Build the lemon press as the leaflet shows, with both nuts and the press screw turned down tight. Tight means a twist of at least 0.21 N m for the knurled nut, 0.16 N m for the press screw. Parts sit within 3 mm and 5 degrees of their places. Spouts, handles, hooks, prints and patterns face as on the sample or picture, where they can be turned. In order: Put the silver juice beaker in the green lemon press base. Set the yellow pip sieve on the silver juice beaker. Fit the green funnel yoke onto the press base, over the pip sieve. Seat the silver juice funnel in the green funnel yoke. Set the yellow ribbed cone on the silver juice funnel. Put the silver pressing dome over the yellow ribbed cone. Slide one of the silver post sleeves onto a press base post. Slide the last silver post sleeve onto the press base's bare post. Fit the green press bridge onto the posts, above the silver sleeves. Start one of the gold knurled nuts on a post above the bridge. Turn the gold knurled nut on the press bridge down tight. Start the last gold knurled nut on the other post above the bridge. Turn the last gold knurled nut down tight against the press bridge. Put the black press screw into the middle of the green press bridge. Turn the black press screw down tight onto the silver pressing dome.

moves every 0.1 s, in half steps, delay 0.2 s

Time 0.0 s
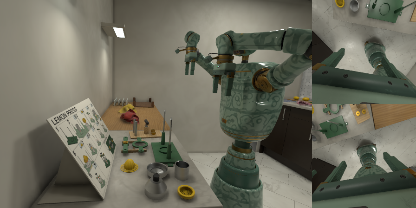C510 R553497511500600500493500600110e572454580 L573516428500600500492500600110e628469382

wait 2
L497500500500500503500
L487500499500500506500
L479502496500500506500
R501498501 L470502496501500510500
L462502496500498514500e496498501
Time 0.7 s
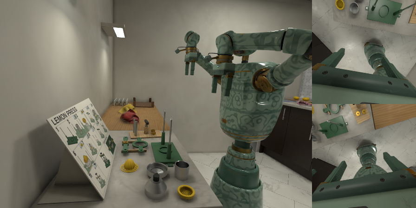C510 R553497511500600500493500600110e572454580 L571516427498600500492500600110e628470382

L455502491499500518500e494498503
L446500488498502521500e493502501
L438500486498502524500e492506500
L428498484497502528500e489506500
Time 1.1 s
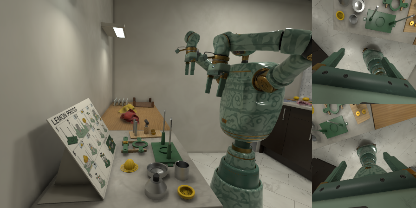C510 R553497511500600500493500600110e573454580 L562517426487599500492499600110e627470382

L421496480496504533500e489508500
L414492476493506535500e489508500
L410488471490510538500e487510501
L404482468484512541500e487508501
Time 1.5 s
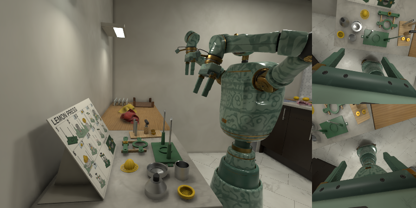C510 R553497511500600500493500600110e573454580 L545517422466594498494500600110e624471383

L403476467481516544500e486512500
L403468467477520545500e487514499
L405464467473522547500e484514501
L408460470467526547500
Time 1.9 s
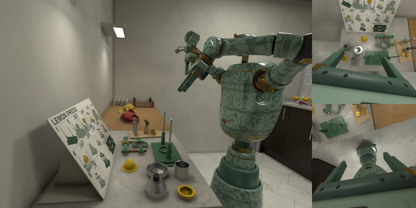C510 R553497511500600500493500600110e573454580 L523513415439579492503512599110e621472383

L412456474460530545500
L419454481456532544500
L429458491450536544500
L439464501445538541500
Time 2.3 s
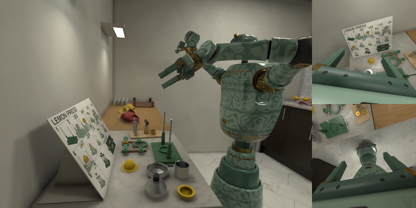C510 R553497511500600500493500600110e573454580 L503504408415552490515541590110e617476384

L449472511440540537500e483516503
L459484521436544532500e483518503
L470500530433546529500e483522503
L481518535429548525500
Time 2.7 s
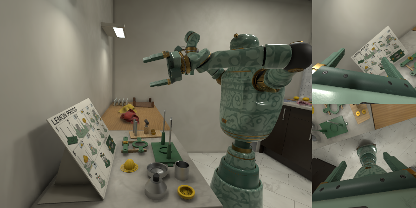C510 R553497511500600500493500600110e573454580 L490497409403524502521579558110e612479385

L491530542426550522500
L503532545424554519500
L513532547419558518500
L522528545415560519500e484500507
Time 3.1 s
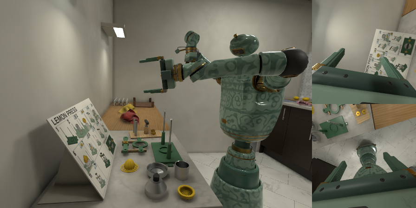C510 R553497511500600500493500600110e573454580 L486502418405515528515599500110e608484385

L530530538414560518500e487498507
L535534521415560514500e486494508
L540540503418560508500e487492510
L542546486421556502500e486488511
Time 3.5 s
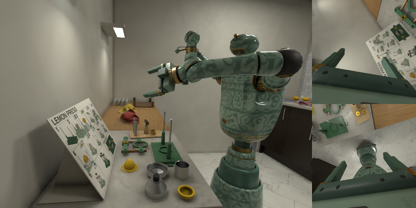C510 R553497511500600500493500600110e573454580 L491509427422531554487577438110e606484387

L544548468425552498500e489486511
L547546454431548493500e486486511
L547540442436544487500e490486513
L547530434442538484500e486488511
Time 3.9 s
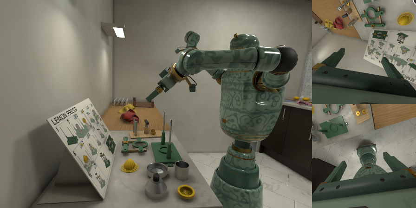C510 R553497511500600500493500600110e573454580 L500519422445563554454531417110e603482389

L547522431448532481500e490488510
L547514431455528480500e487488510
L546506432461522477500e493492510
L543498438466518477500e489488511
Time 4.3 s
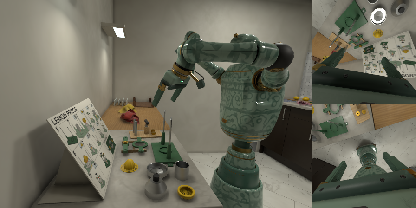C510 R553497511500600500493500600110e573454580 L510526407466588534434504425110e601480391

L540494446470514479500e491492508
L536490453475510480500e491494508
L533490459479508482500e494492508
L528488463485506484500e496492507
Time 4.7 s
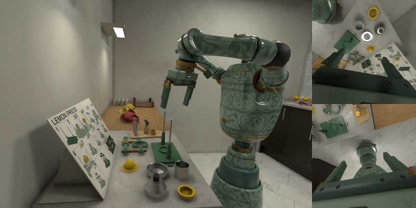C510 R553497511500600500493500600110e573454580 L519526394485598514425498434110e600478393

L526488472487504487500e496494504
L521490479489502489500e496496504
L516490485492502491500e496496504
L510492490494502494500e497498503
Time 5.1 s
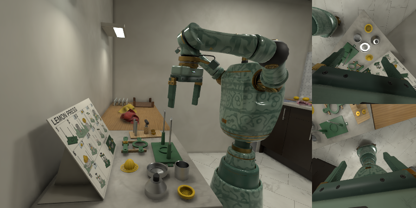C510 R553497511500600500493500600110e573454580 L525523387496600503422499438110e599477394

L506496494
hold
hold
hold
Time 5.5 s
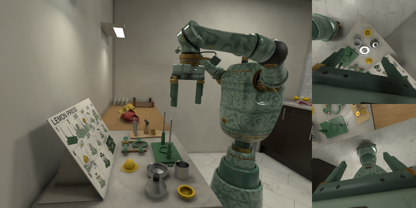C510 R553497511500600500493500600110e573454580 L527522385500600500421500439110e598476394

L501514504500500500472
L503532508
L506554514
L507572518
L508588523
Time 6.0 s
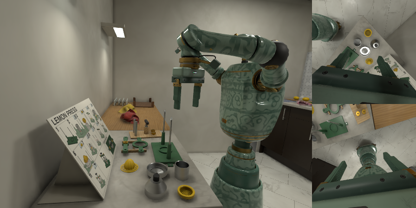C510 R553497511500600500493500600110e573454580 L527526386500600500421500439082e599478393

L508596525
L508598525
L508598525
L507598524
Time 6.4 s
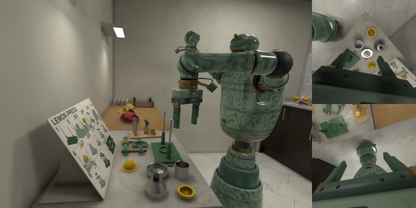C510 R553497511500600500493500600110e573454580 L528545390500600500421500439082e601487390

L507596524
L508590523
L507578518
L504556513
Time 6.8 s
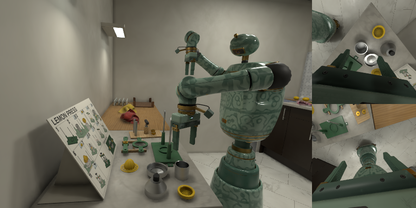C510 R553497511500600500493500600110e573454580 L530567396500600500421500438082e600496389

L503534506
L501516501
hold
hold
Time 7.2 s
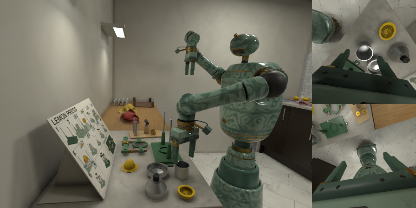C510 R553497511500600500493500600110e573454580 L531581398500600500421500438082e599503390

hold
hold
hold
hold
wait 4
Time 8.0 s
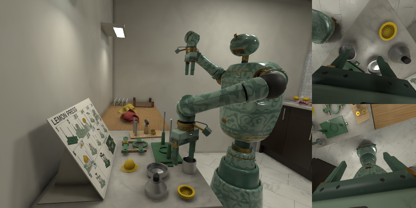C510 R553497511500600500493500600110e573454580 L531581398500600500421500438082e599503390

L503480503500506500500
L506460506500512500500
L518444518500518500500
L531436534500526500500
L537452543500532500500
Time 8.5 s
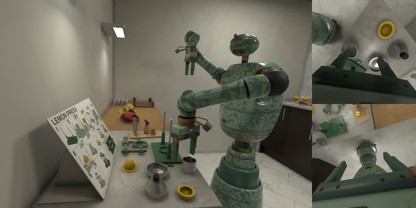C510 R553497511500600500493500600110e573454580 L532576400500600500418500443082e600501389

L535484541500534500500
L523530528501532499500
L510564513501528499500
L503562503500520500500
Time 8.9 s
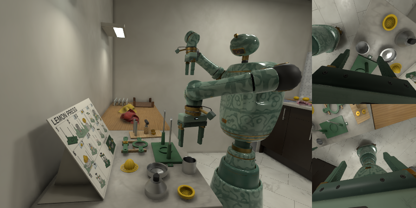C510 R553497512500600500493500600110e573454580 L539569408499600500406499465082e606496385

L501542501500512500500
L501518501
L500504500501502501500
hold
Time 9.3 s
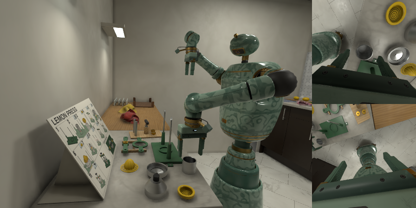C510 R553497511500600500493500600110e573454580 L539581409500600500403500478082e604501386

hold
hold
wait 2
L501512501
L501526501
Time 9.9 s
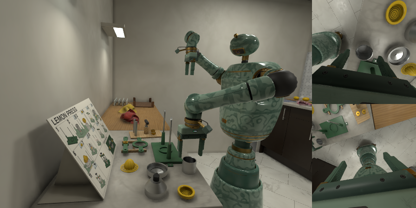C510 R553497511500600500493500600110e573454580 L539581409499600500402500478082e604501386

L500536500
L500540500
L501532501e490508507
L501522501
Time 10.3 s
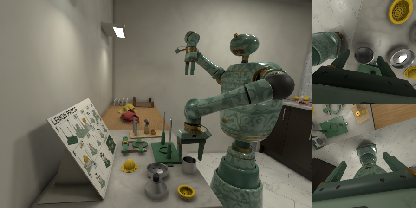C510 R553497511500600500493500600110e573454580 L539587409500600500402500478082e603503387

hold
hold
hold
L500500500500500500460
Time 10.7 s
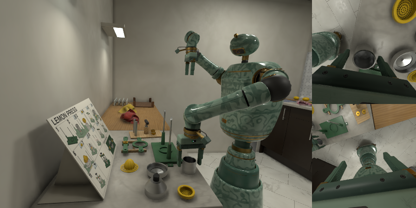C510 R553497511500600500493500600110e573454580 L539592409500600500402500478082e602505388

L500500500500500500460
L501498501500500500460
L503498500500500500460
L501498499500500500490
L500498500500500500490
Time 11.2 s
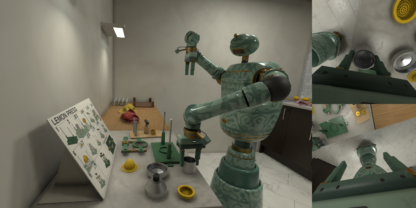C510 R553497511500600500493500600110e573454580 L539592409500600500402500478058e602505388

L501498501500500500490
L501498501
hold
L500498500
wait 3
L501484501
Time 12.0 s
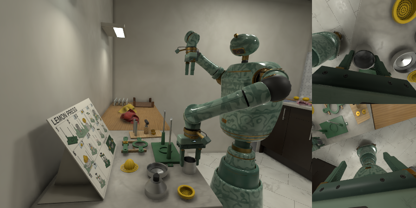C510 R553497511500600500493500600110e573454580 L539592409500600500402500478058e602505388

L501468504499498501500
L507462527499496501500
L514460554500496500500
L517462574500496500500
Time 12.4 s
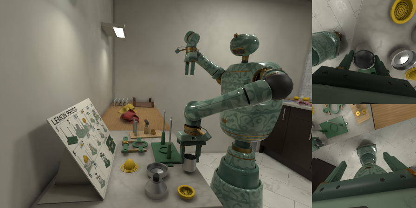C510 R553497511500600500493500600110e573454580 L540587410499600500403499477058e602504388

L517462585500494500500
L510460589501494499500
L495456586501494499500
L469454576500494500500
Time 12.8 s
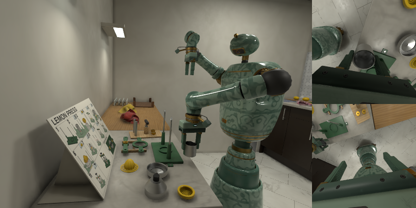C510 R553497511500600500493500600110e573454580 L543579427499600500404499473058e601500388

L445456561500494500500
L426462545501494499500
L416474532500494500500
L419504527501492501500
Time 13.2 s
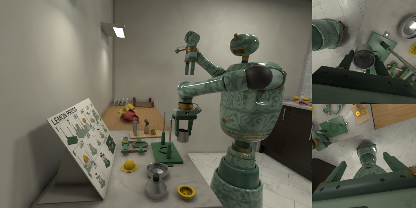C510 R553497511500600500493500600110e573454580 L534570442500600500405500469058e591497397

L429536522501492501500
L455560511500494503500
L482566504500496503500
L497554500
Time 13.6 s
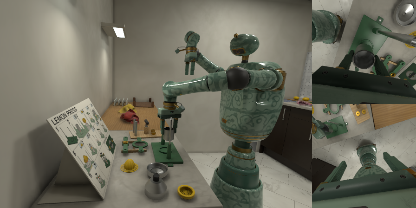C510 R553497511500600500493500600110e573454580 L518573448501600501407501463058e579499411

L501536499499498501500
L501518499
hold
hold
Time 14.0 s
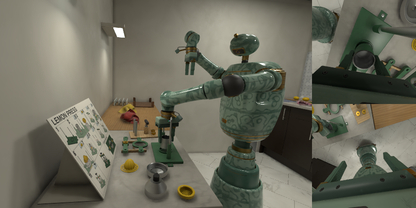C510 R553497511500600500493500600110e573454580 L517584448500600500408500461058e577506415

hold
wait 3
L501504501
L501512501501500499500
L501514501
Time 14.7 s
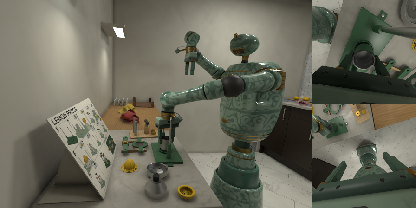C510 R553497511500600500493500600110e573454580 L517584448500600500408500461058e577506415

L501512501
L501512501
L501510499
hold
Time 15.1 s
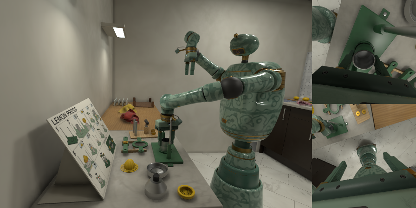C510 R553497511500600500493500600110e573454580 L517587448500600501408501461058e577508416

hold
L501500501
hold
L501500501500500500512
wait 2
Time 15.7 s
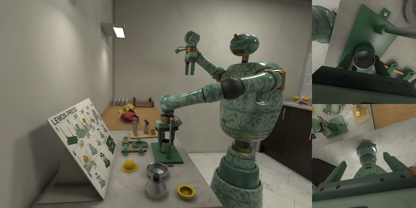C510 R553497511500600500493500600110e573454580 L517588448500600501408500461058e577509416

hold
hold
hold
L500484500
L500464500
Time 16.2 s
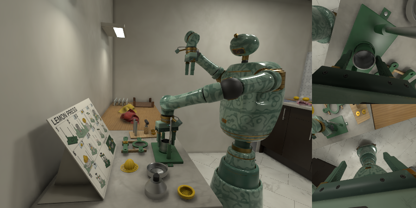C510 R553497511500600500493500600110e573454580 L517588448500600501408500461070e577509416

L501440499
L504422493500500500512
L506416472
L510416448
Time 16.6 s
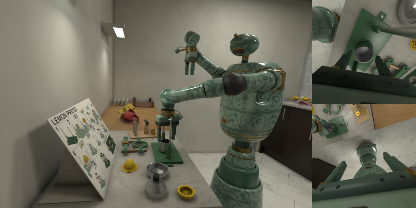C510 R553497511500600500493500600110e573454580 L517579448500600501408500461070e578505414

L514424432
L516434422
L517460412
L517492407
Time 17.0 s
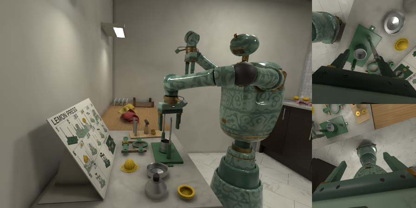C510 R553497511500600500493500600110e572454580 L519561436500600501408500461082e583494406

L517522407
L517542410
L516552411
L517554412
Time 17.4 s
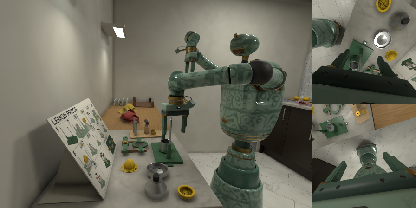C510 R553497511500600500493500600110e572454580 L522561415500600501408500461082e591493397

L517552412
L517552412
L517554412
L517554415
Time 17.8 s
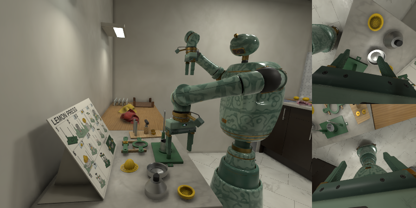C510 R553497511500600500493500600110e573454580 L526573395500600501408500461082e596499392

L514550424
L512544435
L507536459
L503528480
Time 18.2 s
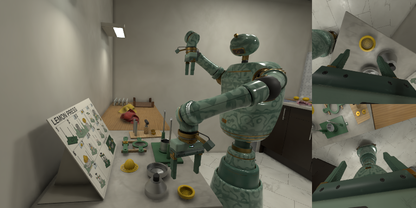C510 R553497511500600500493500600110e573454580 L529585377500600501408500461082e597506392

L500516494
L501504499
hold
hold
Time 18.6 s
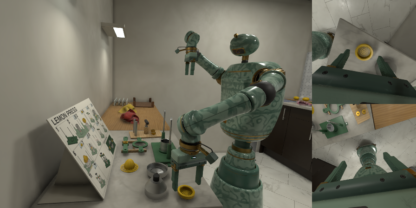C510 R553497511500600500493500600110e573454580 L530590373500600501408500461082e595511395

hold
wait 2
L501514501
L501528501499500501500
L499528501
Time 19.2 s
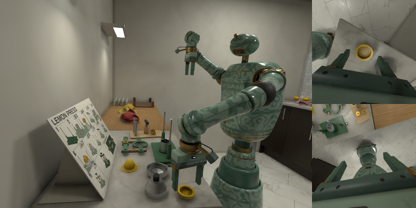C510 R553497511500600500493500600110e573454580 L530591373499600500408500461082e595511394

L499520501
L501512501
hold
hold
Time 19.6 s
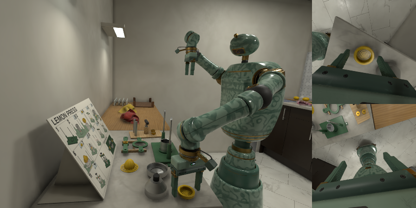C510 R553497511500600500493500600110e573454580 L530596373499600500408499461082e594514396

L500498500500500500497
L500498500500500500497
L500500500500500500497
hold
L501498501500500500497
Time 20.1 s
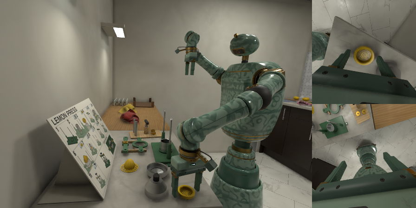C510 R553497511500600500493500600110e573454580 L530597373499600500408499461079e593515397

L501498501
L503498500500500500497
hold
L500500500500500500497
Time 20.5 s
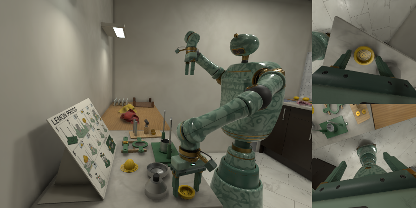C510 R553497511500600500493500600110e573454580 L530597373499600500408499461073e593515397

hold
L500498500500500500497
hold
L501498501500500500497
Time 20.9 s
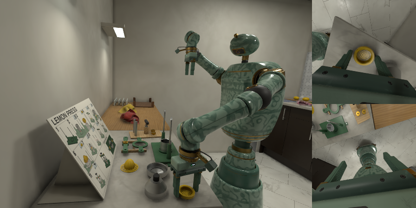C510 R553497511500600500493500600110e573454580 L530597373499600500408499461067e593515397

hold
L500500500500500500497
hold
L501500501500500500497
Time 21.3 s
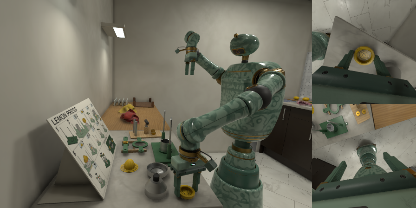C510 R553497511500600500493500600110e573454580 L530597373499600500408499461061e593515397

hold
L500498500500500500497
L500498500500500500497
L501500501500500500497
L503500500500500500497
L503498500500500500497
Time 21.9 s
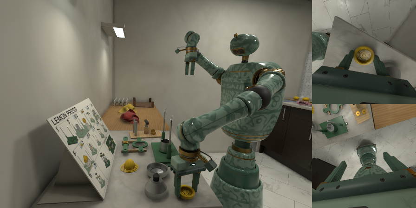C510 R553497511500600500493500600110e573454580 L530597373499600500408499461059e593515397

L500498500500500500497
L500500500500500500497
L501500501500500500497
hold
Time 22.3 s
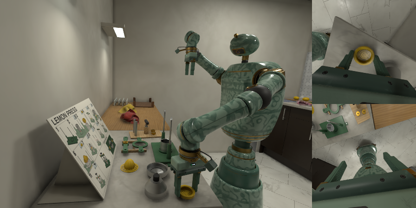C510 R553497511500600500493500600110e573454580 L530597373499600500408499461059e593515397

L500496500
L500484500500502500497
L503470506499508501497
L508466531499516501497
L517470559500524500497
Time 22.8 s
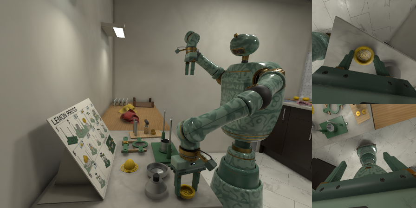C510 R553497511500600500493500600110e573454580 L530595373499600500408499462059e594514396

L522476582501530499497
L525480596501534499497
L526482601500534500497
L526480601500534500497
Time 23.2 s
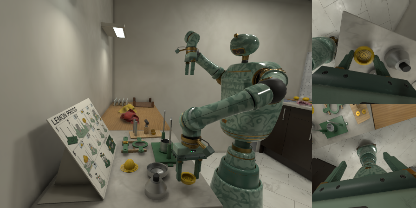C510 R553497511500600500493500600110e573454580 L533589385499600500402499478059e600507389

L526480601501534499497e499480499
L526482601501534499497
L526482601501534499500
L524480601501534499500
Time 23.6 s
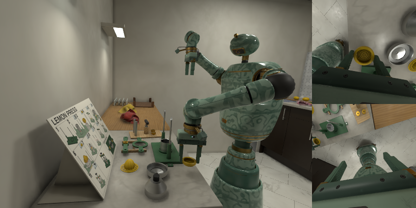C510 R553497511500600500493500600110e572454580 L538585407499600499400499505059e603502387

L512480595500534500500
L500480588500536500500
L474480576501536499500
L450480563501536499500
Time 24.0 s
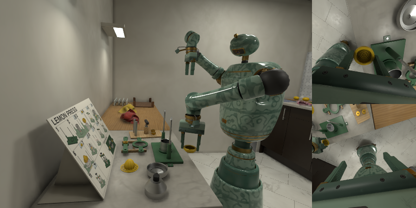C510 R553497511500600500493500600110e573454580 L543581429499600499405499530059e599500390

L429482548500534500500
L415482536500534500497
L415484528500532500497
L426490522501526501497
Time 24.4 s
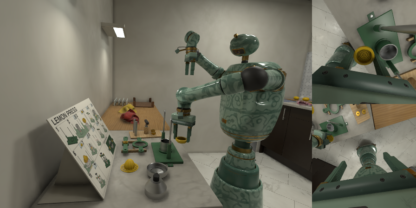C510 R553497511500600500493500600110e573454580 L533577443500600500417500555059e587498401

L455504514501520501497
L482514504499514501500
L494510500
L499504499
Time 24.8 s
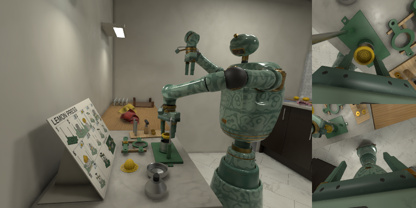C510 R553497512500600500493500600110e573454580 L518575448500600500430500571059e578499413

hold
hold
hold
hold
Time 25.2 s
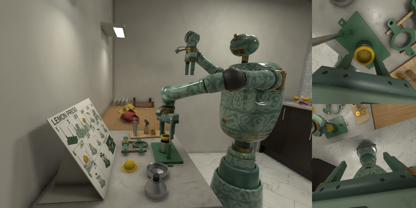C510 R553497511500600500493500600110e573454580 L517577448499600499432500573059e577500414

hold
L501506501
L501514501
L500516500
L500514500501500501500
L500512500
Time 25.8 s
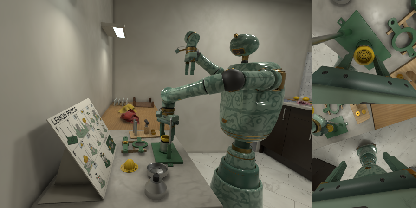C510 R553497511500600500493500600110e573454580 L517579448499600499432500573059e577501414

L501510499
hold
L501502501
hold
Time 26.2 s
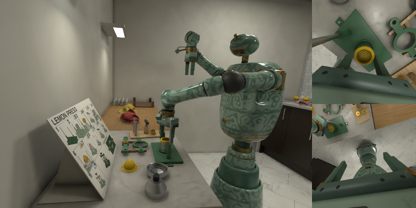C510 R553497511500600500493500600110e573454580 L517582448499600500432499573059e577503415

L501502501500500500497
L501502501500500500513
hold
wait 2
L501498499
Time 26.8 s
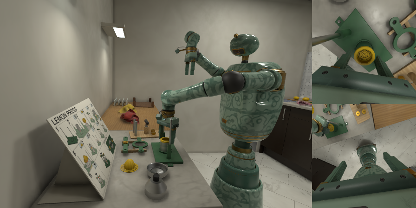C510 R553497511500600500493500600110e573454580 L517582448499600500432499573072e577503415

hold
L500498500
hold
hold
L500486500
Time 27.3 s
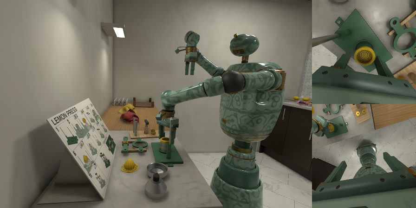C510 R553497511500600500493500600110e573454580 L517582448499600500432499573072e577503415

L504470499
L520460500500504500500
L540458500500510500500
L564464499501512499500
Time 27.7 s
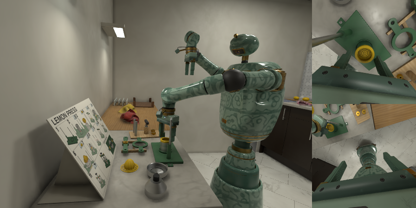C510 R553497511500600500493500600110e573454580 L518578448499600500432499573072e577501414

L583470499500512497500
L592472499499512499500
L592472499500512500500
L592472499501512499500
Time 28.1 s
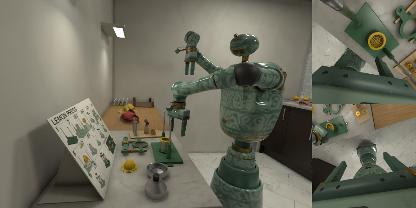C510 R553497511500600500493500600110e573454580 L532570448499600500439499579072e584494404

L592474499500512497500
L581476499500510497500
L568480500501508499500
L550486499501506499500
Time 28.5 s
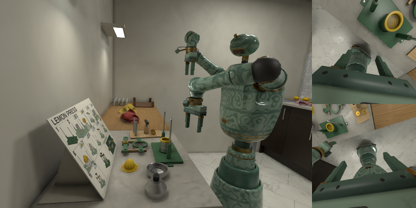C510 R553497511500600500493500600110e573454580 L552564448499600500447499585072e595490394

L533492499499506499500
L517496500
hold
hold
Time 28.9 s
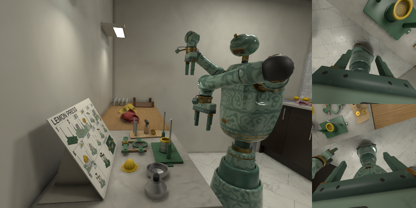C510 R553497511500600500493500600110e573454580 L562562447499600500451499587072e601489389

hold
hold
B503503500
B506507501
B509510502
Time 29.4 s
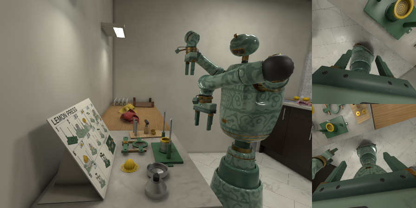C510 R553497511500600500493500600110e573454580 L562562447499600500451499587072e601489389

B511512502
B514515502
B516518503
B518521503
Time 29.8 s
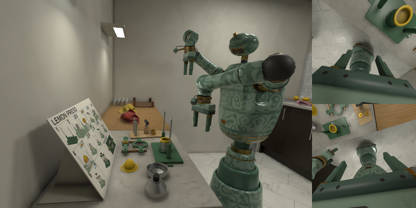C510 R549497506500600500493500600110e569454575 L558562442499600500450499587072e598489384

B521523503
B523525504
R500500500 B524526505
B525528504
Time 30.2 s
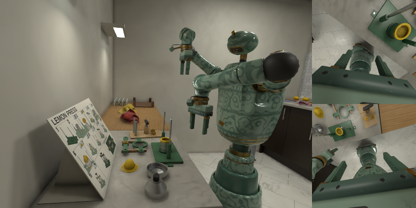C510 R541497494500600500492500600110e561454565 L551562431499600500449499586072e592489374

B525529504
B526529505
B526529505
B527529504
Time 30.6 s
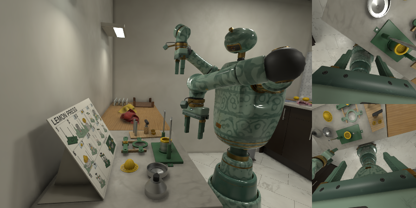C510 R531497480500600500490500600110e550454550 L542562416499600500448499585072e584489360

B526529504
B525528505
B524527504
B523525504
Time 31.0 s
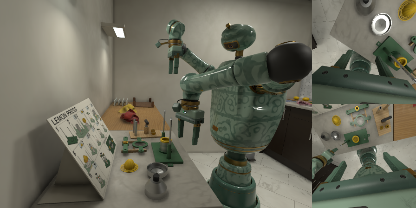C510 R521497464500600500489500599110e539454535 L532562401499600500447499585072e575489346

B521523504
B519521503
B517519502
B514516502
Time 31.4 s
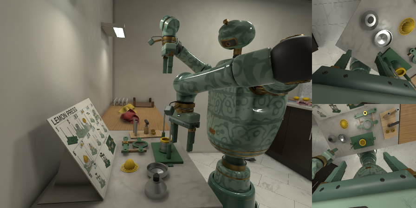C510 R513497451500600500488500599110e529454522 L525562387499600500446499584072e568489333

B512513502
B509510502
B506507502
B503504501
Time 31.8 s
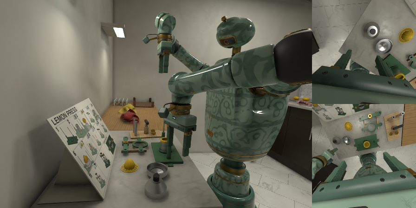C510 R508497443500600500487500599110e523454513 L520562379499600500445499584072e564489324

hold
hold
hold
hold
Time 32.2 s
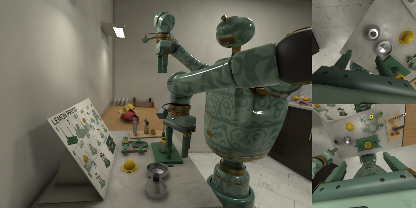C510 R507497441500600500487500599110e522454510 L519562378499600500445499584072e563489322

hold
R500508503500506500492
R496520507500512500500
R490536510500520500500
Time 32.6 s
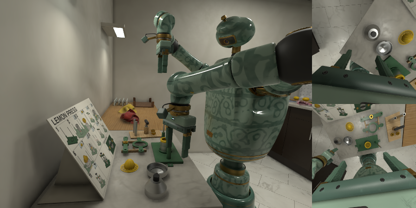C510 R507497441500600500487500599108e522454510 L519562378499600500445499584072e563489322

R487548513500528500500
R486556514500534500500
R484560515500536500500
R483560517500536500500
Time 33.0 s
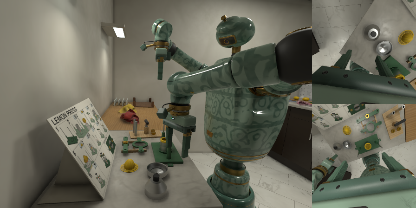C510 R504506443500600500505500600102e519458513 L519562378499600500445499584072e563489322

R483562517500536500500
R483562517500536500500
R483562517500536500500
R486560517500536500500
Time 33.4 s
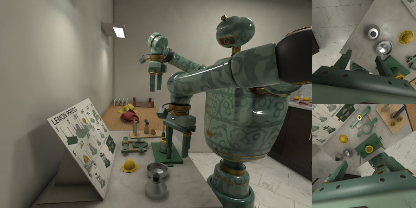C510 R501520447501600500533500594102e515466517 L519562378499600500445499584072e563489322

R486562517499536501500
R483562517499538501500
R483560517500538500500
R484560515501536501500
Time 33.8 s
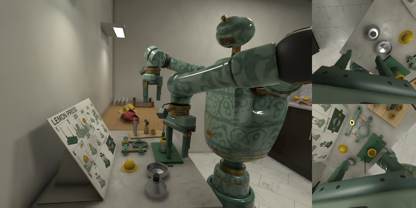C510 R497534450500600500558500581102e512475521 L519562378499600500445499584072e563489322

R484562515501536501500
R484562515500536500500
R483562517500536500500
R483560517500536500500
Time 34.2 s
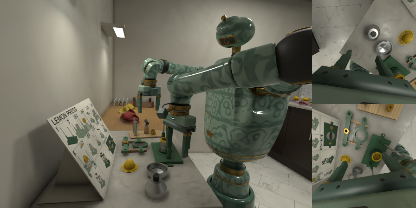C510 R493548454500600500579500561102e510484523 L519562378499600500445499584072e563489322

R484560515499536501500e499550513
R483562517499536501500
R483562517500536500500
R483562517500536500500
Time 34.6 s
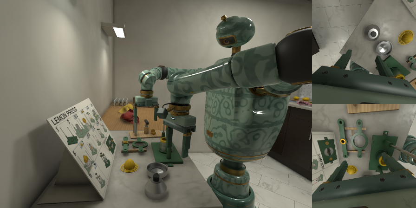C510 R489562458500600500593500537102e510494526 L519562378499600500445499584072e563489322

R483560514500536503500
R484560515500536503500
R484560515500536500500
R486556514500534500500
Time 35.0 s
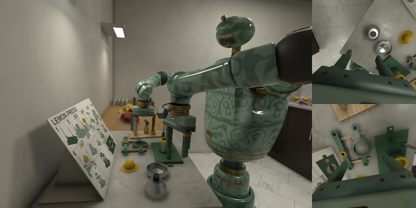C510 R485576461500600500600500510102e510504527 L519562378499600500445499584072e563489322

R490550510499528501500
R494536506499520501500
R497522503500514500500
R500510500500508500500
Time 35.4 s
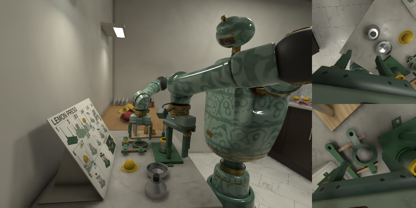C510 R483588464500600500599500486102e511512527 L519562378499600500445499584072e563489322

hold
hold
hold
hold
hold
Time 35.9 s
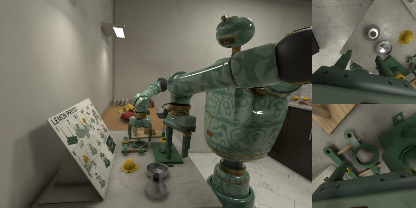C510 R482590464500600500598500481102e512514527 L519562378499600500445499584072e563489322

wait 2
R506516497
R509530494500498500500
R506532494
R501524499
R500514500
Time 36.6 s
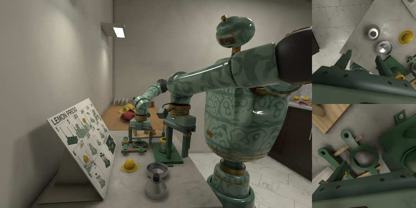C510 R483595463500600500598500481102e512516526 L519562378499600500445499584072e563489322

hold
hold
R503498500500500500460
R503498500500500500460
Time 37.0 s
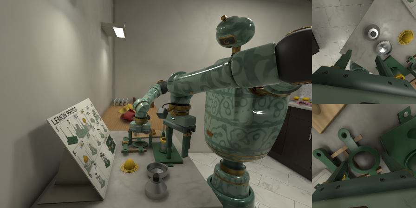C510 R483597463500600500598500482102e512518525 L519562378499600500445499584072e563489322

R501498501500500500460
R500498500500500500490
R500498500500500500490
R500498500500500500490
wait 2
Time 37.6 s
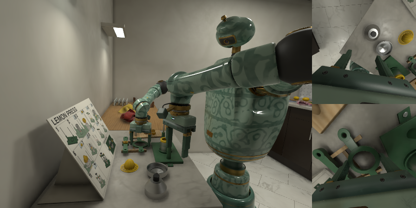C510 R483597463500600500598500482088e512518525 L519562378499600500445499584072e563489322

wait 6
R503480500
R503462500
R504438499
R510418496500502500500
R520404492
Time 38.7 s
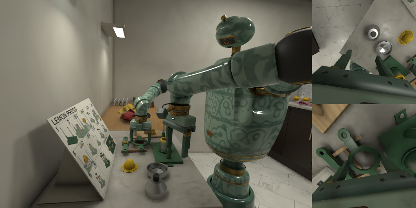C510 R484594463500600500598500482088e512516526 L519562378499600500445499584072e563489322

R531400489
R538402487
R545404483501502499500
R557412478
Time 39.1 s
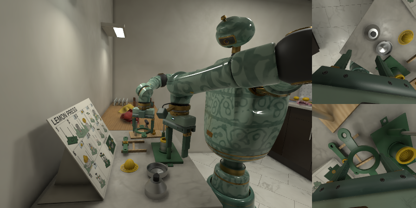C510 R487574461500600500598500481088e511505529 L519562378499600500445499584072e563489322

R567420473
R574428469500502500500
R579436466e496478476
R577446469e496482473
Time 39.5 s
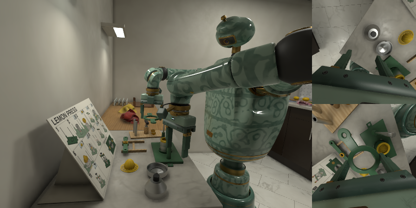C510 R499555457500600500598500480088e510495528 L519562378499600500445499584072e563489322

R565456475
R547478482
R528500489500502497500
R513506496
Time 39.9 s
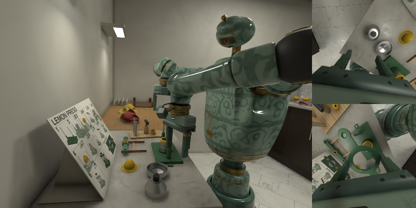C510 R515543450499600500598501479088e509489522 L519562378499600500445499584072e563489322

hold
hold
hold
hold
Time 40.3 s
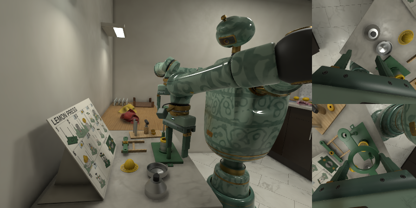C510 R518544449501600500598499478088e509490520 L519562378499600500445499584072e563489322

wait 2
R499506501
R497514500
R497516500
R500516500
R503520500
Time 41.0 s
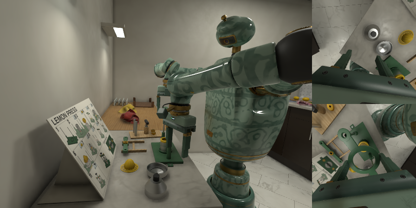C510 R518545449501600500598499478088e509491520 L519562378499600500445499584072e563489322

R503528500
R500542500
R500554500
R501558501
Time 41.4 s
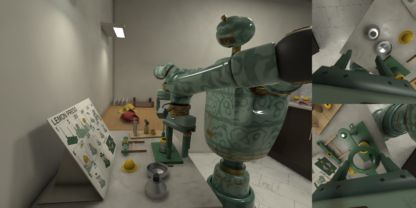C510 R518551449501600500598499478088e509495520 L519562378499600500445499584072e563489322

R501560501
R500562500
R500560500
R501554501
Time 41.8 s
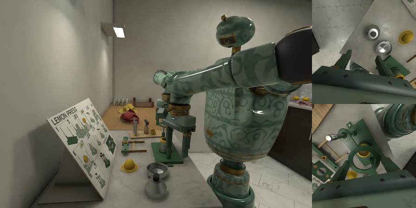C510 R518564449501600500598499478088e509502520 L519562378499600500445499584072e563489322

R501546501
R501530499
R503516500
R501506501
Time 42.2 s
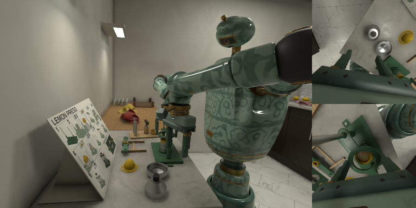C510 R518577449501600500598499478088e509510519 L519562378499600500445499584072e563489322

hold
hold
R500502500500500500512
hold
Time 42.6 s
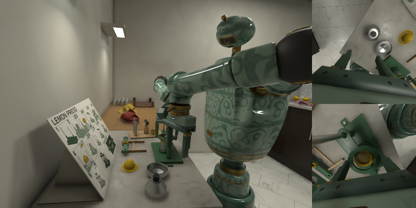C510 R518579448501600500598499478088e510511519 L519562378499600500445499584072e563489322

hold
hold
R501498501
hold
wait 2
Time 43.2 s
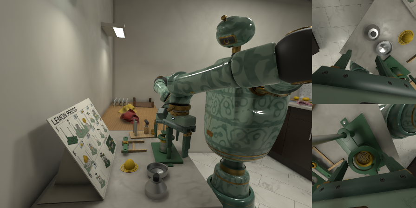C510 R518580449501600500598499478100e510512519 L519562378499600500445499584072e563489322

R500484500
R497468500500498500460 L500500503500500500535
R479462507500490500460 L494510511
R458464514500482500460 L486522523
R429474519500478500475 L476536538
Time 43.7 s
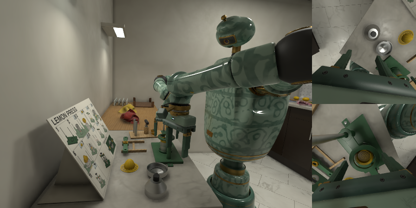C510 R517576448500600500598500479099e509509519 L519562378499600500445499584072e562489322

R409486528500476500500 L469548551
R407490536500474500500 L462560561
R412490548500474500500 L459564566
R423490562500472503500 L462560563501502501500
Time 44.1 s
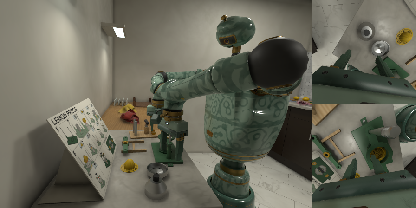C510 R503571453501600500600499495043e509503524 L514570386500600500445500584089e553492328

R435490576500472503500 L469554554
R450490586499474501500 L480544534
R461492592500476500500 L491532514
R466492596501476501500 L499516504
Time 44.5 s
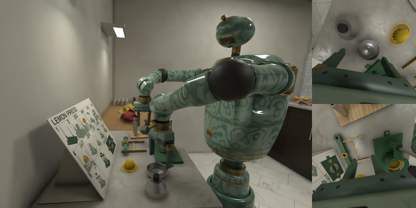C510 R485569467500600500599500516043e511498532 L506583399500600500446500584107e540501341

R468490593501476501500
R471492585500476500500
R474496573500480500500
R483508548501486501500
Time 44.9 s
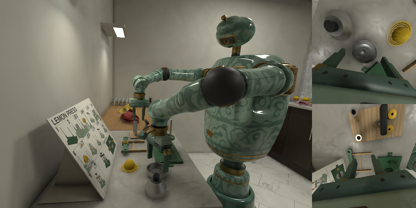C510 R477567487500600500594500534043e517496546 L505588401500600500446499584107e539504343

R491516523501490501500
R499512507501494499500
R501504501
hold
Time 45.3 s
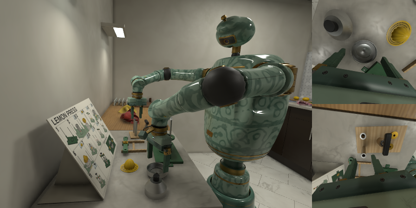C510 R473569499499600500589501545043e520496551 L505588401499600501446499584107e539504343

hold
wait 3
L501510501
L501520501
L501528501
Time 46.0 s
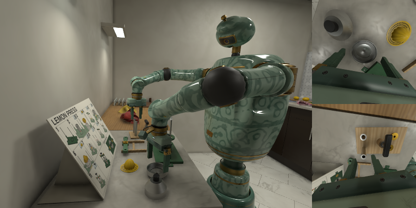C510 R473569499500600500589500546043e520496550 L505588401499600501446499584107e539504343

L501532501
L503526500
L501516499
L500508500
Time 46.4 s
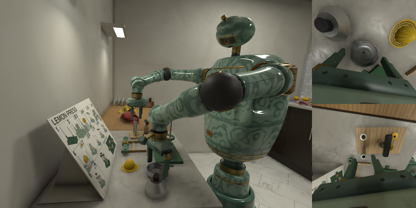C510 R473569499500600500589500546043e520496550 L505594401500600501446499584107e538508345

hold
hold
L503498500500500500460
L501498499500500500460
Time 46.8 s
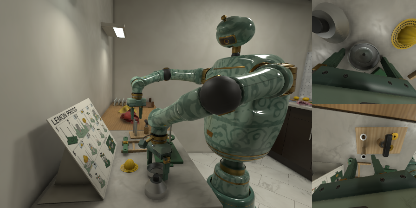C510 R473569499500600500589500546043e520496550 L505596401499600500446499584107e538509345

L500500500500500500460
L500500500500500500490
L501500501500500500490
L501500501500500500490
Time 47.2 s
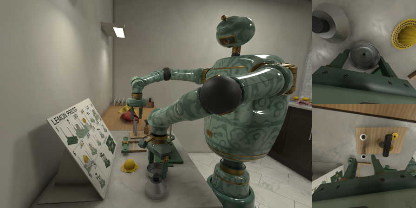C510 R473569499500600500589500546043e520496550 L505596401499600500446499584086e538509345

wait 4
L501484499
L501466499500498500500
L500444500
L500426500500496500500
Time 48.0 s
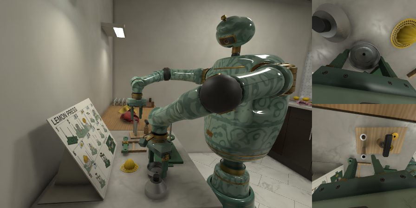C510 R473569499500600500589500546043e520496550 L505594401499600501446499584086e538508345

L499412507500494500500
L496406516500494500500
L489420540499494499500
L481442566499494499500
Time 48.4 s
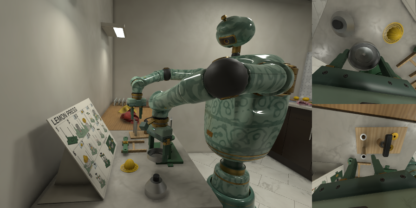C510 R473569499500600500589500546043e520496550 L505577402499600501443499582086e539499342

L474468585500494500500
L471488593
L471500596501496501500
L474502596501494501500
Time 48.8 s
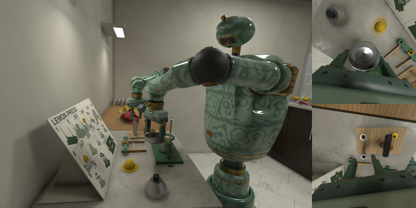C510 R473569499500600500589500546043e520496550 L500566418500600500439500579086e533493353

L488502596501494501500
L510502592501494501500
L546502569501494501500
L576502543501494501500
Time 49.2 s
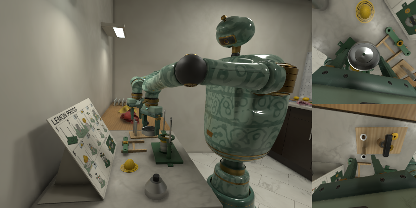C510 R473569499500600500589500546043e520496550 L496567439500600500436500577086e526495372

R501498499 L583500522
L576502512500496500500
L549512507e499518501
L524520504e499522501
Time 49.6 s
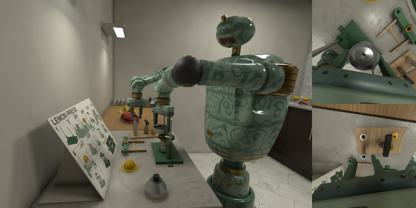C510 R473569499500600500589500546043e520496550 L512567448499600501433499574086e525495378

L508514500
hold
hold
hold
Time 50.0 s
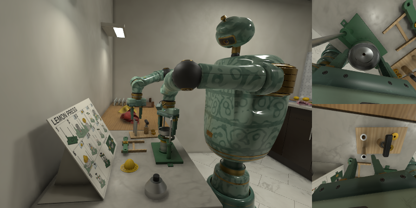C510 R473569499500600500589500546043e520496551 L517570448499600500432499574086e525498378

hold
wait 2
L503506500
L501516501
L500518500
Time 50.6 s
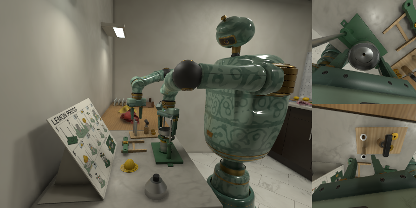C510 R473569499500600500589500546043e520496551 L517570448499600500432499574086e525498378

L500514500
L501512499
L501512499
hold
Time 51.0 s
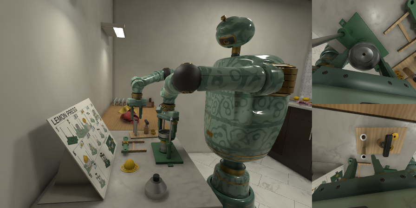C510 R473569499500600500589500546043e520496551 L517574449499600500432499574086e525501379

hold
L501502501500500500513
hold
hold
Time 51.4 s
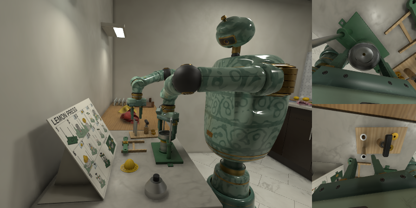C510 R473569499500600500589500546043e520496551 L517575448499600500432499574090e525501379

hold
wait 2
L500484500
L500466500
L500446497
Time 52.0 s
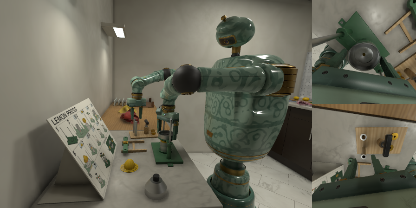C510 R473569499500600500589500546043e520496551 L517575449500600500432499574099e525502379

L492436497500500500470
L460458494
L428492490
L412516483
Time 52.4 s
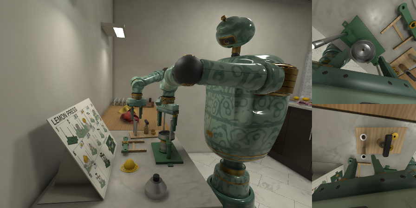C510 R473569499500600500589500546043e520496551 L515564448499600501432499574075e525495378

L414530476
L421534460
L428534445
L441534429
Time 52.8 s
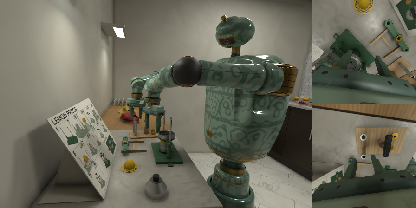C510 R473569499500600500589500546043e520496551 L496568444500600501432500574069e525496379

L452532421
L458532415
L462532416
L465528425
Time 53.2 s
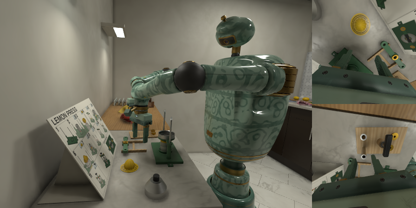C510 R473569499500600500589500546043e520496551 L483575428499600501432499574069e526500373

L471526436
L482526462
L492524483
L499514496
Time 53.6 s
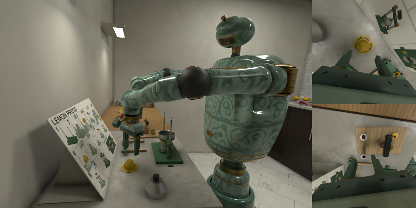C510 R473569499500600500589500546043e520496551 L476582412499600501432499574069e527503366

hold
hold
hold
hold
hold
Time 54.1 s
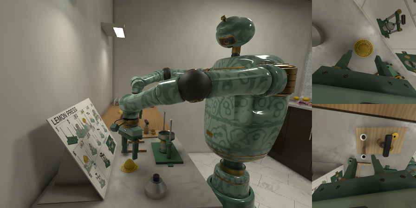C510 R473569499500600500589500546043e520496551 L475584411499600501432499574069e528506366

L501514499500498500500
L503532497
L503546500
L501552501
L501542501
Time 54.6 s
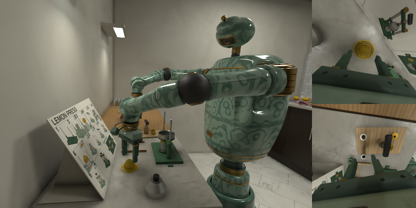C510 R473569499500600500589500546043e520496551 L475589411499600501432499573069e528508367

L500528500500500500500
L501512499
hold
hold
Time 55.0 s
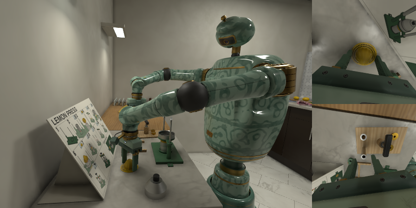C510 R473569499500600500589500546043e520496551 L475598411499600500431499573069e528514369

L500500500500500500497
L500500500500500500496
L503500500500500500497
hold
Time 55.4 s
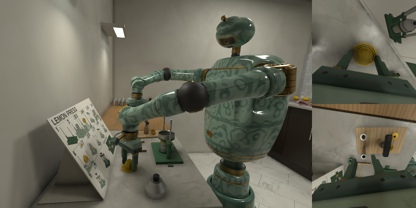C510 R473569499500600500589500546043e520496551 L475598411499600501432499573065e528514369

L500498500500500500497
L500498500
L500498500500500500497
hold
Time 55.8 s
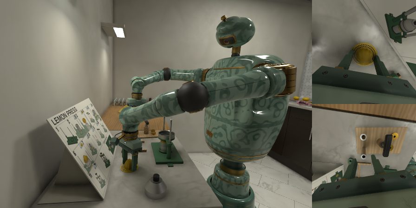C510 R473569499500600500589500546043e520496551 L475598411499600501432499573060e528514369

L501500501500500500497
hold
L501498499500500500497
L501498499
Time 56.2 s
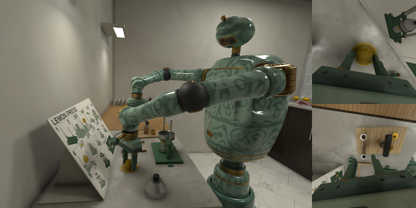C510 R473569499500600500589500546043e520496551 L475598411500600501432499573054e528514370

L500498500500500500497
hold
L501500501500500500497
hold
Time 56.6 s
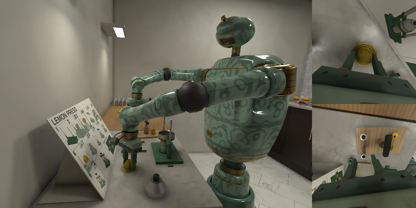C510 R473569499500600500589500546043e520496551 L475598411500600501431499573048e528514369

hold
L501500499
hold
L501500499500500500497
L501500499500500500496
L500496500500500500508
L500484500e501498493
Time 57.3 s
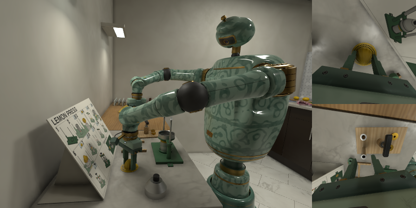C510 R473569499500600500589500546043e520496551 L475598411500600501432499573045e528514369

L501468501
L507446504
L513428510
L523418520
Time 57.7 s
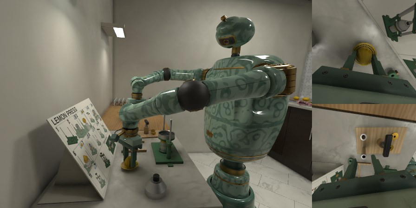C510 R473569499500600500589500546043e520496551 L475593411500600501432499573044e528513368

L531412528
L538414536
L546422541
L558438550
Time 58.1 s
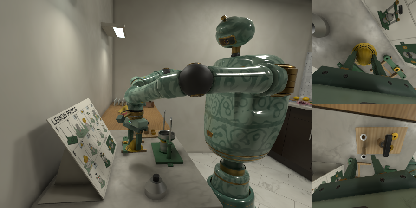C510 R473569499500600500589500546043e520496551 L481574416499600501432499573045e528501364

L566456558
L570478565
L573496568
L576504568
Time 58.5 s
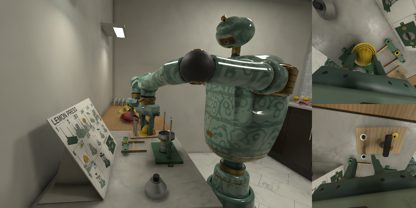C510 R473569499500600500589500546043e520496551 L494563428499600501432499573045e528493364

L573506565
L568506560
L555508550
L535514533
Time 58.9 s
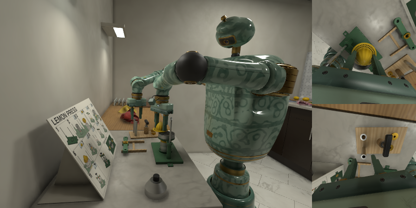C510 R473569499500600500589500546043e520496551 L510564442500600500432500573045e526493372

L518520516
L507514504
hold
hold
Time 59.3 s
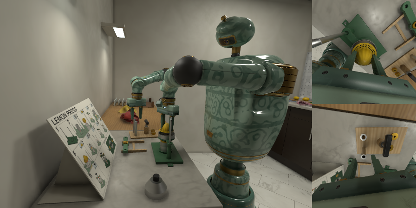C510 R473569499500600500589500546043e520496551 L517567448500600500432500573045e525495378

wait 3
L500508500
L500516500
L503516500501500499500
L503514500
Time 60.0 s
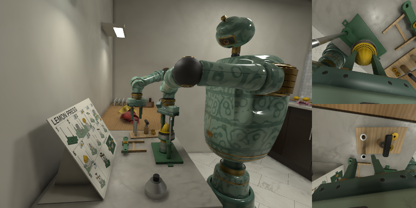C510 R473569499500600500589500546043e520496551 L517568448500600500432500573045e525496378

L500512500
L500512500e500516500
L501514499
L501512499
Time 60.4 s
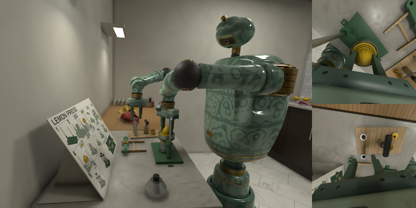C510 R473569499500600500589500546043e520496551 L517571448501600501432500573045e525498378

L500506500
hold
hold
L501500501500500500510
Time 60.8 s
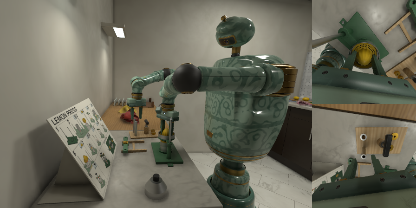C510 R473569499500600500589500546043e520496551 L517574448501600501432500573045e525501378

L501500501500500500507
hold
hold
hold
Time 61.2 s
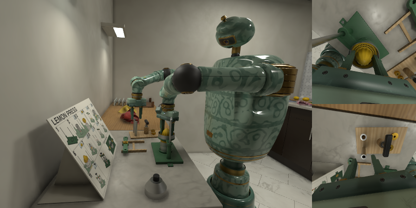C510 R473569499500600500589500546043e520496551 L517574449501600501432500573052e525501378

hold
L501484499
L501466499
L500446500
L494434497500500500497
L466458477
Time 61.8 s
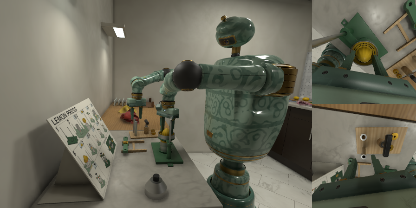C510 R473569499500600500589500546043e520496551 L517569448501600501431500573052e525499378

L435490460
L421510449500500500497
L421516443
L435518432
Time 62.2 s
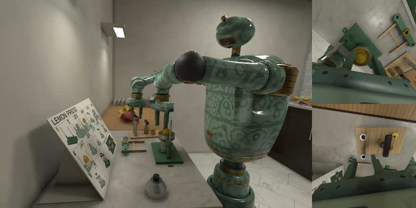C510 R473569499500600500589500546043e520496551 L507562443501600501432500573046e525493374

L451518419499500501500
L476520411
L499520405
L515516404
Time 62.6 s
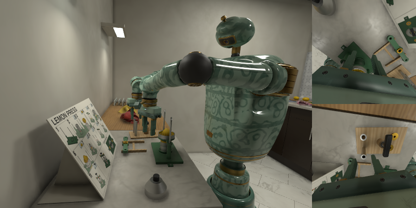C510 R473569499500600500589500546043e520496551 L494566426501600501432500573046e527494366

L522516405
L524516405499500501500
L524516405
L524514405
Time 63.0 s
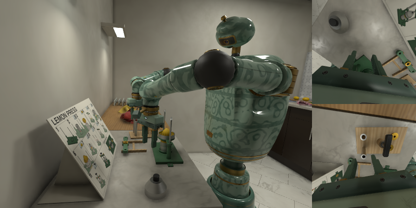C510 R473569499500600500589500546043e520496551 L496571405500600501432499573046e535495349

L526516407
L523516415
L517514429
L512518455
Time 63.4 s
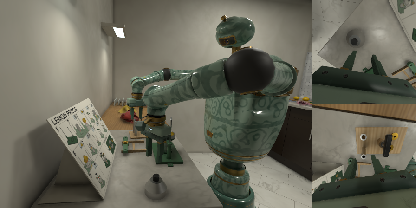C510 R473569499500600500589500546043e520496551 L502574384500600501432499573046e546495334

L507522479
L503514494
hold
hold
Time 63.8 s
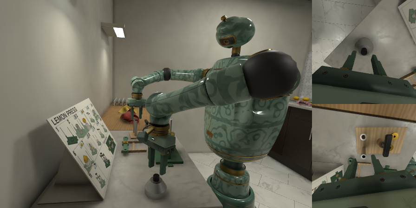C510 R473569499500600500589500546043e520496551 L504579375500600501432499573046e552497328

hold
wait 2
L500508500
L500520500
L500528500
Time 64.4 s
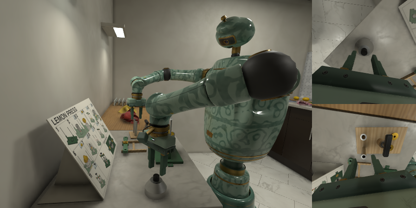C510 R473569499500600500589500546043e520496551 L504579375500600500432500573046e552497328

L500532500
L501526501
L501516501
hold
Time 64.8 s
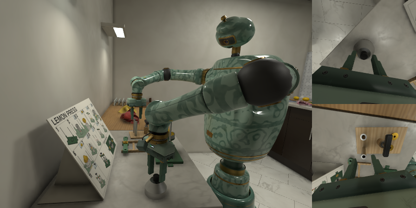C510 R473569499500600500589500546043e520496551 L504585375500600500432500573046e551500329

L501502499
L501500499501500501460
L501498499500500500460
L500498500500500500460
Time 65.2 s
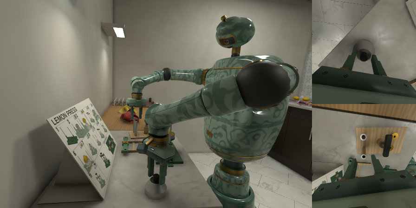C510 R473569499500600500589500546043e520496551 L504587375500600500432499573046e551502329

L501500501500500500479
hold
hold
L500498500
hold
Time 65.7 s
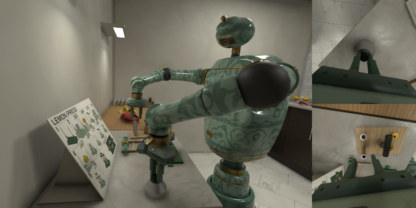C510 R473569499500600500589500546043e520496551 L504587375500600501432499573021e551502329

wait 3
L501484501
L500468506
L494458528
L488456554
L481456575
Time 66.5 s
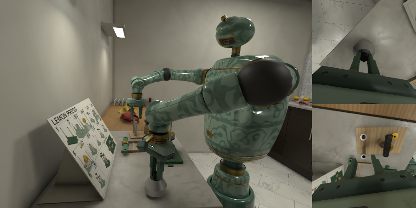C510 R473569499500600500589500546043e520496551 L503584376499600501432499573021e551500329

L478458586
L478456589
L480456590
L480456590
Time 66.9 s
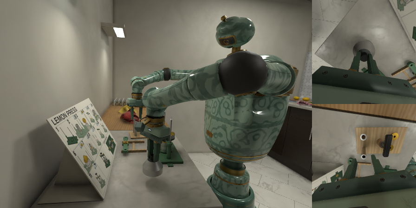C510 R473569499500600500589500546043e520496551 L500574391500600500432500573021e543496337

L478458589
L480456590
L485454590
L500452588
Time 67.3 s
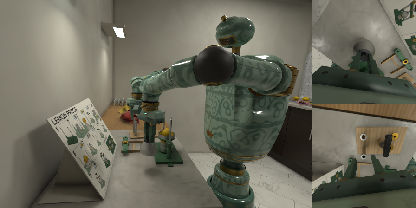C510 R473569499500600500589500546043e520496551 L495565411500600500432500573021e533492352

L518452584
L538450575e490482544
L556452565
L570454557
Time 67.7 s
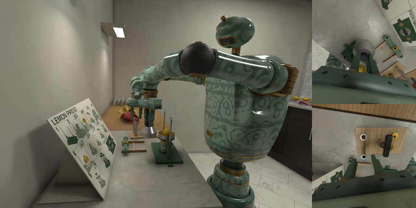C510 R473569499500600500589500546043e520496551 L495555431500600500432500573021e528487367

L575460550
L568484540
L555510530
L531526517
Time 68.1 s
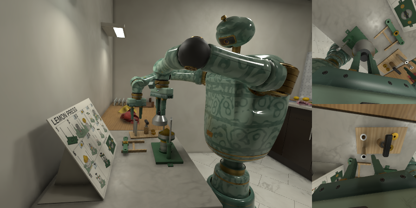C510 R473569499500600500589500546043e520496550 L509545444500600501432499573021e527482374

L511528506
L501516501
L500504500
hold
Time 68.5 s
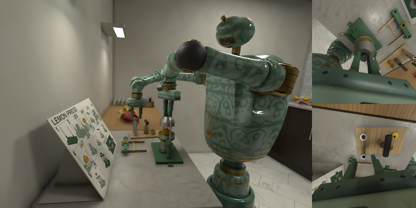C510 R473569499500600500589500546043e520496550 L517549449500600501432500573021e526485377

hold
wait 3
L503506500
L503512500
L501514499501500499500
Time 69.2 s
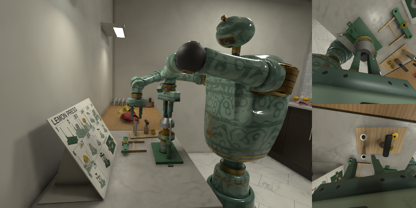C510 R473569499500600500589500546043e520496551 L517550449500600501432500573021e526485377

L500516500
L500520500
L501524501
L503530500
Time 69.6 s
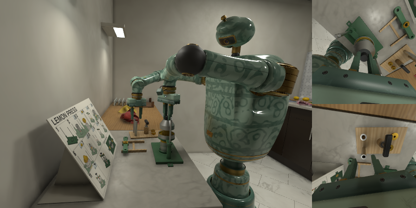C510 R473569499500600500589500546043e520496551 L517553448501600501432500573021e526487377

L501532499
L500526500
L500516500
hold
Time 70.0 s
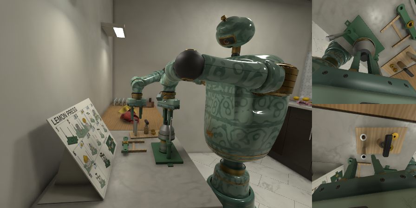C510 R473569499500600500589500546043e520496551 L517560448501600501432500573021e525491377

L503500500
hold
hold
L500500500500500500512
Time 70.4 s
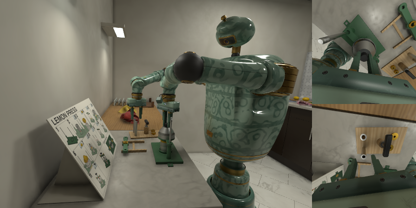C510 R473569499500600500589500546043e520496551 L517562448501600501432500573021e525493377

hold
hold
hold
hold
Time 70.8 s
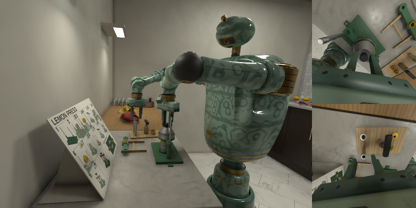C510 R473569499500600500589500546043e520496551 L517562448501600501432500573033e525493377

hold
R500514500 L503482500
R500532500 L501460499500500500540
R500546500 L496438493500500500540
R500550500 L492422486500500500540
R500542500 L479414467500500500540
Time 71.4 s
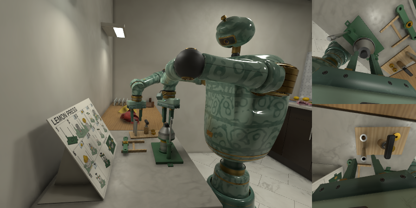C510 R473574499500600500589500546043e520498550 L517557448501600501432500573033e525490377

R503528500500500503460 L465418448500500500540
R503514500500500503460 L455430432499500501540
R500502500500500500472 L449448426497500500536
R500500500 L447482421
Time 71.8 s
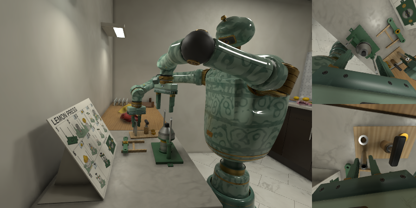C510 R473582499500600500589500546018e519503549 L511538439500600502432499573089e529479370

L444516418500500500500e513518451
L444540418
L447550421
L447554423
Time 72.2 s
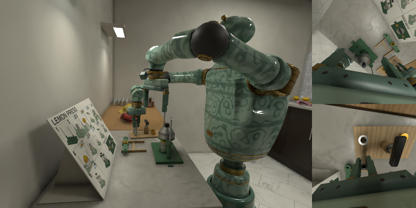C510 R473583499500600500589500546018e519503549 L498537422500600502432499573110e533476359

L447554423
L448556422
L448554425
L452550429
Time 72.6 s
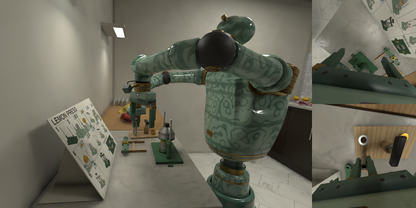C510 R473583499500600500589500546018e519503549 L486549404500600501432499573110e535484352

L456542439
L468532456
L480520472
L492508489
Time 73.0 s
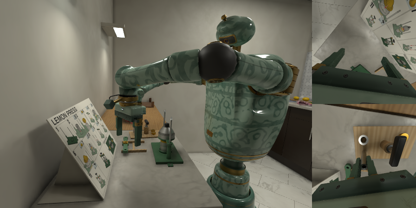C510 R473583499500600500589500546018e519503549 L475559389500600501432499573110e535490349

L499502499
hold
hold
hold
R501484501
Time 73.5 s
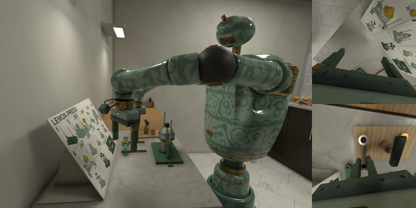C510 R473583499500600500589500546018e519503549 L474561387499600501432499573110e535492349

R501464499
R507444490
R517432477
R531436455
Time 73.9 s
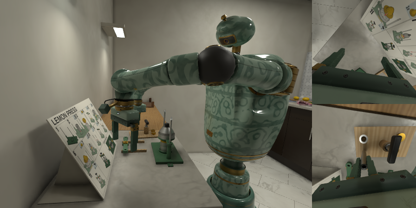C510 R473577499500600500589500546018e519501549 L473561387499600501432499573110e535492349

R547444434
R553448425
R554450424
R554448424e482484462
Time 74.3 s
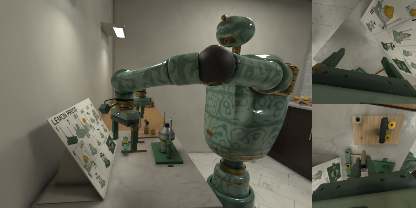C510 R481564487499600500589500546018e519494548 L474561387499600501432499573110e535492349

R553448425
R553450425
R554448424
R554450424
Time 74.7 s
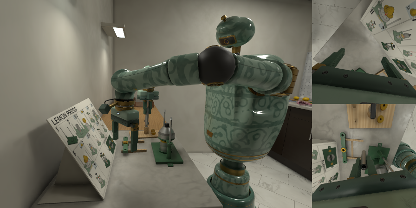C510 R492553470499600500589500546018e515489540 L474561387499600501432499573110e535492349

R551450424
R553450425
R553448425
R554448424
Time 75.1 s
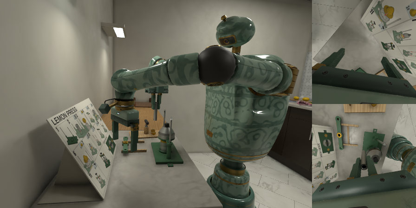C510 R504541453500600500589500546018e511483526 L474561387499600501432499573110e535492349

R553450425
R548454432
R540462441
R528486461
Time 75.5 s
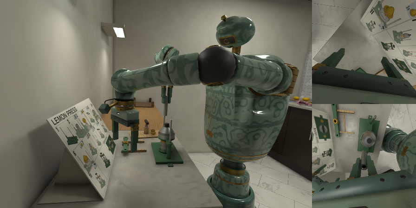C510 R515530436500600500589500546018e511477510 L474561387499600501432499573110e535492349

R516504479
R506508492
hold
hold
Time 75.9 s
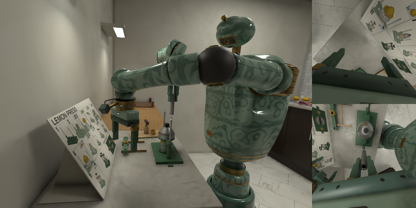C510 R520528428500600500589500546018e512474500 L474561387499600501432499573110e535492349

hold
hold
hold
R500500503
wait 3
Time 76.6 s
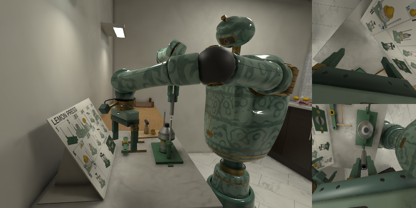C510 R520528429500600500589500546018e512474500 L474561387499600501432499573110e535492349

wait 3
R503508500
R503516500
R501518499
R500520500
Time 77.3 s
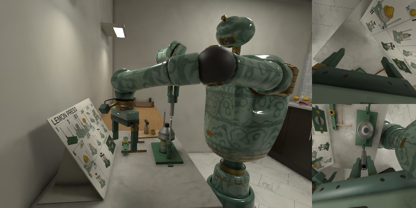C510 R520530429500600500589500546018e512475500 L474561387499600501432499573110e535492349

R501532501
R501544501
R501556501
R500564500
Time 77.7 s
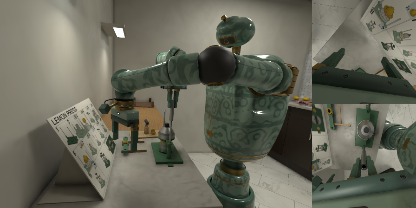C510 R520536429500600500589500546018e511478500 L474561387499600501432499573110e535492349

R500568500
R503566500e493548499
R503562500
R501554501
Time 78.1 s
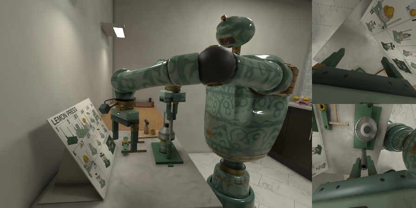C510 R520551429500600500589500546018e509487500 L474561387499600501432499573110e535492349

R501538501
R501522501
R500508500
hold
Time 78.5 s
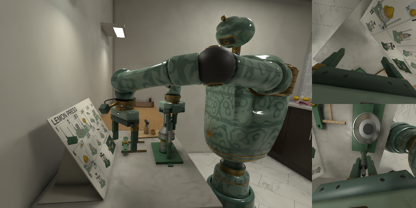C510 R520561429500600500589500546018e508495499 L474561387499600501432499573110e535492349

hold
R501502501500500500512
hold
hold
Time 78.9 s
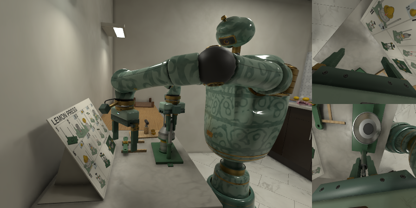C510 R520562429500600500589500546018e508495499 L474561387499600501432499573110e535492349

hold
hold
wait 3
R501482499
R501462499
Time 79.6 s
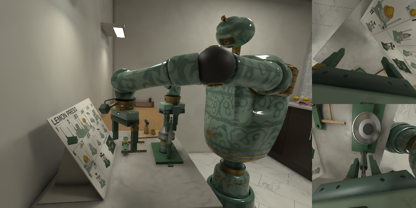C510 R520562429500600500589500546030e508495499 L474561387499600501432499573110e535492349

R501436501
R500422506500500500512
R489430520
R476452541
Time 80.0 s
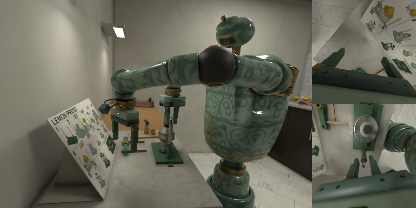C510 R520551429500600500589500546030e509490500 L474561387499600501432499573110e535492349

R462486566
R450514583
R446526590
R446526590
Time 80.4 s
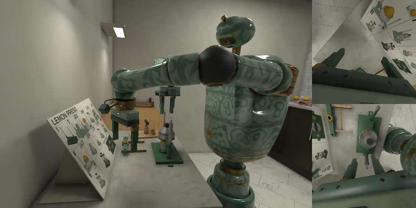C510 R514544440500600499589501546042e509483510 L474561387499600501432499573110e535492349

R446526590
R446526590
R446526587
R446524587
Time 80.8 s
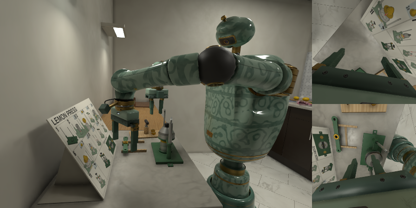C510 R501550460500600499589500546042e511486529 L474561387499600501432499573110e535492349

R446524590
R446526590
R447526589
R447526589
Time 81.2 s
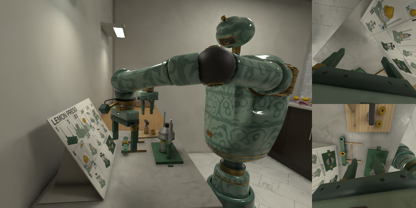C510 R489556480500600500589500546042e517489544 L474561387499600501432499573110e535492349

R446524587
R446524587
R452524582
R457524571
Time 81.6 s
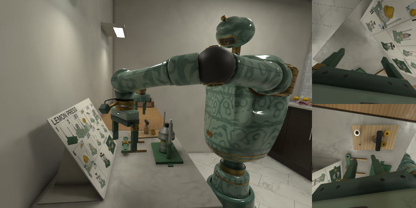C510 R477562500500600500589500546042e522492553 L474561387499600501432499573110e535492349

R472524545
R487524521
R497514506
hold
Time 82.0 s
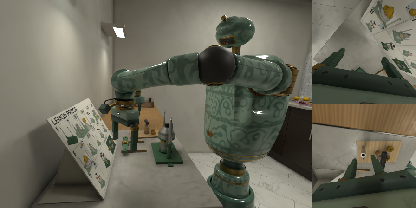C510 R470568513500600500589500546042e524495557 L474561387499600501432499573110e535492349

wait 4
R501498499
hold
hold
hold
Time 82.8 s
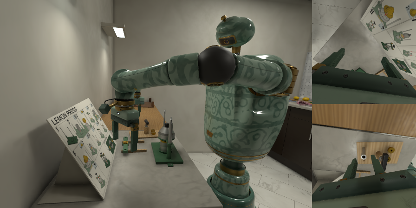C510 R469569513500600500589500546042e524496557 L474561387499600501432499573110e535492349

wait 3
R500514500
R500532500
R500546500
R500552500
R501542499
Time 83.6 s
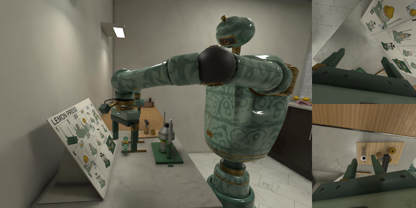C510 R469573513500600500589500546042e524497556 L474561387499600501432499573110e535492349

R503526500
R501512501
hold
hold
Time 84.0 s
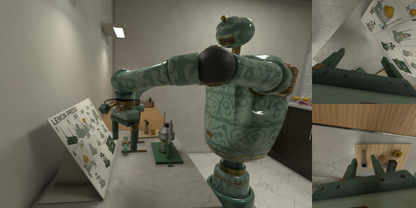C510 R469582513500600500589500546042e523502555 L474561387499600501432499573110e535492349

R501500499500500500460
R501500499500500500460
R500498500500500500467
hold
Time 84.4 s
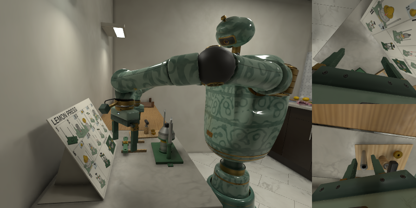C510 R469583513500600500589500546034e523502555 L474561387499600501432499573110e535492349

hold
hold
R503484500
R503466500
R507446496
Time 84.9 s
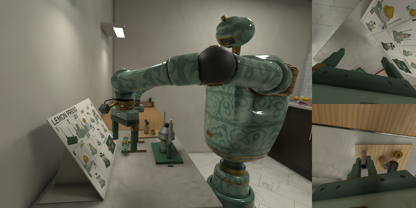C510 R469583513500600500589500546018e523502554 L474561387499600501432499573110e535492349

R513432487
R531432469
R551438452
R560440444
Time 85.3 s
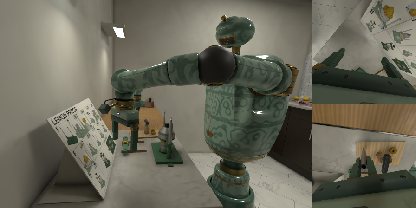C510 R471572512500600500589500546018e524497556 L474561387499600501432499573110e535492349

R561440442
R560442444
R560442444
R561442442
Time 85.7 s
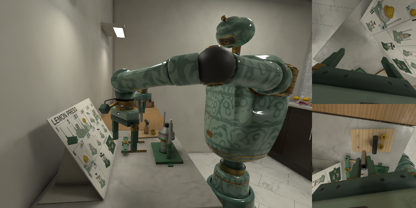C510 R482558500499600500589501546018e525490557 L474561387499600501432499573110e535492349

R561440442
R561440442
R561440442
R561440442
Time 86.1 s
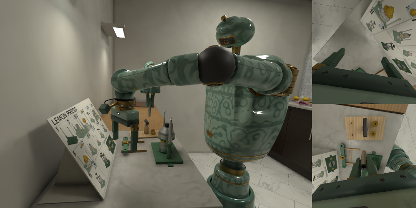C510 R495545488499600500589500546018e524484554 L474561387499600501432499573110e535492349

R558442442
R553448448
R547458456
R533480470
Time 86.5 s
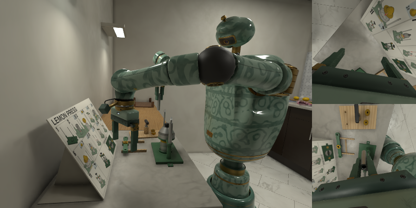C510 R508532475499600500589501546018e521477546 L474561387499600501432499573110e535492349

R517502483
R507508493
hold
hold
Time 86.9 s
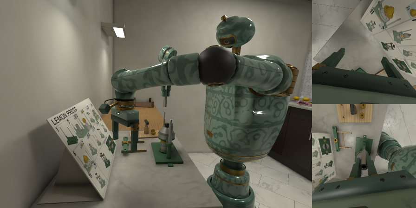C510 R515527468500600500589500546018e519474540 L474561387499600501432499573110e535492349

hold
hold
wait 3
R501508501
R500516503
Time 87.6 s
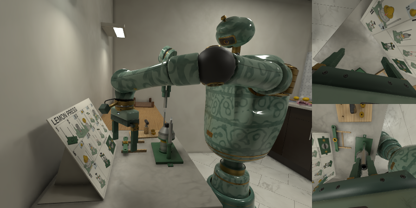C510 R515528468500600500589500546018e519474540 L474561387499600501432499573110e535492349

R499518501
R500520500
R503530500
R503544500
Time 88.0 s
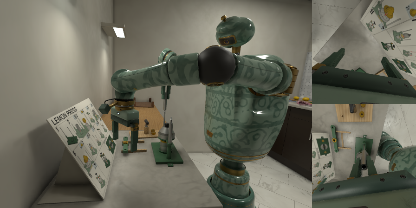C510 R515532468500600500589500546018e518476540 L474561387499600501432499573110e535492349

R500556500
R500564500
R501568501
R501568501
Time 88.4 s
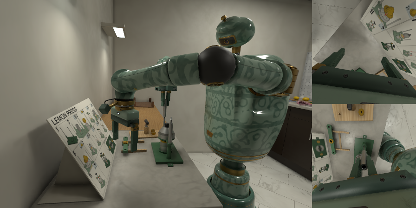C510 R515542468500600500589500546018e516481540 L474561387499600501432499573110e535492349

R500562500
R501554499
R501538499
R501522501
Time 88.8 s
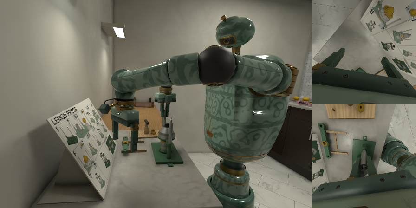C510 R515557468500600500589500546018e515490540 L474561387499600501432499573110e535492349

R501510501
hold
hold
hold
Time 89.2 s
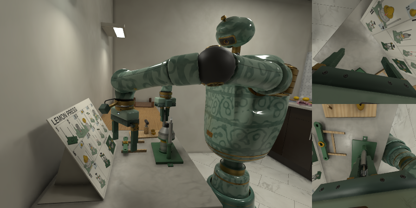C510 R515562468500600500589500546018e514493539 L474561387499600501432499573110e535492349

R500500500500500500512
hold
hold
hold
hold
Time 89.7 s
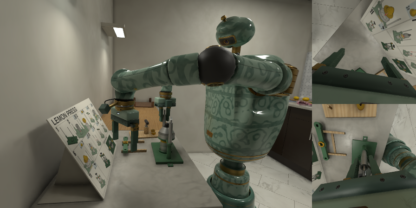C510 R515562468500600500589500546030e514493539 L474561387499600501432499573110e535492349

hold
hold
R503482500
R503460500
R500436500
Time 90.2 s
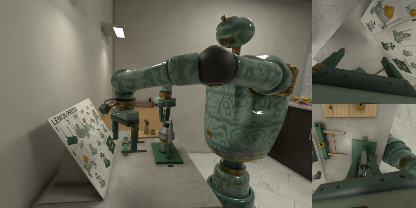C510 R515562468500600500589500546030e514493539 L474561387499600501432499573110e535492349

R500416500500500500517
R493408499500502500500
R479418496500504500500
R452474491501506499500
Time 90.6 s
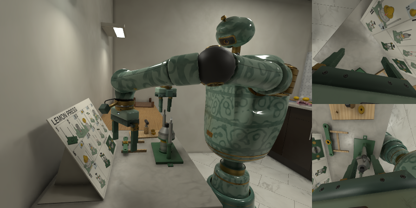C510 R515546468499600499589501546047e516486540 L474561387499600501432499573110e535492349

R425532487501506499500
R412560485500504500500
R410564485499504501500
R412564485500506503500
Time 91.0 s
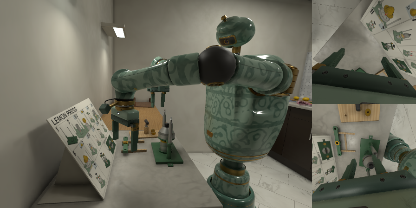C510 R502544466501600500591499542047e515482537 L474561387499600501432499573110e535492349

R412564485
R410566485500504503500
R411566484499506501500
R419574487499506501500
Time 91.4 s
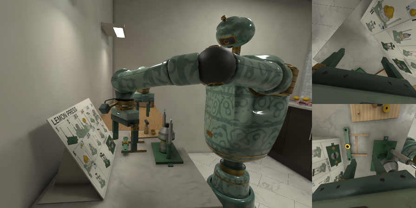C510 R483558463500600500592499539047e511490529 L474561387499600501432499573110e535492349

R432582488500504503500
R452586491500504503500
R470584496500504503500
R487566499
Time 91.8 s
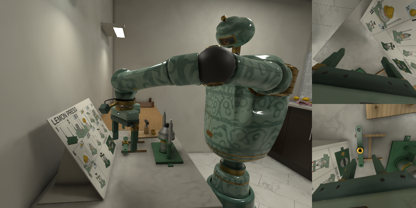C510 R466574460501600500594499535047e508500517 L474561387499600501432499573110e535492349

R497544500500502503500
R501522501
R501508501
hold
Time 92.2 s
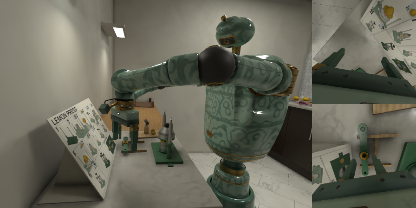C510 R463587460500600500594500533047e508509512 L474561387499600501432499573110e535492349

hold
hold
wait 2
R500510500
R503522500
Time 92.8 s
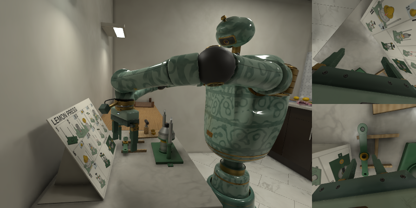C510 R464587460500600500594500533047e509510512 L474561387499600501432499573110e535492349

R503532500
R500538500
R500532500
R501520499
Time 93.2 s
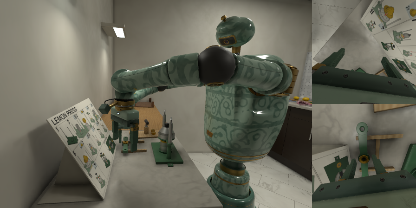C510 R464593460500600500594500533047e509512511 L474561387499600501432499573110e535492349

hold
hold
R501500501500500500460
R501500501500500500460
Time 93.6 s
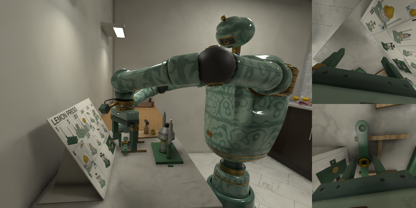C510 R464597460500600500594500533047e510516509 L474561387499600501432499573110e535492349

R500498500500500500460
R500498500500500500490
R500498500500500500490
R500498500500500500490
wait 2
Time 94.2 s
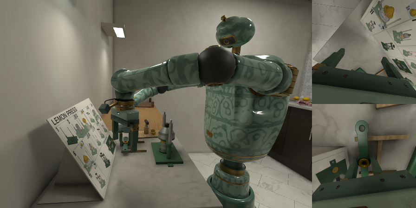C510 R464597460500600500594500533036e510516509 L474561387499600501432499573110e535492349

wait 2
R503482500
R503464500
R510438499500502500500
R521420496
R538410493
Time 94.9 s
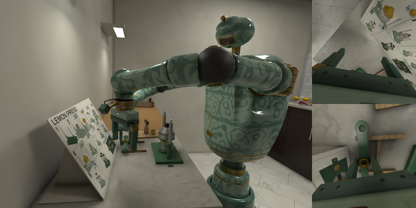C510 R464594460500600500594500533036e509513510 L473562387499600501432499573110e535492349

R552410490
R564412488500502500500
R571418486e504458530
R578426485
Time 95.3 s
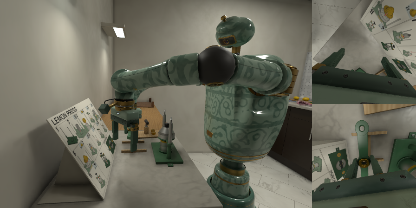C510 R471576458500600500595500532036e508502517 L473561387499600501432499573110e535492349

R582432483
R586436485
R591440483500502497500
R592442482
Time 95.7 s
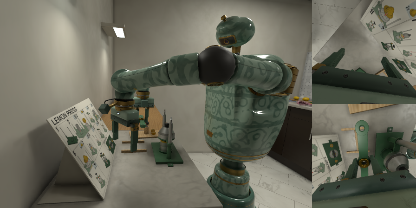C510 R487560455499600500595501531036e509493523 L473561387499600501432499573110e535492349

R589442482
R581446485500500500500
R571456486
R550480490
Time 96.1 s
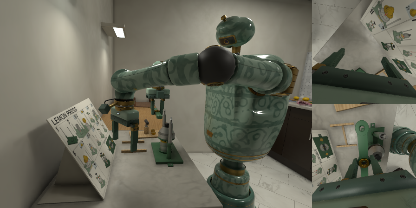C510 R504549451500600500595500530036e510486523 L473561387499600501432499573110e535492349

R528500494
R513504499
R504500499500502500500
hold
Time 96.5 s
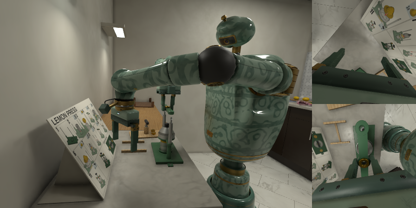C510 R517543449500600500595500530036e510484521 L474561387499600501432499573110e535492349

hold
hold
hold
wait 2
R503504500
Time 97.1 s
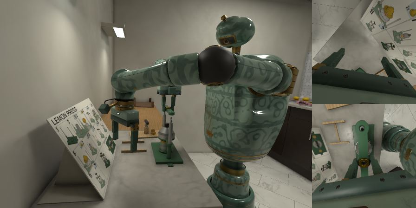C510 R517543449500600500596500529036e510484520 L473561387499600501432499573110e535492349

R503512500
R500514500500498500500
R500512500
R501512501
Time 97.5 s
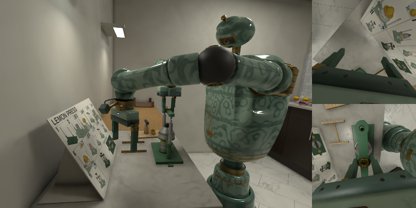C510 R518546449500600500596500530036e510485520 L474561387499600501432499573110e535492349

R503512500
R503510500
R500510500
R500510500
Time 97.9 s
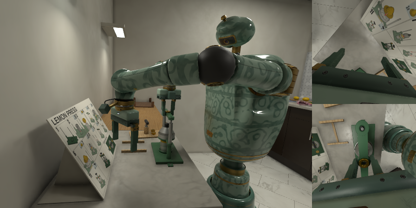C510 R518549449500600500595500530036e509487520 L474561387499600501432499573110e535492349

R501510501
R501510501
R501508501
hold
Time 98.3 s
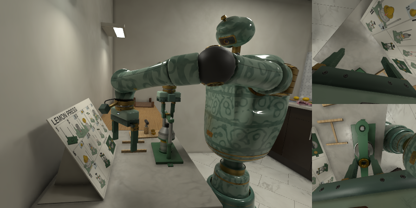C510 R518552449500600500595500530036e509489520 L474561387499600501432499573110e535492349

hold
R501502501500500500512
hold
hold
R501498499
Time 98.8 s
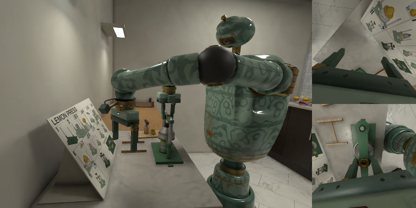C510 R518553449500600500595500531041e509490520 L474561387499600501432499573110e535492349

R501498499
hold
hold
R501484501
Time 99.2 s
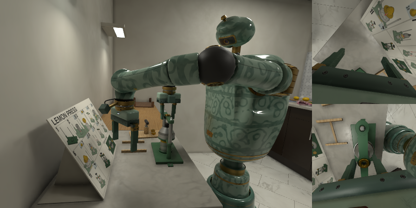C510 R518553449500600500595500530048e509490520 L474561387499600501432499573110e535492349

R501466501
R503444500500492500500
R501432504500482500493
R493448527500474500500
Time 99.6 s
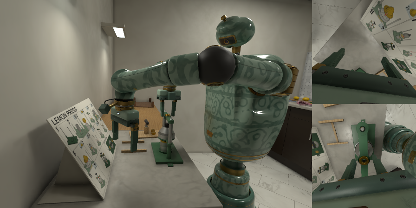C510 R518548449500600500595500531048e509487520 L474561387499600501432499573110e535492349

R486476554500468500500
R480504576500466500500
R476520589501466499500
R474526593501466499500
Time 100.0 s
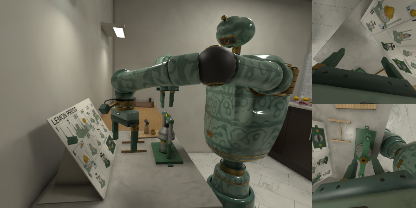C510 R515539457500600499586501551041e512480527 L474561387499600501432499573110e535492349

R476526592501466501500
R476528592501464501500
R474528593500464500500
R476530589500466500500
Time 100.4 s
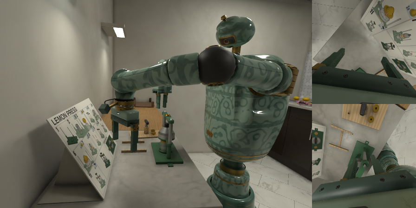C510 R510546477500600499570501572041e519482546 L474561387499600501432499573110e535492349

R478534583501466501500
R480544571503464500500
R484552561503464500500
R486560548501466501500
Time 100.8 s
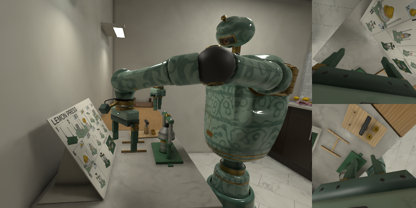C510 R505553497500600499548501588041e530486562 L474561387499600501432499573110e535492349

R489570537501466501500
R494580525501466501500
R497584514500466500500
R499582507500470500500
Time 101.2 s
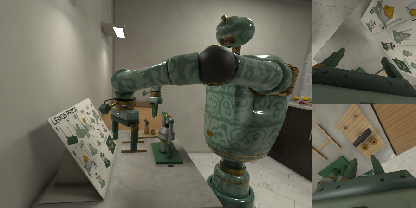C510 R502568506500600500522500597041e535492567 L474561387499600501432499573110e535492349

R499574501500474503500
R500554500500480503500
R501534499500486500500
R503516500
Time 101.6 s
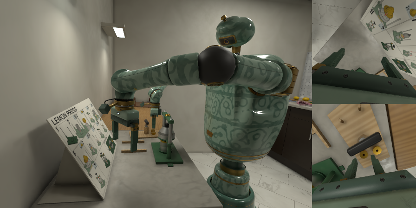C510 R502586508500600500500500600041e533499566 L474561387499600501432499573110e535492349

R501504501
hold
hold
hold
hold
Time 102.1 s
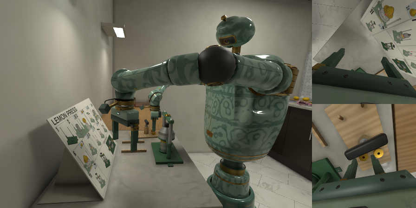C510 R502589508500600500496500600041e532501565 L474561387499600501432499573110e535492349

hold
R501516499
R501532499
R501532499
R501526499
R501514499
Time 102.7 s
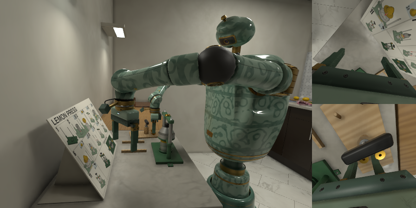C510 R502593508501600500496500600041e531503564 L474561387499600501432499573110e535492349

hold
hold
R501498501499500501460
hold
hold
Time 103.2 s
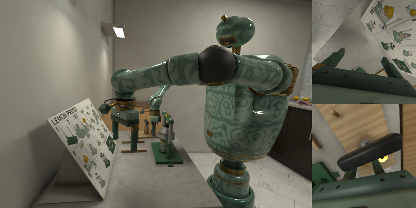C510 R502596507500600500496500600041e530505563 L474561387499600501432499573110e535492349

hold
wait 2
R500484500500498500500
R501464499
R503442492500496500500
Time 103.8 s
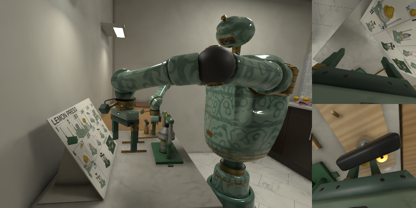C510 R502596508500600500496500600029e531505563 L474561387499600501432499573110e535492349

R504424484501492499500
R507412476501490499500
R510408465500490500500
R510406459500490500500
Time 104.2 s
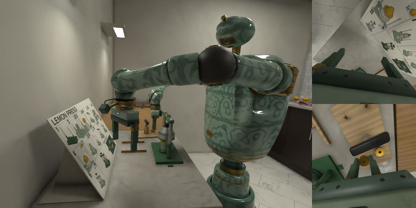C510 R502584506500600500492500600029e532499565 L474561387499600501432499573110e535492349

R511406458500490500500
R513406453500488500500
R514410449500488500500
R516420439501488499500e475448455
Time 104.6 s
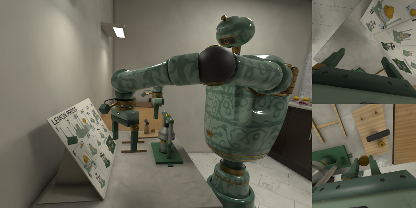C510 R504564497499600500485500599029e530490562 L474561387499600501432499573110e535492349

R517432427500488497500
R520448415499488499500
R523460410499488501500
R524476405499488501500
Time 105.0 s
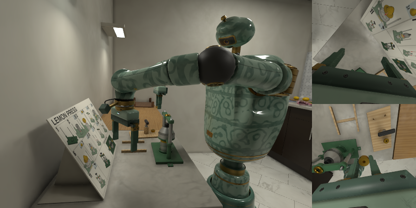C510 R507546484500600500476500597029e525479553 L474561387499600501432499573110e535493349

R524488403499490499500
R524494400499490499500
R523496398499490501500
R526498398499490501500
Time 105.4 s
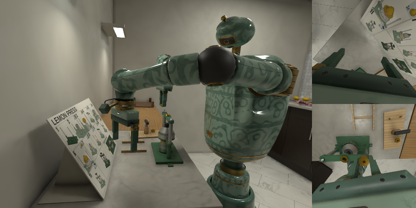C510 R512540463500600500467500594029e516474534 L474561387499600501432499573110e535492349

R526498401497490500500
R522498408497490500500
R517500424497490500500
R512510449
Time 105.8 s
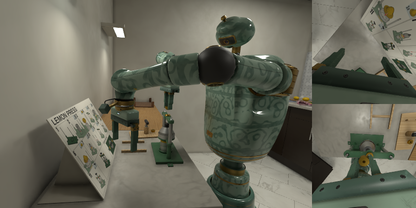C510 R518539441500600500460500591029e512473512 L474561387499600501432499573110e535492349

R504518476499496501500
R501514493
hold
hold
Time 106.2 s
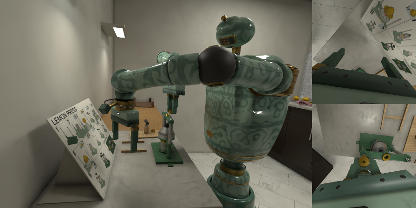C510 R520541429500600500455500589029e512475500 L474561387499600501432499573110e535492349

hold
hold
hold
R499500501
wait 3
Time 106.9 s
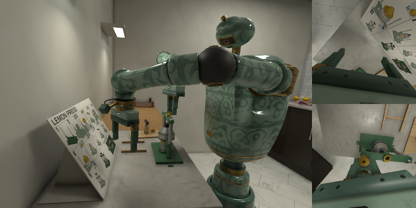C510 R520542429500600499454500589029e512475500 L474561387499600501432499573110e535493349

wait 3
R503506500
R503514500
R501518499
R500516500
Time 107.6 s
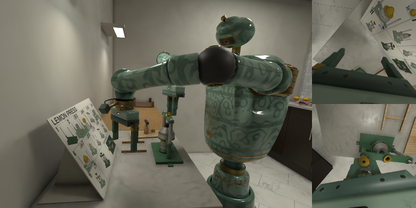C510 R520543429500600499455500589029e512476500 L474561387499600501432499573110e535492349

R501514501
R501512501
hold
hold
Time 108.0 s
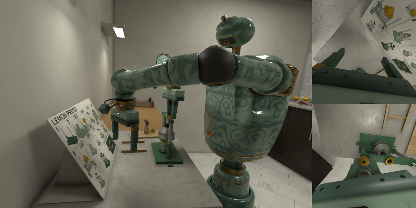C510 R520547429500600499454500589029e511478499 L474561387499600501432499573110e535493349

R501502501500546500500
R501502501500592500500
R501502501499608499500
R501502501499610499500e494524503
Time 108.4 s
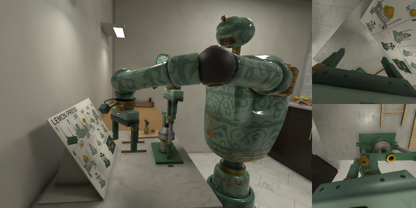C510 R520547429500600499477500597029e511479499 L474561387499600501432499573110e535493349

R501502501500610500500
R501502501500610500500
R501502501500610500500
R501502501500610500500
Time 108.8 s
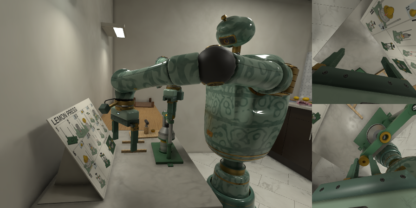C510 R520547429499600500547501588029e510482500 L474561387499600501432499573110e535492349

R501502501500610500500e494530503
R501502501500610500500
R501502501500610500500
R501502501499610501500
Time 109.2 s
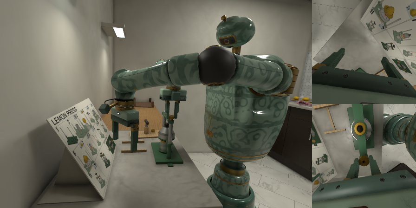C510 R520547429500600500599500514029e509487500 L474562387499600501432499573110e535492349

R501502501500610500500
R501502501500610500500
R501502501501610501500e499534496
R501502501500610500500
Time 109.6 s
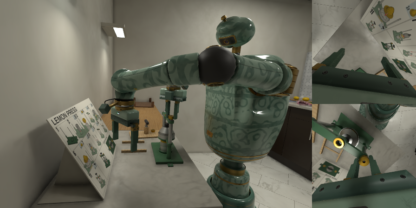C510 R520547429500600500577500436029e508492500 L474561387499600501432499573110e535492349

R501502501500610500500
R501502501500610500500
R501502501500610500500
R501502501500610500500
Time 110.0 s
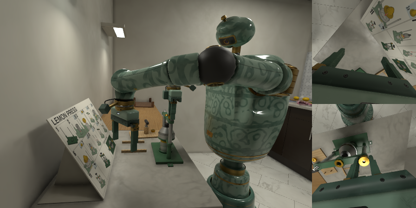C510 R520547429500600500504500400029e508498499 L474561387499600501432499573110e535492349

R501502501500610500500e503538494
R501502501500610500500e503530497
R501502501499610499500e503518497
R501502501500602500500e501508501
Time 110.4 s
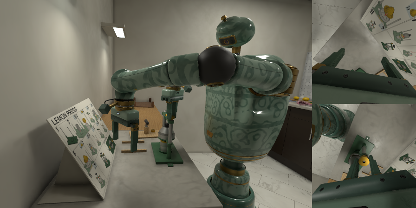C510 R520547429500600500428500430029e509505498 L474562387499600501432499573110e535493349

R501502501500564500500
hold
R501502501500504500500
hold
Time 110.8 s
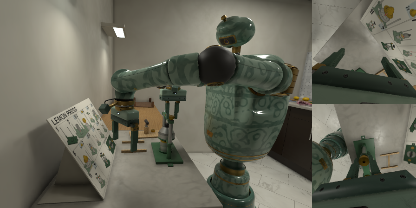C510 R520547428500600500402500482029e509507498 L474561387499600501432499573110e535492349

R501502501500500500510
R501502501500500500509
hold
hold
R503498500500492500500
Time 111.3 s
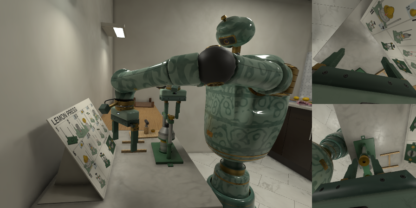C510 R520547429500600500402500483038e509508498 L474561387499600501432499573110e535492349

R503498500500454500500
R500500500500414500500
R500498500500396500500
R501498501500392500500
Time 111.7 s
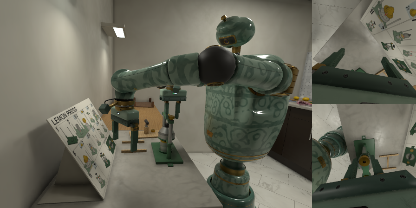C510 R520547429501600500405501468038e509506498 L474561387499600501432499573110e535492349

R501498501500390500500
R501498501500392500500
R500498500500392500500
R500500500500392500500
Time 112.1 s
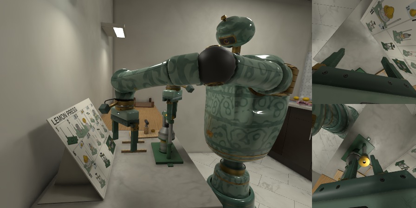C510 R520547429500600500459501409038e508499499 L474561387499600501432499573110e535492349

R500500500500392500500
R501498501500390500500e501480501
R501498501500390500500
R500498500500392500500
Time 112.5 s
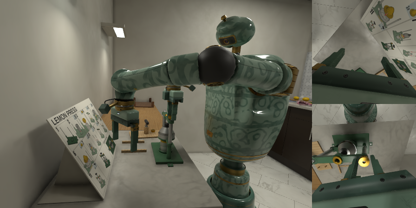C510 R520548429500600501540501408038e509492499 L474561387499600501432499573110e535492349

R500498500500392500500
R500498500500392500500
R501498501501392499500
R503500500501392499500
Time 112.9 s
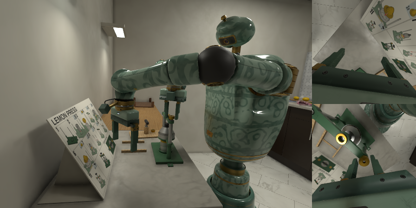C510 R520547429499600500595501468038e509487499 L474561387499600501432499573110e535492349

R500500500500392500500
R500498500499390499500
R501498501499392499500
R501498501500392500500e503488500
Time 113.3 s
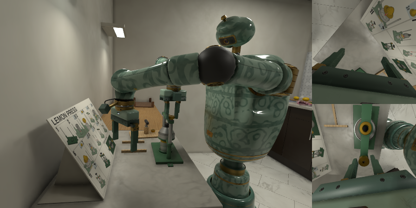C510 R520547429499600500587501549038e510482499 L474561387499600501432499573110e535492349

R500498500500392500500
R501500499500392500500
R501498499500390500500
R501498501500398500500
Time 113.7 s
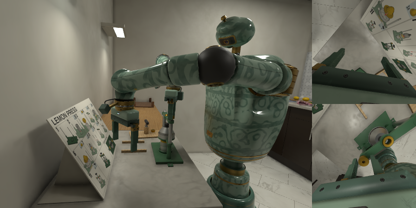C510 R520547429500600499522501597038e511479499 L474562387499600501432499573110e535493349

R501500501500438500500
hold
R500498500501498501500
R501498501501500501462
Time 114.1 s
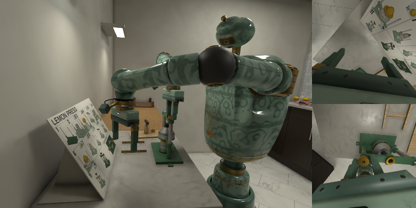C510 R520547429500600499455501589038e511476499 L474561387499600501432499573110e535493349

R503498500500500500500
hold
hold
R500500500500508500500
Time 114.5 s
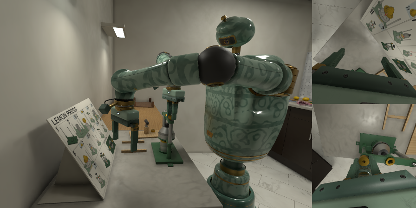C510 R520547429500600499454500589029e512476499 L474561387499600501432499573110e535493349

R500500500500546500500
R500500500500588500500
R500500500500606500500e493518504 Le500502500
R500500500500608500500
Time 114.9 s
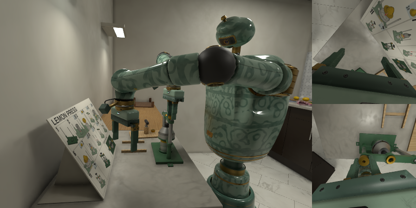C510 R520547429500600500468500595029e512476499 L474561387499600501432499573110e535493349

R500500500500608500500
R501500501499610501500
R500500503499610501500
R500500503500608500500
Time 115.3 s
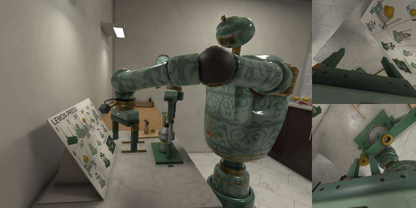C510 R520547428500600500548500588029e511480499 L474561387499600501432499573110e535493349

R500500503500608500500e494526503
R501500501500608500500
R501500501500608500500
R501500501500610500500
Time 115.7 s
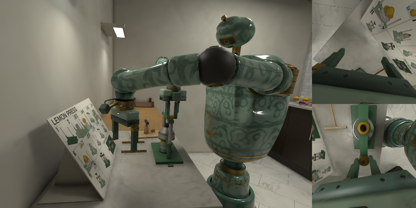C510 R520547428500600500597500523029e510484499 L474561387499600501432499573110e535493349

R501500501500610500500
R501500501500608500500
R501500501500608500500
R501500501501610501500e497530500
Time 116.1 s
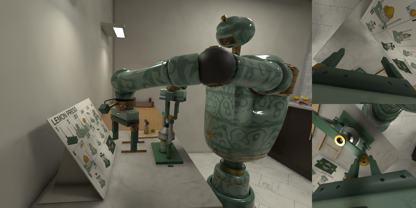C510 R520547428500600500582500443029e509488499 L474561387499600501432499573110e535493349

R501500501501610501500
R501500501500608500500
R501500501500608500500
R501500501500608500500
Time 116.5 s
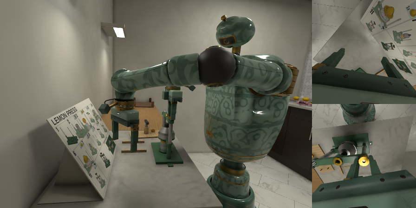C510 R520547429500600501513501401029e508494499 L474561387499600501432499573110e535493349

R501500501500608500500
R501500501500608500500
R503500500500608500500e503536494
R503500500500602500500
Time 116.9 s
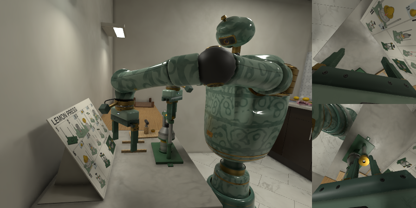C510 R520547429501600500436500424029e508500499 L474561387499600501432499573110e535493349

R503500500500562500500
R503500500500520500500
hold
hold
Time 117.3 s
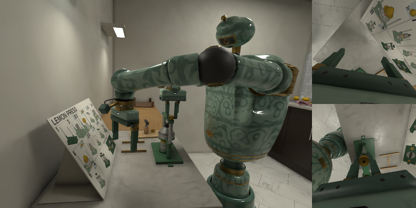C510 R520547429500600500402500481029e509506498 L474561387499600501432499573110e535493349

R503500500500500500510
R503500500500500500509
hold
hold
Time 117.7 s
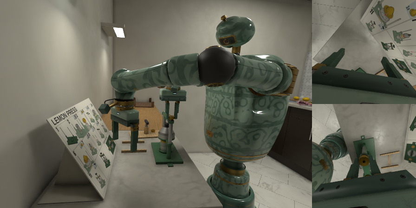C510 R520547429500600500401500483039e509506498 L474562387499600501432499573110e535493349

R500498500500492500500
R500498500500454500500
R501500501500412500500
R501500501500394500500
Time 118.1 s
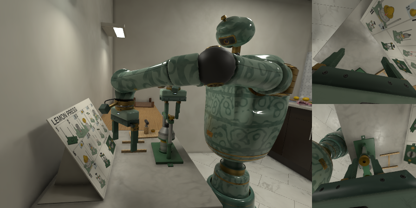C510 R520547429500600500403500476038e509506498 L474561387499600501432499573110e535493349

R501498501500392500500
R500498500500392500500
R500498500500392500500e500476503
R500498500500392500500
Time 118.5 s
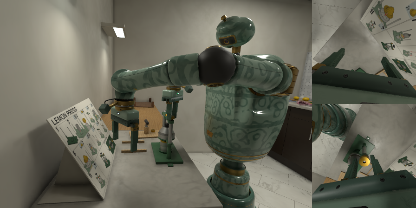C510 R520548429500600500450500414038e508499499 L474561387499600501432499573110e535493349

R501500501501392499500
R501500501500392500500
R500498500500392500500
R500498500500392500500
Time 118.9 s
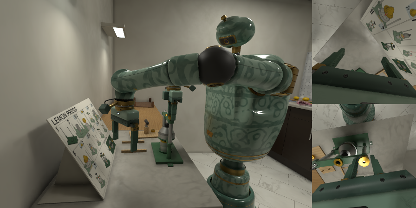C510 R520548429500600501531501405038e508493499 L474561387499600501432499573110e535493349

R500498500500392500500
R501498501500392500500
R501498501501392499500e501488501
R501500501501392499500
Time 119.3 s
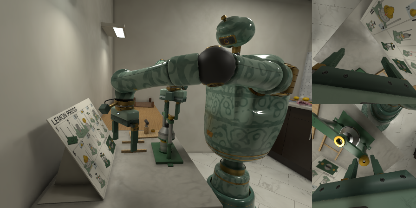C510 R520547429499600500591501458038e509487499 L474561387499600501432499573110e535493349

R500500500499392499500
R500498500499392499500
R503498500500392500500
R501498499500390500500
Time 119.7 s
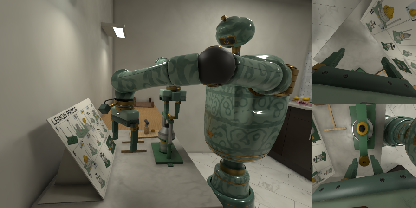C510 R520548429500600500592500539038e510484499 L474561387499600501432499573110e535493349

R500500500500390500500
R500500500500392500500
R501498501500392500500
R501498501500392500500
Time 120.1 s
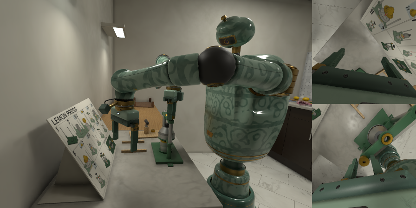C510 R520548429500600499532501595038e511479499 L474561387499600501432499573110e535493349

R501500501500392500500
R503500500500392500500
R501498499500398500500
R500498500500436500500
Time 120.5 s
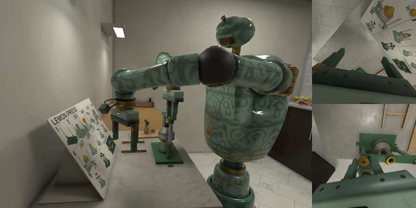C510 R520548429500600499452501587038e511476499 L474561387499600501432499573110e535493349

hold
hold
R503500500501500501462
hold
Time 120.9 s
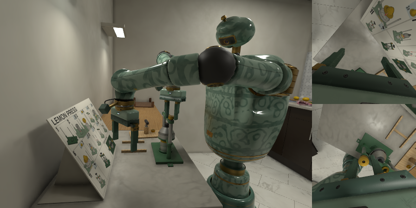C510 R520547429501600499422501563038e512475499 L474561387499600501432499573110e535493349

hold
hold
R500498500500508500500
R500498500500548500500
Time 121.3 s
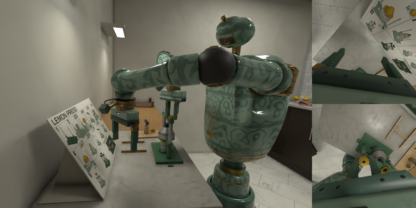C510 R520548429500600499422500562029e512474498 L474561387499600501432499573110e535493349

R500498500500588500500
R500498500500606500500e494516503
R500498500500608500500
R500500500500608500500
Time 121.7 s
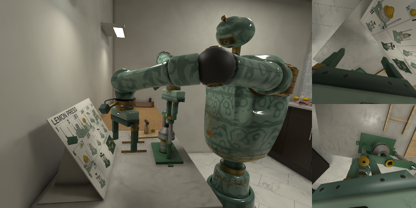C510 R520548429500600500457500590029e512475498 L474561387499600501432499573110e535493349

R500500500500608500500
R500500500499610501500
R501500501499610501500
R500500503500608500500
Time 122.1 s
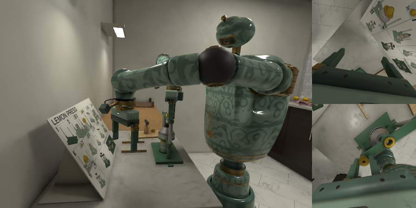C510 R520548429500600500528500596029e511479499 L474561387499600501432499573110e535493349

R500500503500608500500e494524503
R501500501499610501500
R501500501499608501500
R501500501500608500500
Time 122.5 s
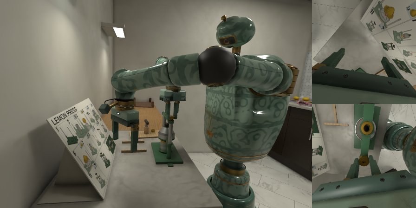C510 R520548428500600500594500533029e510482499 L474561387499600501432499573110e535493349

R501500501500610500500
R501500501501610501500
R501500501501608501500
R501500501500608500500e497530497
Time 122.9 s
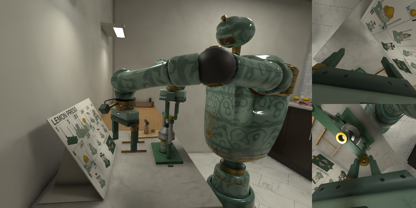C510 R520548428500600500588500452029e509487500 L474561387499600501432499573110e535493349

R501500501500608500500
R501500501500610500500
R501500501500610500500
R501500501500608500500
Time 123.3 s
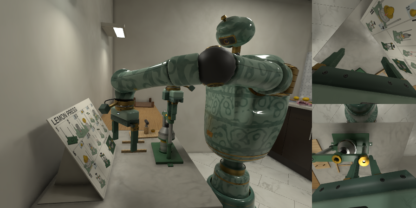C510 R520548429500600500524500403029e508492500 L474561387499600501432499573110e535493349

R501500501500608500500
R501500501500608500500e500534497
R503500500500608500500
R503500500500608500500
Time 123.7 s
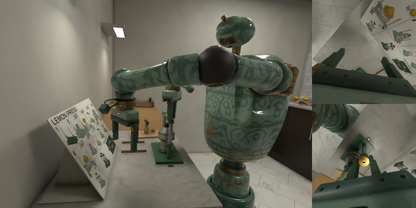C510 R520548429500600500453500412029e508498499 L474561387499600501432499573110e535493349

R503500500500600500500
R503500500500562500500
R503500500500522500500
hold
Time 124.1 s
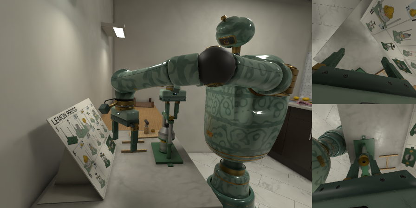C510 R520548429500600500402500479029e509505499 L474561387499600501432499573110e535493349

hold
R501500501500498500510
R501500501500498500509
R503498500500500500500
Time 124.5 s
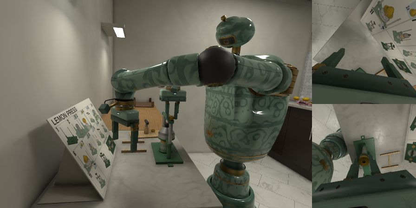C510 R520548429500600500401500483029e509506498 L473561387499600501432499573110e535493349

hold
R500500500500492500500
R500500500500454500500
R501498501500414500500
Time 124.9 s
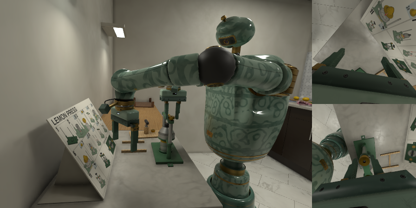C510 R520548429501600500402501482038e509505498 L474561387499600501432499573110e535493349

R500498500500396500500e499474504
R500498500500392500500
R501500501500390500500
R501498501500390500500
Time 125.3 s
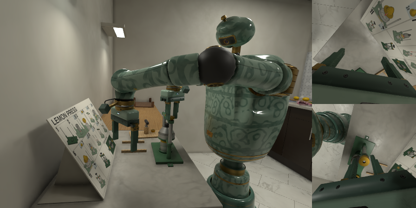C510 R520548429500600501432501426038e508501499 L474561387499600501432499573110e535493349

R500498500500392500500
R500498500499392499500
R500500500499392499500
R500498500500392500500
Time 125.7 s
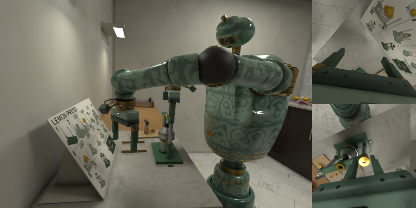C510 R520548429500600501510501400038e508494499 L474561387499600501432499573110e535493349

R501498501500390500500e503478497
R501500501500392500500
R500500500500392500500
R500498500500392500500
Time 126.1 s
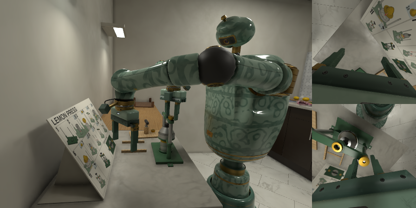C510 R520548429500600501581500441038e509488499 L474561387499600501432499573110e535493349

R501498499500390500500
R501498501500392500500
R501498501500392500500
R501500501500392500500
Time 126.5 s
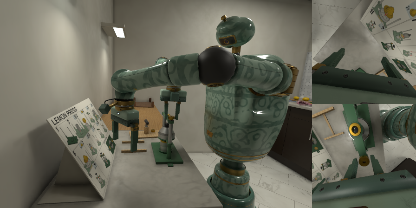C510 R520548429499600500600501510038e510483499 L474561387499600501432499573110e535493349

R501500499500392500500e501492501
R500498500500390500500
R500498500501390499500
R501498501501392499500
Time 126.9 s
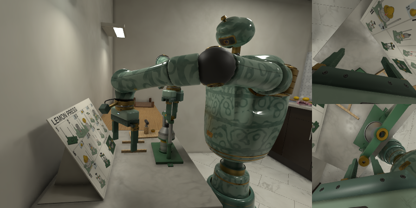C510 R520548429499600499560501580038e510480499 L474561387499600501432499573110e535493349

R503498500500392500500
R503500500500392500500
R501500499500392500500
R500498500500398500500
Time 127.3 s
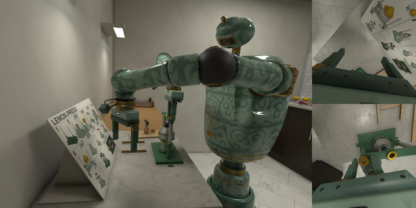C510 R520548429500600499471501596038e511477499 L474561387499600501432499573110e535493349

R501498501500436500500
hold
hold
R500500500500500500462
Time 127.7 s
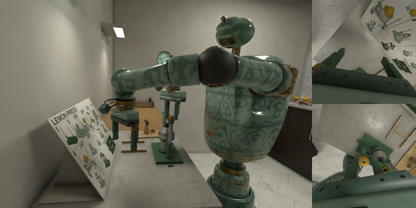C510 R520548429500600499422501563038e512475499 L474561387499600501432499573110e535493349

hold
hold
hold
R501500501500508500500
R501500501500548500500
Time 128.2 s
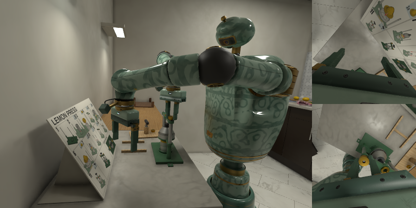C510 R520548429501600499422501562028e512475499 L474561387499600501432499573110e535493349

R501500501500588500500
R501500501500606500500
R500500500500608500500
R500500500500608500500e493516501
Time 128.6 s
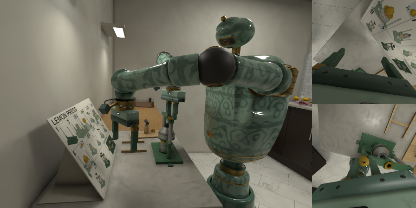C510 R520548429500600499448501586028e512475499 L474561387499600501432499573110e535493349

R501500501500610500500
R501500501500610500500
R501500501500608500500
R501500501500608500500
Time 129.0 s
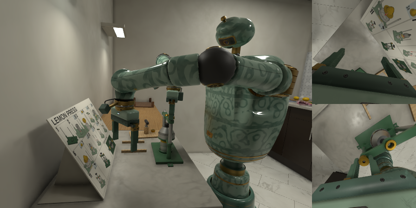C510 R520548429500600499529501596028e511478499 L474561387499600501432499573110e535493349

R501500501500608500500e494524503
R501500501500610500500
R501500501500610500500
R501500501500608500500
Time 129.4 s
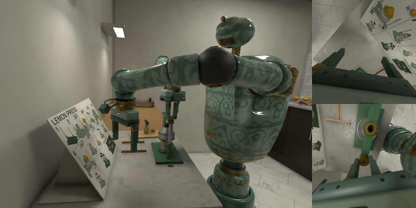C510 R520548429499600500590501543029e510482499 L474561387499600501432499573110e535493349

R501500501500608500500
R501500501500610500500
R501500501500610500500
R501500501500608500500
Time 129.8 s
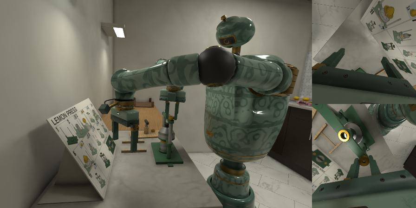C510 R520548429500600500593501462028e509486499 L474562387499600501432499573110e535493349

R501500501500608500500e497530500
R501500501500608500500
R501500501500610500500
R501500501500610500500
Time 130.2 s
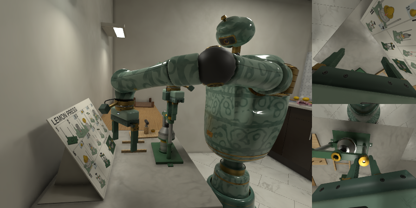C510 R520548429500600501534501406028e509492499 L474561387499600501432499573110e535493349

R501500501500608500500
R501500501500608500500e500534497
R501500501500608500500
R501500501500608500500
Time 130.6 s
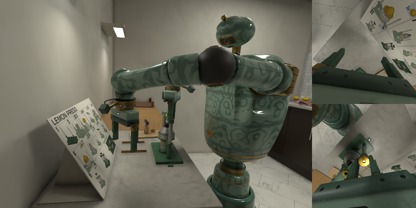C510 R520548429501600500453501412028e508498499 L474561387499600501432499573110e535493349

R501500501500602500500
R501500501500562500500
R501500501500520500500
hold
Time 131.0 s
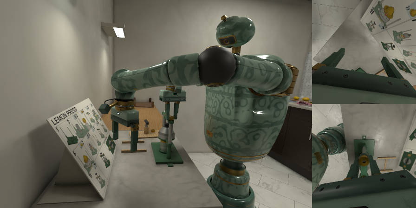C510 R520548429501600500403501474029e508505499 L474561387499600501432499573110e535493349

R501500501500500500500
hold
R501500501500500500510
hold
hold
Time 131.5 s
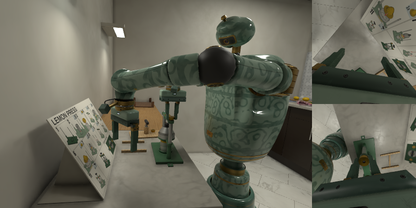C510 R520548429501600500401501483028e509505499 L474561387499600501432499573110e535493349

hold
R503498500500492500500
R503498500500454500500
R500500500500412500500
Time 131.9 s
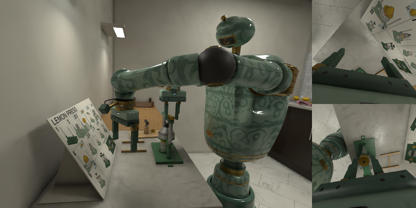C510 R520548429501600500402501482038e509505499 L474561387499600501432499573110e535493349

R500500500500394500500
R500498500500392500500e499474501
R500498500500392500500
R501498501500392500500
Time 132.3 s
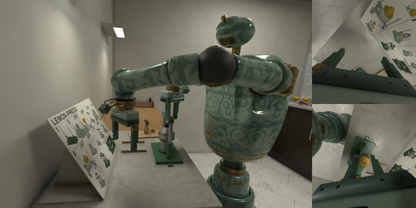C510 R520548429501600500433501426038e508500499 L474561387499600501432499573110e535493349

R501498501500392500500
R500500500500392500500
R500500500500390500500
R500498500500392500500
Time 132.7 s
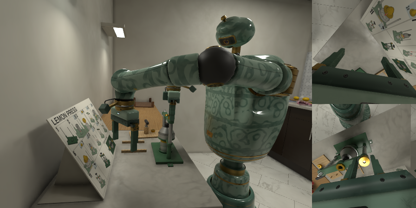C510 R520548429500600501510501400038e508494499 L474561387499600501432499573110e535493349

R501498501499392499500
R501498501499392499500
R500498500500392500500
R501498499500390500500e503486497
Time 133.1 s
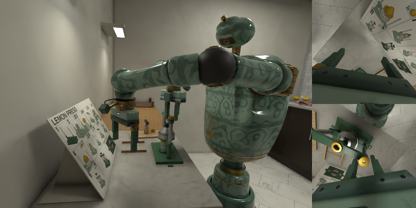C510 R520548429500600500580500441038e509488499 L474561387499600501432499573110e535493349

R503500500500390500500
R501500501500392500500
R500498500500392500500
R500498500500392500500
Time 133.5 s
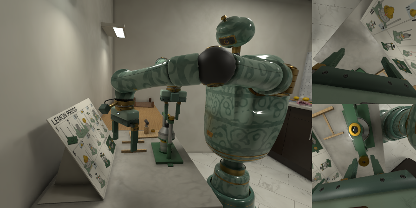C510 R520548429499600500598501520038e510484499 L474561387499600501432499573110e535493349

R500498500500392500500
R501500501500392500500
R503500500500390500500
R503498500500390500500
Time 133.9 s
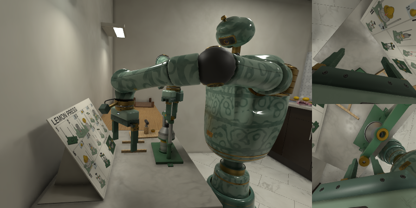C510 R520548429499600499551501586038e511480499 L474561387499600501432499573110e535493349

R500498500501392499500
R500500500501392499500
R501500501500392500500
R501498501500398500500
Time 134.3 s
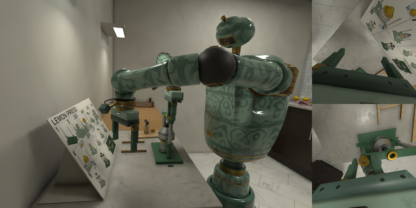C510 R520548429500600499470501596038e511476499 L474561387499600501432499573110e535493349

R501498501500438500500
R501500499500480500500
hold
R501498501500500500462
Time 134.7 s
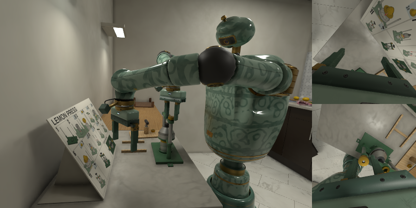C510 R520548429501600499422501563038e512474498 L474561387499600501432499573110e535493349

R501498501
hold
hold
R500498500500508500500
R500498500500546500500
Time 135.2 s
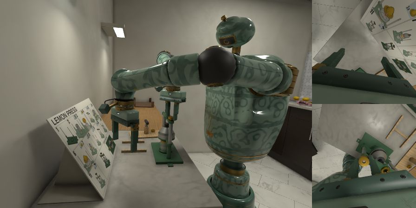C510 R520548429501600499422501563029e512474498 L474561387499600501432499573110e535493349

R500498500500586500500
R500498500500604500500e494516503
R500498500501608501500
R500498500501608501500
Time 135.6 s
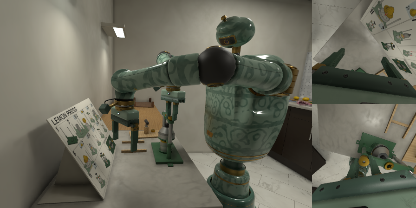C510 R520548429501600499448501585029e512475498 L474561387499600501432499573110e535493349

R500498500500608500500
R501498501500606500500
R501498501500606500500
R501498501500608500500
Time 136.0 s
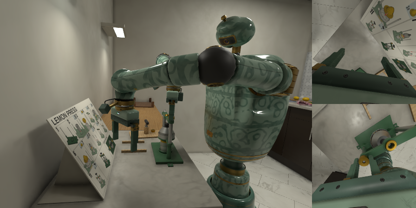C510 R520548429500600500528500596029e511478499 L474561387499600501432499573110e535493349

R501498501500608500500e496520499
R501498501501608501500
R501498501500608500500
R501498501500608500500
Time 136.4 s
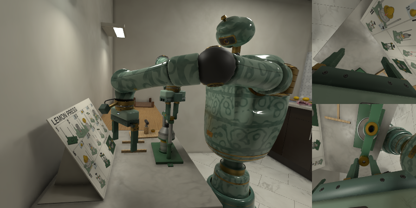C510 R520548428500600500589500546029e510482499 L474561387499600501432499573110e535493349

R501498501500606500500
R501498501501606501500e496524501
R501498501501608501500
R501498501500608500500
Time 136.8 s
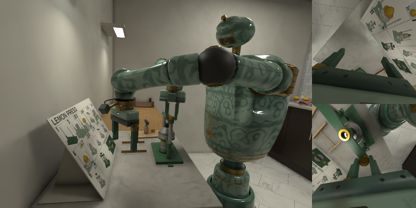C510 R520548429500600500594500465029e509485499 L474561387499600501432499573110e535493349

R501500501500608500500
R501500501500608500500
R501500501500606500500
R501500501501606501500
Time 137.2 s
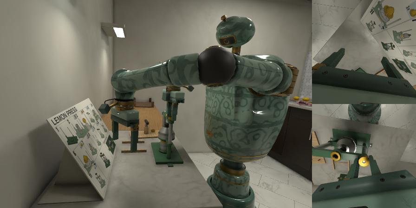C510 R520548429500600501538500407029e509491499 L474561387499600501432499573110e535493349

R501500501501606501500e499532499
R501500501500602500500
R501500501500594500500
R503500500500582500500
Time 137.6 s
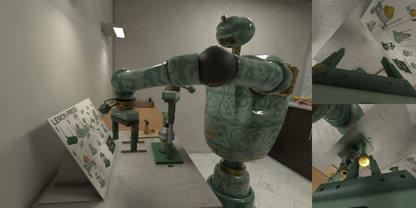C510 R520548429500600501459501409029e508497499 L474561387499600501432499573110e535493349

R503500500500572500500
R501500501500562500500
R501500501501550499500
R503500500500528500500
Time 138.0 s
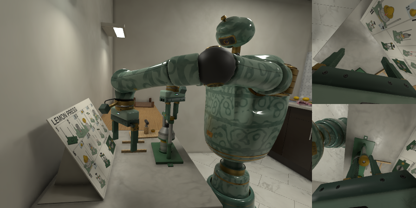C510 R520548429500600500413500451030e508502499 L474561387499600501432499573110e535493349

hold
R501500501500502500500
hold
R501500501500504500500
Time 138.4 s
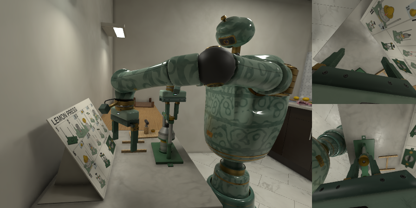C510 R520548429500600500404500472029e508504499 L474561387499600501432499573110e535493349

R503500500500520500500
R503500500501536499500
R501498501501528499500
R501498501500512500500
hold
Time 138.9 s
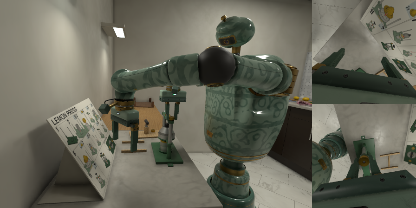C510 R520548429501600500401501484029e508505499 L474562387499600501432499573110e535493349

hold
R501498501500502500513
hold
hold
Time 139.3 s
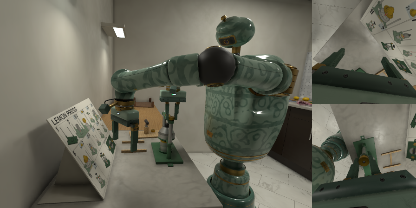C510 R520548429501600500401501489029e508505499 L474561387499600501432499573110e535493349

hold
R501500499
hold
hold
hold
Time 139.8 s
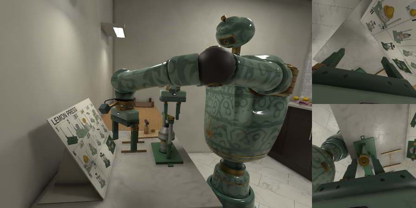C510 R520548429501600500401501489042e509505499 L474561387499600501432499573110e535493349

R501482501
R501464501500498500508
R501446507500486500500
R499434518500476500500
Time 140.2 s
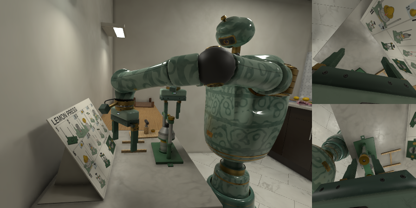C510 R520546429501600500401501489042e508504499 L474561387499600501432499573110e535493349

R490434544500468500500
R486442568500464500500
R484452581500464500500
R484466583501464501500
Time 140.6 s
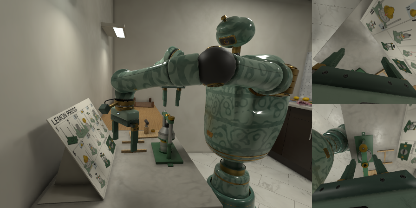C510 R519532435500600500405500470050e508494503 L474561387499600501432499573110e535493349

R484488581503464500500
R484510578501464499500e512508578
R483532576500464500500
R484552575500464500500
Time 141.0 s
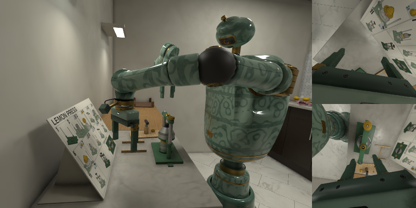C510 R515527453500600500417500445050e510487521 L474561387499600501432499573110e535493349

R484562572501464501500
R484566572501464501500
R484566572501464499500
R484566572501464499500
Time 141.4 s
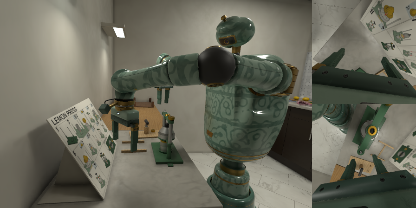C510 R511539470500600500436500423050e514494539 L474561387499600501432499573110e535493349

R484566572500464500500
R486566571501464501500
R487566572501466501500
R484566572499466501500
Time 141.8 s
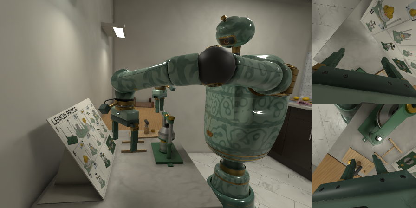C510 R508554486501600500459500409050e523500555 L474561387499600501432499573110e535493349

R484566572499464501500
R484566572501464501500
R484566572501464501500
R484564572500464500500
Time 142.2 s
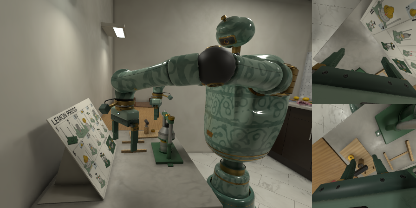C510 R505569502500600500486500401050e533504566 L474561387499600501432499573110e535493349

R486560565500468500500
R488552554500472503500
R493542532500478503500
R499530513500486500500
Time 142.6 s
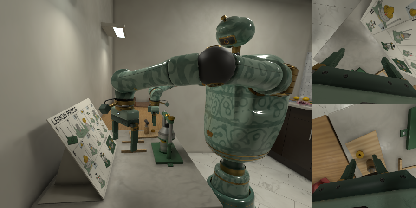C510 R501584517500600500512500401050e541507572 L474561387499600501432499573110e535493349

R500514503
hold
R501498499501500501500
hold
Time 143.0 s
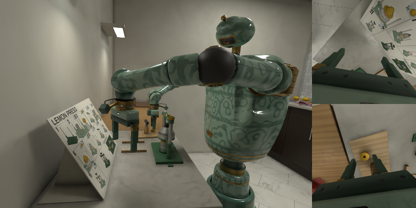C510 R501589520500600500521500402050e543509573 L474561387499600501432499573110e535493349

hold
R501500501
hold
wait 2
R501514499
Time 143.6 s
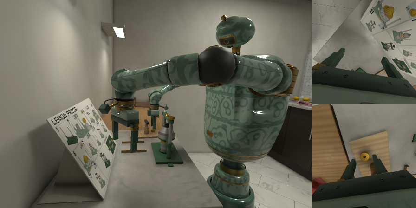C510 R501589520500600500521501402050e543509573 L474561387499600501432499573110e535493349

R501530499
R501532499
R501526499
R501514501
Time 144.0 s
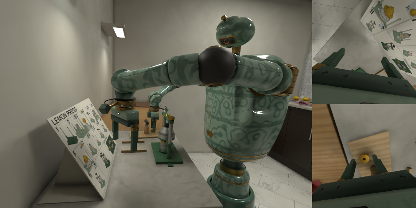C510 R501593520500600501521501402050e542510572 L474561387499600501432499573110e535493349

R501504501
hold
R501498499499500499460
R501498499499500499460
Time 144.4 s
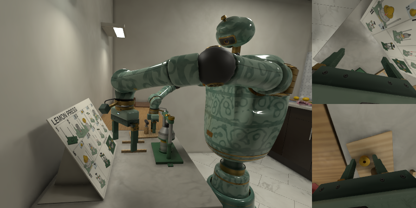C510 R501596520500600501521501402050e542512572 L474561387499600501432499573110e535493349

R500500500500500500460
hold
R501498499500500500460
R501498499500500500490
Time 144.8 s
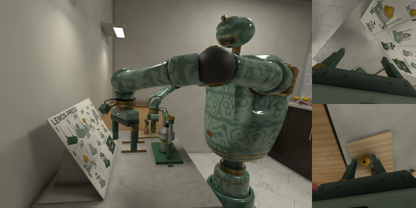C510 R501596520500600500521500402031e542512572 L474561387499600501432499573110e535493349

R500498500500500500490
R501498501500500500490
hold
hold
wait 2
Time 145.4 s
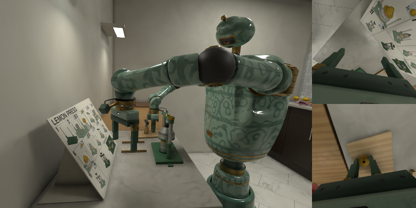C510 R501596520500600500521500402029e542512572 L474561387499600501432499573110e535493349

R500486500500496500500
R501470499500492500500
R503454494500484500500
R504442487500476500500
R509438472500470500500e492470500
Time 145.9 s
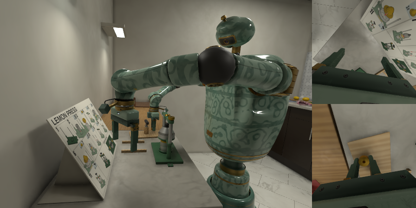C510 R501592520500600500525500403029e542511572 L474561387499600501432499573110e535493349

R513438456500466500500
R516440448501464499500
R516440445501466499500
R517442444500466500500
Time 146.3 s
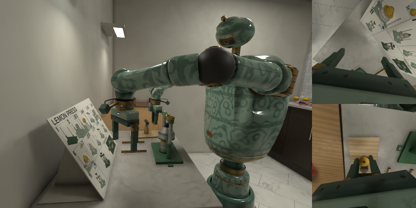C510 R503578513500600500548500412029e541505572 L474561387499600501432499573110e535493349

R519444442500466500500
R519446439499466499500
R517448438499466499500
R519448439500466500500
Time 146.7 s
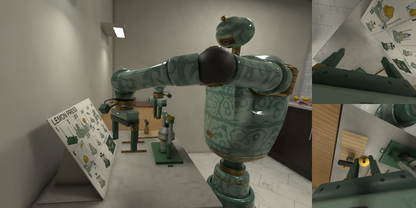C510 R506566500500600501569501428029e534500567 L474561387499600501432499573110e535493349

R517446441500466500500
R519448439500466500500
R519448439499466499500
R519448439499464499500
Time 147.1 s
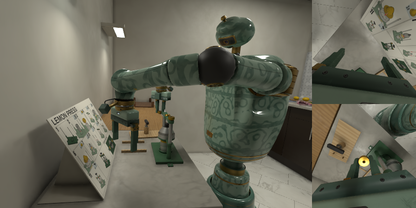C510 R510554486500600500586500449029e525495558 L474561387499600501432499573110e535493349

R519450442500466500500
R516458448500470500500
R513470459500474500500
R507490476499480499500
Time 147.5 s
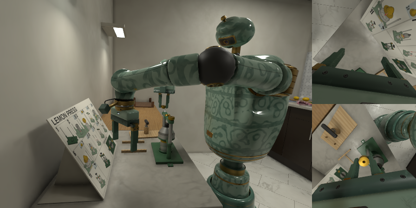C510 R514543473500600500596500473029e518488546 L474561387499600501432499573110e535493349

R503506492499488499500
R501508499500494500500
hold
hold
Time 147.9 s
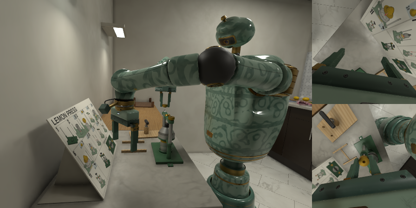C510 R515542468501600500599499486029e516485540 L474561387499600501432499573110e535493349

hold
hold
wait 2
R501508501
R501516501
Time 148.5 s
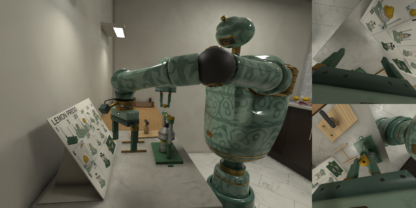C510 R515542468500600500599500486029e516485540 L474561387499600501432499573110e535493349

R500518500
R500516500
R501514501
R501514501
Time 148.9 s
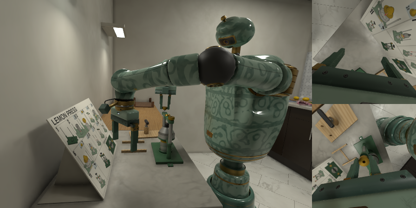C510 R515545468500600500599500487029e515487540 L474561387499600501432499573110e535493349

hold
hold
R500502500500546500500
R500502500499592501500
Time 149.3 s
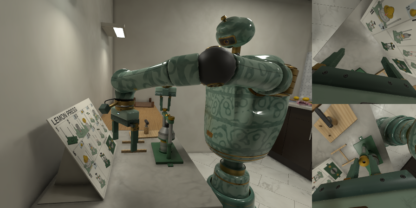C510 R515547468500600500599500486029e515488540 L474561387499600501432499573110e535493349

R499502501499608501500
R499502501500608500500
R499502501500608500500
R499502501500610500500
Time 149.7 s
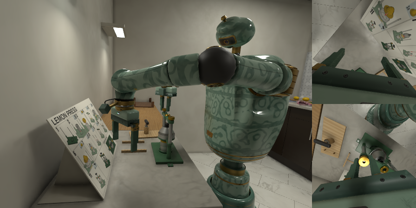C510 R515547468500600500571500429029e515492541 L474561387499600501432499573110e535493349

R499502501500610500500
R499502501500610500500
R499502501500610500500
R499502501500610500500
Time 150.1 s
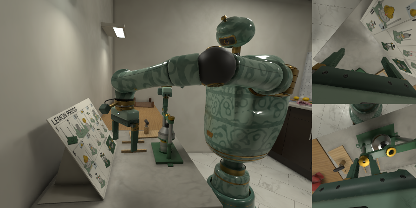C510 R515547468500600500496500400029e515497541 L474561387499600501432499573110e535493349

R500502503500610500500
R500502503500608500500
R500502503500610500500
R500502503500610500500
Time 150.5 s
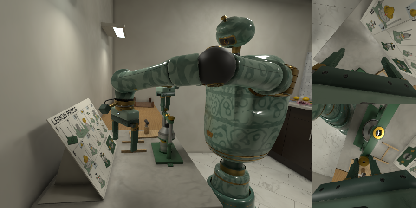C510 R515547468500600500424500435029e514503540 L474561387499600501432499573110e535493349

R500502503500608500500
R500502503500602500500
R500502503500564500500
hold
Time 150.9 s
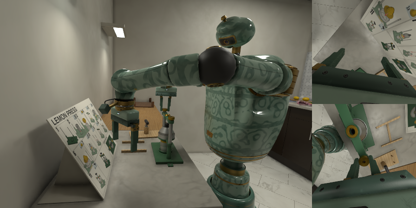C510 R515547468500600500401500511029e514509539 L474561387499600501432499573110e535493349

R500502503500504500500
hold
R500502503500502500510
hold
R501502501500500500500
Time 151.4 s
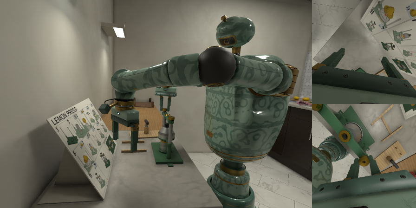C510 R515547468500600500404500530029e515511538 L474561387499600501432499573110e535493349

hold
R501498499500492500500
R500498500500454500500
R501498501500412500500
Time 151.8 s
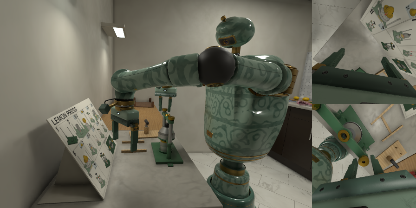C510 R515548469500600500405500530039e515512538 L474561387499600501432499573110e535493349

R501498501500394500500
R500498500500392500500
R500498500500392500500
R500498500500392500500
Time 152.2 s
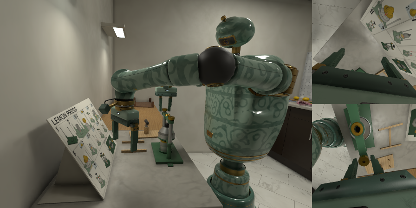C510 R515548469500600500403500475039e514507539 L474561387499600501432499573110e535493349

R500498500500392500500
R501498499500392500500
R503498500500392500500
R501500501500392500500
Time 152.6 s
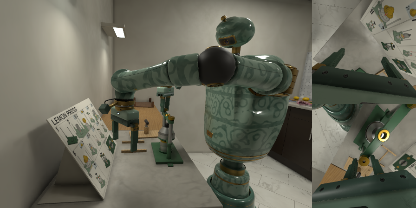C510 R515548469500600500454500411039e514500540 L474561387499600501432499573110e535493349

R500500500500392500500
R500498500499392499500
R503498500499390499500
R503498500500392500500
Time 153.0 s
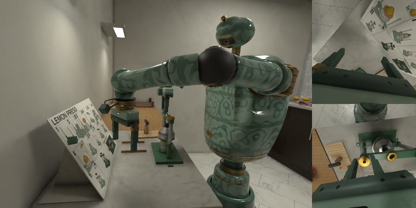C510 R515548468500600500534500406039e515494540 L474561387499600501432499573110e535493349

R501498501500392500500
R500498500500390500500
R500498500500390500500
R501500501500392500500
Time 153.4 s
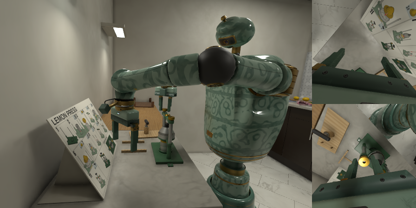C510 R515548468500600500593500463039e515489540 L474561387499600501432499573110e535493349

R501500501500392500500
R501498499499392499500
R501498499499392499500
R500498500500392500500
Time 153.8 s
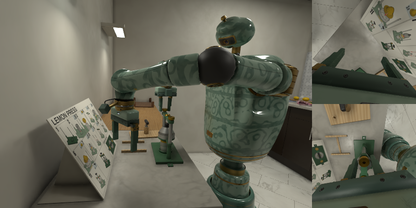C510 R515548469500600500590500544039e516484540 L474561387499600501432499573110e535493349

R501500501500392500500
R501498501500392500500
R500498500500392500500
R501498499500392500500
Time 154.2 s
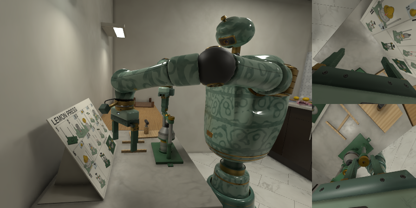C510 R515548468500600500528500596039e517480540 L474561387499600501432499573110e535493349

R501500499500392500500
R500498500500398500500
R501498501500438500500
R501498501500480500500
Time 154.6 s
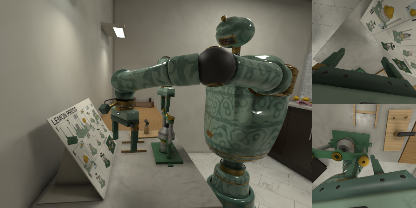C510 R515547468500600500447500585039e517477539 L474561387499600501432499573110e535493349

hold
R500500500501500501462
hold
hold
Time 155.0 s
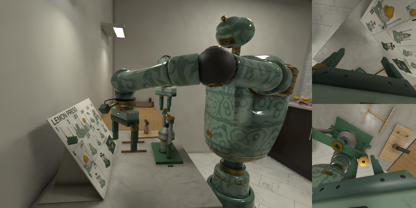C510 R515547469500600500426500567039e518476539 L474561387499600501432499573110e535493349

hold
R499500501500508500500
R499500501500548500500
R499500501500588500500
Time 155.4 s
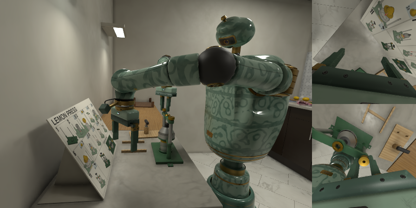C510 R515547468500600500426500567029e517476538 L474561387499600501432499573110e535493349

R499500501500606500500
R499500501500610500500
R499500501499612501500
R499500501500612500500
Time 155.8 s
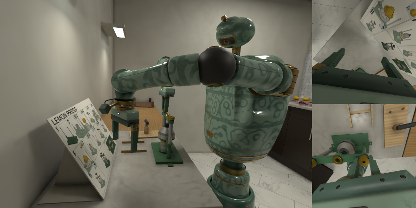C510 R515547468501600500482500598029e517478539 L474561387499600501432499573110e535493349

R499500501500610500500
R499500501501610501500
R500500503501610501500
R500500503500610500500
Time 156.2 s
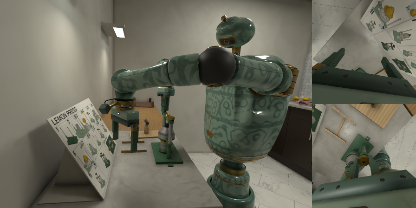C510 R515547468501600500561500579029e516481540 L474561387499600501432499573110e535493349

R500500503500612500500
R500500503501612501500
R500500503501610501500
R500500503500610500500
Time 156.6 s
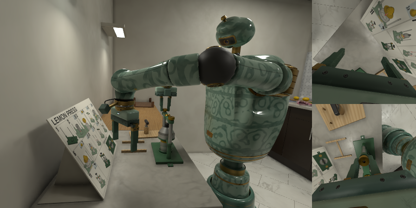C510 R515547468500600500600500508029e516486540 L474561387499600501432499573110e535493349

R500500503500610500500
R500500503501610501500
R501500501500610500500
R501500501500610500500
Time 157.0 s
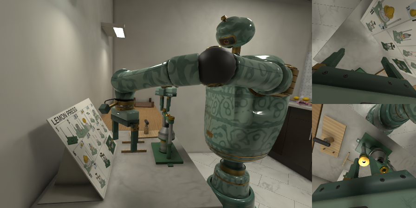C510 R515547468500600499573500431029e515490541 L474561387499600501432499573110e535493349

R501500501501608499500
R501500501500608500500e499532499
R501500501500608500500
R501500501500608500500
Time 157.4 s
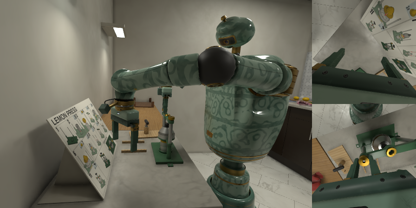C510 R515548468500600500508500400029e515496541 L474561387499600501432499573110e535493349

R501500501500610500500
R501500501500610500500
R501500501500608500500
R501500501500608500500
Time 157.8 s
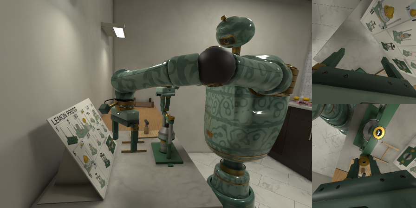C510 R515548468500600500424500435029e514502540 L474561387499600501432499573110e535493349

R501500501500608500500
R501500501500600500500
R501500501500562500500
R500500500500522500500
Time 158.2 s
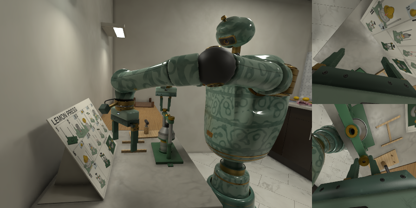C510 R515548468500600500401499512029e514508539 L474561387499600501432499573110e535493349

hold
hold
R501500501500498500510
hold
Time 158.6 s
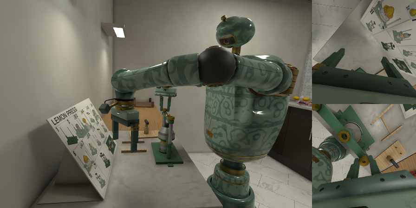C510 R515548468500600500405500530029e514511538 L474561387499600501432499573110e535493349

R500500500500492500500
R501500499500454500500
R503498500500412500500
R501498501500396500500
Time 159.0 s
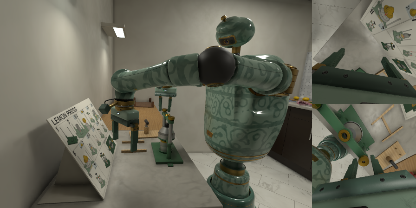C510 R515548468500600500403500523039e515510538 L474561387499600501432499573110e535493349

R500498500500392500500
R500500500500392500500
R501500501500392500500
R503498500500392500500
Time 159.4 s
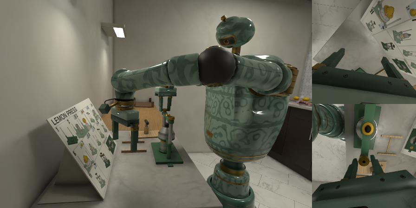C510 R515548468500600500416500446039e514504539 L474561387499600501432499573110e535493349

R501498499500392500500
R500498500500390500500
R500498500500390500500
R501498501500392500500
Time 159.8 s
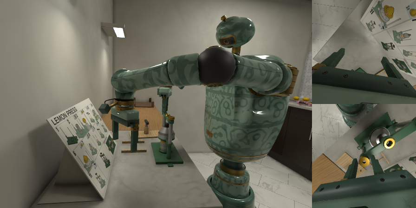C510 R515548468500600500483500401039e514498540 L474561387499600501432499573110e535493349

R501500501500392500500
R500500500500392500500
R500498500500392500500
R503498500500392500500
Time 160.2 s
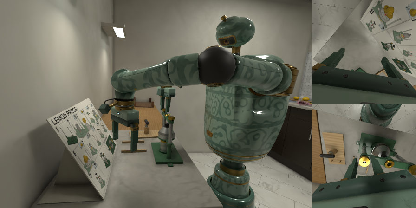C510 R515548469500600500553500415039e515492541 L474561387499600501432499573110e535493349

R503498500500392500500
R500498500500392500500
R500500500500392500500
R500500500501390499500
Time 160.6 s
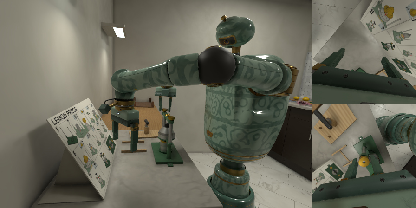C510 R515548468500600500600500493039e515487540 L474561387499600501432499573110e535493349

R501498501501390499500
R500498500499392499500
R503500500499392499500
R501498501500392500500
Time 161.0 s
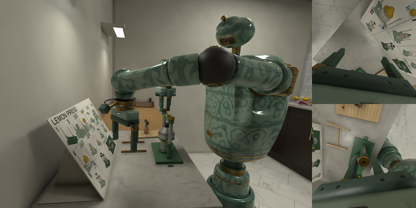C510 R515548468500600500572500570039e516482540 L474561387499600501432499573110e535493349

R500498500500392500500
R500498500500392500500
R501500499500390500500
R501500499500392500500
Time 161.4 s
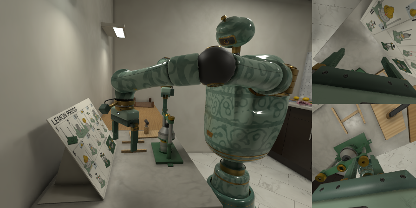C510 R515548468500600500497500600039e517479539 L474561387499600501432499573110e535493349

R501500501500400500500
R501498501500438500500
R500498500500478500500
hold
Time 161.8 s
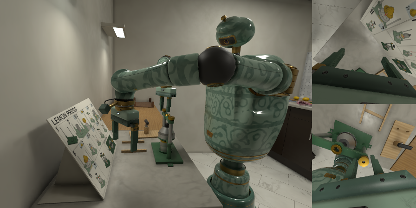C510 R515548468500600500429500570039e517476539 L474561387499600501432499573110e535493349

R501500501500502500462
hold
hold
R499500501501500501500
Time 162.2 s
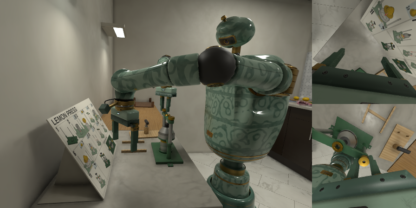C510 R515548468500600500426500567029e517475539 L474561387499600501432499573110e535493349

R499500501501508501500
R499500501500546500500
R499500501500588500500
R499500501501606501500
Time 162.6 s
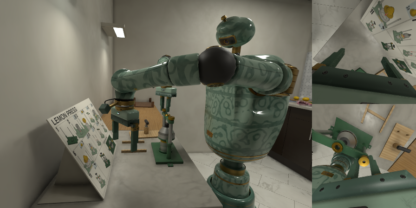C510 R515548468500600500431500572029e517475538 L474561387499600501432499573110e535493349

R499500501501610501500
R500500503499610501500
R500500503499610501500
R500500503500610500500
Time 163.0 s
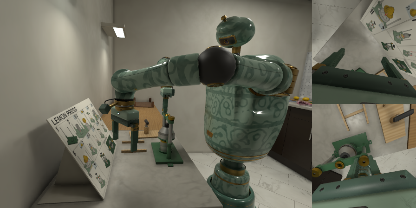C510 R515548468500600500503500600029e517478539 L474561387499600501432499573110e535493349

R500500503500612500500
R500500503500610500500
R500500503500610500500
R500500503500610500500
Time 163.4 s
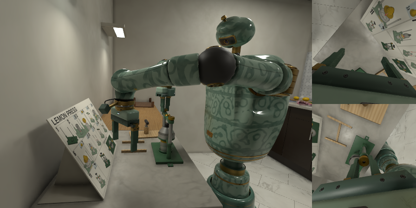C510 R515548468500600500576500565029e516482540 L474561387499600501432499573110e535493349

R500500503500610500500
R500500503500610500500
R501500501500610500500
R501500501500610500500
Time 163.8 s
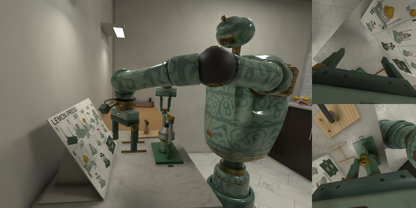C510 R515548468500600500599500487029e516487540 L474561387499600501432499573110e535493349

R501500501500610500500
R501500501500610500500
R501500501500610500500
R501500501500608500500
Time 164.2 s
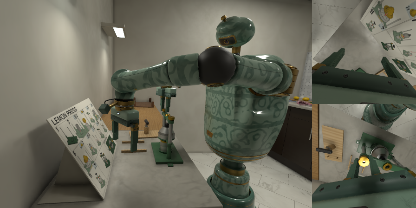C510 R515548468500600500556500417029e515491541 L474561387499600501432499573110e535493349

R501500501500608500500
R501500501500608500500
R501500501500608500500
R501500501500608500500e500534497
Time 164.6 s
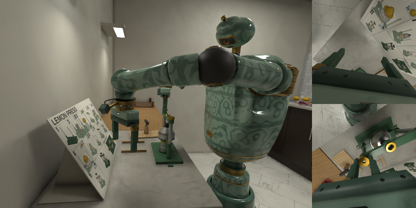C510 R515548468500600500477500403029e515497540 L474561387499600501432499573110e535493349

R501500501500610500500
R501500501500610500500
R501500501500608500500
R501500501499608499500
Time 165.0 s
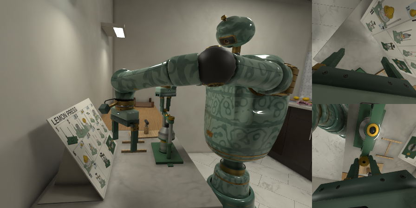C510 R515548468499600500412500452029e514504540 L474561387499600501432499573110e535493349

R501500501499600499500
R501500501500562500500
R501500501500522500500
hold
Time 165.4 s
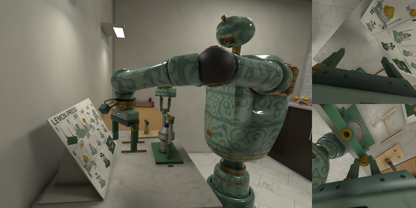C510 R515548468500600500403500526029e515510538 L474561387499600501432499573110e535493349

hold
R501500501500500500510
hold
hold
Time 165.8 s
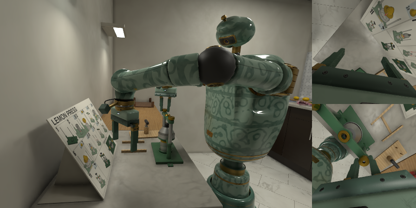C510 R515548468500600500405500530029e515511538 L474561387499600501432499573110e535493349

R500498500500498500500
R500498500500492500500
R501500499500454500500
R503500500500412500500
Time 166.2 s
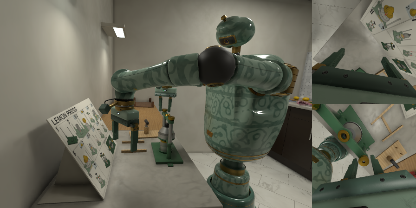C510 R515548469500600500404500529039e515511538 L474561387499600501432499573110e535493349

R501498501500394500500
R500498500500392500500
R500498500500392500500
R500498500500392500500
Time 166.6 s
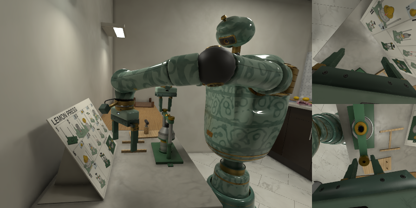C510 R515548469500600500406500465039e515506539 L474561387499600501432499573110e535493349

R501500501500392500500
R501500501500392500500
R501498499500390500500
R501498499500392500500
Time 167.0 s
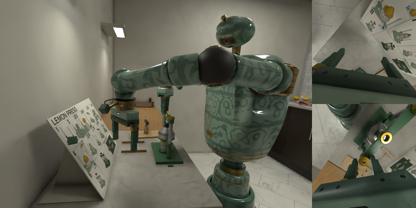C510 R515548469500600500463500407039e514499540 L474561387499600501432499573110e535493349

R501498501499392499500
R501498501499392499500
R500500500500392500500
R500500500500392500500
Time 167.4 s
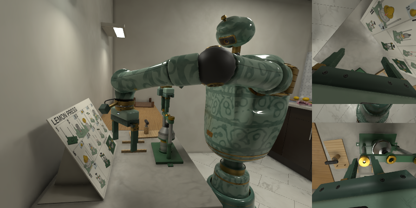C510 R515548468500600500545500410039e515493541 L474561387499600501432499573110e535493349

R501498499500392500500
R501498501499392501500
R501498501500392500500
R500498500500390500500
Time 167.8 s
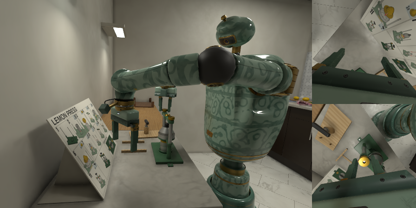C510 R515548468500600500596500473039e515488540 L474561387499600501432499573110e535493349

R500500500500392500500
R501500501500392500500
R503498500500392500500
R501498499500390500500
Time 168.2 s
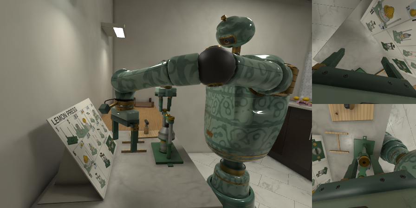C510 R515548469500600500585500553039e516483540 L474561387499600501432499573110e535493349

R500500500501392499500
R500500500501392499500
R500498500500392500500
R501498501500392500500
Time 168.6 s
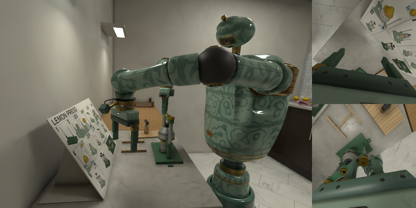C510 R515548468500600500518500598039e517480539 L474561387499600501432499573110e535493349

R503500500500390500500
R501498499500398500500
R500498500500438500500
hold
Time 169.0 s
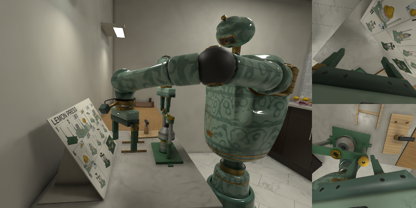C510 R515548468500600500439500579039e517476539 L474561387499600501432499573110e535493349

R501500501500498500500
R501500501500500500462
hold
hold
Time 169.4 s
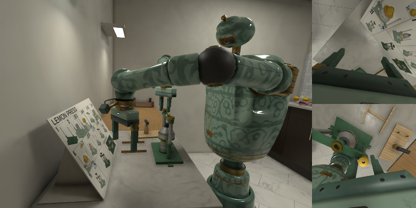C510 R515548469500600500426500567036e518475538 L474561387499600501432499573110e535493349

hold
R499498501500508500500
R499498501500548500500
R499498501500588500500
R499498501500606500500
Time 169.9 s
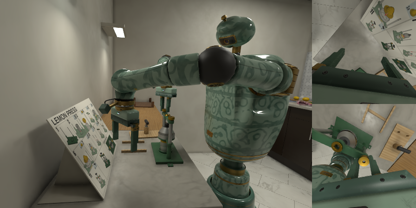C510 R515548468500600500427500569029e518475538 L474561387499600501432499573110e535493349

R499498501500610500500
R499498501501612501500
R499498501501612501500
R499498501500610500500
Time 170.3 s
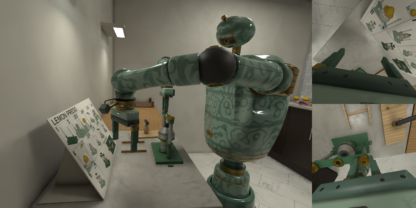C510 R515548468501600500492500600029e517478539 L474561387499600501432499573110e535493349

R497498503500610500500
R497498503501610501500
R500498503501612501500
R500498503500612500500
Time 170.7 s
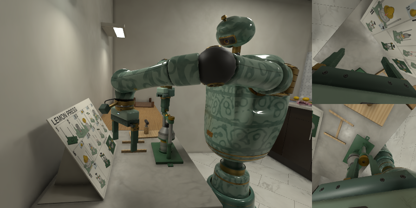C510 R515548468501600500569500573029e516482540 L474561387499600501432499573110e535493349

R500498503500610500500
R500498503500610500500
R500498503500610500500
R500498503500612500500
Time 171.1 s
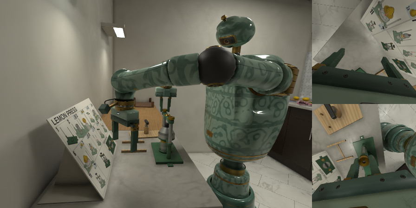C510 R515548468500600500600500498029e516486540 L474561387499600501432499573110e535493349

R501498501500612500500
R501498501500610500500
R501498501500610500500
R501498501500608500500
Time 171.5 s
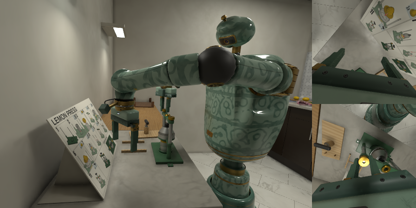C510 R515548468500600499565500424029e515491541 L474561387499600501432499573110e535493349

R501498501500610500500
R501498501500608500500
R501500501500608500500
R501500501500610500500
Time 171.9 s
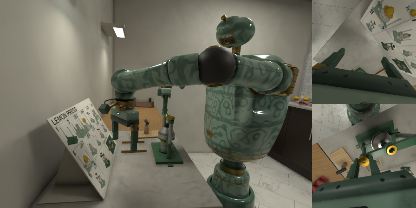C510 R515548468500600500487500401029e515497541 L474561387499600501432499573110e535493349

R501500501500610500500
R501500501500608500500e500536494
R501500501500608500500
R501500501499608499500
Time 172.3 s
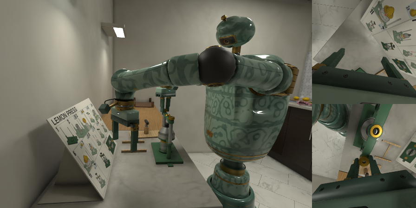C510 R515548468499600500417500444029e514503540 L474561387499600501432499573110e535493349

R501500501499600499500
R501500501500562500500
R501500501500522500500
hold
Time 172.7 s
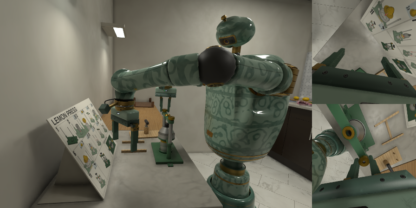C510 R515548468500600500401500512029e515510539 L474561387499600501432499573110e535493349

hold
R501498501500498500510
hold
hold
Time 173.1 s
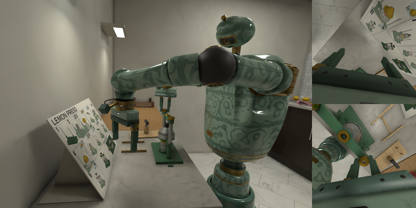C510 R515548468500600500405500531029e515511538 L474561387499600501432499573110e535493349

hold
R501500499500492500500
R500500500500454500500
R500500500500412500500
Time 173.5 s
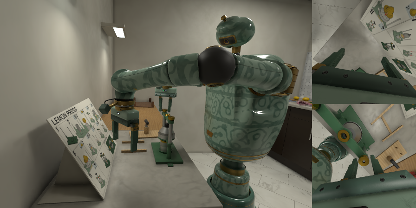C510 R515548469500600500405500530039e515511538 L474561387499600501432499573110e535493349

R500498500500394500500
R503498500500392500500
R503498500500392500500
R500498500500392500500
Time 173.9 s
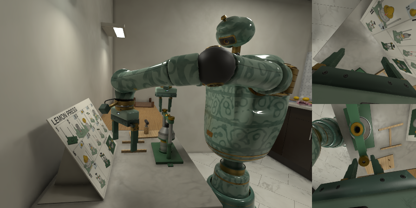C510 R515548468500600500403500475039e515506539 L474561387499600501432499573110e535493349

R500498500500392500500
R500500500500392500500
R501500501500392500500
R501498501500392500500
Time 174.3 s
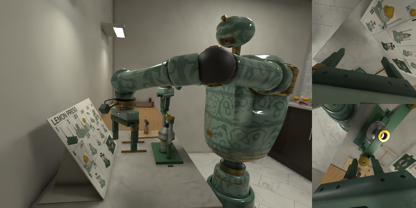C510 R515548468500600500454500411039e514499540 L474561387499600501432499573110e535493349

R501498501500392500500
R500498500500392500500
R501498499500390500500
R501500499500392500500
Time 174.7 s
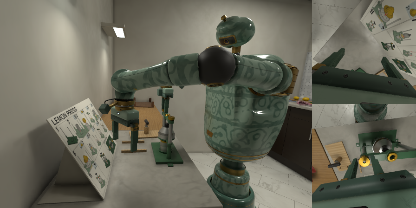C510 R515548469500600500534500406039e515493540 L474561387499600501432499573110e535493349

R501500501499392499500
R501498501499392499500
R500498500500392500500
R500498500500390500500
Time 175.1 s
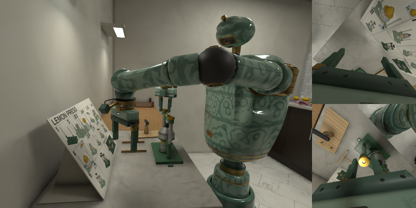C510 R515549468500600500593500463039e515488540 L474561387499600501432499573110e535493349

R500498500500390500500
R501500501500392500500
R503500500500392500500
R501498499500392500500
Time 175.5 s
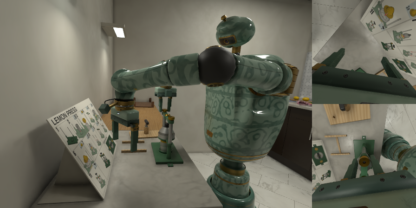C510 R515548468500600500590500544039e516484540 L474561387499600501432499573110e535493349

R500498500500392500500
R501498501500392500500
R501500501500390500500
R500500500500392500500
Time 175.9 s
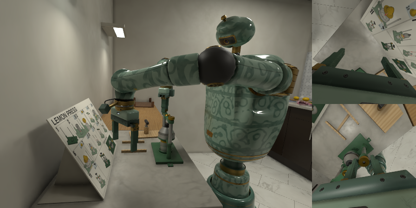C510 R515548468500600500528500596039e517480539 L474561387499600501432499573110e535493349

R500500500500392500500
R501498499500400500500
R503498500500438500500
R500498500501478501500
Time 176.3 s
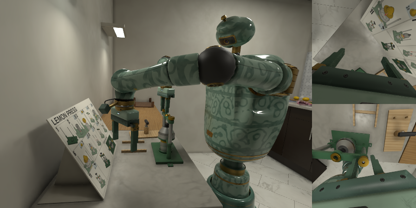C510 R515549468500600500447500585039e517476539 L474561387499600501432499573110e535493349

hold
R500500500500502500462
hold
hold
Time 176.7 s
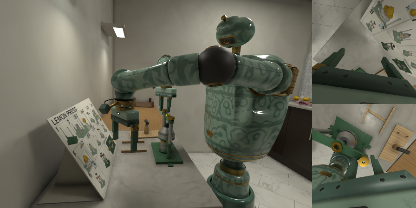C510 R515548468500600500426500567039e517475538 L474561387499600501432499573110e535493349

hold
R499498501500508500500
R499498501500546500500
R499498501500588500500
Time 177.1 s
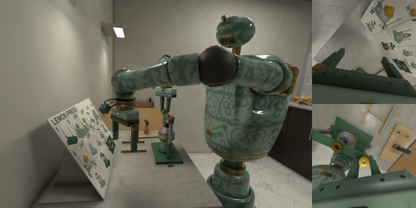C510 R515549468500600500426500567029e517475538 L474561387499600501432499573110e535493349

R499498501500606500500
R499498501500610500500
R500498503500610500500
R500498503501610501500
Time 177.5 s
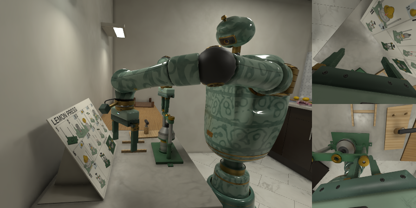C510 R515549468500600500462500593029e517477539 L474561387499600501432499573110e535493349

R500498503501610501500
R500498503500610500500
R500498503500610500500
R500498503501610501500
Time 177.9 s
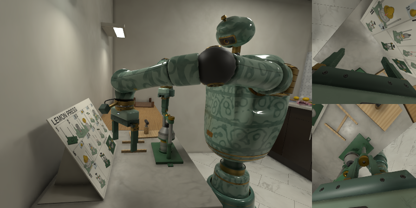C510 R515549468500600500552500586029e516481539 L474561387499600501432499573110e535493349

R500498503501610501500
R501498501500608500500
R501498501500610500500
R500498500500610500500
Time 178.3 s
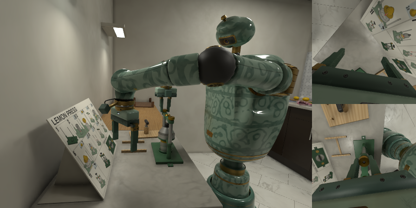C510 R515549468500600500598500519029e516485540 L474561387499600501432499573110e535493349

R500498500500608500500
R500498500500608500500
R500498500500608500500
R500500500500608500500
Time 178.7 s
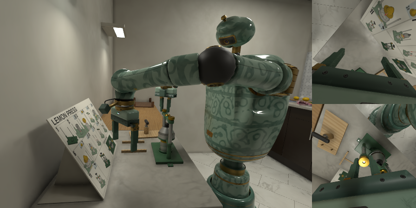C510 R515549468500600500580500440029e515490540 L474561387499600501432499573110e535493349

R500500500500608500500
R499500501500608500500
R499500501500608500500
R499500501500606500500
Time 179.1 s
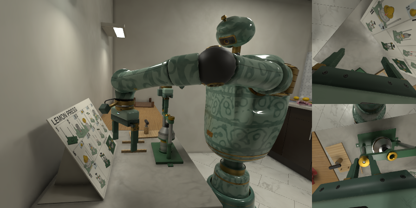C510 R515549468500600500510500400029e515495540 L474561387499600501432499573110e535493349

R500500503500602500500
R501498501500594500500
R501498501500582500500
R501500501500572500500
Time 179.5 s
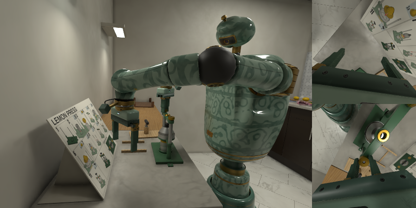C510 R515549468500600500435500424029e515501540 L474561387499600501432499573110e535493349

R503500500500562500500
R501500499501550499500
R500500500501528499500
hold
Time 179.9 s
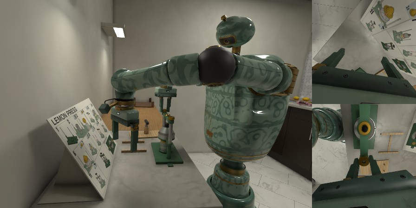C510 R515549468500600499405500469030e515505540 L474561387499600501432499573110e535493349

hold
R500500500500500500514
hold
hold
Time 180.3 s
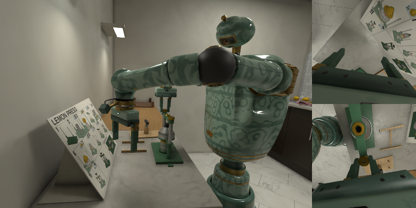C510 R515549468500600500402500481029e515506539 L474561387499600501432499573110e535493349

R503498500
hold
hold
hold
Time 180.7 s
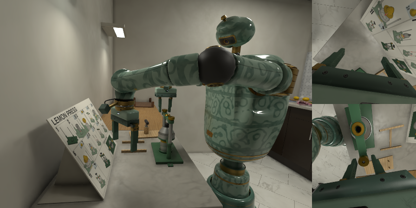C510 R515549468500600500402500481043e515506539 L474561387499600501432499573110e535493349

R500500500500500500460
R500500500500500500460
R503500500499500501466
hold
R500498500500524500500
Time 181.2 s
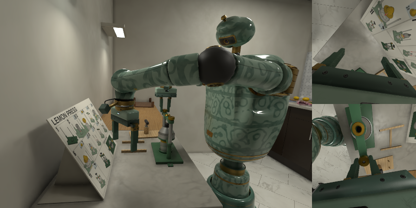C510 R515549468501600500402501481029e515506539 L474561387499600501432499573110e535493349

R500498500501568501500
R500498500501574501500
R500500500500540500500
hold
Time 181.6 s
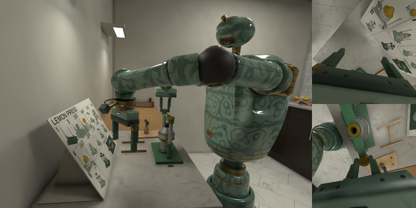C510 R515549468500600500400500504030e515508539 L474561387499600501432499573110e535493349

R501500501500502500500
hold
R501500501500502500514
hold
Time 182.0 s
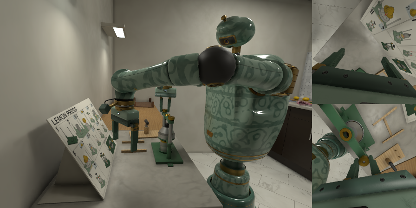C510 R515549468500600500402500522029e515509539 L474561387499600501432499573110e535493349

R500500500500500500500
hold
hold
hold
R503482500
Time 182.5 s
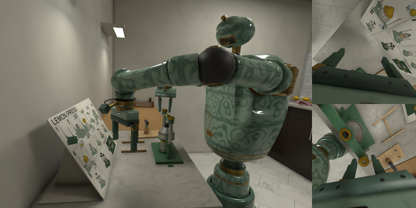C510 R515549468500600500402500522043e515509539 L474561387499600501432499573110e535493349

R501464501500498500500
R497444506500492500500
R491440517500484500500
R477480542500480500500
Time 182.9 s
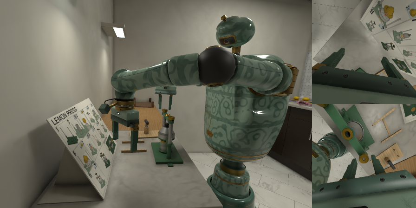C510 R515544469500600500402500520043e514507539 L474561387499600501432499573110e535493349

R460530565500480500500
R454556576500480500500
R454558576500480500500
R454558573501480501500
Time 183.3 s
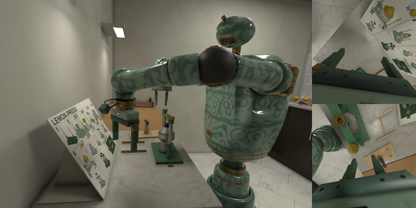C510 R508543479500600500400500506043e518502547 L474561387499600501432499573110e535493349

R454558573501480501500
R454558573501482501500
R454558573501482501500
R459552566499482501500
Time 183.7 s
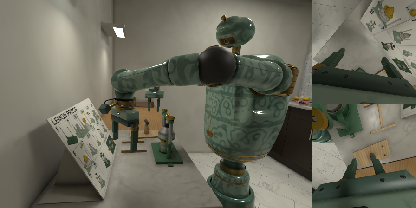C510 R498556496500600500400500490043e528506560 L474561387499600501432499573110e535493349

R466546556499484501500
R480540537501490501500
R490530516501494501500
R496516504
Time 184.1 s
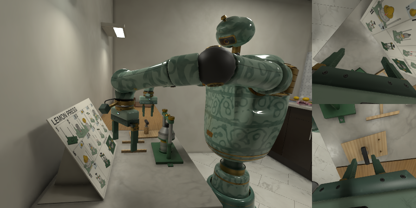C510 R490568510500600500403500478043e534509566 L474561387499600501432499573110e535493349

hold
hold
hold
hold
R501498499500498500500
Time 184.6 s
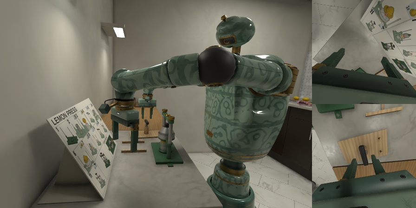C510 R489571511500600500403500476043e535510566 L474561387499600501432499573110e535493349

hold
R501498499
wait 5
R501510499
R503522500
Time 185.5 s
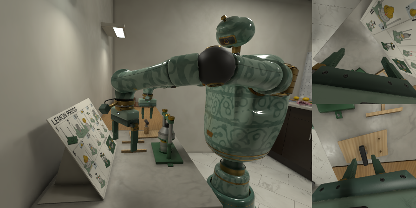C510 R489571511500600500403500475043e535510566 L474561387499600501432499573110e535493349

R501532501
R500536500
R500530500
R500518500
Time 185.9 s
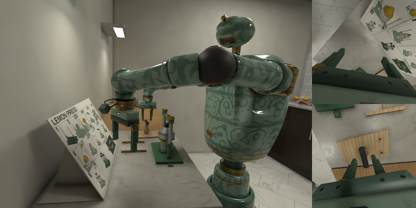C510 R489575511500600500403500475043e535512566 L474561387499600501432499573110e535493349

R501508499
R503502500
hold
R500498500500500500460
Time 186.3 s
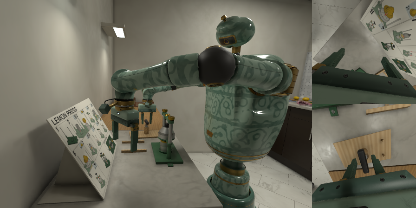C510 R489580511500600500403500475043e535515565 L474561387499600501432499573110e535493349

R500498500500500500460
R500500500500500500460
R501500501500500500483
hold
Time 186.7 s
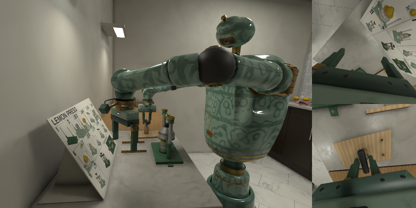C510 R489580511500600500403500475017e535514565 L474561387499600501432499573110e535493349

hold
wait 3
R501482499
R501462499
R500436500500496500500
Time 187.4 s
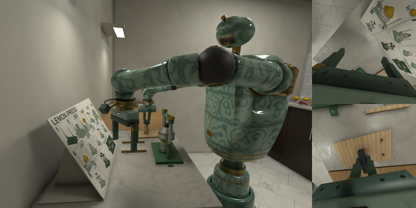C510 R489580511500600500403500475017e535514565 L474561387499600501432499573110e535493349

R503418500500492500500
R504412496500482500500
R507414487500468500500
R510418476500462500500
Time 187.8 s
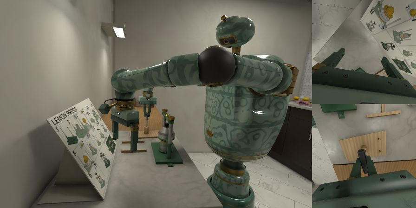C510 R489565511500600500404500470017e535509567 L474561387499600501432499573110e535493349

R516420465500462500500
R519422465500464500500
R520424463500462500500
R521432459500462500500
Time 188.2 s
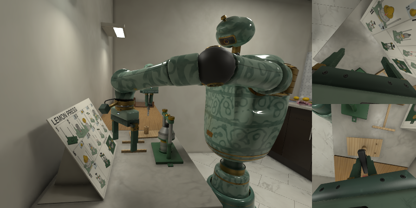C510 R492547505499600500416499445017e532501565 L474561387499600501432499573110e535493349

R521438453500462500500
R523448449500464500500
R527458445499464499500
R530468439499462499500
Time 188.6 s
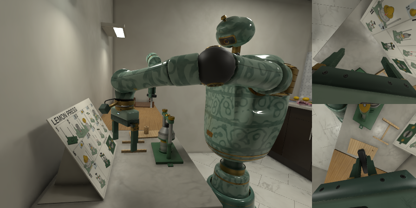C510 R496532495499600500436499423017e527493560 L474561387499600501432499573110e535493349

R533478434500462500500
R536488428500464500500
R537494424500464500500
R536496422500462500500
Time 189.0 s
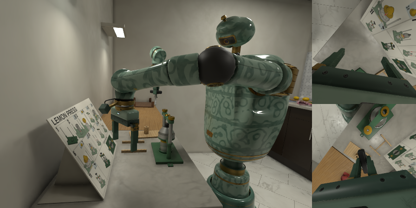C510 R503526481499600500461500408017e521487551 L474561387499600501432499573110e535493349

R536498422500462500500
R537500421499464499500
R537500424499464499500
R534502429499466501500
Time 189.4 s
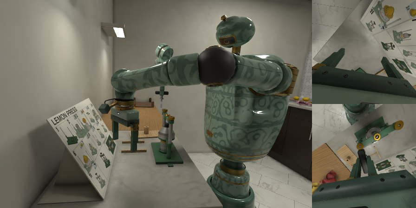C510 R510526464500600501489501401017e514485536 L474561387499600501432499573110e535493349

R529504441499470501500
R519510465499478499500
R507516487499478499500
R501512499499450499500
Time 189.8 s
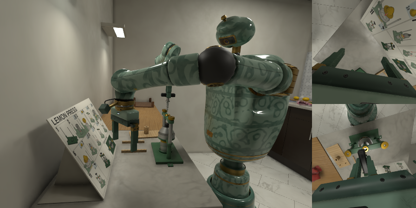C510 R517526449499600500513500401017e510484521 L474561387499600501432499573110e535493349

R501502501500420500500
R500498500499406501500
R500498500499402501500
R501498501500404500500
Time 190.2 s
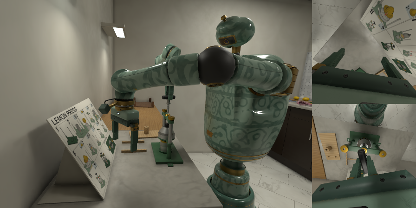C510 R517529448500600500556500417017e510483519 L474561387499600501432499573110e535493349

R501498501500404500500
R501498501500402500500
R500498500500410500500
R500498500500444500500
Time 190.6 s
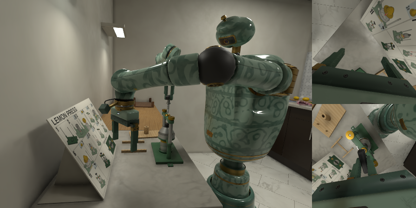C510 R517529448500600500597500477017e511478520 L474561387499600501432499573110e535493349

hold
R503500500
R503500500500500500500
hold
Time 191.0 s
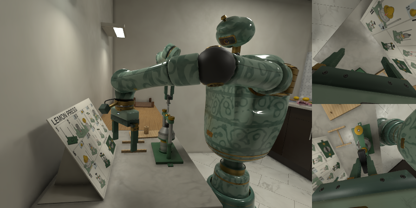C510 R517529448500600500599500511017e512476520 L474561387499600501432499573110e535493349

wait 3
R501506501500498500500
R501514501
R501516501
R500512500
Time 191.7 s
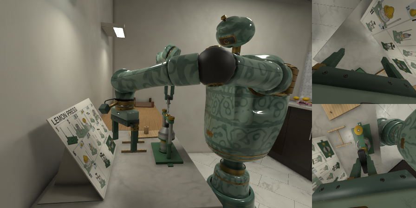C510 R517529448500600500599500512017e512477520 L474561387499600501432499573110e535493349

R500506500
hold
hold
R500502500500546500500e496518499
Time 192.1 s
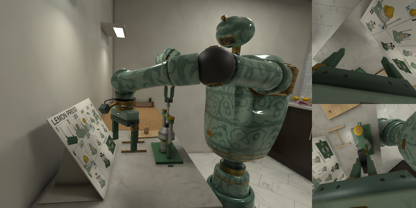C510 R517532449500600500599500512017e511478521 L474561387499600501432499573110e535493349

R501502499500592500500
R501502499500608500500
R501502499500610500500
R501502499500610500500
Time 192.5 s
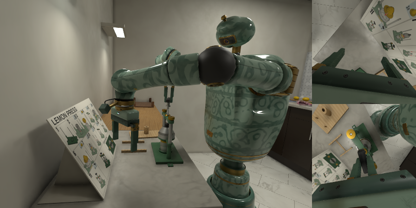C510 R517532449500600500598500478017e511481520 L474561387499600501432499573110e535493349

R500502500500602500500
R500502500500564500500
hold
hold
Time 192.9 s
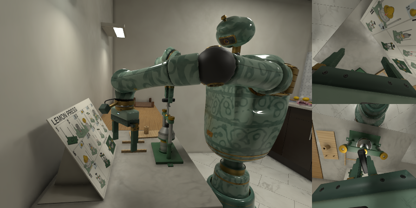C510 R517532449500600499547499412017e510485520 L474561387499600501432499573110e535493349

hold
R500502500500500500540
R500502500500500500540
R500500500501500501540
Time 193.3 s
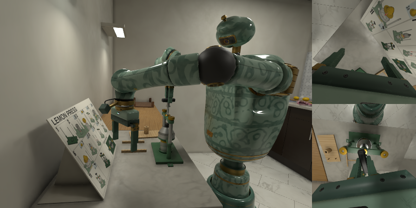C510 R517532449500600499543499410018e510486520 L474561387499600501432499573110e535493349

R503498500501500501523
R503498500
hold
R492498503
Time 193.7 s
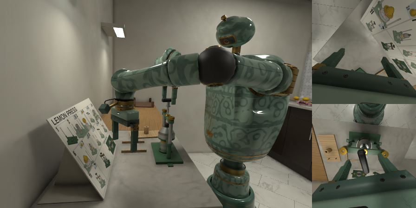C510 R518533449500600500543500410080e510485520 L474561387499600501432499573110e535493349

R475498508
R465498513
R463498514
R463498517
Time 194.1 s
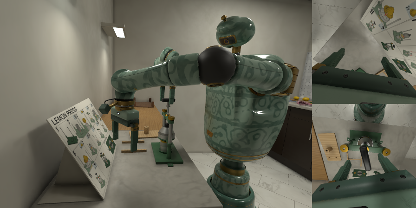C510 R514532450500600500543500410080e510485521 L474561387499600501432499573110e535493349

R463498525500496500500
R472500539499490501500
R484500552499486501500
R507502555500484500500e514508551
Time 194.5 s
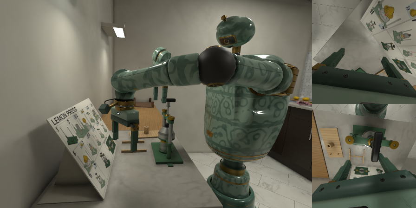C510 R506532454500600500545500411081e511484525 L474561387499600501432499573110e535493349

R529502547500484500500
R545502526500484500500
R555502502501484499500
R552502476501484499500
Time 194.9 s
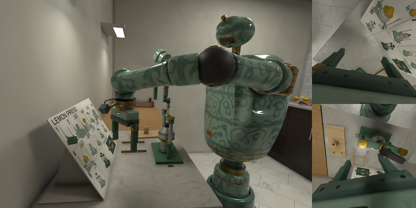C510 R508533465499600499556500417080e514486536 L473561387499600501432499573110e535493349

R538502453500484500500
R514502441500482500500
R489502435500484500500
R465502445500484500500
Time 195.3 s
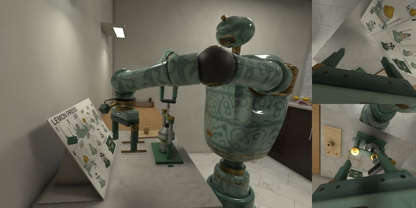C510 R517534458500600499566500425080e512486532 L474561387499600501432499573110e535493349

R446502463500484500500
R439500490499484501500
R439500515499484501500
R455500537499484501500
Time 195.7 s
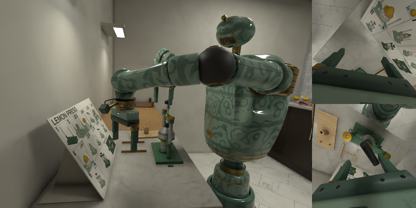C510 R509534448500600500575500434080e510484520 L474561387499600501432499573110e535493349

R476502552499484501500
R503502554500484500500
R528502545500484500500
R547502527500484500500
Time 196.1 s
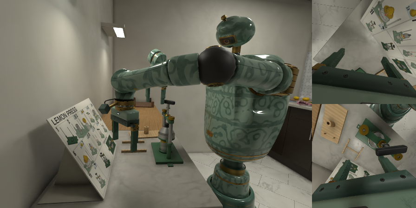C510 R501535457500600499583500444081e511483527 L474561387499600501432499573110e535493349

R558502504500484500500
R554502478500484500500
R543502455501484499500
R521502439501484499500
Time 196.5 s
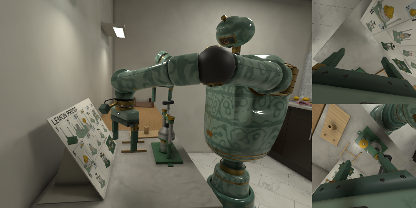C510 R511535461499600499589500454080e513483534 L474561387499600501432499573110e535493349

R496502434500484500500
R472502443500484500500
R452502460500484500500
R442500484497484500500
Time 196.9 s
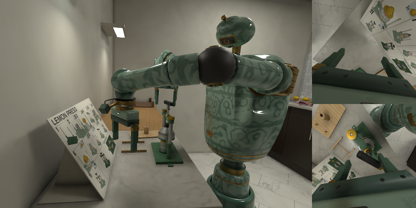C510 R514536449500600500594500465080e510483521 L474561387499600501432499573110e535493349

R442500510497484500500
R453500532499484501500
R474502548500484503500
R501502552500484500500
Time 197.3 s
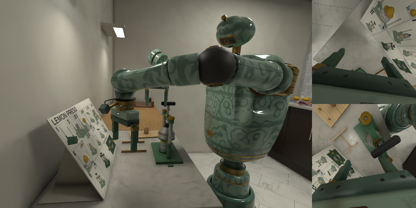C510 R501537446501600499598499478081e510482517 L474561387499600501432499573110e535493349

R528502548500484500500
R547502530500484500500
R558502507500484500500
R558502482501484499500
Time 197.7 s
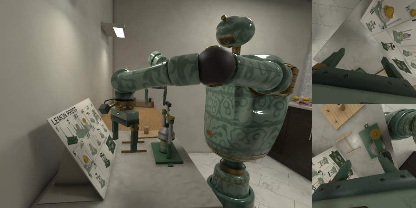C510 R503537456500600499600500491080e512482527 L473561387499600501432499573110e535493349

R550502456501484499500e489504455
R529502441500484500500e486508441
R502502434500484500500
R478500441500484500500
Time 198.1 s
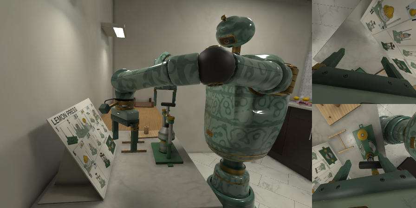C510 R513538450500600500600500503080e511482524 L474561387499600501432499573110e535493349

R456500456500484500500
R446502480499484499500
R443502505497484500500
R453502529499484501500 L500500500
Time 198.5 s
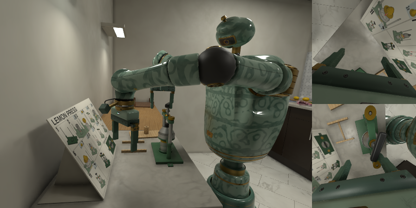C510 R507538439501600500599499516081e510482512 L474561387499600501432499573110e535493349

R474502548499484501500
R501500552500484500500
R527502550500484500500
R547502533500484500500
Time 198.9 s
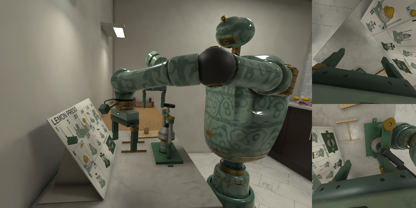C510 R499539446501600499596500528080e510481517 L474562387499600501432499573110e535493349

R561502510501484501500
R562502486503482500500
R554502461501482499500
R534502444499484499500
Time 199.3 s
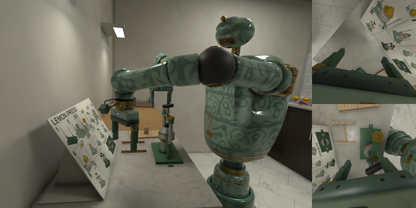C510 R509540451500600499592501540080e511481524 L473561387499600501432499573110e535493349

R509502435500484500500
R483502441500484500500
R462500453499484499500
R449500477499484499500
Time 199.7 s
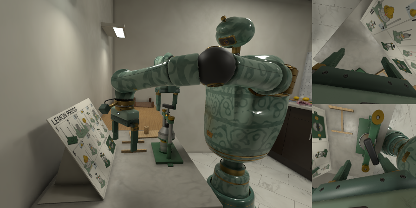C510 R514540439500600500585500552081e510481512 L474561387499600501432499573110e535493349

R445502504499484501500
R455502528499484501500
R473500547500484500500
R500500554500484500500
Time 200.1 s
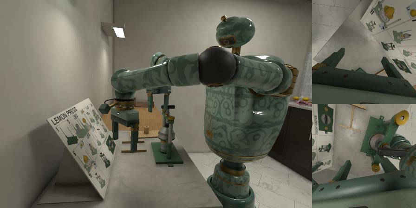C510 R504541436501600500578500562080e510480507 L474561387499600501432499573110e535493349

R527502552500484500500
R548504537500484500500
R561502516501484501500
R564502490501484501500
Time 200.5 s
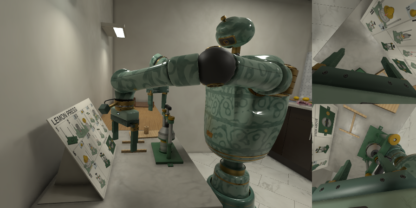C510 R505541447501600499570500571080e510480518 L474561387499600501432499573110e535493349

R558502465501484499500
R543502455500486497500
R521500456499490499500
R506500483500494500500
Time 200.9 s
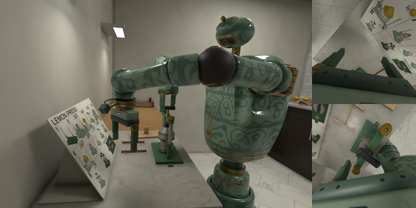C510 R518542443500600500560500580080e510479516 L474561387499600501432499573110e535493349

R497500520
R493500544
R491500551e503508554
R494498537
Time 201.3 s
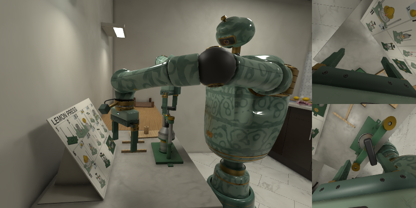C510 R519542442500600500557500582080e510479512 L474561387499600501432499573110e535493349

R499498516
hold
hold
R501500501
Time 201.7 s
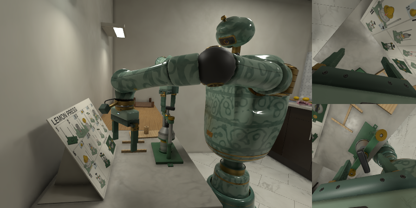C510 R517542449500600500557500582080e511480520 L474561387499600501432499573110e535493349

R501500501500500500460
R500500500500500500460
R500498500500500500460
R503498500500500500460
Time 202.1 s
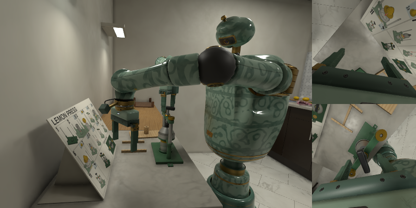C510 R517542449500600500557500582060e511480520 L474561387499600501432499573110e535493349

R503498500500500500465
hold
R500500500500516500500
R500500500500548500500
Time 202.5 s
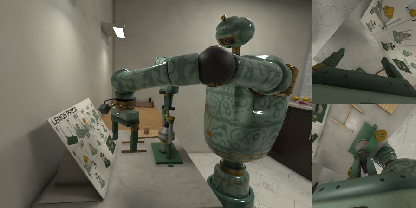C510 R517542449501600500557500582017e511480520 L473561387499600501432499573110e535493349

R500500500500570500500
R501500499500576500500
R501500499500572500500
R501500499500564500500
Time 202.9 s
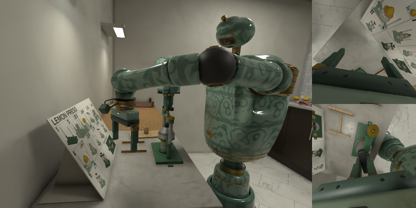C510 R517542449501600500584500554017e510482520 L474561387499600501432499573110e535493349

R500500500500554500500
R500500500500544500500
R500500500500530500500
R500500500500516500500
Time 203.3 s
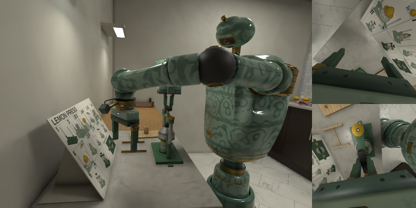C510 R517542449500600500599500512017e510484521 L474561387499600501432499573110e535493349

R500500500500510500500
hold
hold
R500500500500506500518
hold
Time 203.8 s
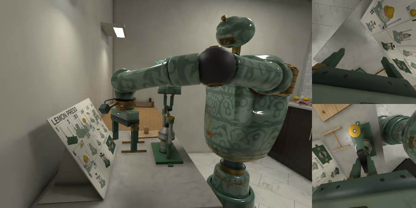C510 R517542449500600499600500505018e510485521 L474561387499600501432499573110e535493349

hold
hold
hold
hold
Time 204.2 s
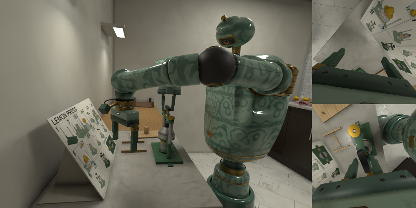C510 R517543449500600499600500503036e510485521 L474562387499600501432499573110e535493349

R503484500
R503468500500500500540
R501452504500496500540
R503442514500490500540
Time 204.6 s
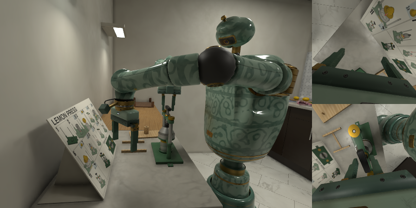C510 R517541449500600499600500502036e510484521 L473562387499600501432499573110e535493349

R505450545500482500534
R508464574500476500500
R510472589500474500500
R510476589501474499500
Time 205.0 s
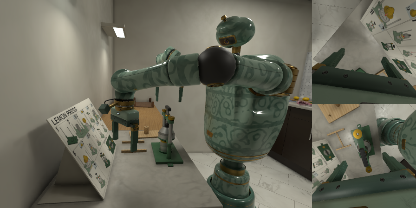C510 R518530453500600499599500510110e513477526 L474562387499600501432499573110e535493349

R511478579501476499500
R508480565501480499500
R505486548503486500500
R504492533503490500500
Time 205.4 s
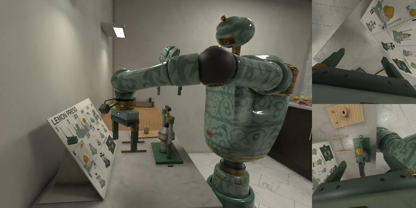C510 R520525472500600499596500529110e521475544 L474561387499600501432499573110e535493349

R503496517
R501498504500500500500
hold
hold
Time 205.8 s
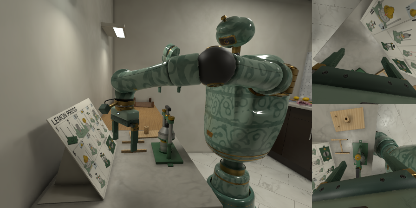C510 R521523479500600500593500537110e525474551 L474561387499600501432499573110e535493349

hold
hold
hold
hold
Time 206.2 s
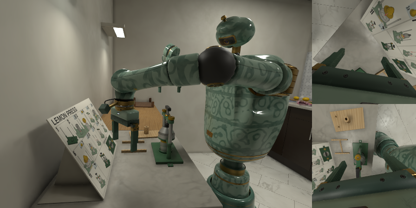C510 R521523479500600500593500536110e525474551 L474561387499600501432499573110e535493349

hold
hold
hold
hold
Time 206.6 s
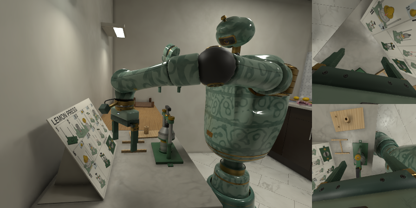C510 R521523479500600500593500536110e525474551 L474561387499600501432499573110e535493349

done
